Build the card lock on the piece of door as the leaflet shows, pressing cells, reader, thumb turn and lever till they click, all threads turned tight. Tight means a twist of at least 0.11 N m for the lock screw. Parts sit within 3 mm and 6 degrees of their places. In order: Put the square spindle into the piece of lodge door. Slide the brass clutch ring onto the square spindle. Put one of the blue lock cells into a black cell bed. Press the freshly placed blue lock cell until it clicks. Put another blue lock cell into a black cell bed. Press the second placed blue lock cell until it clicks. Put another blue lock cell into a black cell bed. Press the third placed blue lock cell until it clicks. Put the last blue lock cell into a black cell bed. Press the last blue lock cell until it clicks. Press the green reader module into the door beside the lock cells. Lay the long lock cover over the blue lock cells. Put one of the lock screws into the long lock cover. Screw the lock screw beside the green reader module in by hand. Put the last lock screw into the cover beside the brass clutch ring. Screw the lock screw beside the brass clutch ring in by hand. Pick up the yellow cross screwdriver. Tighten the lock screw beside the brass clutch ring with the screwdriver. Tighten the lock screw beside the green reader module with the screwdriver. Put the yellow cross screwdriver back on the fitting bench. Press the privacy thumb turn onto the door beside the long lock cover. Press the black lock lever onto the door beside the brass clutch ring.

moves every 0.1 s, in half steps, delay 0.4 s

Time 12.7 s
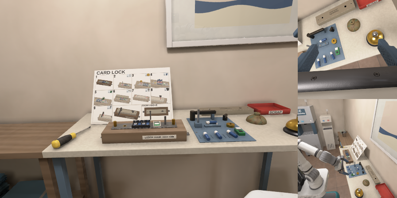C514 R628495374499574567594524476110e575435260

hold
B500500502
B500500507
B500500515
B500500525
B500500534
B500500544
R497500501 B500500553
B501500562
B501499570
B500499578
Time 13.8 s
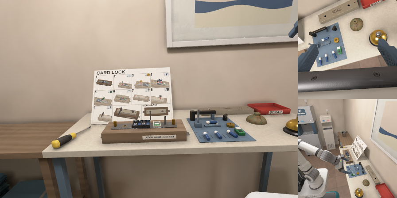C514 R624495375496574567595524479110e575435259

R500500500 B500499587
B500499595
R497500501 B501499601
B500497604
B501498611
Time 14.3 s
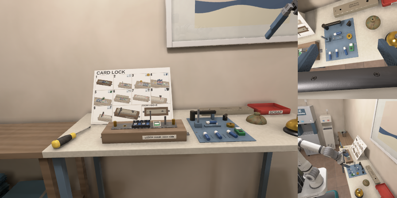C514 R607495380486574566597524494110e577435257

R497500501500498500500 B502498617
B499495618
B499495617
B503500614
B501495612
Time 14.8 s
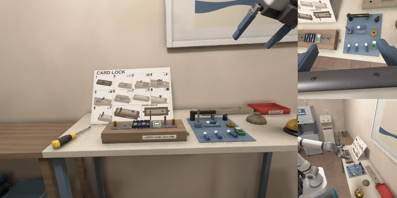C514 R578495380469574560595524519110e579435254

B499492610
B501497608
B500495610
B497490603
R526494503 B500495598
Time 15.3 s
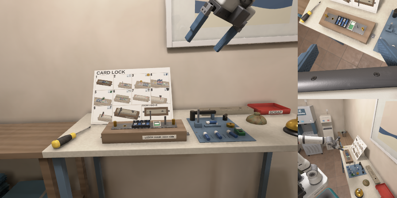C514 R539496370452574546583523550110e586435252

R489502499 B502497599
B500491589
B502492587
B504495585
B502490580
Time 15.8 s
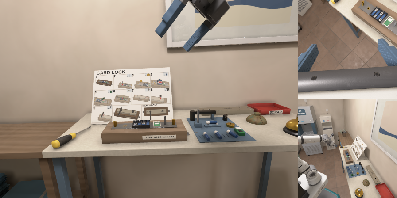C514 R513495349438573528563524574110e590435250

R512498507 B501489572
B504493564
B503491559
R503500504500502500500 B503489552
B504490546
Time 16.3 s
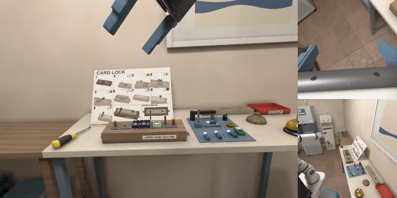C514 R494495326434574512543523587110e596435251

B504490539
B503489531
B503489523
B505489515
B511489504
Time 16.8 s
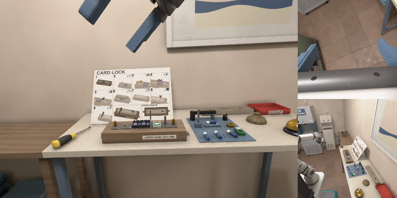C514 R487495311432574502529524593110e598435251

B520488493
B530489485
B539490480
R499500502 B546491474
B550492469
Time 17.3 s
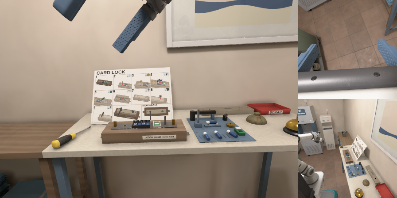C514 R484495307432574500526524594110e597435252

B551492465
B549493464
B545493466
R502500501 B538493471
B529493478
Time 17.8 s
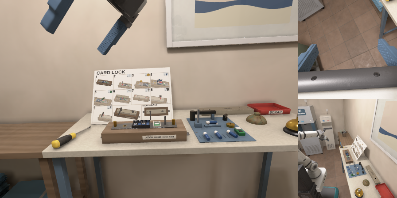C514 R470495325433574507536524590110e576435257

B519493489
R502498496 B509492499
hold
hold
hold
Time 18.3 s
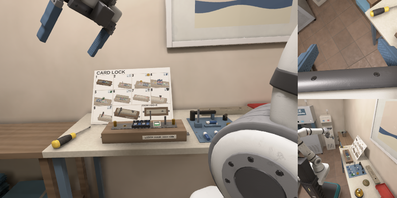C514 R457495346435574516547524585110e553435264

hold
hold
B500500500
R500506500e500506500
R503516499e500518500
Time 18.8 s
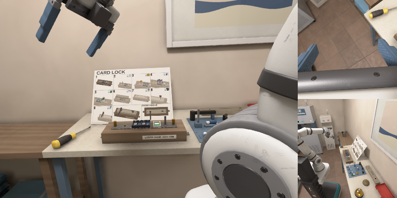C514 R456495346435574516548524584110e552435265

R497532501e500532500
R497544501e499540502
R501550498e499542502
R502548501e499542502
R499544502e500542500
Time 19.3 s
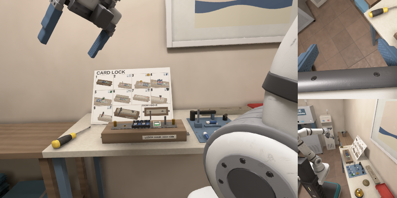C514 R457497346434574516548524585110e553437265

R500542500e500542500
R501540498e500542500
R500542500e500542500
R500542500e500542500
R500542500e500542500
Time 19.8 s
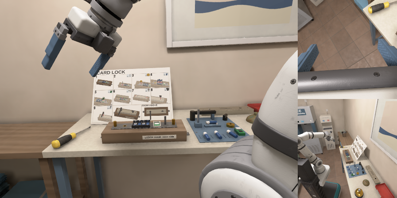C514 R456509346435574516548524584110e552447265

R500540500e500542500
R500540500e500542500
R500540500e500542500
R500540500e500542500
R500540500e500542500
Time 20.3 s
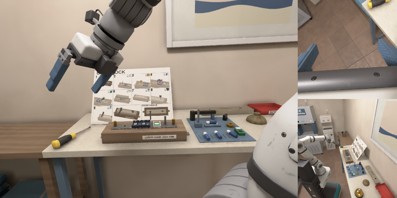C514 R456521346435574516548524584110e552459265

R500536500e501542498
R500526500e501538498
Re501522498
hold
hold
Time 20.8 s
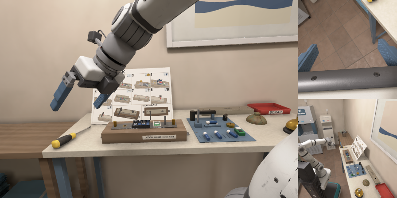C514 R456532346435574516548524585110e552470265

hold
hold
R510500510
R521500525500504500500
R539504546501514498500
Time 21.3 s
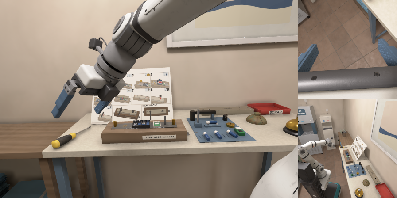C514 R456535346435574516548524585110e552475265

R556508565504524497460
R567512578504532497460
R573516583505534496460
R575518584506534494460
R576516583504534493460
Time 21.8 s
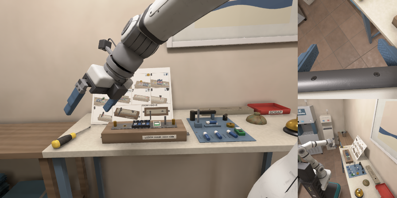C514 R462535353436574521554523581110e550475264

R578516582504534493460
R582518579506532494460
R586518572507532492460
R590518570507532492500
R592518566507532492500
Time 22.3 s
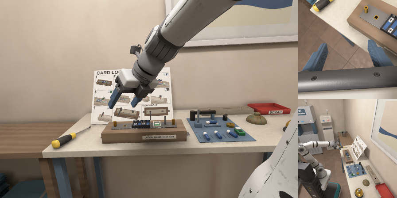C514 R481539375449575541576518562069e542474264

R593518563505530491500
R595518559504530493500
R596518557504528493500
R598518554505528491500
R599518552505528491500
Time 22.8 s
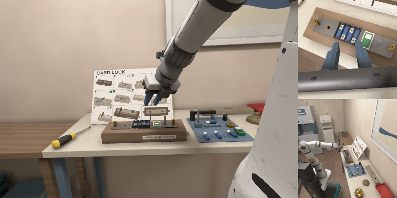C514 R504544394467575557591511539024e536472271

R598518549504526493500
R599518548503524495500
R597518544503522495500
R589516537500520496500
R565512527500516496500
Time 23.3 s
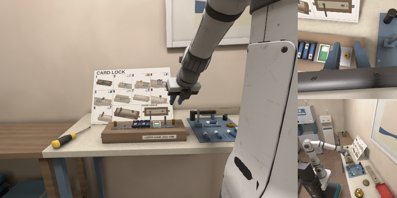C514 R530549408487575565599504516024e533471281

R541508518
R519502508501504498500
hold
R500500500
hold
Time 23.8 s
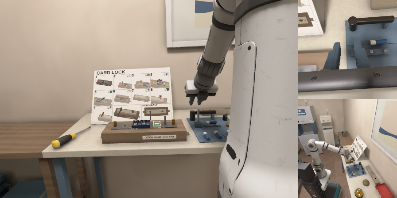C514 R551553417500575567600500499024e534471294

hold
hold
R502508501
R507518504
R511534506
R512544507500502500500
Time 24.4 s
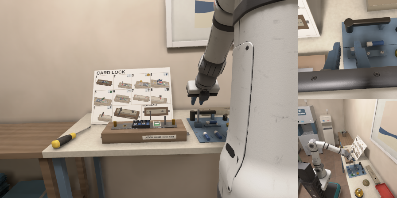C514 R553553418501574567600500498024e535471295

R508542507
R504534505
R502520501
R500512500
hold
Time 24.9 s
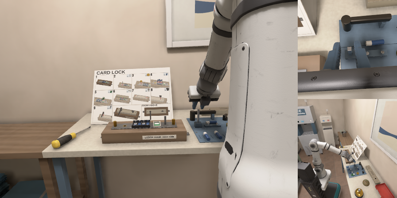C514 R555560419502575567600500497024e536471300

hold
hold
R500500500500500500476
hold
hold
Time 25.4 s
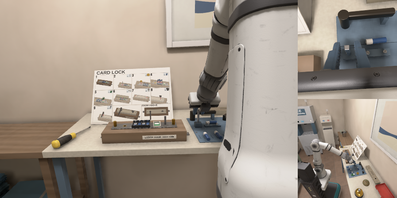C514 R555565420502575567600500497024e537472303

hold
hold
hold
R500496500
R500492500
R501482498
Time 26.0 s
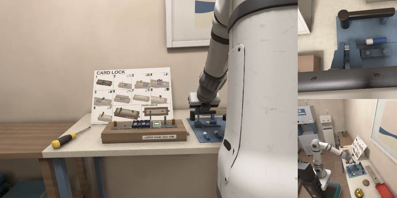C514 R555565420502575567600500497007e537472303

R501468498
R481454497504498500500
R447448494511496501500
R414452491518492505500
R396460491524492506500
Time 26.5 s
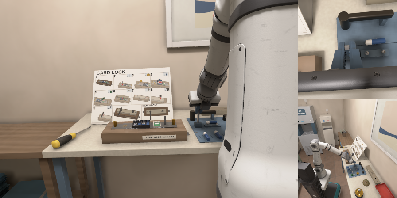C514 R555563420502575567600500497007e536471302

R405474491523494508500
R431484492516496504500
R453490495510498503500
R459492496508500502500
R457492495508500502500
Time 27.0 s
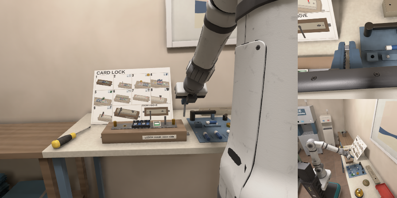C514 R537551418497564577600503502007e534470291

R459492496508500502500
R459490496506502501500
R457492495
R455494494501502498500
R458494493501502498500
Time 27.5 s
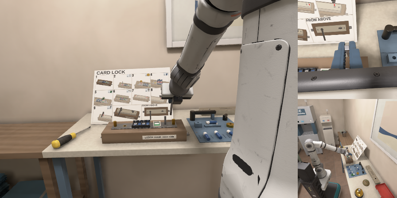C514 R524549416494557582600505503007e533470286

R456494492501502498500
R439490491498504499500
R413488489494508499500
R395492484488506498500
R390498481480504498500
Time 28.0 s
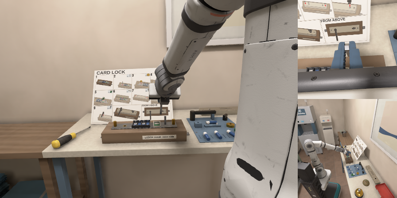C514 R513547415496554584600504502007e534470285

R392508480475502500500
R397518480470498500500
R424526485476498498500
R459528491483498498500
R486522497491500500500
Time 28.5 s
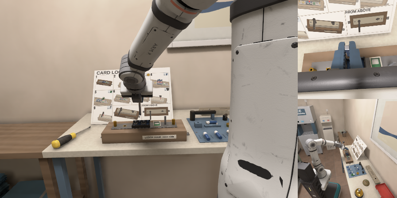C514 R488545410502563578600502496007e532470290

hold
hold
hold
hold
R500508500
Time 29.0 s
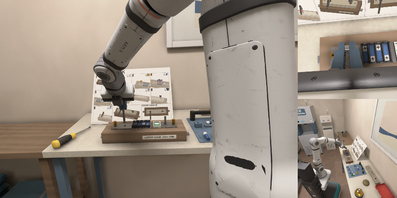C514 R474551407503574567600500497007e525471299

R502516501498500499500
R502520501
R500518500
R500520500
R500526500
R500530500
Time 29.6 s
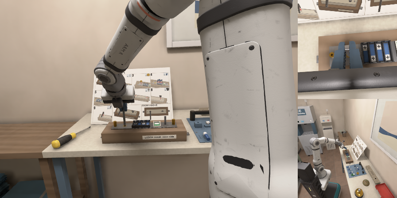C514 R475554408503575566600499496007e524471300

R501524498
R501518498
R500512500
R500506500
hold
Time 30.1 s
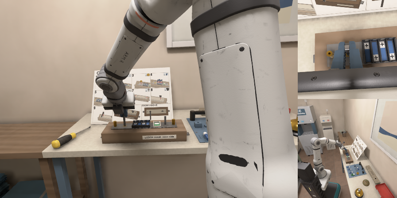C514 R474560408503575566600500496007e523472302

hold
R500500500500500500515
R500498500
R500494500
R502488501
R503476499
R509462500502500501526
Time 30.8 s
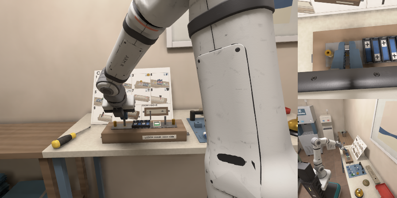C514 R474562408503575566600499496007e522472303

R532450504510500503500
R562446507516502504500
R587462507517506502500
R604486507514506499500
R610506508511506497500
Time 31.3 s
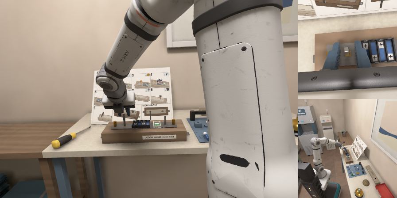C514 R475557408503574567600500497030e524472301

R612514509509506496500
R610518508507504495500
R610520508507504495500
R610520508
R608520507502504496500
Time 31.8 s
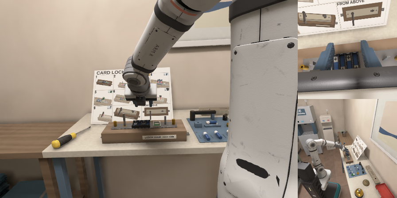C514 R498550410504565576600501493048e533470290

R608522507499504497500
R609522505496504498500
R611522506494504499500
R608522507493504501500
R608524507492504502500
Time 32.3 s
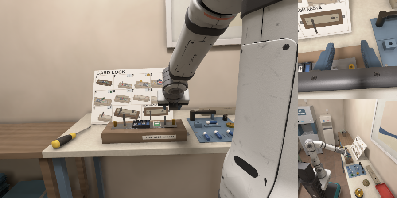C514 R528555412508561579600499490048e533470287

R609522505490504501500
R610522503488504500500
R607522504488506500500
R605524505490508501500
R596522504492508502500
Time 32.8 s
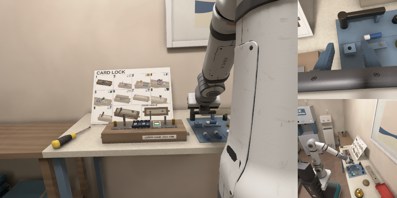C514 R557562414510565575599499488048e534471294

R572516503495506502500
R545508502496504500500
R520502502
R506500501
hold
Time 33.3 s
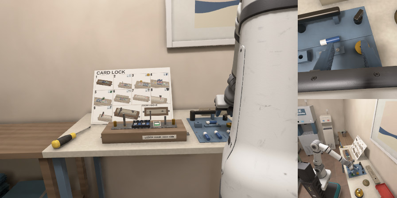C514 R585568415512572568598500483048e542472306

hold
R500514504
R502528508
R501542510
R501544507
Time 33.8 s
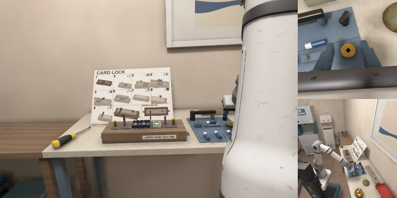C514 R591569415513574566598500481048e545473309

R501536503501500498500
R502520501
R500508500
hold
hold
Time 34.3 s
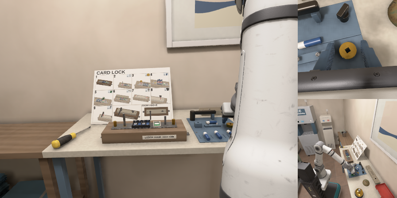C514 R591578417513574566598500481048e548475314

R498498499500500500460
R500498500500500500460
R500500500500500500460
R500500500500500500462
hold
hold
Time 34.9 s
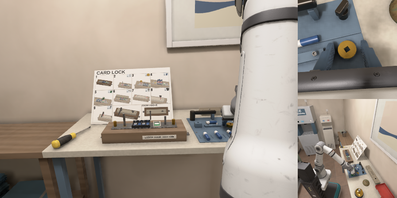C514 R591580417514573567598499481047e548475316

hold
R500496500
R498490499
R494476499
R482462499503498499500
R455452498505490498500
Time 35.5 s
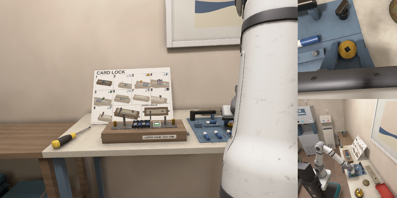C514 R591579417514573567598499481032e548475315

R426448498505482498500
R406452496505476498500
R395462495504472500500
R389470494504470502500
R387474493502468501500
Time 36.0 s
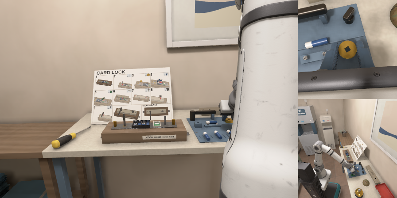C514 R587572417512572568599499484032e545474310

R387476493500468500500
R387476493500466500500
R387476493499464502500
R387476490499464502500
R387476490500464500500
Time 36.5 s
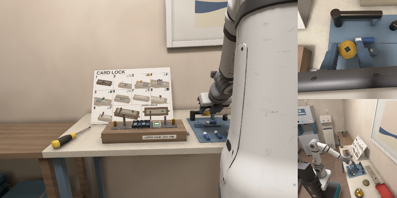C514 R559562415495570572600498509032e537471298

R387476490502462501500
R388476491500462500500
R388474491500464500500
R387474490500464500500
R387476490500464500500
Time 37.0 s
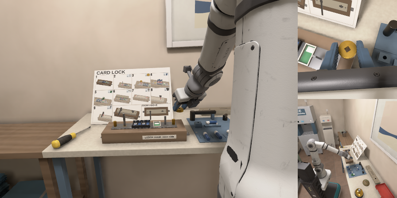C514 R529556413473570566592498539032e534470292

R388480491501464498500
R389484490501464498500
R394494490498468499500
R405506491496472500500
R435518494494480499500
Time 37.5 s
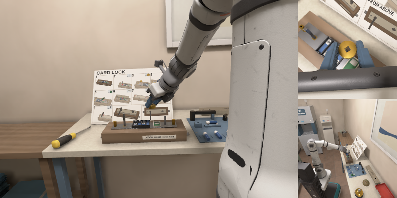C514 R499550410454570554574498567032e533471293

R468522496494490499500
R489514499
hold
hold
hold
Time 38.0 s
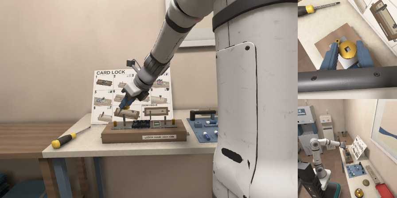C514 R474550407443573538554498584032e530471301

R500500500
hold
R500508500
R500516500498498499500
R500518500
R500518500
R500524500
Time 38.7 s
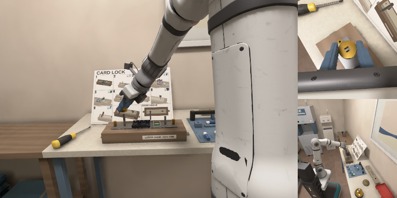C514 R473552407443573537553500585032e529472303

R502532501
R500538500
R500536500
R500536500
R501536498
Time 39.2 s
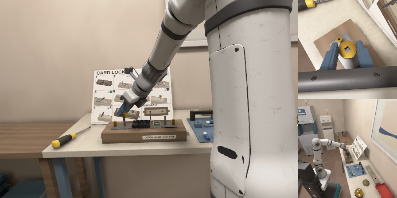C514 R473557407443574536552500585032e529472305

R500526500
R500514500
hold
hold
R500502500500500500510
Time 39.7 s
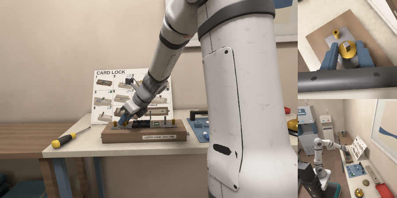C514 R473567407442574535552500585032e527473310

R500500500500500500507
R500496500
R501490498
R504476497
R512466495500502500500
R540462485502510501500
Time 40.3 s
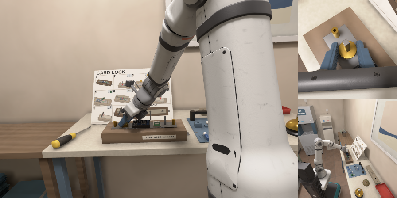C514 R473569407442574536552500585034e527473311

R572466473504520500489
R593480464503526499500
R601496462500530500500
R606508465498534499500
R610512467498536499500
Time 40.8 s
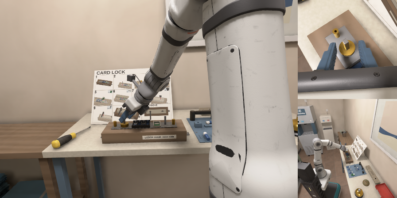C514 R477562406443573538555499584039e529472305

R608514473496536498500
R608514482496538498500
R607514488498538499500
R608514491499540497500
R608514495496540498500
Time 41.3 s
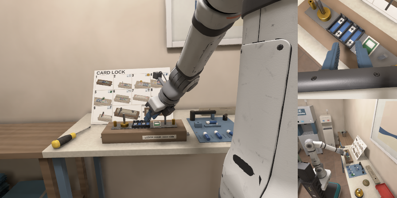C514 R503561396456573553576499565028e533470285

R608514498496538498500
R614514501498538499500
R615514502498538499500
R613514502496536498500
R605514505496532498500
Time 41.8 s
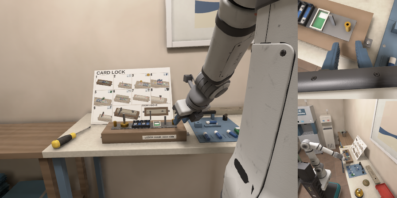C514 R532564393477574563594499535028e531471277

R579510505497524501500
R550506505500516500500
R524504502
hold
hold
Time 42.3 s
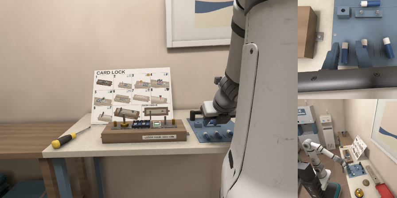C514 R561567393498576565600500504028e531471283

hold
R500514504
R501528510
R500542512
R501544507
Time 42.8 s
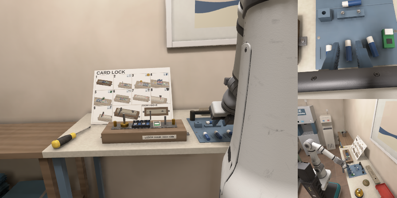C514 R568568393502576565600500497028e532470286

R503534504498500499500
R502520501
R500508500
hold
hold
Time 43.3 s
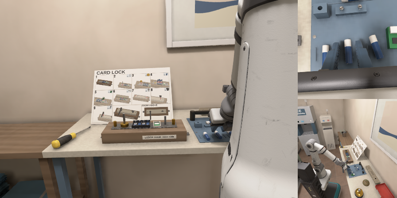C514 R568576395502576565600500497028e535471293

R500500500500500500472
hold
hold
hold
hold
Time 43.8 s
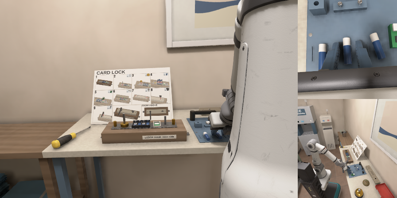C514 R568579395503576565600499497028e537471295

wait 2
R498496499
R497490501
R490478501
R479468505503498499500
R454458509511496497500
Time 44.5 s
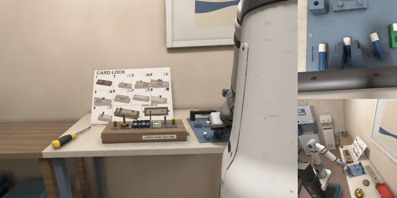C514 R568579395503576565600499497012e537471295

R429454513514494496500
R410454515516494495500
R409458516515496497500
R432470513510498499500
R458482509504498500500
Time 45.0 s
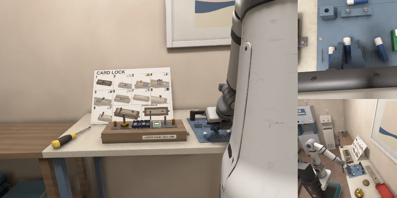C514 R563572397503574567600498498012e534470289

R472488505504498502500
R475490504
R475490504503500499500
R474488506503500499500
R474488506504500500500
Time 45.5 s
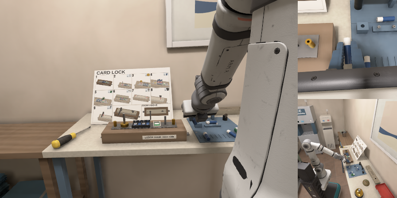C514 R544563400503567575600495501012e532471280

R467486507
R448480508502500501500
R429474509501502503500e510500499
R415470513500502504500
R399468513496502507500
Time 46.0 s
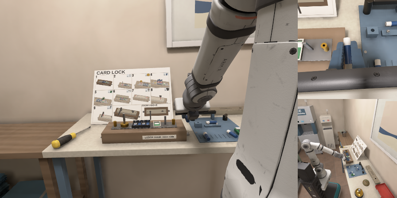C514 R537561401502564577600495501012e533471279

R392470514493502508500
R396486516492500507500
R404506513486500504500
R416532511480500503500
R446542507481502501500
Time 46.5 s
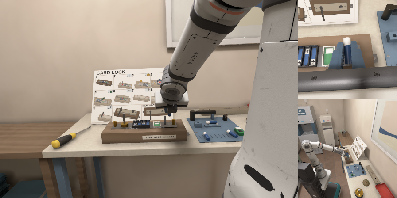C514 R518554404502564577600498499012e535471280

R476538503487502499500
R496524500492502498500
R500510500
hold
hold
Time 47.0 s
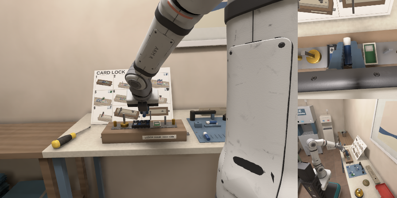C514 R495558407502574568600500498012e531470293

R500508500
R500516500
R500522500
R500522500
R500518500
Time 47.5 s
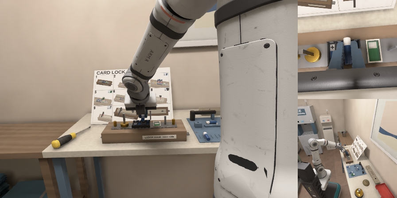C514 R494561407503576565600499497012e529471296

R500510500
hold
hold
hold
R500500500502500501510
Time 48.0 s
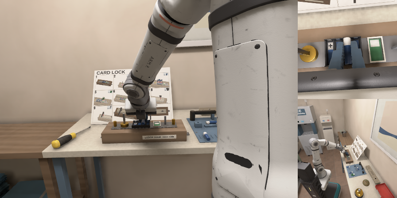C514 R494566407503576565600499497012e528471298

R500500500502500501505
hold
hold
R500496500
R500488500
R500486500500500500483
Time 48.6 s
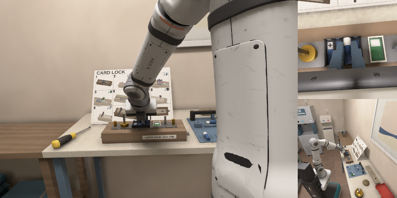C514 R494567407503576565600499497014e528471298

R500490500
hold
R500500500
hold
R500502500
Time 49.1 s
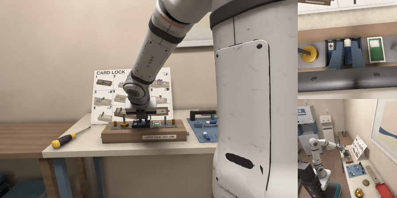C514 R494565407503576565600499497008e529471297

R500506500
R500512500
R500516500
R500520500
R500524500
hold
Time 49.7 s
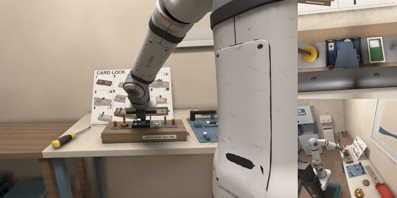C514 R494565407503576565600499497000e528471298

hold
R500508500
R500494500
R500488500
R501482498
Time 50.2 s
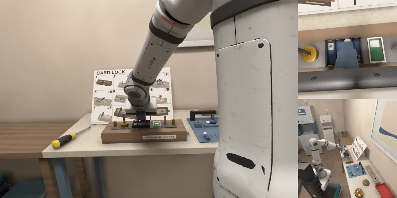C514 R494565407502574567600500497000e528471298

R506478497
R516470491503500499528
R545474477510498499500
R571486462519498499500
R584498455521496500500
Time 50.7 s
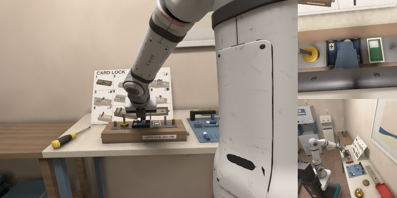C514 R494563407503575566600499497000e529471297

R583506457520494502500
R578512465512494502500
R573514471507494504500
R555512482501496503500
R537508491
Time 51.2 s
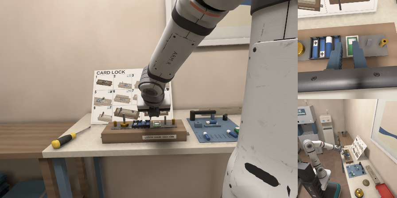C514 R508558400501568574600499499022e536471282

R527508497497502501500
R527508497497502501500
R526506498
R526504498497500501500
R533506498493500501500
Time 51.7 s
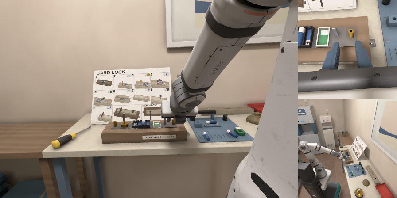C514 R524561393496563577600503503028e535472271

R546510495487502499500e489500508
R557512497485504499500
R576516494481506497500
R599516495473510495500
R591522500473510495500
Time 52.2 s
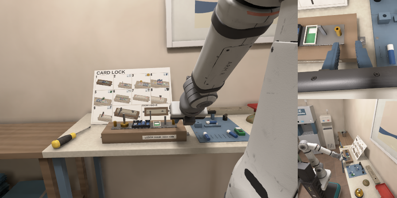C514 R532563392496566575600504502028e533471272

R566516500482508495500
R540510502490506497500
R518504501495504497500
hold
hold
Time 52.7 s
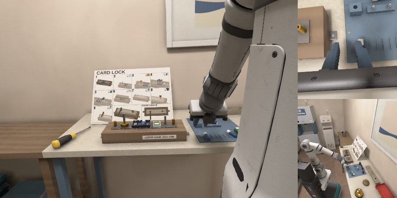C514 R551567392501578562600501497028e531471278

R500514504
R500528509
R500542509500498500500
R501546507
R502534505
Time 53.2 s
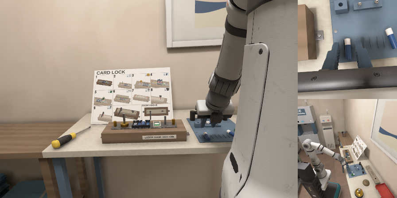C514 R556568392504581558600499494028e531471282

R500520500
R499508497
hold
hold
R500498500500500500472
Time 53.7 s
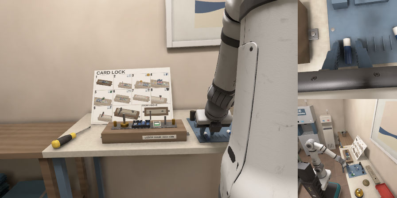C514 R556578394504581558600499494028e534471290

hold
hold
hold
hold
hold
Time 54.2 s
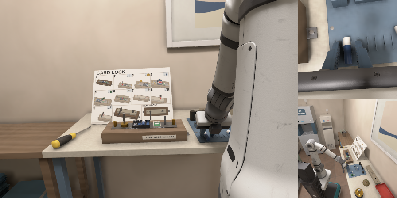C514 R556579394504581558600499495028e534471291

hold
R500496500
R500490500
R499474502504500500500
R496458500509502500500
R487436499519502499500
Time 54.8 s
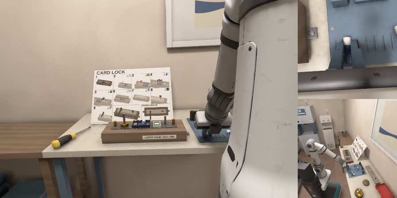C514 R556579394504581558600499495012e534471291

R472420501529502497500
R445424500533500498500
R420438497530496498500
R406466496522494501500
R402486496513492501500
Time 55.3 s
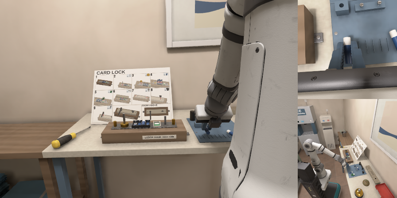C514 R555570394504577564600500494012e532471282

R409496503
R422500505498496499500
R429504509494498499500
R422506517489498499500
R411506524485500499500
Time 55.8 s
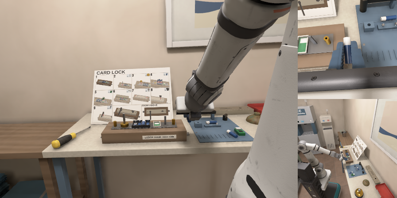C514 R535557393503560580600500496012e533473267

R401510530478502499500
R398512536475504500500
R400512537473502503500
R407510536477500505500
R426506530481500506500
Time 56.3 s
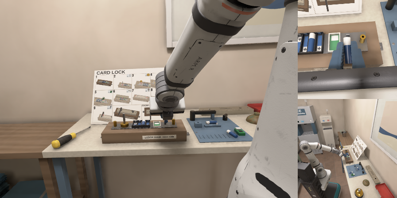C514 R513558397503565576600497498012e537471276

R449502522489500503500
R473500512496498503500
hold
hold
hold
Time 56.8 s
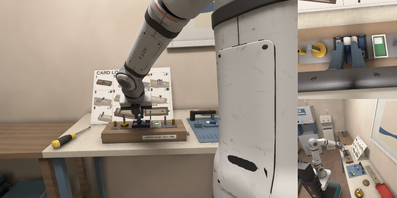C514 R489561406504580560600498496012e528471298

R500502500
R500510500498502499500
R501518498
R500522500
R500522500
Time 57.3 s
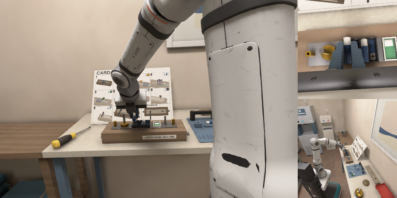C514 R485561407502581559600499497012e526472300

R500516500
R500510500
hold
R500502500
hold
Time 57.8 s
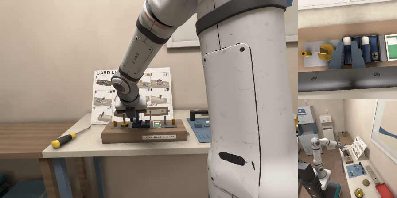C514 R485566407503581558600499496012e525472302

hold
R500500500500500500510
R500500500500500500505
hold
hold
R500498500
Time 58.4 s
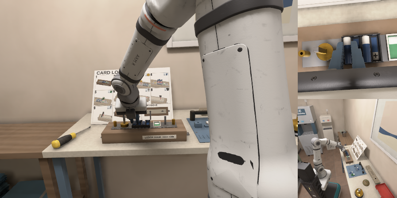C514 R485567407503581558600499496012e524472303

R500490500
R501484503
R502488501
R500496500
hold
R500498500500500500483
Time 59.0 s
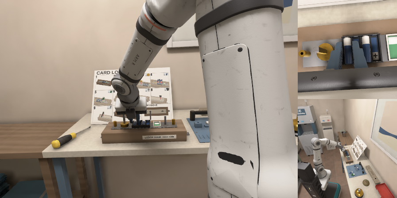C514 R485566407503581558600499496017e525472303

hold
hold
hold
hold
R500502500
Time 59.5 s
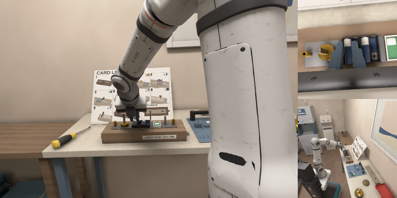C514 R485564407503581558600499496010e525472302

R500504500
R500510500
R500514500
R500518500
R500522500
R500524500
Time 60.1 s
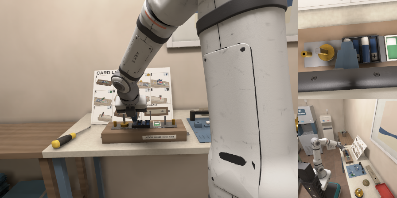C514 R485565407503581558600499496000e525472302

hold
R500524500496500500500
hold
hold
R500508500
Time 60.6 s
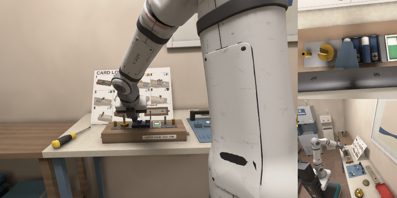C514 R485565407503580560600499496000e525472303

R500494500
R500488500
R500484500
R504476502
R511466506502500501500
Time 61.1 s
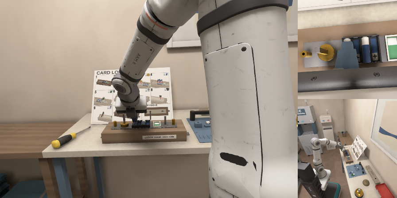C514 R485565407503580559600499496000e525472302

R536462517509502500500
R563468535517506498500
R584482546521506495500
R594496549521504495540
R598506547519502494540
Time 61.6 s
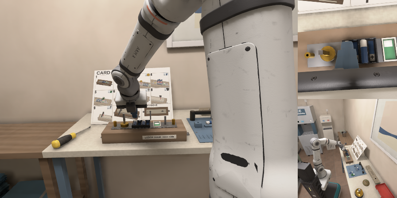C514 R486560408503581559600499497000e526472300

R600512543516498495540
R600514539514496496540
R602516531511494497540
R603516520507492499540
R601516512504492500500
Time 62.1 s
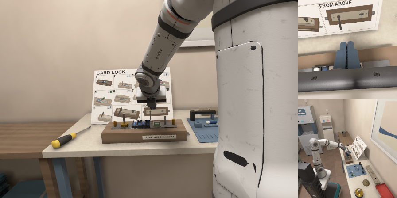C514 R508556419507570571600497493006e530471299

R580512507500494500500
R555510503
R546506500496498500500
R546506500495498502500e509500509
R557510499495498502500
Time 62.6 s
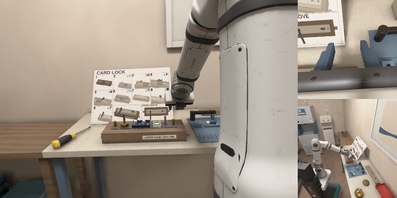C514 R535561427503564577600497499051e533472303

R581518494490498501500
R600514493488498500500
R601520491488500500500
R582518488490502501500
R557512492493504501500
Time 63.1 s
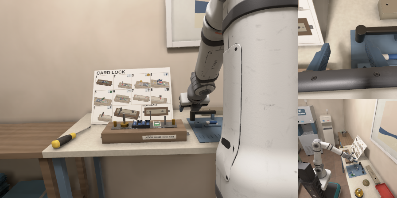C514 R549564427500566575600498502064e536472306

R531506497
R513502498
hold
hold
hold
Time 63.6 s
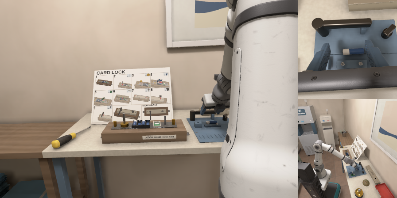C514 R571568425499573568600500501064e543474312

R500512504
R501528510
R500542512
R500546509
R500536504500502500500
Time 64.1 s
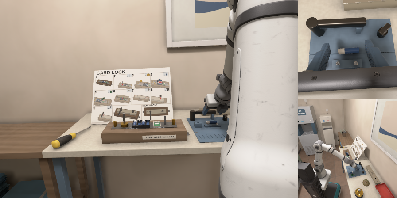C514 R573568424500573568600499501064e543474312

R499520502
hold
hold
hold
R500500500500500500460
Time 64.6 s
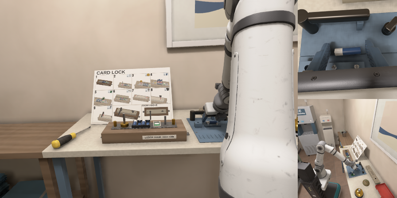C514 R573578427500573568600500500064e545476319

R500500500500500500460
R500500500500500500460
R501500498500500500460
R501500498500500500490
R500500500500500500490
R500498500500500500490
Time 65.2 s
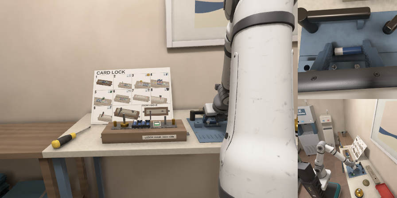C514 R573579426500573568600500500050e546476319

R500494500
R496482500500498500500
R489470499500496500500
R471458495503490499500
R444452490504478497500
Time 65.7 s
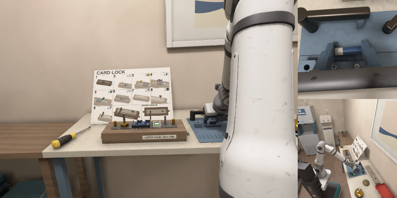C514 R573579426500573568600500500049e546476319

R424456485504468497500
R417466484504464497500
R419476485503464499500
R424482485500462500500
R426484485498462499500
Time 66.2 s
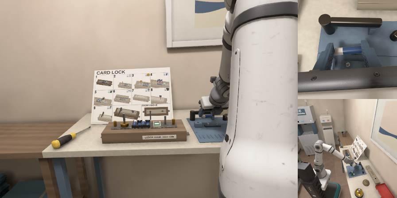C514 R564569425493572569599498512049e542474313

R428486486499462497500
R431486485501462498500
R433488484500462500500
R433490484500464500500
R433490484500464500500
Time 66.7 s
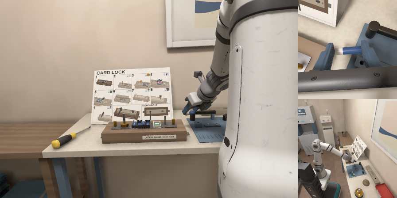C514 R544563421471572563590497544049e539472307

R435488485500462500500
R438488484498462499500
R436488483498464499500
R436488483501464498500
R437490482500462500500
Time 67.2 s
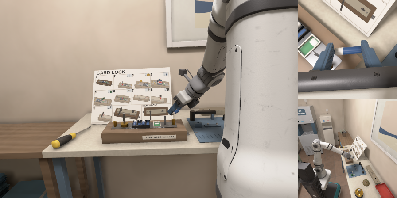C514 R525560416452572550569496572049e537472306

R436492483500462500500
R434494482500464500500
R433494481500464500500
R434500480497464501500
R433508481496466500500
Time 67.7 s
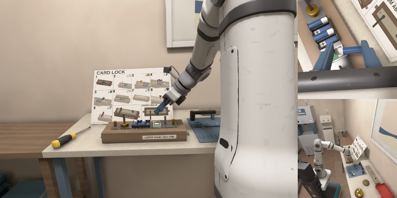C514 R509557412439573531541496591049e536473309

R445516484495472502500
R467522489495482502500
R487518495495490502500
R496508498
hold
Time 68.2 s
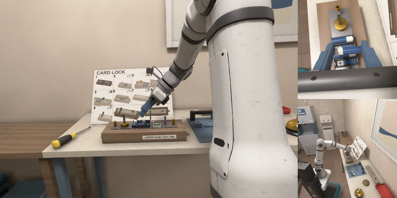C514 R491558407433574508510497600049e533474316

hold
hold
R500508500
R498518499
R498520499
R500516500
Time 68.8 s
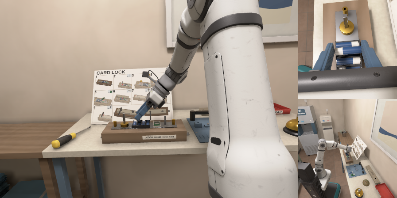C514 R488561405432573502503500600049e532476321

R502512501
R500508500
R500504500
hold
hold
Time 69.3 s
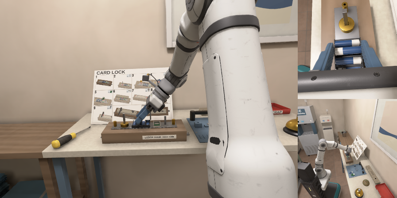C514 R488565405432573502503500600049e531476322

hold
R500500500500502500510
R500500500500502500505
hold
hold
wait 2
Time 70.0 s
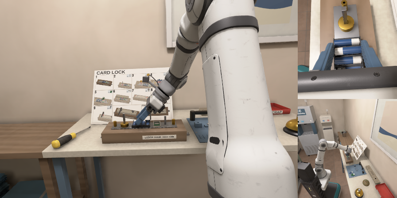C514 R488566405432573502504500600049e532476323

hold
hold
R500496500
R500490500
R501488498500498500460
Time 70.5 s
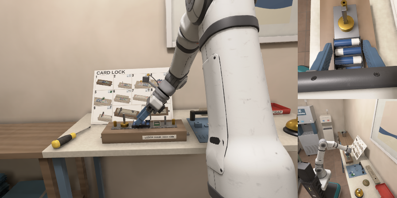C514 R488566405432573502504500600054e532476322

hold
R500498500500500500500
hold
hold
hold
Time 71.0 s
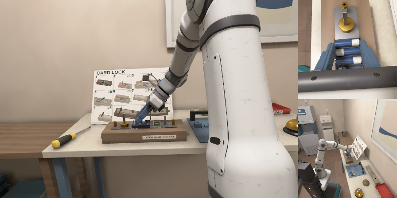C514 R488564405432573502503500600040e532476322

R500502500
R500504500
R500508500
R500512500
R500516500
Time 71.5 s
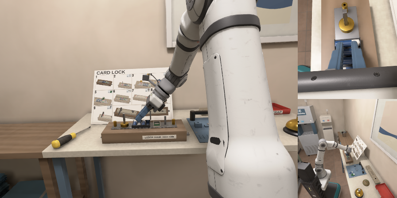C514 R488564405432573502504500600014e532476322

R500520500
R500524500
hold
hold
R500508500
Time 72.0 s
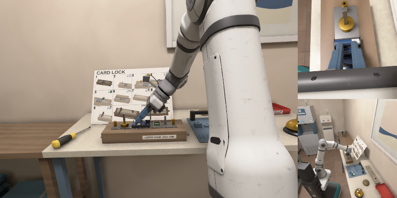C514 R488565405431572503504500600014e532476323

R500494500
R500484500
R500476500502498496500
R507464499510494494500
R516454500516488491540
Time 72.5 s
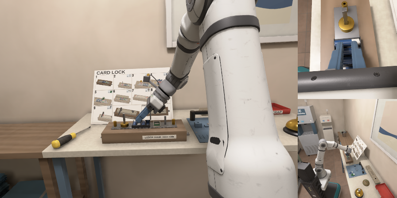C514 R488565405431572502504500600014e532476323

R530456496526482487540
R540470497531476481540
R549482495530472478540
R550492496530470475533
R550500496528468474500
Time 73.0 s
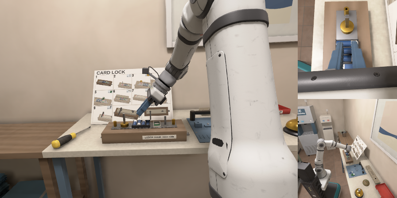C514 R490556405435576504497492600017e532475318

R549504495523466474500
R546506495521466475500
R544508494521464475500
R542508494519464474500
R541508495517464473500
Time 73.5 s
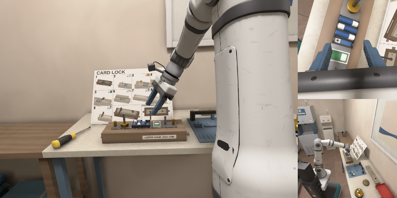C514 R503553404450586511466469589062e533473309

R539508496514462474500
R539510496513460473500
R539510496511460472500
R537510495510462474500
R535508494509462475500
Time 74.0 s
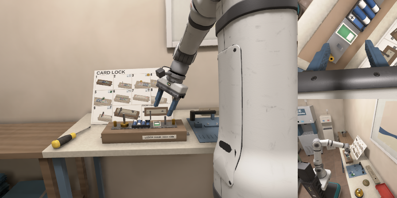C514 R515555403467594512432467566064e533472306

R537508495507460474500
R537508495505458473500
R537508495503458474500
R534506496503460474500
R534508496500460475500
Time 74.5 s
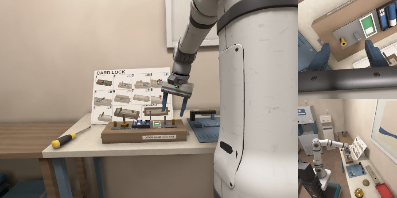C514 R525558402485598513407482532064e533472305

R534508496498458474500
R537508495498458474500
R537506495497460476500
R537504495495460477500
R536506497493460476500
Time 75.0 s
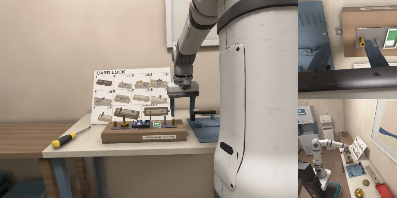C514 R534560400503599513400504494064e533472304

R534506496493458476500
R535506494491458475500
R537506495491460475500
R536506497488460475500
R537506495486460476500
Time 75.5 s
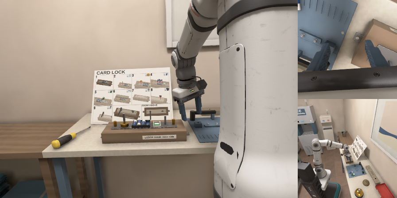C514 R544561399520597513413524456064e533472304

R537506495486462476500
R539506496484462475500
R540506494483462477500
R540508494481462476500
R542506494480462478500
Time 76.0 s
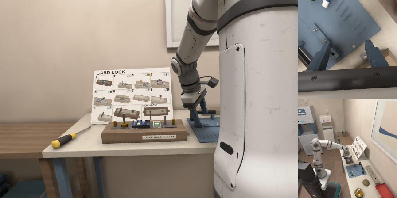C514 R554563398536592514443534425064e533472304

R542508494478464477500
R547508494477466476500
R549508495476466478500
R552508492473466478500
R555508491473468478500
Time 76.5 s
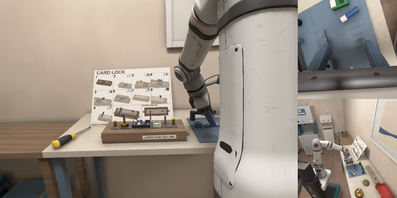C514 R565565397550585514481527406064e533472305

R547508494479476484500
R535508494485486490500
R518504496492494493500
R505500498
R500498500
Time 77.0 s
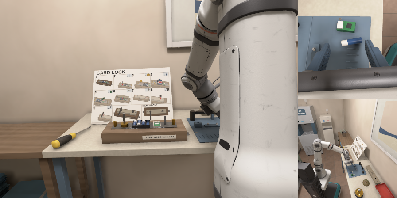C514 R578567395562577512514504401064e535472308

hold
R502502501
R504514500
R509526500
R508540502
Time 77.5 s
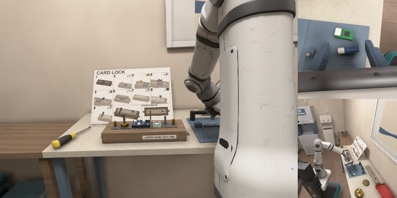C514 R582568394565575511519499402064e535473309

R506546501500498500500
R504536500500498500500
R502520501
hold
hold
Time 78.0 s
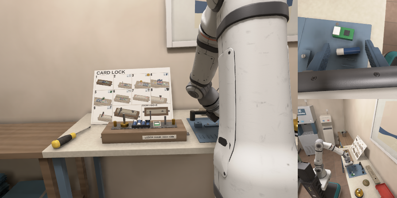C514 R583575395565575511519499402064e536473313

R498500499500500500460
R500500500500500500460
R500500500500500500460
R500498500500500500460
R500498500500500500460
R500500500500500500490
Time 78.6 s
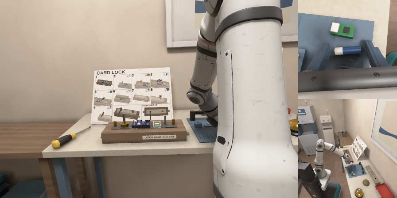C514 R583578395565575512519499402064e537474316

R500500500500500500490
R500500500500500500490
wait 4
R500494500
R497488501
R490478501502494501500
R479470505504488500500
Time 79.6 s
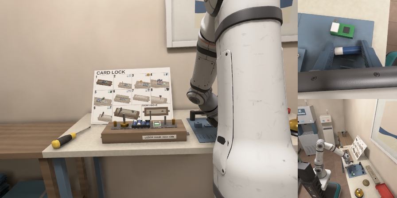C514 R584578395565575512519499402049e537474316

R467468510507478499500
R459472512508468498500
R457476513508464498500
R457480513507462499500
R458482514507462499500
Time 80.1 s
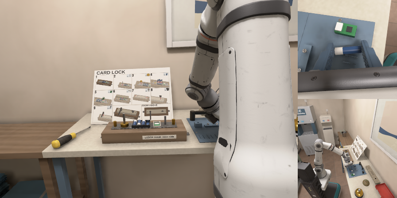C514 R580573396564575518525501403049e536473312

R459484512508462498500
R460484510506462497500
R459486512505462498500
R459486512505462498500
R460486510506462497500
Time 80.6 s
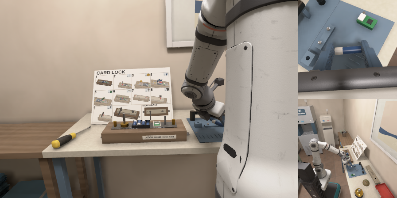C514 R569568399554572543556507417049e534471299

R460486510505462496500
R460488510505462496500
R460486510505460496500
R459486507505462496500
R459488507503462495500
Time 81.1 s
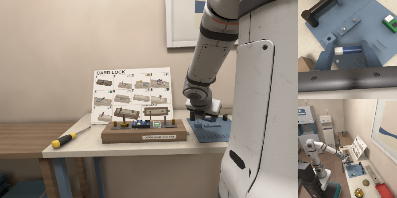C514 R558564402537568563581509442049e533470289

R461490508502462496500
R469492506502470496500
R479492505504480497500
R485492503501484498500
R485494503501486498500
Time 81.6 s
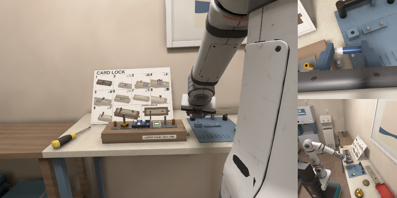C514 R547561404515565575597506475049e533470283

R481494501501482498500
R473492503500474496500
R466488504501466494500
R460488506501462494500
R459488505501462494500
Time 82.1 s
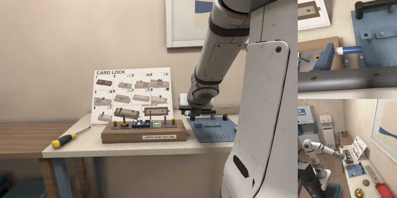C514 R541559405502563577600505493049e533471282

R460490503501462494500
R462490502501462494500
R462490502500462496500
R461490504498462495500
R461490501499462493500
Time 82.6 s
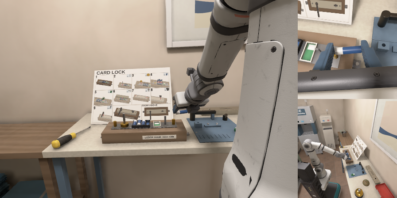C514 R532556406481563575597499525049e533471282

R461490501501462494500
R462492499498462495500
R462492502498462495500
R461492501498462495500
R462494499498462495500
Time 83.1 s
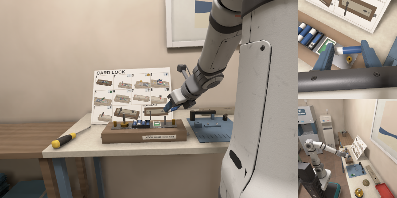C514 R521554406460565565582494557049e533470287

R462496499498462495500
R462498499498462495500
R460502498497462494500
R462504499497462494500
R460510498494462494500
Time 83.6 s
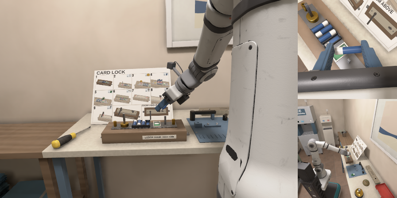C514 R511552406444568546557491582049e534471295

R462518498491462495500
R470528497489466496500
R479534497489470496500
R489530496490478497500
R495522497494486499500
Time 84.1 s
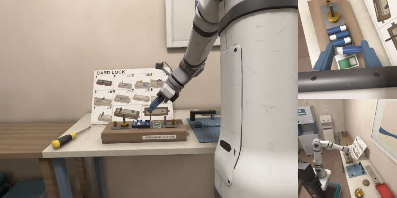C514 R501554406435573522524493597049e534472306

R499510497
hold
hold
R500500500
R500502500498500499500
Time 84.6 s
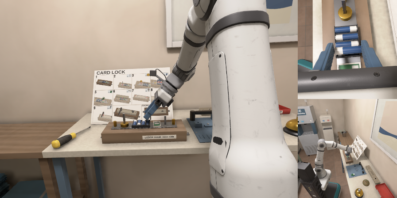C514 R497561405435576502503500600049e534475319

R500510500
R499516502
R500520500
R500518500
R500512500
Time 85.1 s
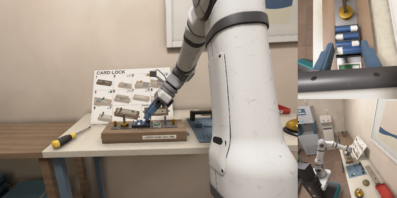C514 R497561405435576501503501600049e534475320

R500506500
R500502500
hold
R500500500
hold
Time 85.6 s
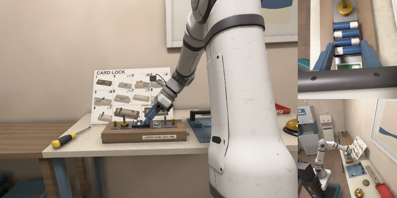C514 R497565405435576501503501600049e534476322

R500500500500500500510
R500500500500500500505
hold
hold
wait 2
R500498500
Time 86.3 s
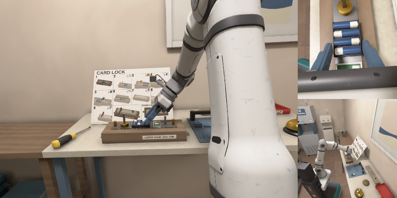C514 R497566405435576501503501600058e534476322

R500492500
R500488500500500500460
R500490500
R500496500
hold
hold
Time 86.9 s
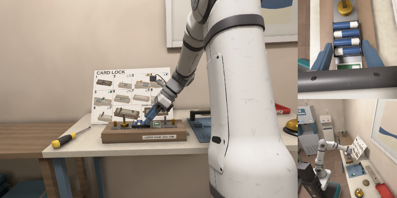C514 R497565405435576501503501600054e534476322

hold
hold
hold
hold
R500502500
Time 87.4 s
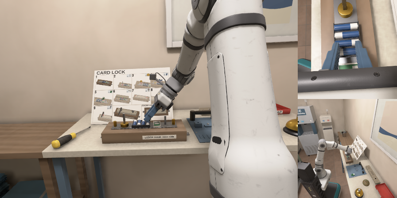C514 R497564405435576501503501600023e534476321

R500506500
R500512500
R500516500
R500518500
R500522500
R500524500
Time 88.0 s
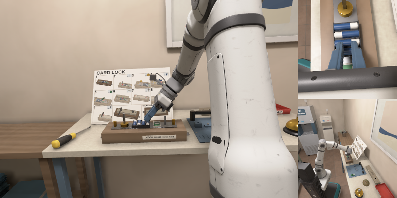C514 R497565405435576501503501600014e534476321

hold
hold
R500508500
R500494500
R500488500
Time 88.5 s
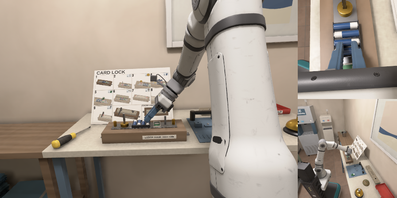C514 R497565405434575502503500600014e534476322

R501482498
R503476499
R510468499501502498524
R533466498503514499500
R558468498505526498500
R571480496505534498500
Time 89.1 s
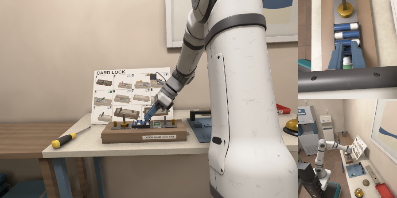C514 R497563405435576501503501600014e534476321

R573492496503536499500
R571500496501536498500
R568504496499536497500
R565506497498536499500
R565508497498536499500
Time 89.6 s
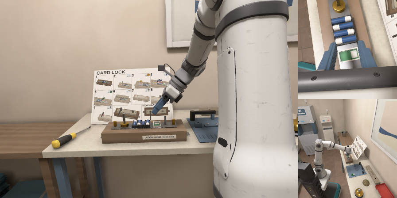C514 R507556404437576514520498598038e536473311

R565508497500536500500
R564508496500536500500
R564508496500538500500
R564506496499538497500
R564506496501536498500
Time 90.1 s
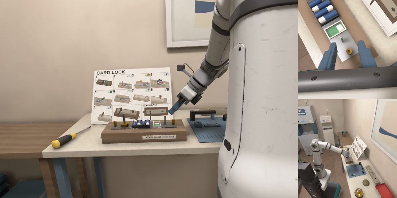C514 R526557404446577534551498586038e537471302

R565508497500536500500
R566508495500536500500
R567508494500536500500
R567508494502536501500
R569508495502536501500
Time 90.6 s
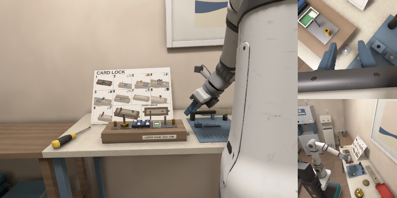C514 R543558403460577550577498564038e536471295

R572508494500538500500
R575508493500538500500
R578510490502536501500
R583514491502536501500
R583518491499534502500
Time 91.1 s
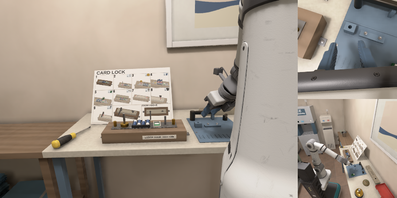C514 R561561401478576561594498535038e536470293

R578520490499532502500
R559520491499522502500
R535518494497512501500
R514512499498506499500
R504504500
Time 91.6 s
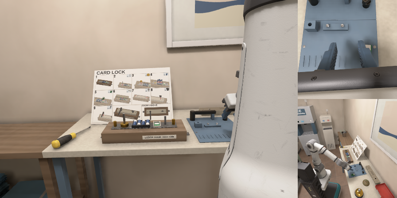C514 R582564399499576565600500503038e538471295

hold
hold
R500514504
R500528509
R501542510
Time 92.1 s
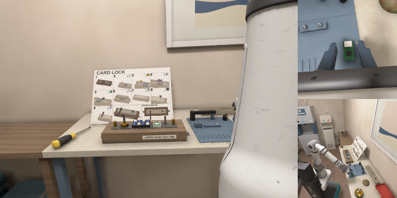C514 R591568398506576564600500491038e541471298

R502546505
R501536503
R501520503
hold
R500502500500498500500
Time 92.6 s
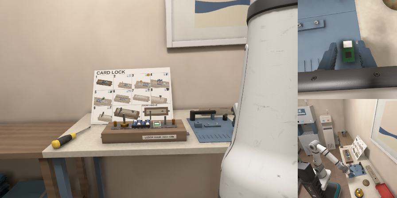C514 R591574399506576564600500491038e543472301

hold
R500500500500500500462
hold
hold
hold
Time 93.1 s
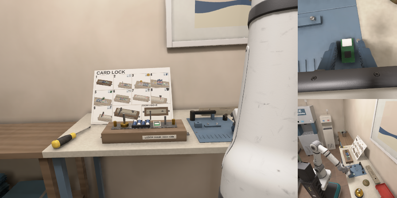C514 R591578400505576565600500492038e545472305

hold
hold
R500498500
R500494500
R494486499
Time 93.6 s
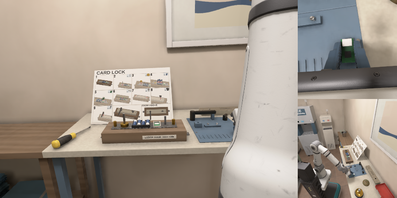C514 R591578400505576565600500492023e546472305

R481480497
R458476493504498497500
R433470489509498496500
R415466485512498495500
R406464485512498495500
R402466487512500495500
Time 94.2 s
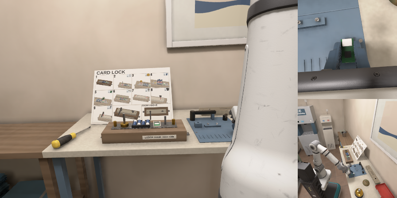C514 R589575399506576565600500492023e544472303

R401466489514500496500
R400466495513498498500
R401466503510496499500
R417472507507496499500
R446484507
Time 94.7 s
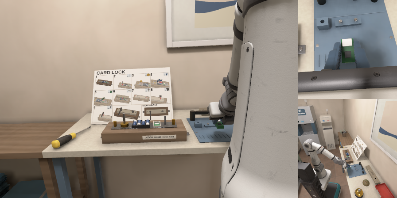C514 R565566396509568572600495492023e532470285

R468490508502498501500
R474490506501498503500
R473490503
R475490504
R475490504499498502500
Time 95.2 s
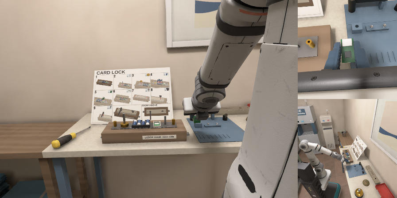C514 R545559396509563577600494493023e532472273

R471490507
R448482515498498504500
R418478526495496504500
R401480530492494507500
R400490532489496508500
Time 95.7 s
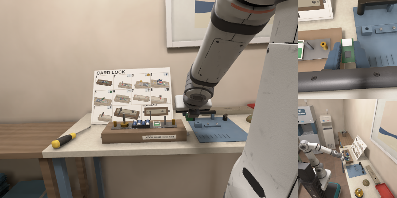C514 R538557398507562578600496494023e533472272

R414516528485496506500
R429542521480498503500
R458548514481500501500
R484538505487500499500
R498520499
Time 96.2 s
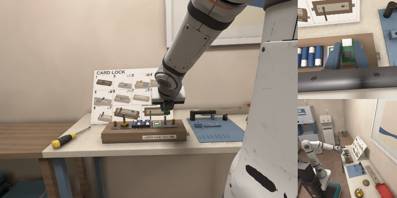C514 R515553405502568574600500497023e536471279

R501506498
hold
hold
R500508500500502500500
R500518500
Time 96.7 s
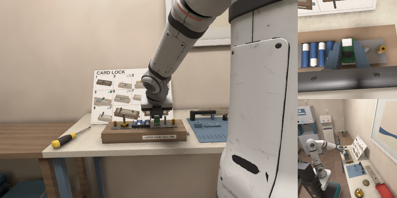C514 R508562407502576565600500498023e532470291

R499520502
R500516500
R500512500
R500510500
R500512500
R500514500
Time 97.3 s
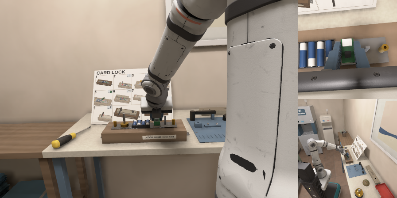C514 R508565407502576565600500497023e532470293

R500522500
R500526500
R500526500
R500526500
hold
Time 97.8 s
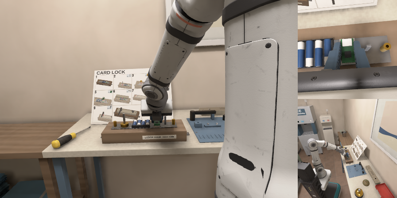C514 R508567407502575566600500497023e531470294

hold
R500514500
R500502500494500499510
R500500500496500500507
hold
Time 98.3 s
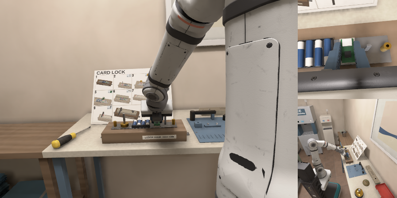C514 R508567406502574567600500497023e531470294

hold
R500498500
R500494500
R500490500
R502478501
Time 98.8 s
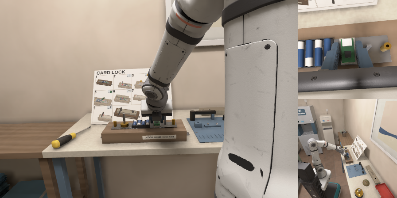C514 R508567406502576565600500497030e531471294

R505464503500502500500
R526450514504510500500
R551446528509520500500
R575458539504528500500
R585480544498534499540
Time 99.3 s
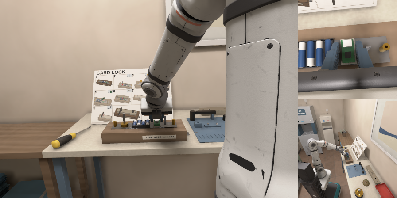C514 R508565407502576565600500497030e532470293

R589498546495536497540
R588508544494536494540
R586512543492536493538
R583514541491538495500
R581514540493538496500
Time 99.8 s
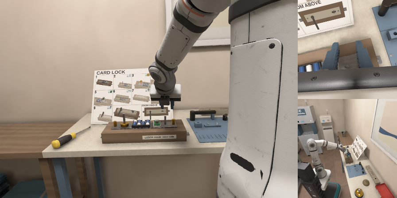C514 R522554414515574565597500478031e532470293

R580514537494536494500
R577514538495536493500
R577512538495536493500
R577512538497536494500
R578512536498536495500
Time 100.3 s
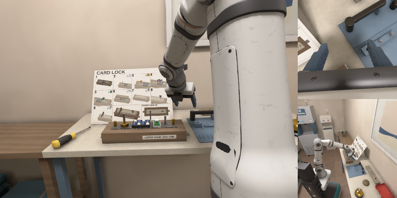C514 R545557426538577551584494447076e531473311

R577512538499536493500
R577512538499536493500
R577512538502536492500
R579512539504536493500
R581510540505534491500
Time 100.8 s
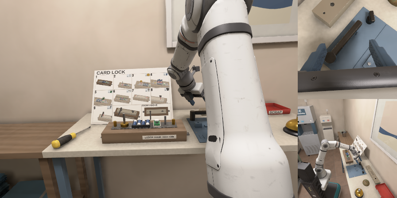C514 R566561436556576532562487423078e533480330

R582512542507534492500
R583512543509534491500
R585514544512534491500
R584514546514530492500
R579512543515526493500
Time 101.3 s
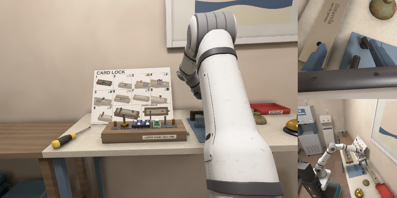C514 R587564446568572512532486406078e539492350

R560508533513518493500
R537504520509510496500
R516500509
hold
R500498500501500498500
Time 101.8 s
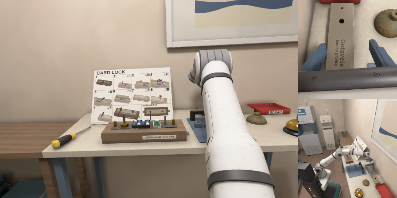C514 R609568458574567498502495400078e548512368

hold
hold
R504514500
R509528500
R512544500
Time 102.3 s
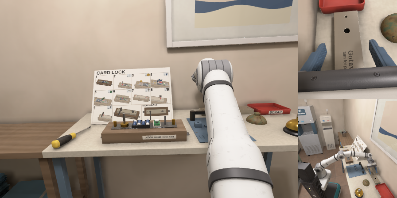C514 R614568461576565498498499400078e550517371

R509548500
R504536500
R500520500
hold
R500502500499500502500
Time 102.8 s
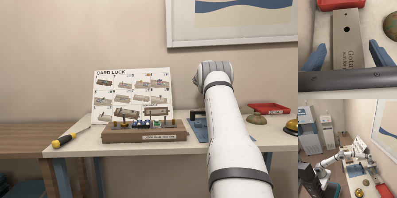C514 R616573461576565498497499400078e551519372

hold
R500500500500500500460
R500500500500500500460
R500500500500500500460
R500500500500500500460
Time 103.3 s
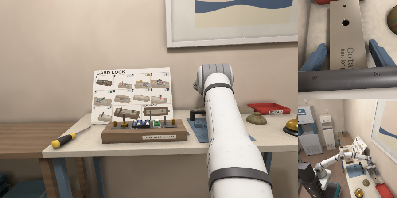C514 R616579461576565498498499400078e552520373

R500500500500500500460
R500500500500500500490
R500500500500500500490
R500500500500500500490
hold
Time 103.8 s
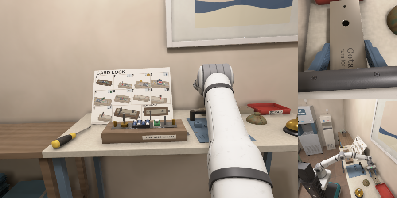C514 R616579461575566497497499400060e552520373

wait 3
R500494500
R500486500
R498466499501496498500
R493448496502490496500
R480428487503480495500
R469420478499470493500
R458426468498464492500
R451446464497462494500
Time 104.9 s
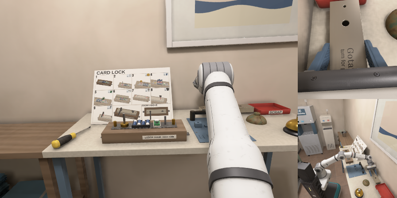C514 R616575461576565499500499400060e552519372

R448464462494462494500
R446476461493462496500
R448484462493462496500
R448488462495462497500
R449490465496462498500
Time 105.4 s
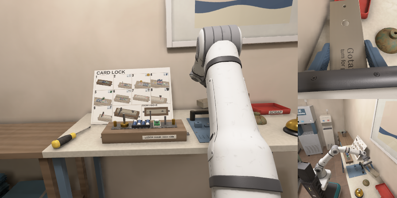C514 R606558454577560522530497405060e545497355

R449492465496462498500
R449494465496462498500
R449494465498462499500
R449494465498462499500
R448494467500462500500
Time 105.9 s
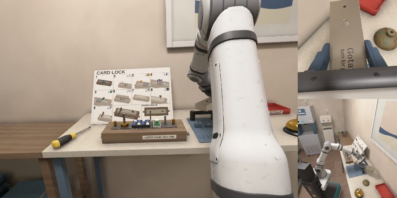C514 R592554444567559546561491421060e540482335

R447494468500460500500
R445494467500460500500
R445494467501460498500
R444494469501462498500
R443494471500462500500
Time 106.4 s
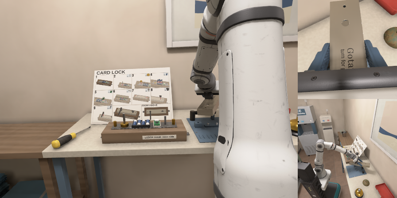C514 R578553435547559566585490448060e537474316

R442492473500460500500
R440494472500460500500
R440496472500460500500
R439496474498460499500
R438496475498460499500
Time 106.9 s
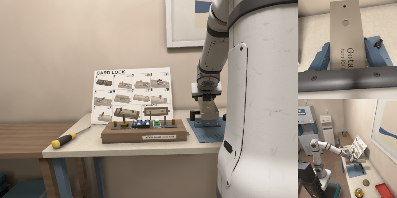C514 R563551426521558579598489482060e536471301

R437494477498462499500
R437494477499462502500
R436494479497460501500
R437494482498460499500
R438492484498460499500
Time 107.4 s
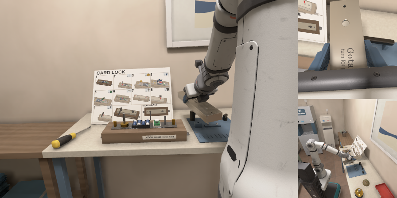C514 R546549419491558581597489519060e534470292

R438492484497460501500
R439494487497460501500
R438494489498460499500
R438492489496460498500
R438492489496462498500
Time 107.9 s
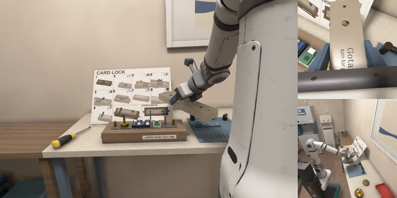C514 R529548414463559571584489553060e534470290

R439492491496462498500
R439494491496460500500
R437496490496460500500
R437496490496460498500
R435498490496460498500
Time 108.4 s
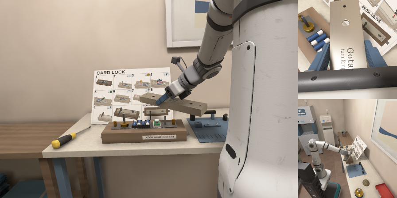C514 R513546410441562552559491580060e534471295

R435502490494462499500
R435510490494464499500
R442516489492466498500
R461522492491476500500
R481522497493486501500
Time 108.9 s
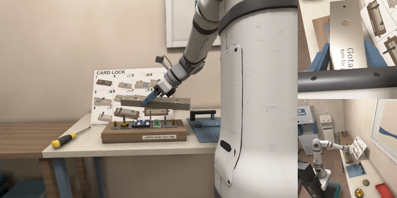C514 R496546408427564524526494596060e534472306

R495512497496494500500
R499502497498498499500
hold
hold
R502506501501500498500
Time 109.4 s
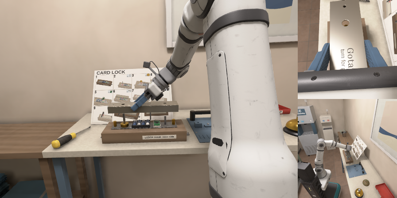C514 R485551406424566502503500600060e532475318

R500512500
R500514500
R500516500
R500524500
R500534500
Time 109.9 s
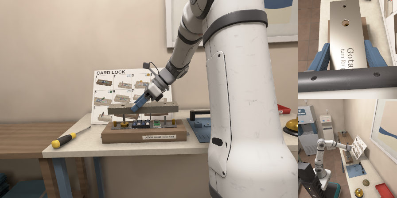C514 R485552405425566502503500600060e532475318

R503538499
R503538499
R500538500
R500536500
R500526500
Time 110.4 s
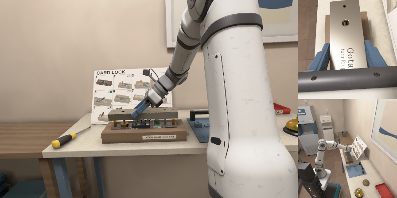C514 R484559405425566502503500600060e532476321

R501514498
hold
hold
R500502500
hold
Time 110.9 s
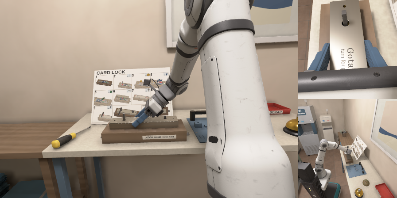C514 R485568405425566502503500600060e532478325

R500504500500500500512
R500502500
R500498500
R500486500
R504472502500502500500
R517462511498520504500
R530456521496540507500
R537464527494552511500
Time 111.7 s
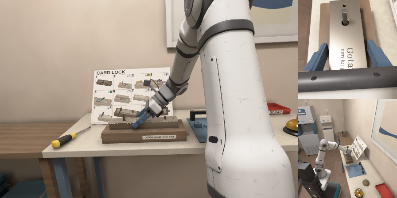C514 R485568405425566502503500600072e532478325

R540478531492556511460
R541490529489558512460
R542492528488558514460
R540494527487558516460
R538498526486556517466
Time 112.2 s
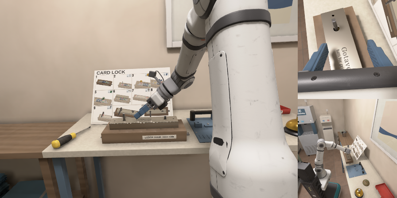C514 R490559409425563519527503596072e533475317

R539498524486556517500
R539500524486556517500
R538500523485556519500
R537500520486554522500
R538502518486554522500
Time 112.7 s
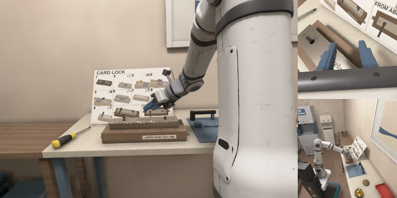C514 R500557417435558550571520568036e534472309

R539502517486554522500
R538500514488554523500
R538502514487554525500
R539504512487554525500
R537502511488552526500
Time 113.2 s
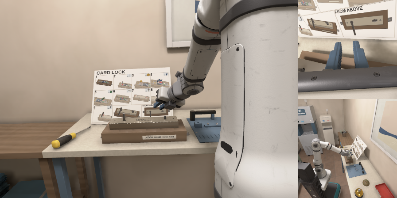C514 R511557423456556570588542521020e534472304

R537502507488552526500
R539502508490554526500
R539502508489554528500
R537504504489552528500
R536502501489552528500
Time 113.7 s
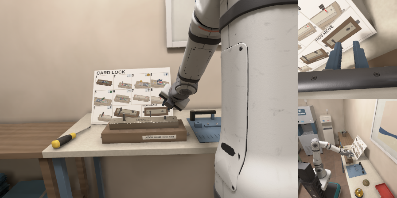C514 R521558426481559579575561473020e533471302

R537502500490552526500
R537502500490552526500
R536504497492552527500
R534504496491554529500
R535504494491554529500
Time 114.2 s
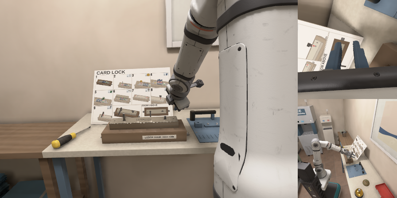C514 R531559428504565576535570438020e533472303

R535504494492552527500
R533504493492552527500
R532504492490552526500
R533506490490552526500
R534504489492552527500
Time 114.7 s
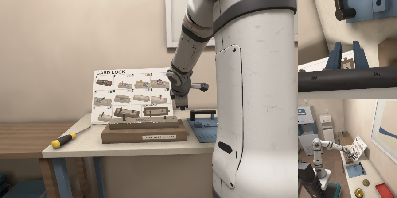C514 R541560427521575563482567427020e532472307

R532504488492554527500
R531506490490554526500
R532506488490552526500
R532508488489552528500
R532508488489552528500
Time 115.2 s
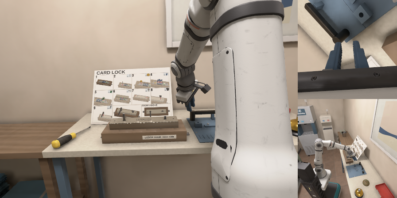C514 R550561425527585545435550444020e533473312

R534512489487552527500
R535512487486552526500
R533520486483552527500
R530526487483548527500
R521528491486538522500
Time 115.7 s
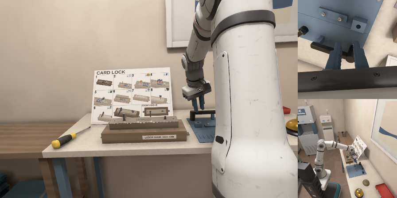C514 R558563421521595523405526481020e536476320

R510524494487526516500
R502516496491514509500
hold
hold
hold
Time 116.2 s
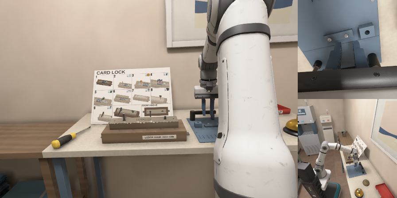C514 R566568418504600503403503523020e543480330

R500510500
R500522500
R499532502
R499534502
R500526500
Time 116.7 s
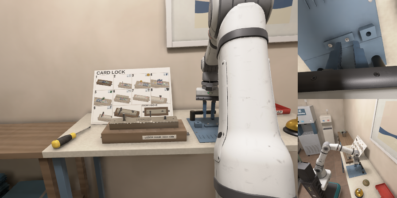C514 R567571418500600499404500529020e544481332

R500514500
R500506500503500499500
R500502500
R501498498500500500500
R500500500500500500480
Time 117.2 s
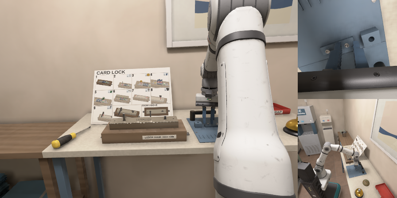C514 R566578418500600499404500529020e545482334

hold
hold
R500498500
hold
hold
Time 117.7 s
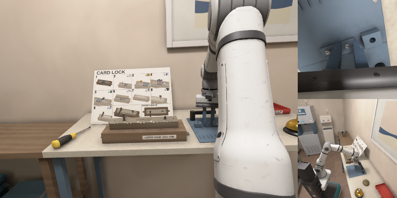C514 R567578418500600500404500529020e545482334

hold
R500496500
R500488500
R496474498
R490462497500498500500
R466450488500488500500
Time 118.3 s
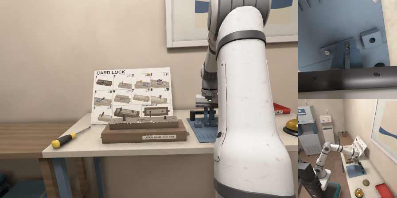C514 R567578418501600500404500529008e545482334

R440442481500476500500
R421448473498468499500
R413460471497464501500
R409472471499462502500
R409476471500462500500
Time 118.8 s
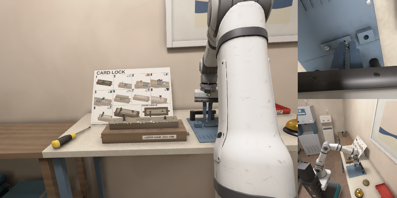C514 R563571417500600500403500525008e543480330

R407480470500466500500
R411486472499470502500
R433498477499480502500
R459506487499490502500
R482508495
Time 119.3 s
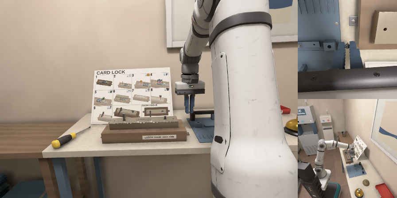C514 R541560409501600500400501493008e535475319

R494502499
hold
hold
hold
R502504501
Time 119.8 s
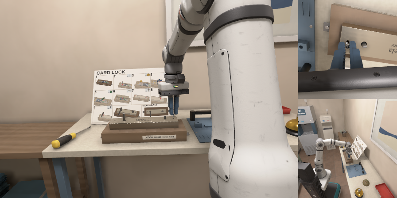C514 R525560404500600500403500477008e531474315

R502508501
R500510500
R500508500
R500506500
R500504500
R500506500
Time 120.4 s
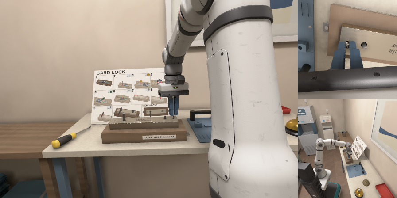C514 R525561404500600500403500477008e531474315

R500508500
R500508500
R500506500
R500504500
hold
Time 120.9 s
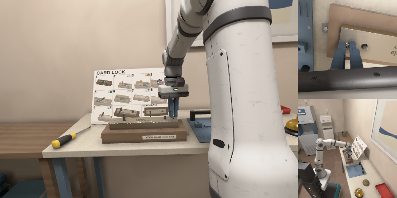C514 R525562404500600500403500477008e531474315

hold
R500500500500548500500
R500498500500596500500
R500498500500616500500
R500498500500618500500
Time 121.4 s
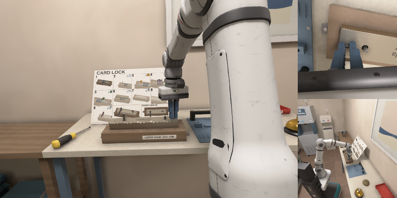C514 R525564404500600500403500477008e531474316

R500498500500618500500
R500498500500618500500
R500498500500620500500
R500498500500620500500
R500498500499618502500
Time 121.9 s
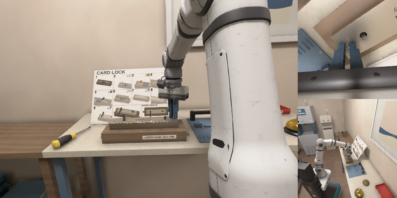C514 R525564404501600500421501561008e531474316

R500498500499618502500
R499498502500618500500
R499498502500618500500
R499500502500620500500
R499500502500612500510
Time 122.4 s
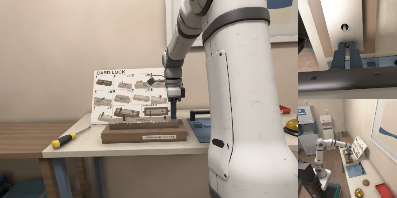C514 R525564404501600499517501598008e531474316

R499500502500570500506
R499500502501526498500
hold
hold
hold
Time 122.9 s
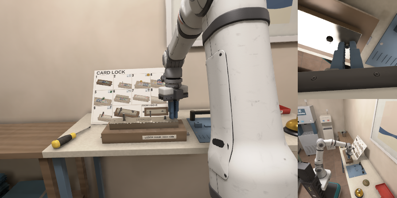C514 R525564404500600499593500536013e531474316

R501498498500492500500
R501498498500454500500
R500500500500412500500
R500500500500390500500
R500500500500386500500
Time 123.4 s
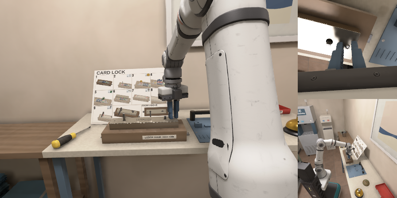C514 R525564404501600499595499532014e531474316

R500500500500386500500
R502500501500386500500
R500500500500386500500
R500498500500386500500
R500498500500386500500
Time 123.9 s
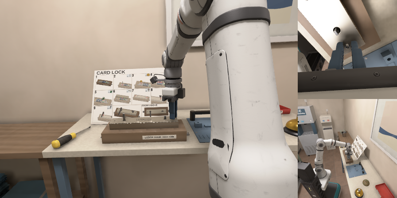C514 R525564404501600499539500592014e531474316

R500500500500386500500
R500500500500386500500
R499500502498386499500
R500500500498386499500
R500500500500386500500
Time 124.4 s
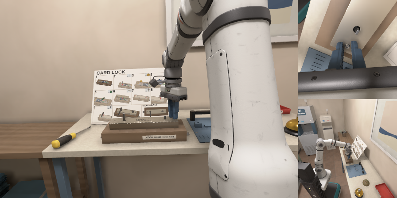C514 R525564404501600500439501580014e531474316

R500500500500386500500
R500500500500386500500
R500500500500386500500
R500498500500386500500
R500498500500386500500
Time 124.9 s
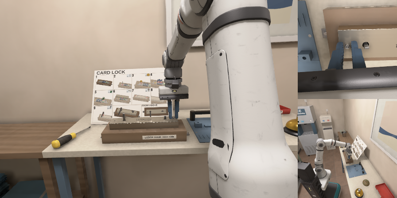C514 R525564404501600500401501487014e531474316

R500500500500386500500
R500500500500386500500
R500500500500394500500
R500500500500432500500
hold
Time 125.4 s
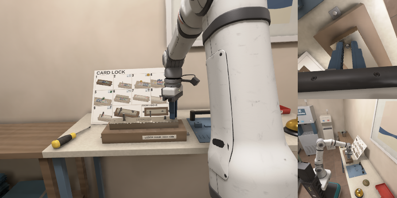C514 R525564404500600499462500407014e531474316

hold
R500500500500500500500
hold
R500500500500500500486
hold
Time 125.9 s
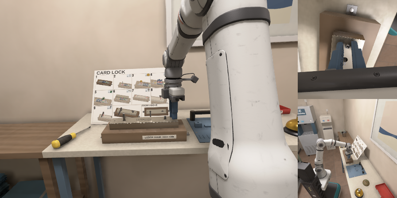C514 R525564404500600499523499403014e531474316

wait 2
R500500500500508500500
R500500500500546500500
R500500500500588500500
R500500500500610500500
R500500500500614500500
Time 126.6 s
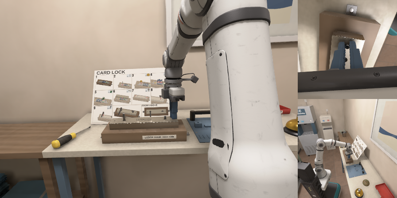C514 R525564404500600499522499403008e531474316

R500500500500614500500
R499500502500614500500
R499500502500614500500
R499500502500614500500
R500500500500614500500
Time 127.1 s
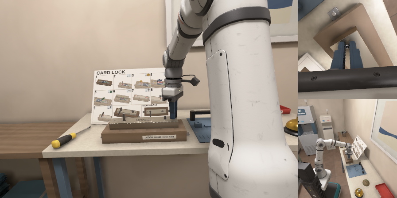C514 R525564404500600499442500419008e531474316

R500500500500614500500
R500500500500614500500
R500500500500614500500
R502500501500614500500
R502500501500616500500
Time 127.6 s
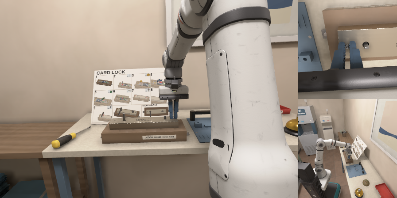C514 R525564404500600499401500510008e531474316

R502500501500616500500
R500500500500614500500
R500500500498614499500
R500500500498614499500
R500500500500614500500
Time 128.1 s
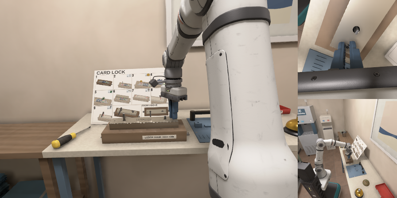C514 R525564404500600499460501592008e531474316

R500500500500614500500
R500500500500614500500
R500500500500606500510
R500500500500568500506
R500500500500526500500
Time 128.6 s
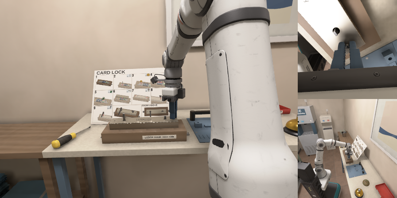C514 R525564404501600499559500580008e531474316

hold
hold
hold
R500500500500492500500
R500500500500452500500
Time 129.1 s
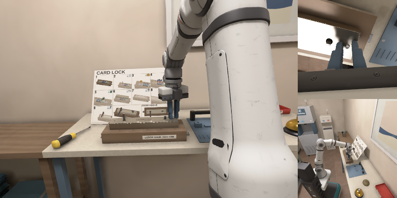C514 R525564404500600499595500531014e531474316

R500500500500410500500
R500500500500390500500
R500500500500388500500
R500500500500386500500
R500500500500386500500
R500500500500386500500
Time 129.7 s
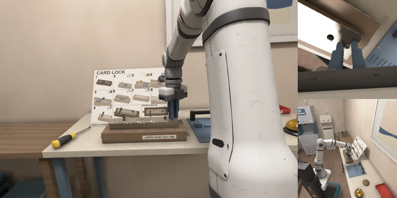C514 R525564404500600499579500561014e531474316

R500498500500386500500
R500498500500386500500
R500500500500386500500
R500500500500386500500
R500500500500386500500
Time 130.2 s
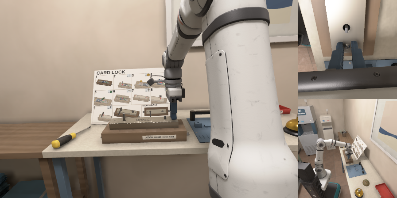C514 R525564404501600499487501599014e531474316

R502500501500386500500
R502500501500386500500
R500500500500386500500
R498500499500386500500
R500500500500386500500
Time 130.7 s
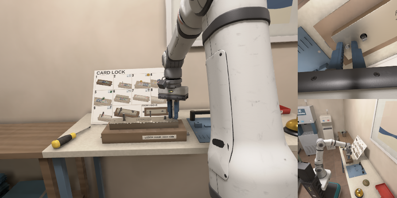C514 R525564404501600500408501538014e531474316

R500498500500386500500
R500498500500386500500
R500500500500386500500
R500500500500386500500
R500500500500394500500
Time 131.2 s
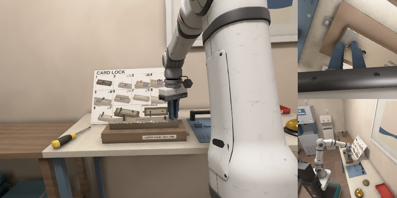C514 R525564404500600500421500439014e531474316

R500500500500434500500
R500500500500476500500
hold
hold
R500500500500500500486
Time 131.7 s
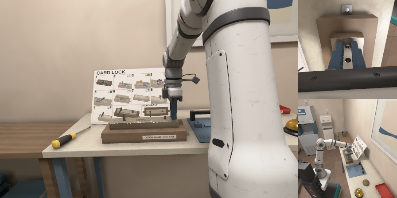C514 R525564404500600499512499401014e531474316

hold
hold
hold
R500500500500508500500
R500500500502546501500
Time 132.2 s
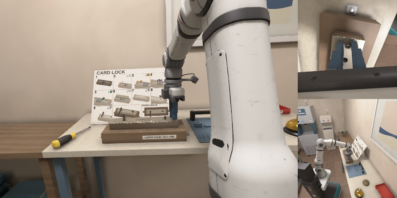C514 R525564404500600499523499403013e531474316

R500500500502588501500
R500500500500610500500
R500500500498614499500
R500500500500614500500
R500500500500614500500
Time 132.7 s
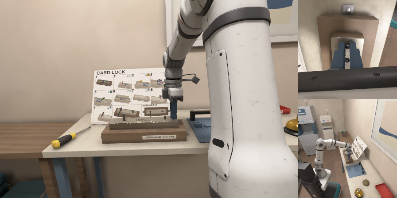C514 R525564404500600500500500400008e531474316

R500500500500614500500
R500500500500614500500
R500500500500614500500
R500500500500614500500
R500500500500614500500
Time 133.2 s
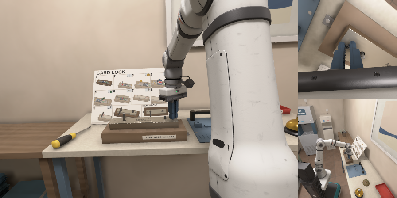C514 R525564404501600500414500450008e531474316

R500500500500614500500
R502500501500614500500
R502500501500614500500
R502500501500616500500
R500500500500616500500
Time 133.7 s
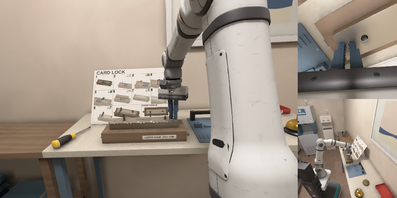C514 R525564404501600500413501550008e531474316

R500500500500614500500
R500500500500614500500
R500500500500614500500
R500500500500614500500
R500500500500614500500
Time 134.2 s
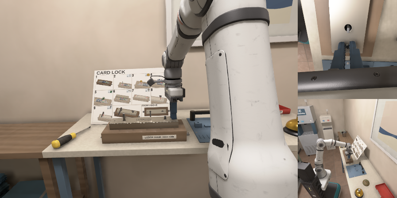C514 R525564404501600499501501600008e531474316

R500500500500606500510
R500500500500568500506
hold
hold
hold
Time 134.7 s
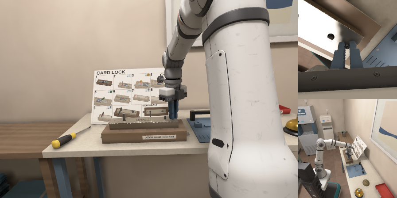C514 R525564404500600499587500550008e531474316

hold
R500500500500492500500
R500500500500454500500
R500500500500412500500
R500500500500390500500
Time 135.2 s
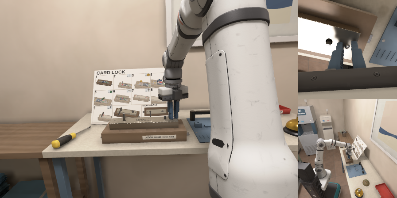C514 R525564404500600499595500531014e531474316

R500500500500386500500
R500500500500386500500
R500500500500386500500
R500500500500386500500
R500500500500386500500
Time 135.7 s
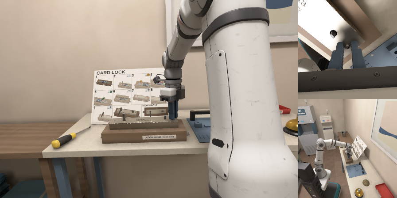C514 R525564404501600499557501582014e531474316

R500498500500386500500
R500498500500386500500
R502500501500386500500
R502500501500386500500
R500500500500386500500
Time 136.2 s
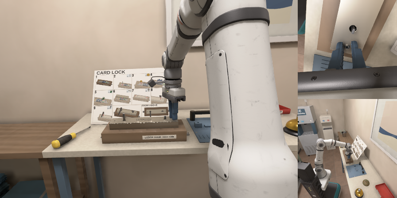C514 R525564404501600499457501590014e531474316

R498500499500386500500
R500500500500386500500
R500500500500386500500
R500500500500386500500
R500500500500386500500
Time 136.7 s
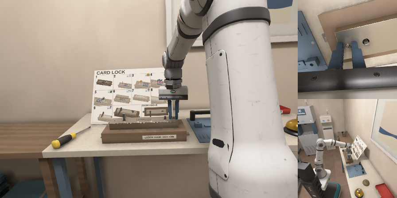C514 R525564404501600500400501508014e531474316

R500498500500386500500
R500498500500386500500
R500500500501386498500
R500500500501394498500
R500500500500434500500
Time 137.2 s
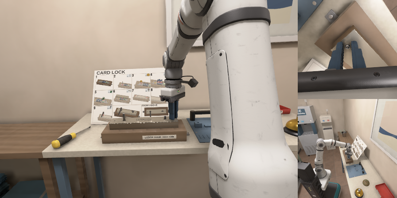C514 R525564404500600500444500417014e531474316

R500500500500476500500
R500500500500496500500
hold
R500500500500500500486
hold
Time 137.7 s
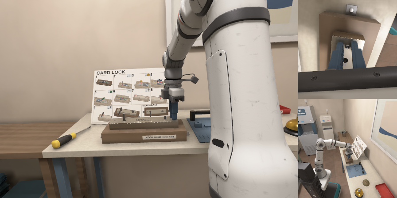C514 R525564404500600499522499402014e531474316

hold
hold
R500500500500508500500
R500500500500548500500
R500500500500590500500
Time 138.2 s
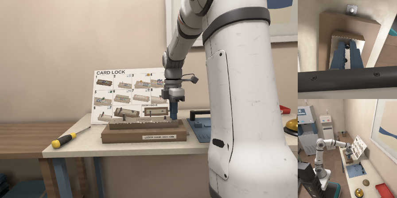C514 R525564404500600499523499403008e531474316

R500500500500610500500
R500500500500612500500
R500500500500614500500
R500500500500614500500
R500500500500614500500
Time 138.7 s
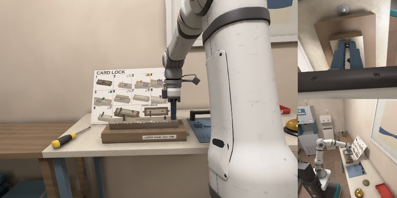C514 R525564404500600499479500402008e531474316

R500500500500614500500
R500500500500614500500
R500500500500614500500
R500500500500614500500
R500500500500614500500
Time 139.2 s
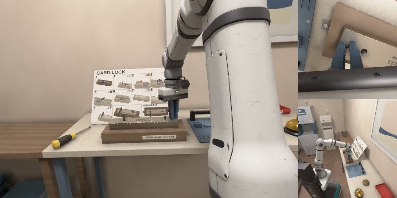C514 R525564404501600500405500469008e531474316

R500500500500614500500
R500500500500614500500
R500500500500614500500
R500500500500614500500
R500500500500614500500
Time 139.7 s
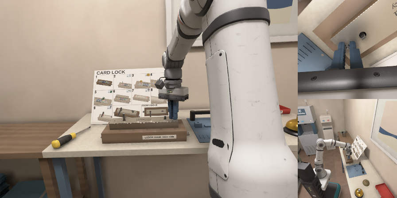C514 R525564404501600499426501567008e531474316

R500500500500616500500
R500500500500616500500
R500500500500614500500
R500500500500614500500
R500500500500606500510
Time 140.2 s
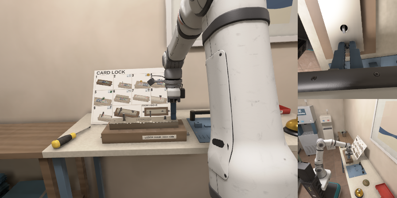C514 R525564404501600499521501598008e531474316

R500500500500568500506
R500500500500526500500
hold
hold
hold
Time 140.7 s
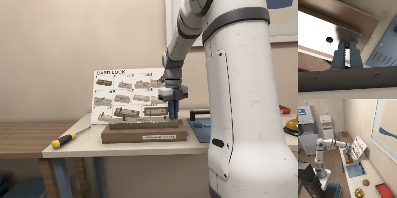C514 R525564404501600499593500536008e531474316

R500500500500492500500
R500500500500454500500
R500500500500412500500
R500500500500390500500
R500500500500386500500
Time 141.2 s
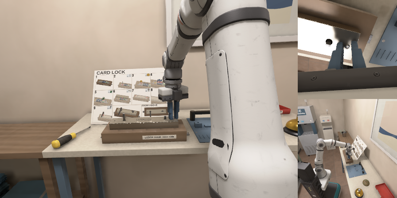C514 R525564404501600499595500532014e531474316

R500500500500386500500
R500500500500386500500
R500500500500386500500
R502500501500386500500
R502500501500386500500
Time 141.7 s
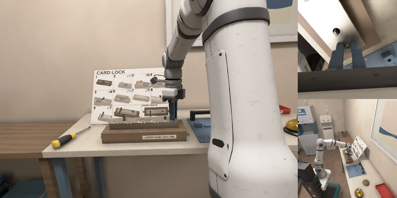C514 R525564404501600499539500592014e531474316

R500500500500386500500
R500500500500386500500
R500500500501386498500
R500500500501386498500
R500500500500386500500
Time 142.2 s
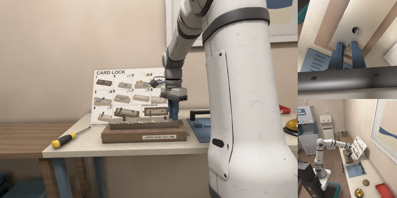C514 R525564404500600499440501580014e531474316

R500500500500386500500
R500500500500386500500
R500500500500386500500
R500500500500386500500
R500500500501386498500
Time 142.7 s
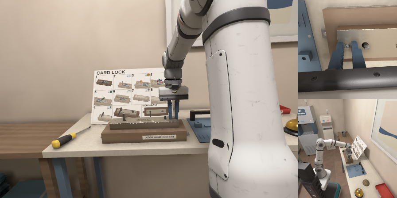C514 R525564404500600500401500487014e531474316

R500500500501386498500
R500500500500386500500
R500502500500394500500
R500500500500432500500
R500500500500474500500
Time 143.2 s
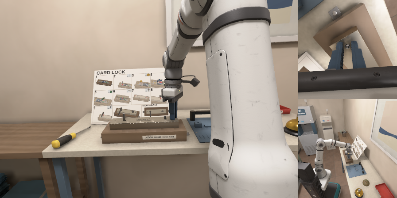C514 R525564404500600500462500408014e531474316

R502500501
hold
R500500500500500500486
hold
hold
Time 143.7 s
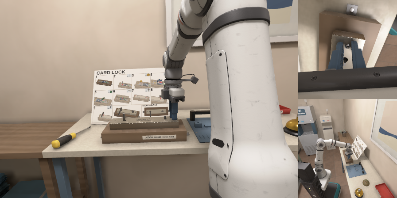C514 R525564404500600499523499403014e531474316

hold
R500500500500508500500
R500500500500548500500
R500502500500590500500
R500502500500610500500
R500502500500612500500
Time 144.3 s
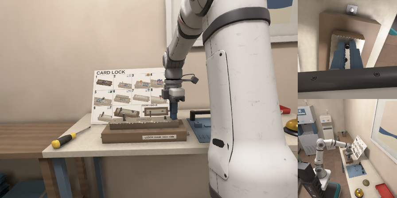C514 R525564404500600499522499403008e531474316

R500502500500614500500
R500502500500614500500
R500502500500614500500
R500502500500614500500
R500502500500616500500
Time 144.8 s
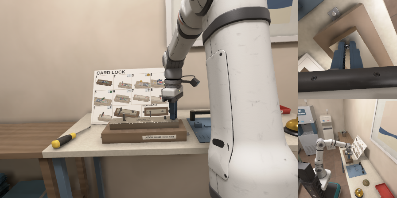C514 R525564404500600500442500419008e531474316

R500502500500616500500
R500502500500614500500
R500502500500614500500
R500502500500614500500
R500502500500614500500
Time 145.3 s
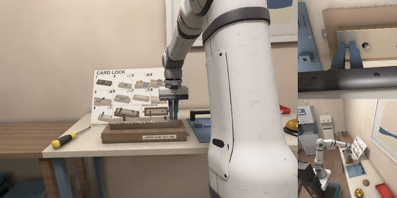C514 R525564404501600499401501511008e531474316

R500502500500614500500
R500502500500616500500
R500502500500616500500
R500502500500614500500
R500502500500614500500
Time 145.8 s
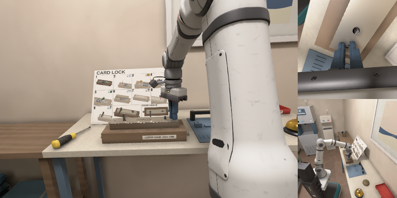C514 R525564404501600499459501591008e531474316

R500502500500614500500
R500502500500614500500
R500502500500608500510
R500502500500568500506
R500502500500526500500
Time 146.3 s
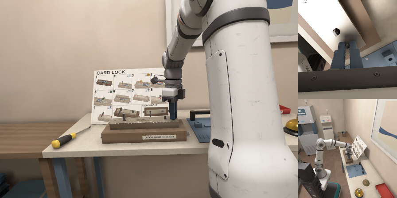C514 R525564404501600499559500580008e531474316

hold
R500502500500492500500
R500502500500452500500
R500502500500410500500
R499502502500390500500
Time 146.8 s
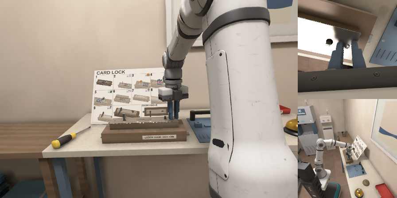C514 R525564404501600499595500531014e531474316

R500502500500386500500
R502502501500384500500
R502502501500384500500
R502502501500386500500
R500502500500386500500
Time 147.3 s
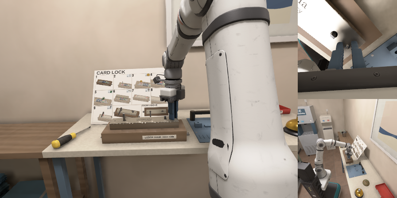C514 R525564404501600499558500582014e531474316

R500502500500386500500
R499502502500386500500
R499502502501386498500
R500502500500386500500
R500502500500386500500
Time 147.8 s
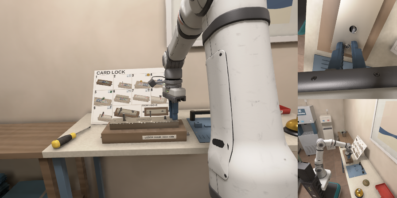C514 R525564404501600499457501590014e531474316

R501502498500386500500
R500502500500384500500
R501502503500384500500
R501502503500386500500
R499502502502386501500
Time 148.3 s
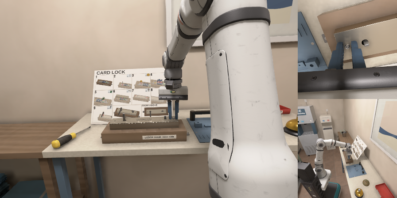C514 R525564404501600500400501508014e531474316

R499502502502386501500
R499502502502386501500
R500502500500386500500
R502502501501394498500
R502502501501432498500
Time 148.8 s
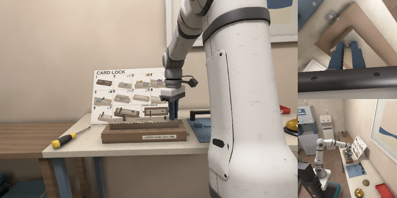C514 R525564404500600500444500417014e531474316

R500502500500474500500
hold
hold
R502502501500500500486
hold
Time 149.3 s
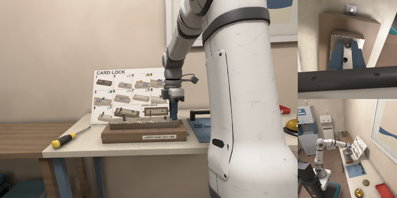C514 R525564404500600499522499403014e531474316

hold
hold
hold
hold
R500502500500510500500
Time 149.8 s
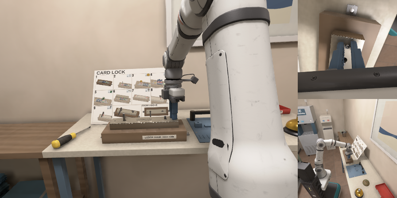C514 R525564404500600499524499403009e531474316

R500502500500548500500
R500502500500590500500
R500502500500612500500
R500502500500616500500
R499502502500616500500
R499502502500618500500
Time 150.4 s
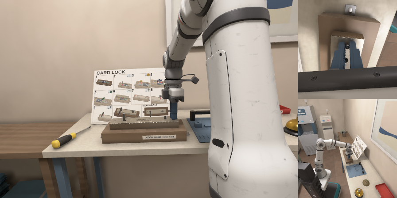C514 R525564404500600499510499401008e531474316

R499502502502618501500
R499502502502616501500
R500502500500616500500
R500502500500618500500
R500502500500618500500
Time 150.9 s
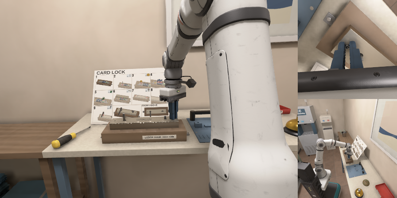C514 R525564404501600499420500440008e531474316

R502502501500618500500
R502502501500616500500
R502502501500616500500
R502502501500616500500
R502502501500618500500
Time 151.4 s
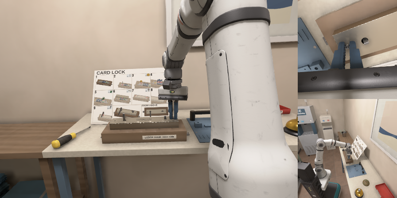C514 R525564404501600499408501540008e531474316

R500502500500618500500
R500502500500616500500
R500502500500616500500
R500502500500618500500
R500502500500618500500
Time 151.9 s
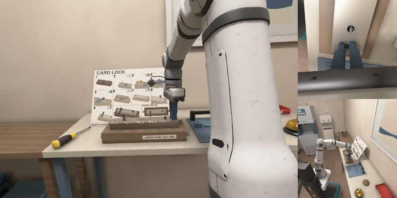C514 R525564404501600499489501599008e531474316

R500502500500610500500
R500502500500570500500
R500502500500528500500
hold
hold
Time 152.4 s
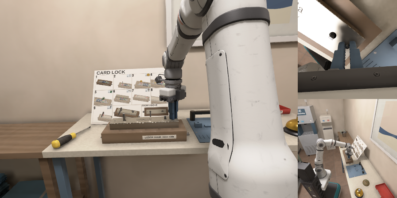C514 R525564404501600499581500559008e531474316

R500502500500502500510
R500502500500502500509
hold
hold
hold
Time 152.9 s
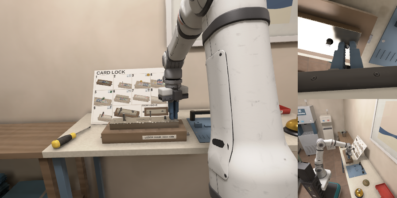C514 R525564404501600499595500532008e531474316

R498498499
R500494500
R504484502
R514478503
R538484509500498500500
R564494517500494500503
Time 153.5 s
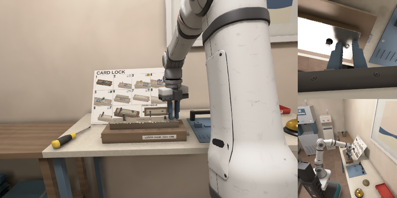C514 R525564404501600499595500531017e531474316

R584506521500492500500
R592516523500490500500
R594520524500490500500
R594522524500490500500
R595524522501488498500
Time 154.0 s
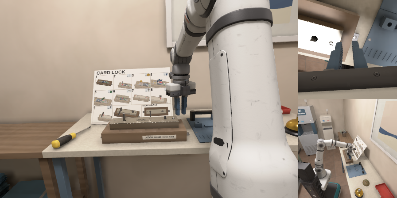C514 R535561407500600499594500534020e533475317

R594524524499488497500
R588522523498490499500
R578520520500492500500
R559514514
R536510509
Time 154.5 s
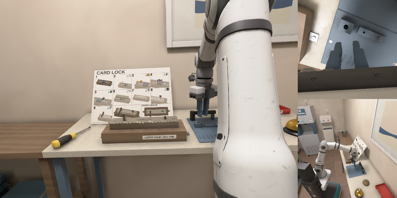C514 R561567413500600499590500543020e541478326

R516504504
hold
hold
hold
R498512499
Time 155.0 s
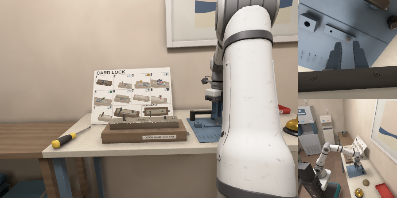C514 R577571417500600499588501547020e548482333

R498524499
R500532500
R502530501
R500524500
R500514500501498498480
R500506500
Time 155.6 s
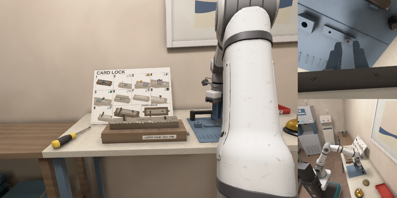C514 R577573417500600499588501547020e548483334

R500502500500500500500
R500500500
hold
hold
hold
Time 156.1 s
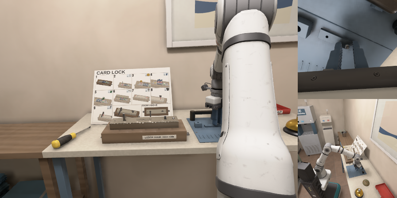C514 R577579417501600499588500548014e549484336

R500496500
R500488500
R498474499500498500500
R492458498500492500500
R470442497500468500500
R446432495500444500500
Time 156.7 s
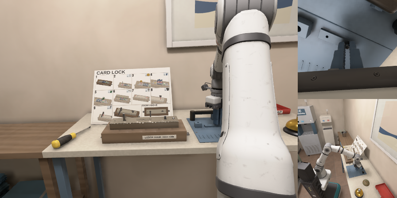C514 R577578417500600499588500548008e549484336

R429440493500430500500
R422456492500424500500
R420472493499420502500
R421482493499420502500
R426486494499422502500
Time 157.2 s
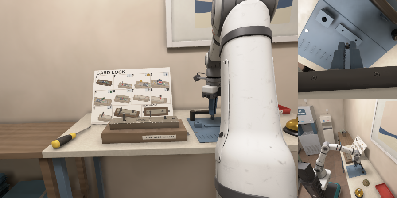C514 R569565416501600499571500571008e545481331

R430488494500422500500
R433490493500420500500
R433490493500420500500
R435492494499420502500
R438492493499420502500
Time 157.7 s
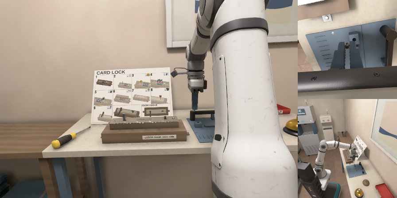C514 R548558414501600499505501600008e538477325

R439490494500422500500
R439490494500422500500
R439490494500420500500
R439492494499420502500
R439492494499420502500
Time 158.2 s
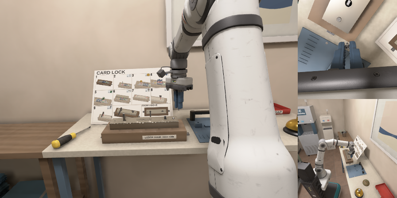C514 R531556413501600499436501577008e533476322

R438492496500422500500
R437490495500422500500
R438490493500420500500
R438492493500420500500
R435490494500420500500
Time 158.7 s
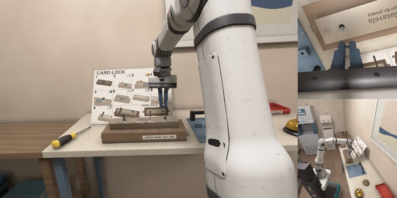C514 R514553411501600499401501514008e529476321

R432490495499420502500
R432490495499422502500
R430492494500422500500
R427494492502420501500
R420500493501420503500
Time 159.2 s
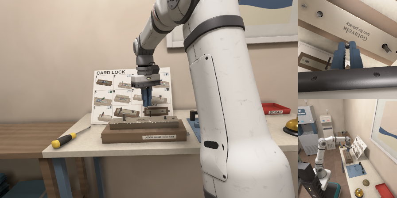C514 R497551409501600500417501444008e524476321

R418508492499422502500
R420528493500424500500
R428544495500432500500
R454546497500450500500
R480538498500470500500
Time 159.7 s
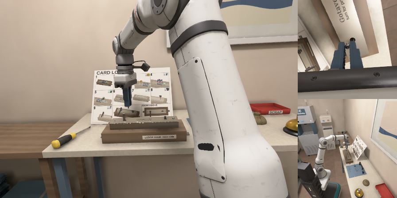C514 R477550407500600500477500403008e517478323

R496520498
hold
hold
hold
hold
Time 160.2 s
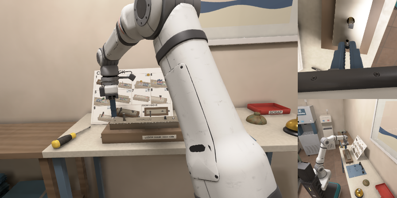C514 R464560406501600499523499403008e510481327

hold
R502502501
R504504502
R504508502
R502510501
R500508500
R501504498
R501504498
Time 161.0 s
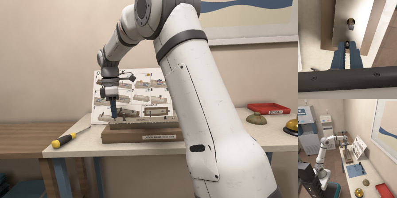C514 R465561406501600499523499403008e510481328

R500506500
R499510502
R499510502
R500500500
hold
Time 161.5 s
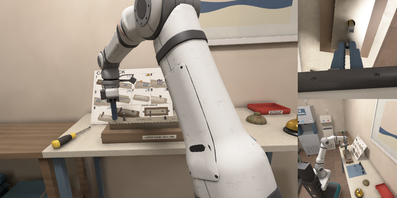C514 R465562406501600500523499403008e510481328

hold
R500500500
hold
hold
hold
R500504500
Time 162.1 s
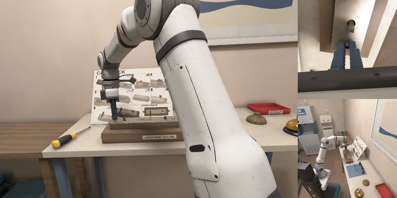C514 R465562406501600499523499403008e510482328

R500506500
R500508500
R500508500500498500500
hold
R499508502
hold
R502508501
R501506498
R500506500
R498508499
hold
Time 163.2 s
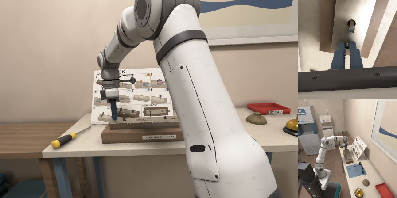C514 R465562406501600500523500403008e510482328

R498506499
R496506500
R496506503
R498506504
R500502500
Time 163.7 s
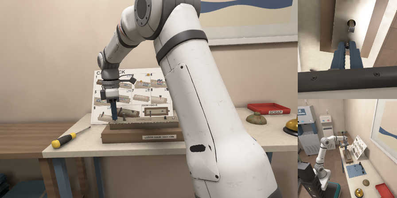C514 R465562406501600500523500403008e510481328

R500504500
R500504500
R500504500
R500506500
R500508500
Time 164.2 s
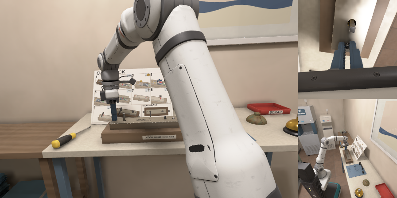C514 R464564407501600500523499403008e510482328

R500510500
R500510500498500499500
hold
R500508500
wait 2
R500500500500500500500
hold
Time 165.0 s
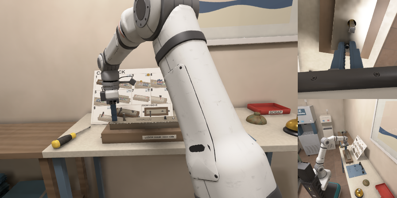C514 R464564406501600500523499403008e509482328

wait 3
R500500500500546500500
R502498501500592500500
R502498501500612500500
R502498501500614500500
R502498501500614500500
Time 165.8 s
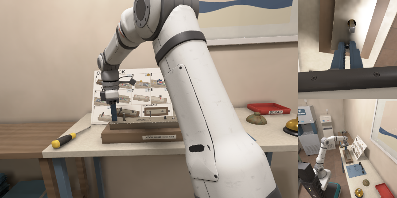C514 R464564406501600499523499403008e510482328

R502498501500612500500
R500498500500612500500
R500498500500614500500
R500498500500614500500
R500498500500614500500
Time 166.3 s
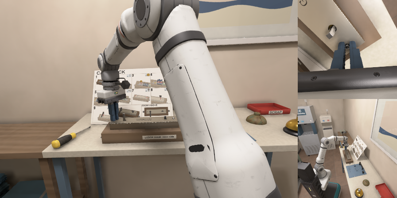C514 R464564406501600499434500425008e510482328

R500498500500614500500
R500498500500612500500
R500498500500612500500
R500498500500614500500
R500498500500614500500
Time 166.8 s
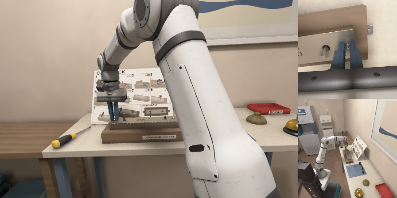C514 R464564406501600500402501519008e510482328

R499498502500614500500
R499498502500614500500
R499498502500612500500
R499498502502612501500
R499498502502606501510
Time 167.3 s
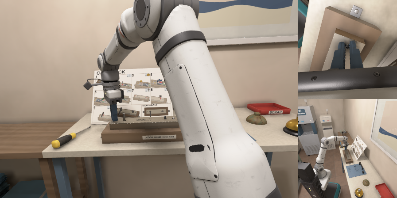C514 R464564406501600500467501594008e510482328

R499498502500568500506
R499498502500526500500
hold
R503502499500490500500
R503502499500450500500
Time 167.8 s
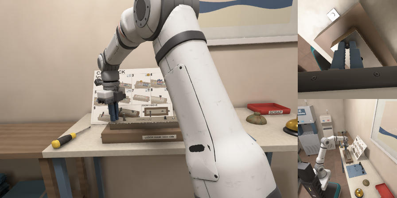C514 R464564406501600500563500578009e510482328

R501500498500408500500
R501498498500386500500
R500498500500380500500
R500500500500380500500
R500500500500380500500
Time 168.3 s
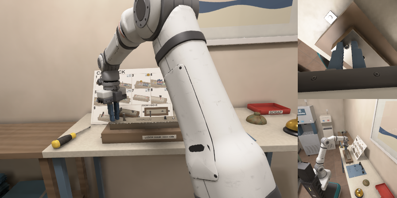C514 R464564407501600500560500580014e510482328

R500500500500380500500
R500500500500380500500
R500500500500382500500
R500500500500382500500
R500500500500380500500
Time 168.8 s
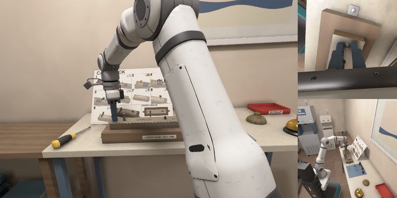C514 R464564406501600500458501591014e510482328

R500500500500380500500
R500498500500380500500
R500498500500380500500
R500500500500382500500
R500500500500382500500
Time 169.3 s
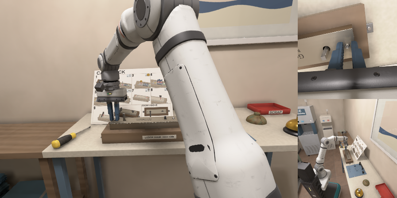C514 R464564407501600500400501504014e510482328

R500500500500380500500
R500500500500380500500
R500500500500380500500
R500500500500390500500
R501500498500430500500
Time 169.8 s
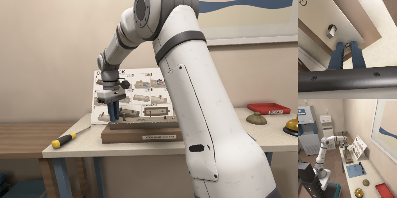C514 R464564407501600500451500413014e510482328

hold
R500498500502496501500
hold
R502500501500500500500
hold
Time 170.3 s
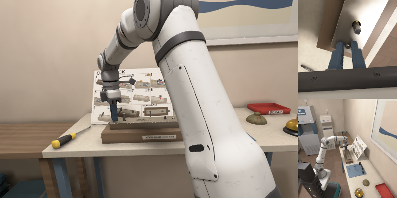C514 R464564407501600499543499410014e510482328

R500500500500500500486
hold
hold
hold
R500500500500508500500
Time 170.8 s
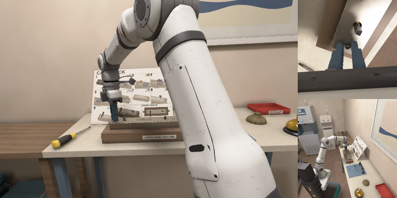C514 R464564407501600500545499411014e510482328

R500500500500548500500
R500500500500594500500
R500500500500616500500
R500500500500618500500
R500500500500618500500
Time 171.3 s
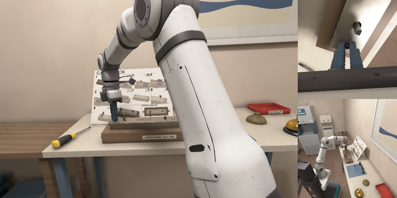C514 R464564406501600500543499410008e510482328

R499500502500620500500
R499500502500620500500
R499500502500620500500
R501500503500620500500
R501500503500620500500
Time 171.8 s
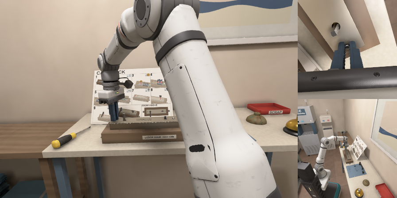C514 R464564406501600500449500414008e510482328

R501500503502620501500
R501500503502620501500
R501500503500620500500
R501500503500620500500
R502500501500620500500
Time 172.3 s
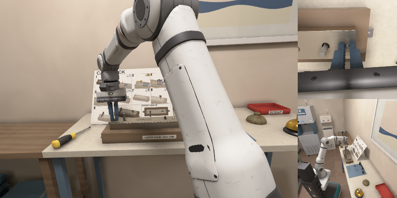C514 R464564406501600499400501507008e509482328

R502500501502618501500
R502500501500618500500
R502500501500620500500
R502500501500620500500
R502500501500612500510
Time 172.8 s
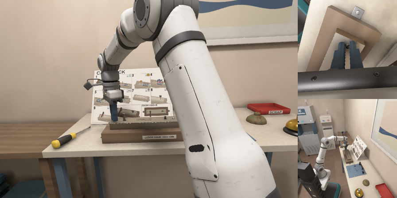C514 R464564406501600499461501592008e510482328

R502500501500572500506
hold
hold
hold
hold
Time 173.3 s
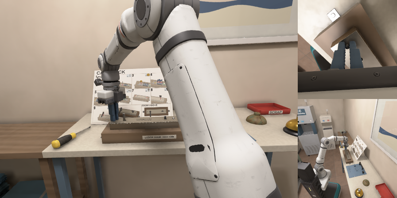C514 R464564407500600500563500578011e510482328

hold
hold
R500500500500492500500
R500500500500452500500
R500500500501408498500
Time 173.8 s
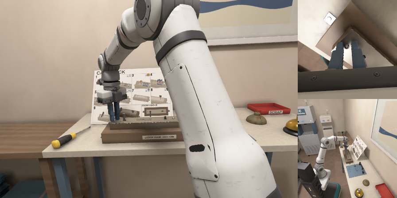C514 R464564407500600500571500570014e510482328

R500500500501386498500
R500500500500382500500
R500500500500380500500
R500498500500380500500
R500498500500380500500
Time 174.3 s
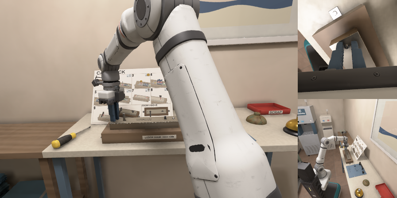C514 R464564407501600500533500594014e510482328

R500500500500380500500
R501500498500380500500
R501500498500382500500
R500500500500382500500
R500500500501380498500
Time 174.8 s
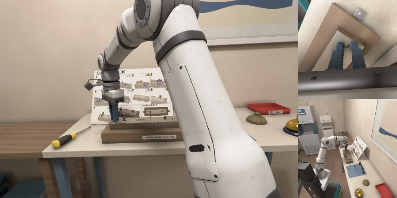C514 R464564407500600500431500572014e510482328

R500500500501380498500
R500498500500380500500
R500500500500380500500
R500500500500382500500
R500500500500382500500
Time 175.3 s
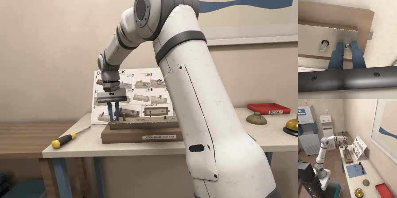C514 R464564407501600500404501471014e510482328

R500500500500380500500
R500500500500380500500
R500498500500388500500
R500500500500430500500
R500500500500474500500
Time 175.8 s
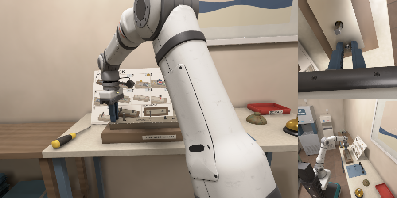C514 R464564407501600499482500402014e510482328

hold
hold
R502500501502500501486
hold
hold
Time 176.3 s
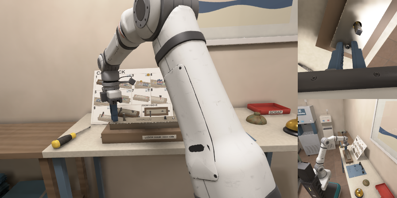C514 R464564407501600499545499411014e510482328

hold
R500498500500510500500
R500498500500550500500
R500500500500592500500
R500500500500614500500
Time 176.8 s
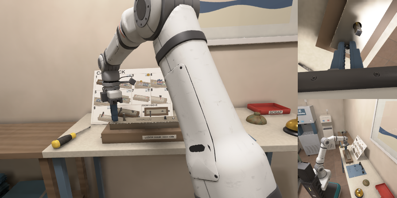C514 R465564407500600500545500411008e510482328

R499500502500620500500
R499500502500620500500
R499500502500620500500
R499500502500620500500
R499500502500620500500
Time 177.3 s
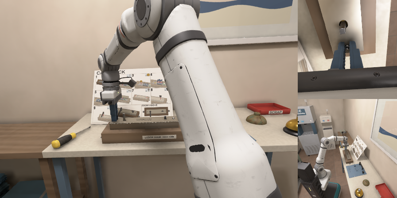C514 R465564406501600500479500402008e510482328

R501500503500620500500
R501500503500618500500
R501500503500618500500
R501500503502620501500
R501500503502620501500
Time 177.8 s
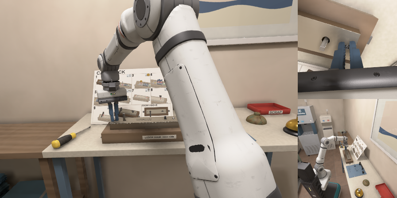C514 R464564406501600500403501474008e510482328

R501500503500620500500
R503500504500620500500
R504500502500620500500
R504500502500620500500
R504500502500620500500
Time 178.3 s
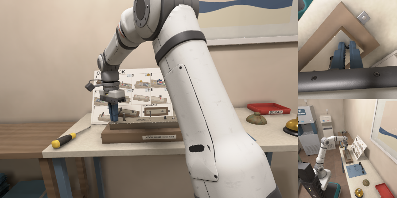C514 R464564406500600500433501574008e510482328

R502500501501620498500
R502500501501612498510
R503500499500570500506
R503500499500526500500
hold
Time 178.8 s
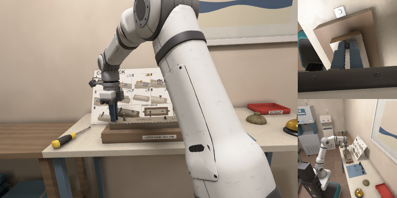C514 R464564406500600500536500593008e510482328

hold
hold
R500500500500492500500
R500500500500452500500
R500500500500408500500
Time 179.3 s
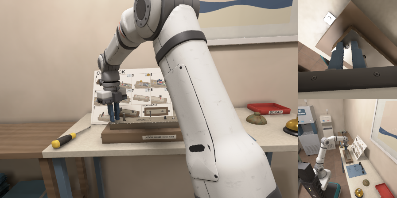C514 R464564406501600500571500570014e510482328

R500498500500384500500
R500498500500380500500
R500500500500380500500
R500500500500382500500
R500500500500382500500
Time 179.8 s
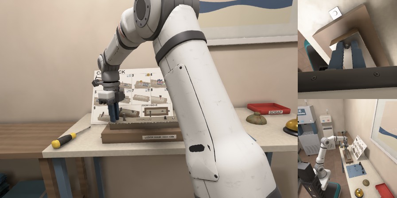C514 R464564407501600500534500594014e510482328

R500500500500380500500
R500500500500380500500
R500500500500380500500
R500500500500380500500
R500500500500380500500
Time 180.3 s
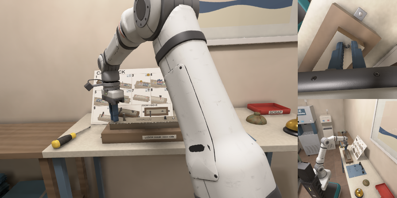C514 R464564407500600500431500573014e510482328

R500500500500382500500
R500498500500382500500
R500498500500380500500
R502500501500380500500
R502500501502380501500
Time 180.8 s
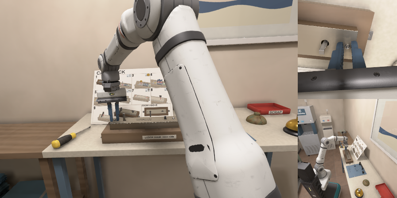C514 R464564407500600499404500471014e510482328

R500500500502382501500
R501500498501382498500
R500500500501388498500
R500500500500428500500
hold
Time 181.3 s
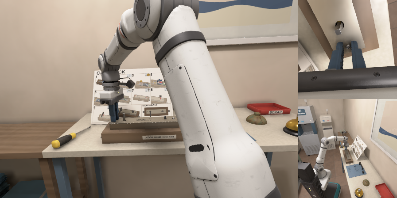C514 R464564407500600500482500402014e510482328

R500500500500496500500
hold
hold
R500498500500500500486
hold
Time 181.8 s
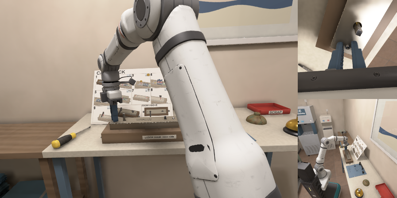C514 R464564407501600500545499411014e510482328

hold
R500500500
R500500500500510500500
R500500500500550500500
R500500500500592500500
R500500500500614500500
R500500500500620500500
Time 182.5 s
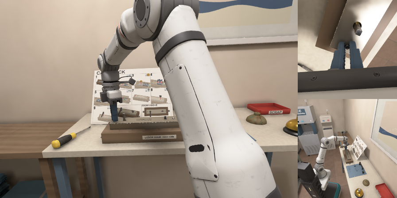C514 R464564406501600500545499411008e510482328

R499500502500620500500
R499500502500620500500
R499500502500620500500
R499500502500620500500
R501500503502618501500
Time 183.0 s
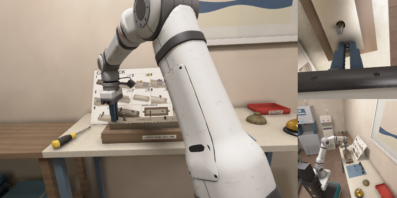C514 R464564406501600500469500405008e510482328

R501500503502618501500
R501500503500620500500
R501500503500620500500
R501500503500620500500
R501500503500620500500
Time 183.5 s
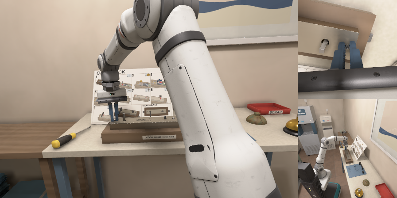C514 R464564406501600499401501485008e510482328

R501500503500620500500
R502502501500620500500
R502502501501620498500
R502502501501620498500
R502502501500620500500
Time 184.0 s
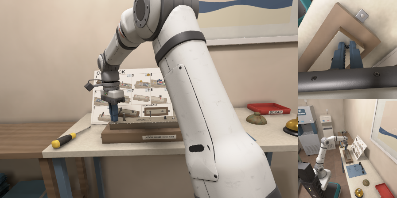C514 R464564406500600499442501581008e510482328

R502502501500612500510
R502502501500570500506
R502502501500526500500
hold
R501500498500492500500
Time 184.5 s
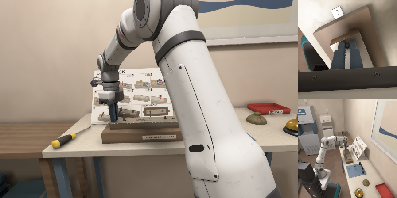C514 R464564406501600500546500589008e510482328

R501500498500450500500
R500500500500406500500
R499500502500384500500
R500500500500380500500
R500500500500380500500
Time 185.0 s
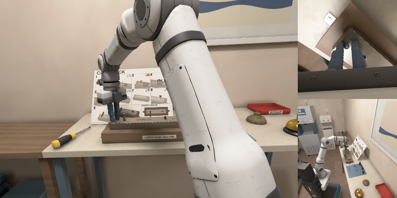C514 R464564407500600500570500571014e510482328

R500500500500382500500
R500500500500382500500
R500500500500380500500
R500500500500380500500
R500500500500380500500
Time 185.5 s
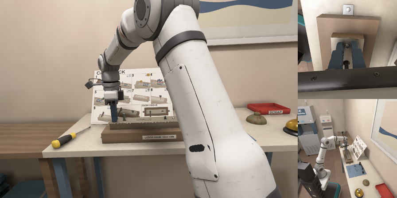C514 R464564407501600500479500598014e510482328

R500500500500380500500
R500500500500380500500
R500500500500382500500
R500500500500382500500
R500500500500380500500
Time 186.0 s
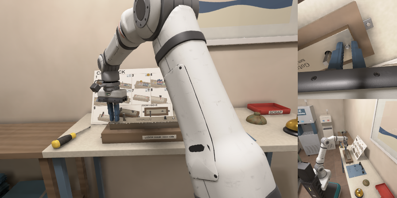C514 R464564406501600499403501526014e510482328

R500500500500380500500
R500500500500380500500
R500500500500380500500
R500500500500380500500
R500500500500390500500
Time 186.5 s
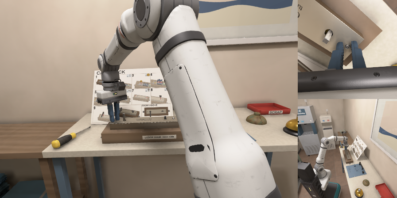C514 R464564406501600499433500425014e510482328

R500500500500430500500
hold
R500500500500496500500
hold
R500500500500500500486
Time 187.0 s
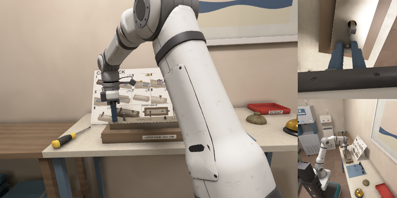C514 R464564407501600499534499406014e510482328

hold
hold
hold
R500500500500508500500
R500500500500548500500
R500500500500594500500
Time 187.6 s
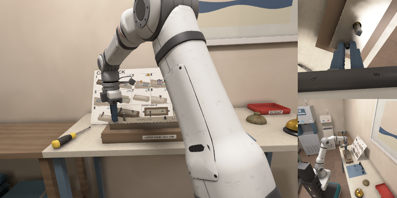C514 R464564406501600500545499411008e509482328

R500500500500616500500
R499500502500618500500
R499502502500620500500
R499502502500620500500
R499500502500620500500
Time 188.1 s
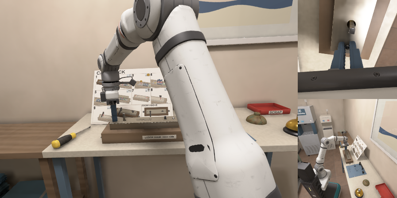C514 R465564406501600499512499401008e510482328

R499502502500620500500
R501500503500620500500
R501502503500620500500
R501502503500620500500
R501502503500620500500
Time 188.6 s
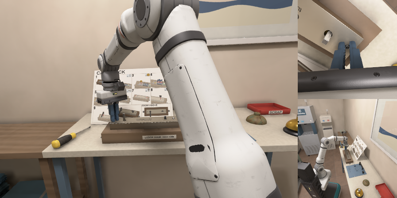C514 R464564406501600499417500444008e510482328

R501502503500620500500
R501502503500620500500
R501502503500620500500
R502502501500620500500
R502502501500620500500
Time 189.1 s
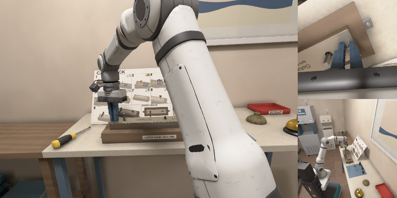C514 R464564406501600499413501549008e510482328

R502502501500620500500
R502502501500618500500
R502502501500610500510
R502502501500572500506
hold
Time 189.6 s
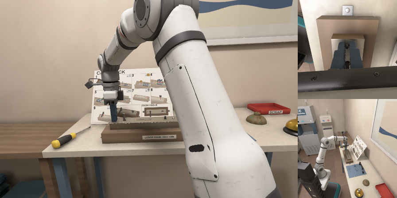C514 R464564406500600500504500600008e510482328

R502502501498504499500
R500502500498492499500
R500502500500450500500
R500502500500406500500
R500502500500384500500
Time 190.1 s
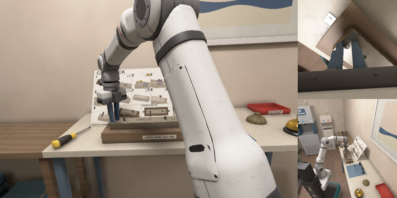C514 R464564407500600500572500570014e510482328

R499500502500380500500
R500500500500378500500
R500500500500380500500
R501502498500380500500
R500502500500380500500
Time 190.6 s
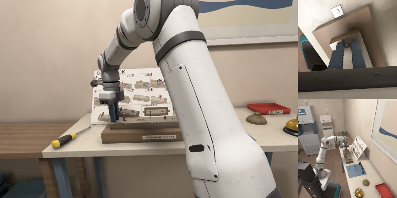C514 R465564407501600500524500597014e510482328

R502502501500380500500
R502502501500380500500
R502502501500380500500
R499502502500382500500
R499502502500382500500
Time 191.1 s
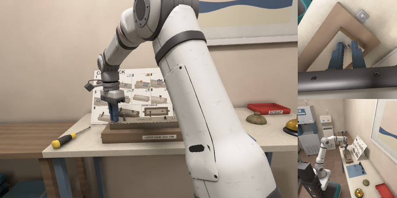C514 R464564406501600500423501564014e510482328

R499502502502380501500
R499502502502380501500
R499500502500380500500
R499502502500380500500
R500502500500380500500
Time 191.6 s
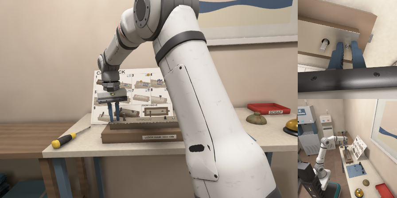C514 R465564406501600499408501462014e510482328

R498500499500380500500
R498500499500388500500
R500502500500430500500
R500502500500474500500
hold
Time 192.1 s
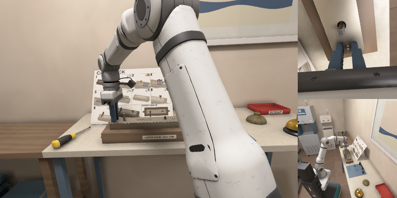C514 R465564407501600500493500400014e510482328

R500500500500500500500
R500500500500500500486
hold
hold
hold
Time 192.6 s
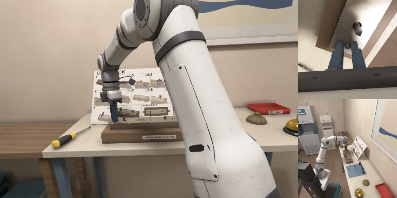C514 R464565407501600500545499411014e510482328

R500502500500508500500
R500502500500550500500
R500502500500594500500
R500500500500616500500
R500500500500620500500
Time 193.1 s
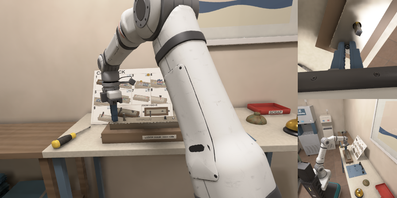C514 R464564406501600500545499411008e510482328

R499500502500620500500
R499500502500620500500
R499500502500620500500
R499502502500620500500
R501502503500620500500
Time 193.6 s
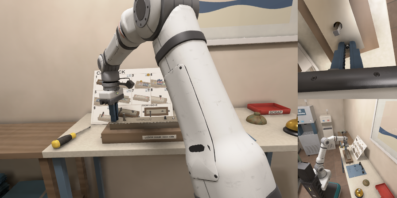C514 R464564406501600500458500409008e510482328

R501502503500620500500
R501502503500620500500
R501502503500620500500
R501502503500618500500
R501502503500618500500
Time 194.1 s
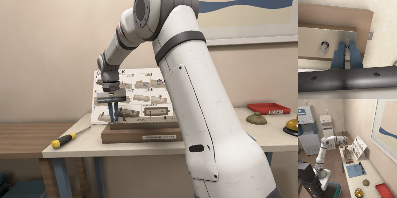C514 R464564406501600499400501496008e509482328

R502502501500620500500
R502502501501620498500
R502502501501620498500
R502502501500620500500
R502502501500620500500
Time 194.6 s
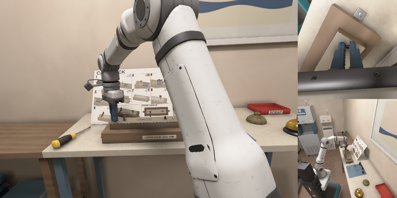C514 R464564406500600499451501587008e510482328

R502502501500612500500
R502502501500572500500
hold
hold
hold
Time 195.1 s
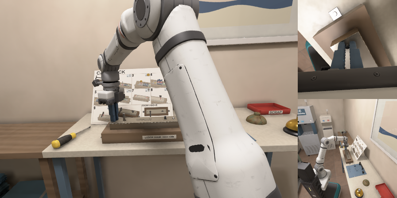C514 R464564406501600500555500584008e510482328

R500500500
hold
hold
hold
R500500500500500500510
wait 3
R500498500
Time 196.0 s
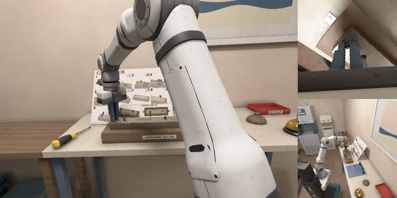C514 R464564406501600500571500570008e510482328

R502494501
R500488500
R494476499502500505500
R485470499505500512500
R474474497510500524500
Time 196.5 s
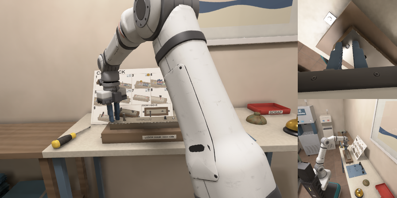C514 R464564406501600500571500570018e510482328

R463484496511502534525
R459490496512502536500
R460494498512504536500
R460496498512508536500
R462496498513510535500
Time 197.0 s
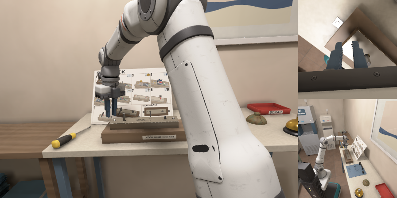C514 R460559406488599504571505570018e512480325

R462498498516512534500
R462500498517514532500
R464500499518518530500
R466500500517520527500
R468500501519524524500
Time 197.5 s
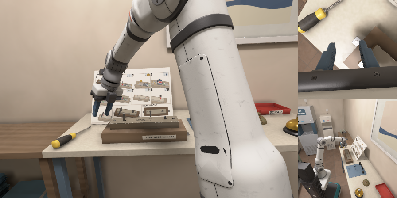C514 R449557405458589517571521567043e517476318

R468502501519526520500
R470502502518528517500
R472504501518530512500
R472506501519534506500
R470506500517534502500
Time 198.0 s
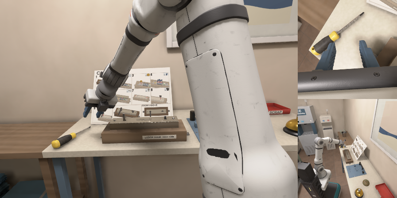C514 R440558405443571540577529557043e519474311

R472506501514534499500
R475506500511536492500
R477508496508538490500
R477510496506538489500
R479510497502536488500
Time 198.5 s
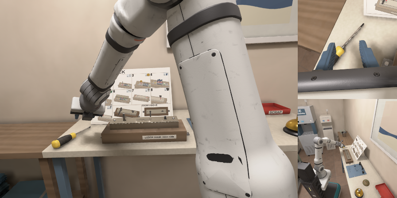C514 R432559405454559567589527538043e515474309

R478510495498536487500
R479510493495536488500
R477510492491536488500
R475512491488534489500
R474514490485532490500
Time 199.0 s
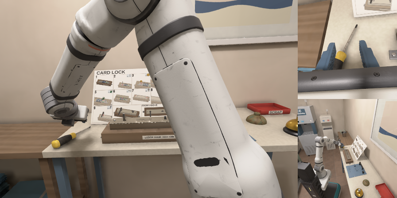C514 R426562404485558580599515507043e502478311

R472514489484530491500
R472512489483526493500
R478510490489518496500
R485506494492510498500
hold
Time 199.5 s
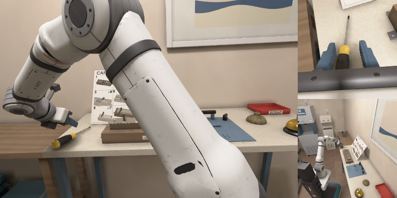C514 R419565402516565574597504475043e486487315

hold
R500498500
hold
R498502499
R498510495
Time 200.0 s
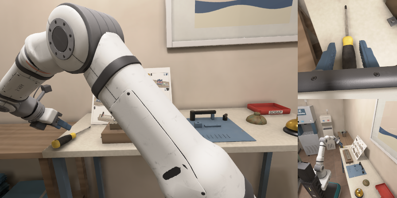C514 R415567400527570566593498464043e477494319

R499524490
R496540486
R495548488
R497544494
R500534500
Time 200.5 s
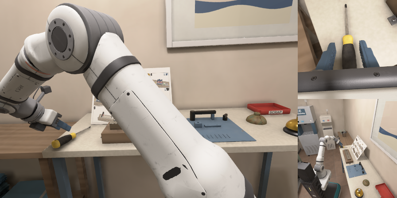C514 R415568399527570566593499464043e476494319

R502520501
R500510500
hold
R500500500
R500500500500502500460
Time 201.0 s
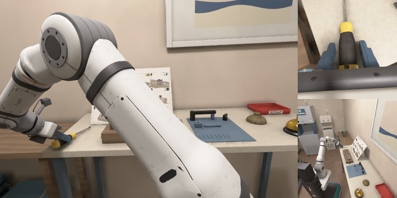C514 R414579397527570566593498464043e473497319

R502500501502502501460
R500500500500500500460
hold
hold
hold
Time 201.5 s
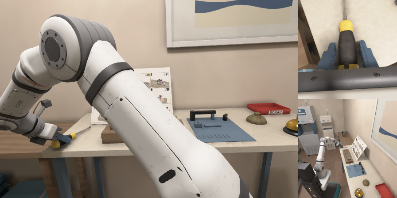C514 R414580397527570566593499463036e473497319

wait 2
R501490498
R501478494500496500500
R500460491502482496500
R500448488502468492500
R500446488504458489500
R500450491504452484500
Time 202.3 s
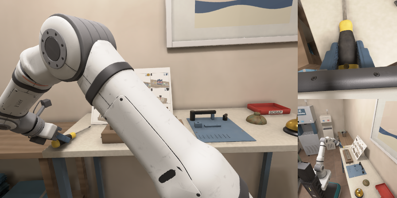C514 R414579397527570566593498464032e473497319

R504456493505448482500
R505458496508450481500
R506460497509450480500
R506464497509452480500
R508464498512452479500
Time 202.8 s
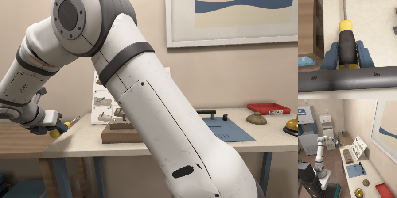C514 R414566395509567574599489497032e483488313

R509466500512452477500
R511468501512454477500
R512468500514454478500
R513470501517454477500
R513472501518456476500
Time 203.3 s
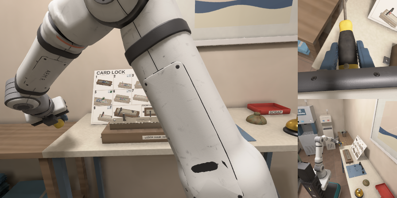C514 R415556394486561578586469540032e496480308

R514474503518458476500
R514474503518456476500
R519476503521458475500
R519476503522458476500
R517476502523458474500
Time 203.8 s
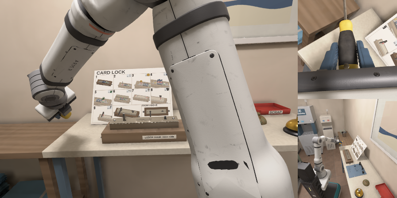C514 R418548394466555576554446564032e508475304

R518478505523460474500
R519480506525460475500
R519480506525460475500
R520482504526462473500
R520482504528462474500
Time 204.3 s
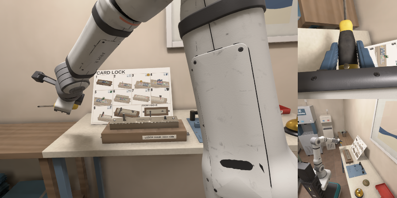C514 R423542395449552569512425565032e518472301

R521482507528462474500
R523484508528462474500
R521484507528462474500
R522484505527462476500
R522484505529462477500
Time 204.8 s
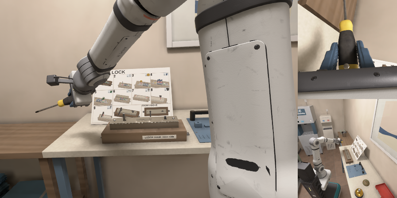C514 R428538397437550560472414542032e523471298

R522486505530462475500
R524486506530464475500
R524486506529464477500
R526486507529462477500
R526486507530460475500
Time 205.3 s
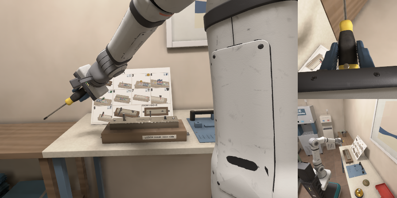C514 R434534398429551549443418504032e526471298

R526486507530462475500
R526486507529462477500
R528486506529462477500
R528486506529460477500
R530484507528460479500
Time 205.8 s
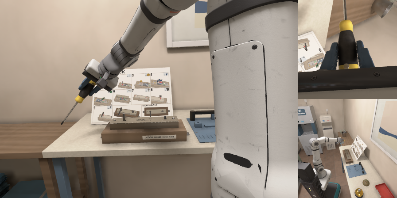C514 R441530400426556537433437460032e527471299

R531486510528460479500
R535484510526460478500
R538484509527460476500
R543484512527460476500
R545484513526462478500
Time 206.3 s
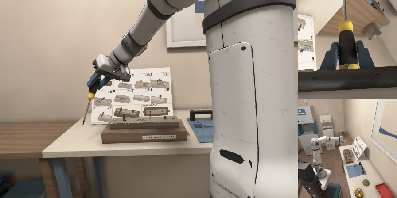C514 R449527402427563525445466424032e527471302

R541490513519470483500
R533498511511480488500
R519502508506490494500
hold
hold
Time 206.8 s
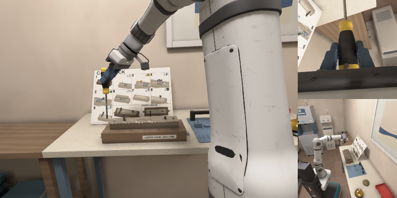C514 R460522405434573515473495404032e527472307

hold
R501500498
R501504498
R500508500
R500512500500498500500
R500512500
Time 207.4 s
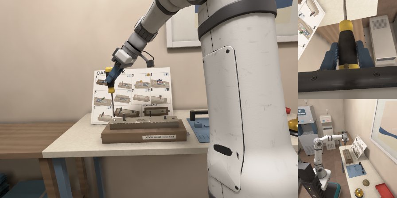C514 R463523407436575514479500402032e527473309

R500510500
R500508500
R500506500
R500506500
R500508500
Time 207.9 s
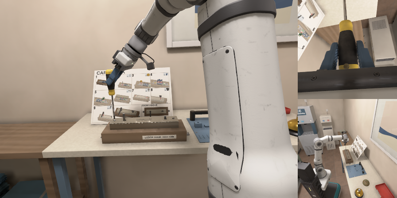C514 R463525407435575513480500402032e527473309

hold
hold
R499510502498516499500
R499512502498532499500
R497512501498538499500
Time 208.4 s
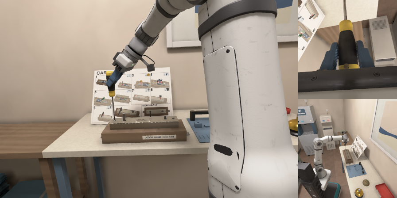C514 R464526406435575514480500402032e527473309

R497512501498538499500
R499512502496538498500
R499510502496538498500
R499510502496538500500
R499510502496538500500
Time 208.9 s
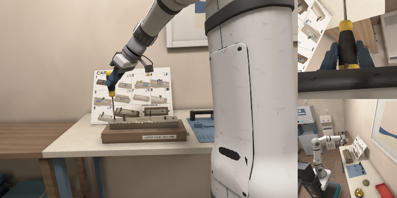C514 R464526406438574526462501407032e528472303

R500510500496538498500
R500510500496538498500
R502510501497538501500
R502510501496538500500
R499510502496540500500
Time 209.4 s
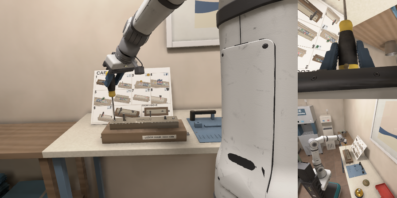C514 R464526407451574545433501426032e530471295

R499510502496538500500
R500510500497524501500
hold
hold
R499510502
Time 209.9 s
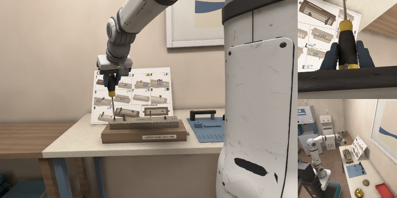C514 R464526407469574559412501452032e530471293

hold
R499508502497492501500
R499508502497482501500
R499508502497484501500
hold
hold
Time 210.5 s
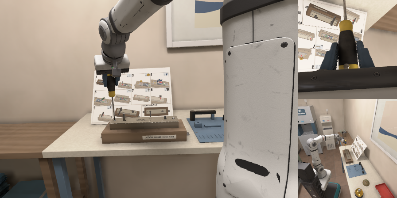C514 R464526407475574562408501461032e530471293

hold
R500504500
R501498498
R510490494
R525480488498500499500
R556480476
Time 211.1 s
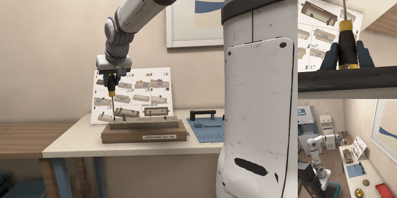C514 R464526407469574559412501453032e530471293

R582486467499500497500
R599490461497498496500
R603492465497496496500
R607492479499496497500
R611492493
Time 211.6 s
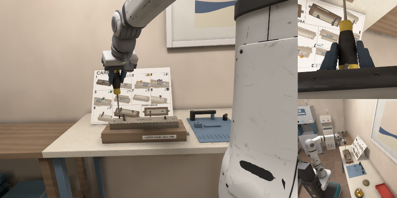C514 R472523404469575558412500453032e533470289

R612492509502498501500
R609494521502500501500
R604498530504504500500
R595502531
R569510524500504500500
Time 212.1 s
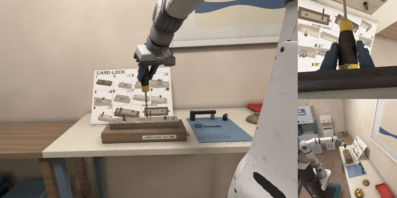C514 R500521398468576557413501450032e537472273

R541516516497504501500
R517512507
hold
hold
hold
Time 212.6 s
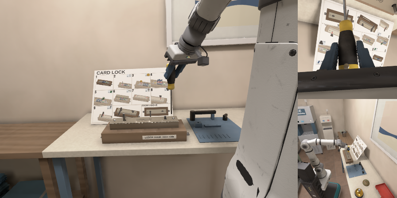C514 R524522404468575558412500452032e532471277

R500502500
R498506499
R498510499
R500512500
R500512500
R500510500
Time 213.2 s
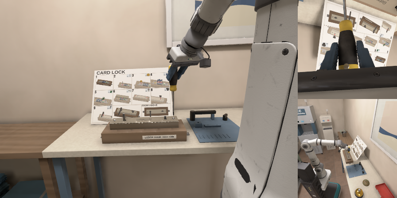C514 R525523405469575558412500453032e532471278

R500506500
R500506500
R500506500
R500508500
hold
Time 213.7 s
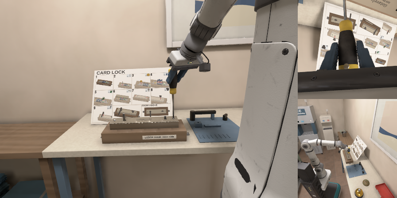C514 R525526405469575558412501453032e532471278

hold
R499510502497514501500
R499512502497528501500
R499512502498534499500
R499512502497534501500
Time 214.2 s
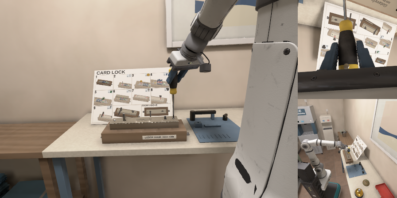C514 R525526405469575559412501453032e532471278

R499512502497534501500
R500510500497536501500
R499510502497536501500
R501510503496534503500
R501510503496534503500
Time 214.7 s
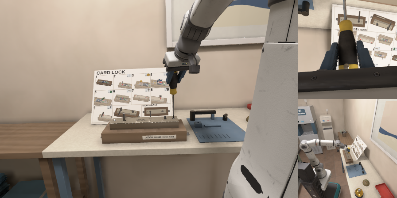C514 R525526405485574565403501477032e533471274

R499510502497536501500
R500510500497536501500
R502510501498536504500
R502510501498536504500
R500510500497534501500
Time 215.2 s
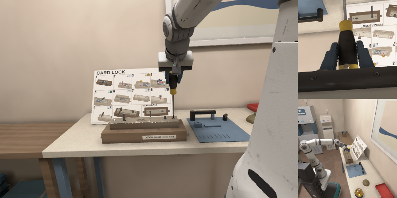C514 R525526405506574567400501508032e535471274

R499510502497522501500
R502510501498510504500
R502510501498504504500
hold
hold
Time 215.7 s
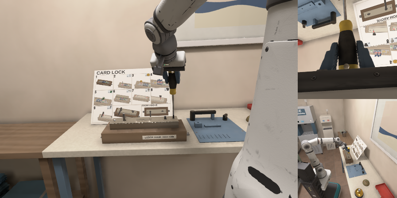C514 R525526405526574562407502536032e536471278

R499508502497492501500
R499508502497482501500
R499506502499486502500
hold
hold
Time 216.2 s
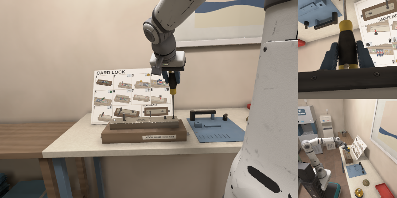C514 R525526405526574562407501537032e536471279

R499500502
R497490501
R488466500504500509500
R476450498510500519500
R454458497513500530500
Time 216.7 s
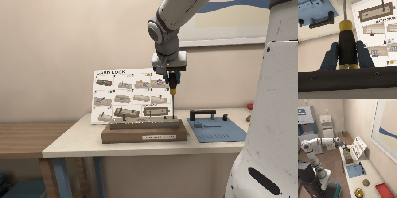C514 R525526405521574564405501530032e536471278

R428480497512498541500
R421502498509500546500
R425514495506502547500
R432522495504506548500
R437524495501508548500
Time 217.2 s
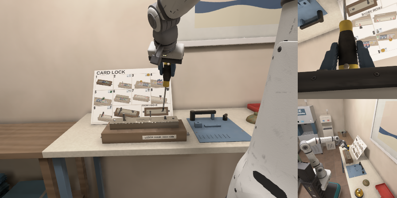C514 R518518405509572568406483530032e537471275

R440524497499510547500
R443524496499512547500
R446524495497512546500
R447522496496514545500
R449522497494516545500
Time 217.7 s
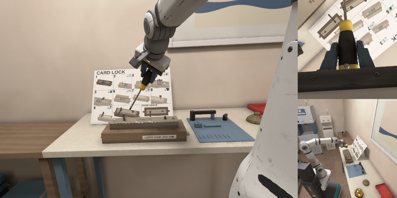C514 R499522404481567572424444533032e538472273

R450522495495516543500
R452520496495516543500
R452520496492518544500
R452522496490520543500
R450520495490520543500
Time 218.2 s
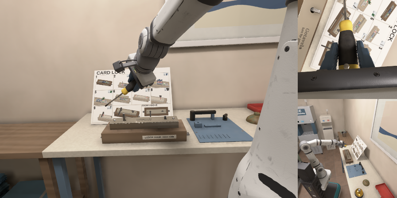C514 R485529403465558573458420544032e538471275

R450520495490522540500
R452520496488524539500
R455522496488526539500
R452522496487526536500
R452522496487528536500
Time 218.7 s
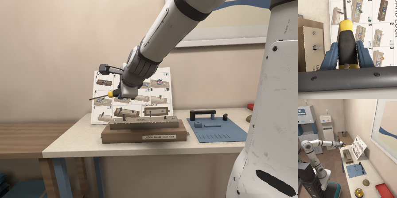C514 R472535402458549576500416554032e538471280

R452522496485528535500
R454522497486530533500
R454524497487532532500
R452526496486532529500
R452526496486534529500
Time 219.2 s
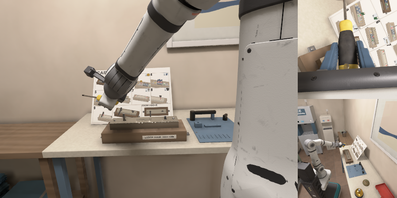C514 R459541401462544581542430558032e534470288

R454528497486536529500
R454528497487536527500
R453528495487538525500
R453528495488538523500
R453530495488538521500
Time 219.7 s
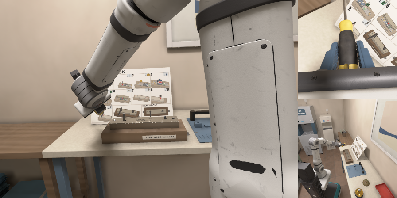C514 R447548400475546585575453547032e523471297

R453530495488540521500
R451532494488540521500
R448534494487540520500
R448538494487540520500
R447542496487540520500
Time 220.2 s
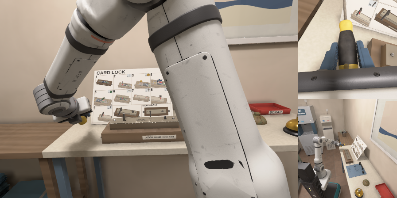C514 R434556399496553585595476519032e506476305

R446550495486540517500
R449554497487538516500
R465550501490530510500
R484538505493520505500
R495528504496510503500
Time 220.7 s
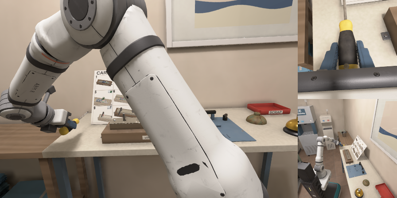C514 R420566397516564575598494483032e487485313

R499522502
R500516500
R500512500
R500506500500500500500
hold
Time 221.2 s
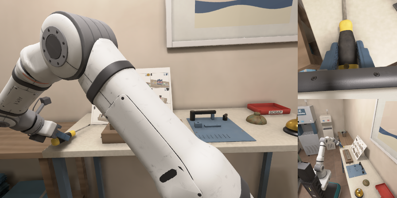C514 R414578397527570566593499463032e474496319

hold
R500502500500500500510
hold
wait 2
R503496499
R502492501
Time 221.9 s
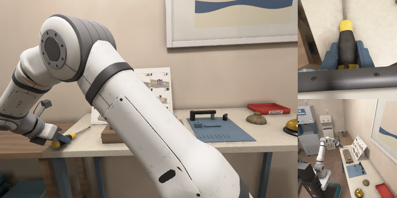C514 R414580397527570566593499464032e473497319

R500480500
R500466500
R504444500503496504500
R510420503506488510500
R525404509511482513503
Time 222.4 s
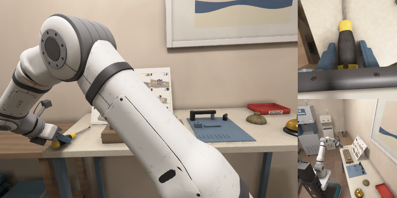C514 R414579397527570566593499464042e473497319

R545404513514480512500
R567420516511480508500
R586442518510480503500
R598466522508480498500
R604486523506480497500
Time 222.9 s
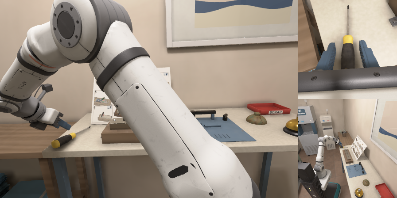C514 R416563399517569571595506471042e483488315

R607498522505480496500
R608504523506480494500
R607504522506480494500
R607504522505480496500
R609504521505480496500
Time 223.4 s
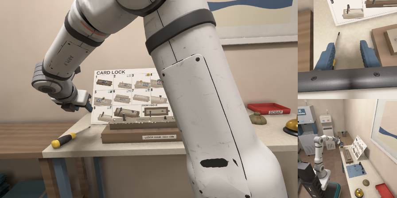C514 R439549404501563578599510490045e507476307

R608506523503482495500
R607504522503482495500
R607504522503484495500
R608504520502484496500
R607506522502486496500
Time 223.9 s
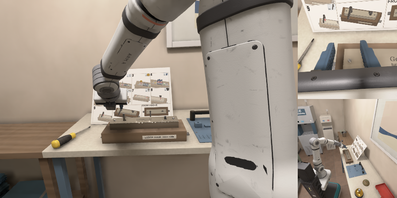C514 R468550410488560579599506510045e525471298

R607506522500486496500
R608506520498486495500
R609506521497486494500
R609506521497486494500
R607506522497484496500
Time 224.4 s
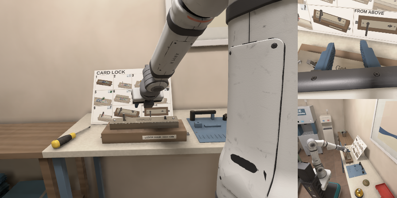C514 R497552416478559578597502526045e532470292

R607506522497484496500
R608506520496484495500
R608506520495482497500
R608506520495482497500
R608508520496482495500
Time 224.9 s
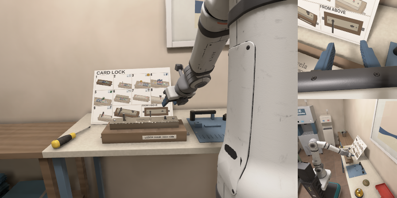C514 R525554421469562572592499540045e534471298

R606506519496482495500
R608506520497482496500
R609508521497484496500
R608512520497486496500
R603518520497486496500
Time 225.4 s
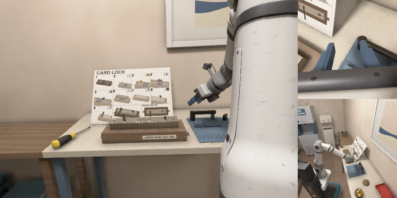C514 R554555427459566564584499555045e544474313

R597528519496488495500
R574534515495490497500
R541534509496494500500
R517524502497496501500
R504510500
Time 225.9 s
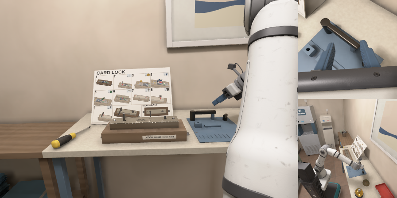C514 R583558432452569555574499567045e561483329

hold
hold
hold
hold
R495512504500502500500
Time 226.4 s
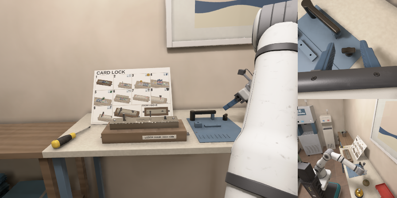C514 R594565434449571549570501571045e570490336

R492528507500504500500
R491542509500504500500
R493544508500504500500
R498536504500504500500
R499520502
hold
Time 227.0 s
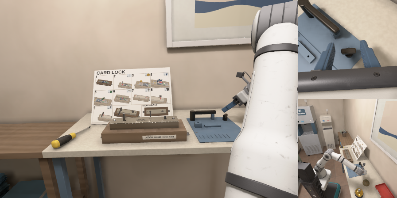C514 R593569435450571550572501570045e570491337

R500502500
R500500500500500500460
R501500498500500500460
R500500500500500500460
R500500500500500500467
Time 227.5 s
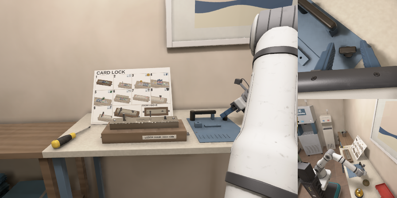C514 R592576436451571551573500568045e570492338

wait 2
R500498500
R500496500
R498490499
R487484495
R470478488504504502500
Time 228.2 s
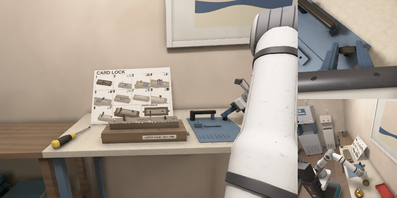C514 R592576436451571551573500568031e570492338

R446472482508512502500
R428468477511522504500
R422468476513528505500
R425470475514532503500
R429472475513534501500
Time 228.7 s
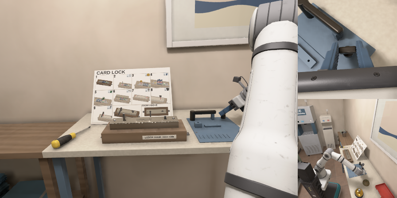C514 R588572434452569554575500567031e568490336

R431474476512534500500
R434476475510534499500
R432476474506534497500
R425474470504536497500
R418472466501536498500
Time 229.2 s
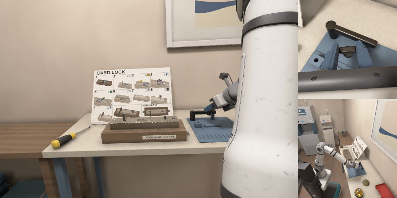C514 R568564428469561573590494543031e551477319

R414474462496532500500
R412472461492528502500
R413476464490522506500
R413480464486516508500
R411486463483508511500
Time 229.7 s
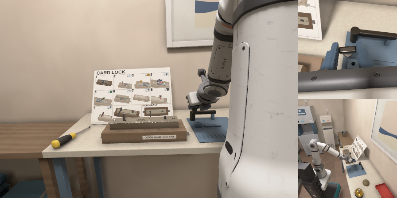C514 R548557420496558581599490511031e536471298

R408490463483502511500
R430496473488500509500
R458506486493500505500
R482508495
hold
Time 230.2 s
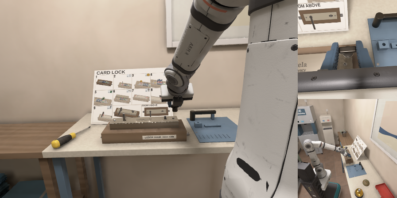C514 R525551409505567574600496496031e534470283

R500500500
hold
hold
R501506503
R501514503500498500500
R501518503
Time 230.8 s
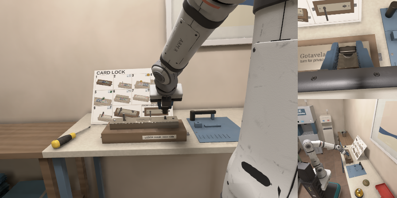C514 R517552406503571571600499496031e535471282

R500516500
R500516500
R500516500
R500514500
R500510500
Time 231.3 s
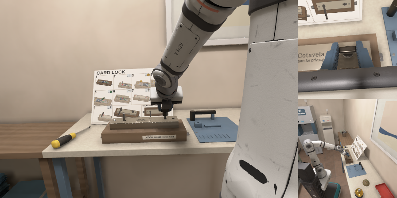C514 R517555406503571571600499497031e534470284

R500510500
R500518500
R500526500
R499534502497500501500
R499536502
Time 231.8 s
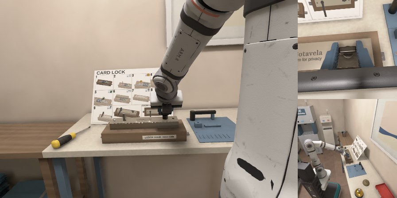C514 R517558406503570571600499497031e534470285

hold
hold
R501518503
R501504503491500500511
R499500502
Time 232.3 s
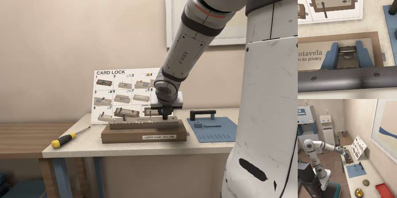C514 R517558406502568573600499497031e534470286

hold
hold
R500500500
hold
R500496500
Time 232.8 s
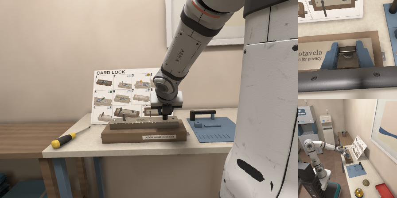C514 R517558406502570571600499497036e534471285

R500486500
R504474502502498496500
R514466512508486486500
R522466523513472473500
R524478527514464462500
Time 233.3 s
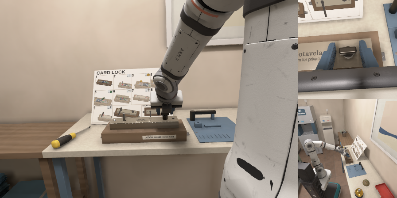C514 R517558406502571570600499497042e534470286

R524490527512460457500
R521496525511458456500
R520498522511458456500
R519498520510458457500
R517500519510460457500
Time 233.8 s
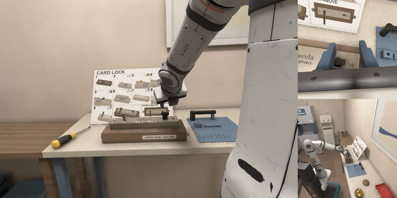C514 R521551411501564577596477518042e534470283

R515502518507460458500
R515502518507458458500
R514502517507456458500
R514504517506456455500
R512504516508456456500
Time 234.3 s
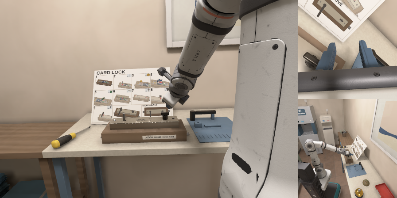C514 R526551417494558581566441547042e533470287

R512504516507456458500
R513504514506456460500
R511506513506454460500
R511506513506454460500
R511508513506454460500
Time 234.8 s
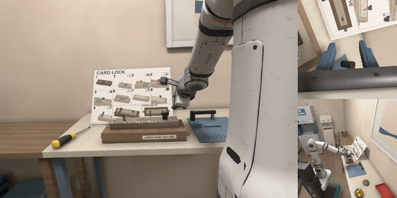C514 R529552421483557580515421559042e534470293

R512506511508454461500
R510506510507454463500
R510508510505452462500
R509508512505452462500
R512508511506452464500
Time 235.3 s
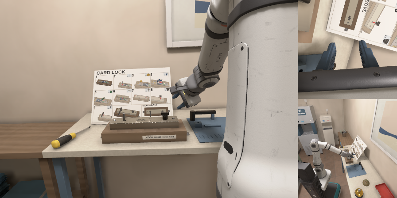C514 R532554425471561574461422549042e535471300

R511508508506450464500
R513508509504450463500
R513508509504450463500
R513508509505450466500
R513508509504450468500
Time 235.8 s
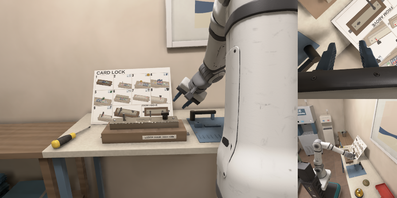C514 R535556427462568562421441517042e538473309

R513508509502448467500
R513510509500448466500
R515510510500448466500
R515508510501448469500
R518508510498448470500
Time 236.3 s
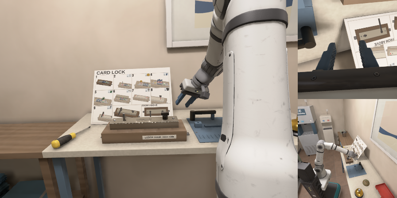C514 R539558430460579547409469474042e541475318

R518510510497448469500
R519510511497448469500
R521508512497448469500
R523510512494448469500
R524510515491448470500
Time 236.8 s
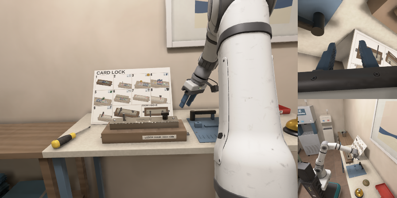C514 R543560432467590528427494432042e542479328

R527510517488448468500
R529510518488450468500
R527510517488458475500
R522508514492470482500
R514504508494484490500
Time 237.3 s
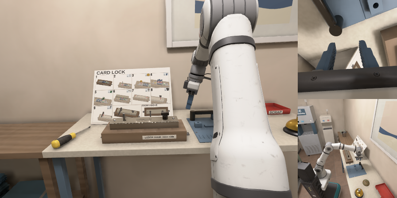C514 R550563436484598510469504405042e542485339

hold
hold
hold
R498514499
R498530499
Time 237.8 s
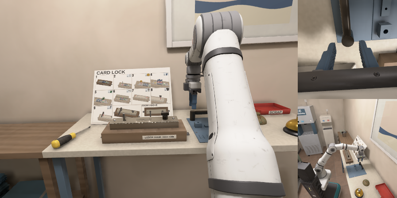C514 R555565439500600499497499400042e542491348

R498542499
R501544498
R500534500503498499500
R500520500501498498460
R500508500500500500460
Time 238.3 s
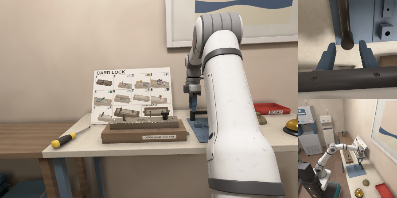C514 R555569439500600499497499400042e542491349

R500502500500500500460
R500500500500500500500
R498500499500500500468
R500500500
hold
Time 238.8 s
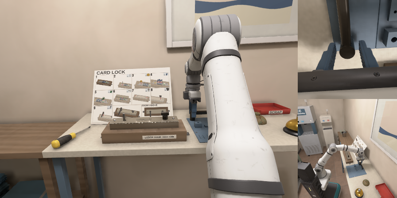C514 R555576439500600500498500400036e542492350

R500496500
R500490500
R500476500
R496462498500502500500
R480442491500512500500
R461430483500522500500
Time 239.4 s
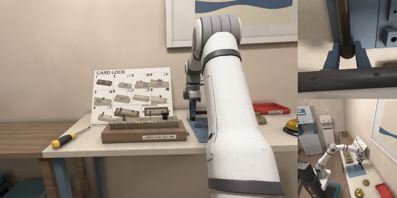C514 R555575439500600500498500400025e542492350

R437434473500534500500
R418448466500544500500
R405464462500552500500
R401474460500558500500
R401482460500562500500
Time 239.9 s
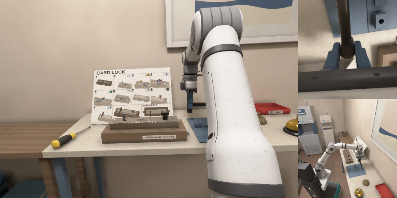C514 R549562437500600500486500401025e540489346

R401486460499564502500
R401486460499564502500
R401486460497564501500
R400486459498564499500
R400486461500564500500
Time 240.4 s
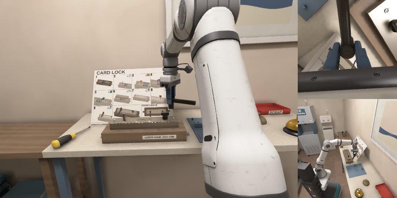C514 R524554426501600500439501421025e531482335

R401486460499560502500
R403486461499554502500
R405486462500546500500
R413488464500538500500
R437490474499524502500
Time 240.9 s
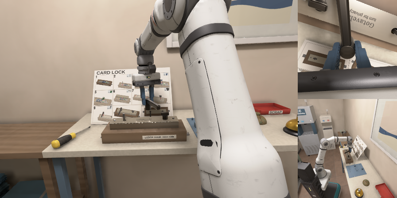C514 R497551416502600500405502468025e523479327

R462494486499514502500
R483496493
R495498497
hold
hold
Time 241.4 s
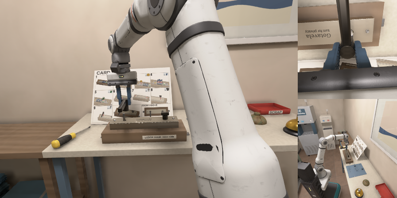C514 R476548407501600500400501502025e516478323

R500508500
R502516501499498502500
R502518501
R502516501
R500520500
R500524500
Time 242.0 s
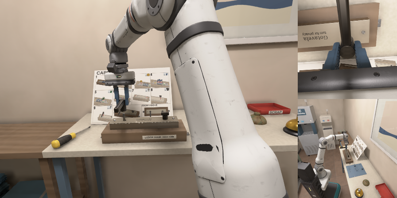C514 R474548406501600500400501503025e515478323

R500526500
R500524500
R500518500
R501512498
R500508500
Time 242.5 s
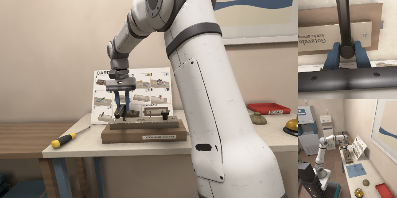C514 R474554406500600499400501502025e515479324

R500512500
R500518500
R500524500
hold
hold
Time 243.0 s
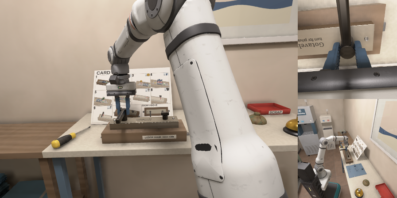C514 R474558406500600500400500502025e515479325

R499512502
R500502500498500499513
R500500500
hold
hold
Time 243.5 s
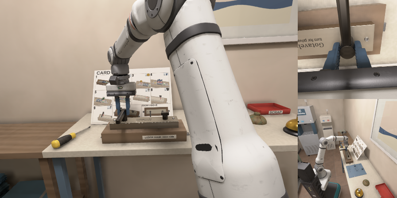C514 R474558406500600500400500502025e515479325

hold
R500496500
R500490500
R500480500
R500468500
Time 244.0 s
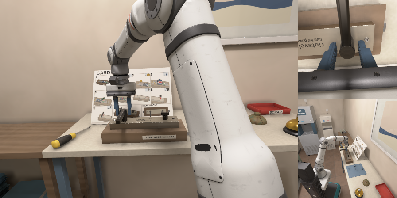C514 R474558406501600499400501502038e515479325

R501446498
R501426494500500500522
R500414479
R499412465
R500420454
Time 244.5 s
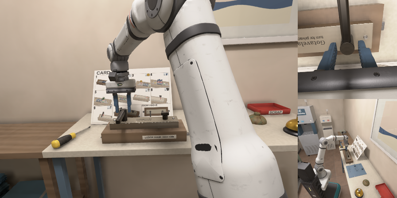C514 R474554406501600499400501502038e515479324

R499432452
R499454461
R500472475
R500488488
hold
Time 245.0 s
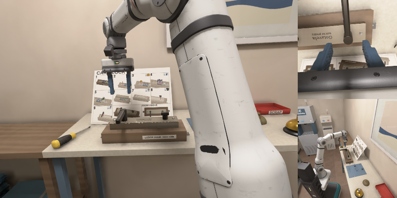C514 R474533400501600499400501502059e518476317

hold
hold
hold
hold
hold
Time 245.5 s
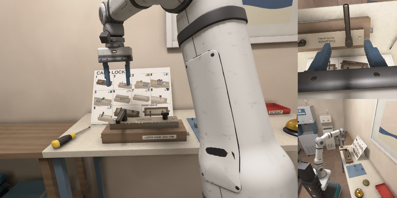C514 R474526394501600499400501502060e519474313

hold
hold
hold
hold
hold
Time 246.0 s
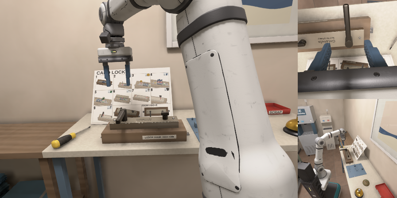C514 R474526394501600499400501502060e519474313

hold
hold
hold
hold
hold
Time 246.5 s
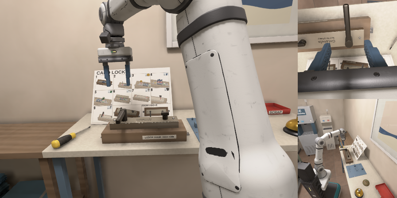C514 R474526394501600499400501502060e519474313

done
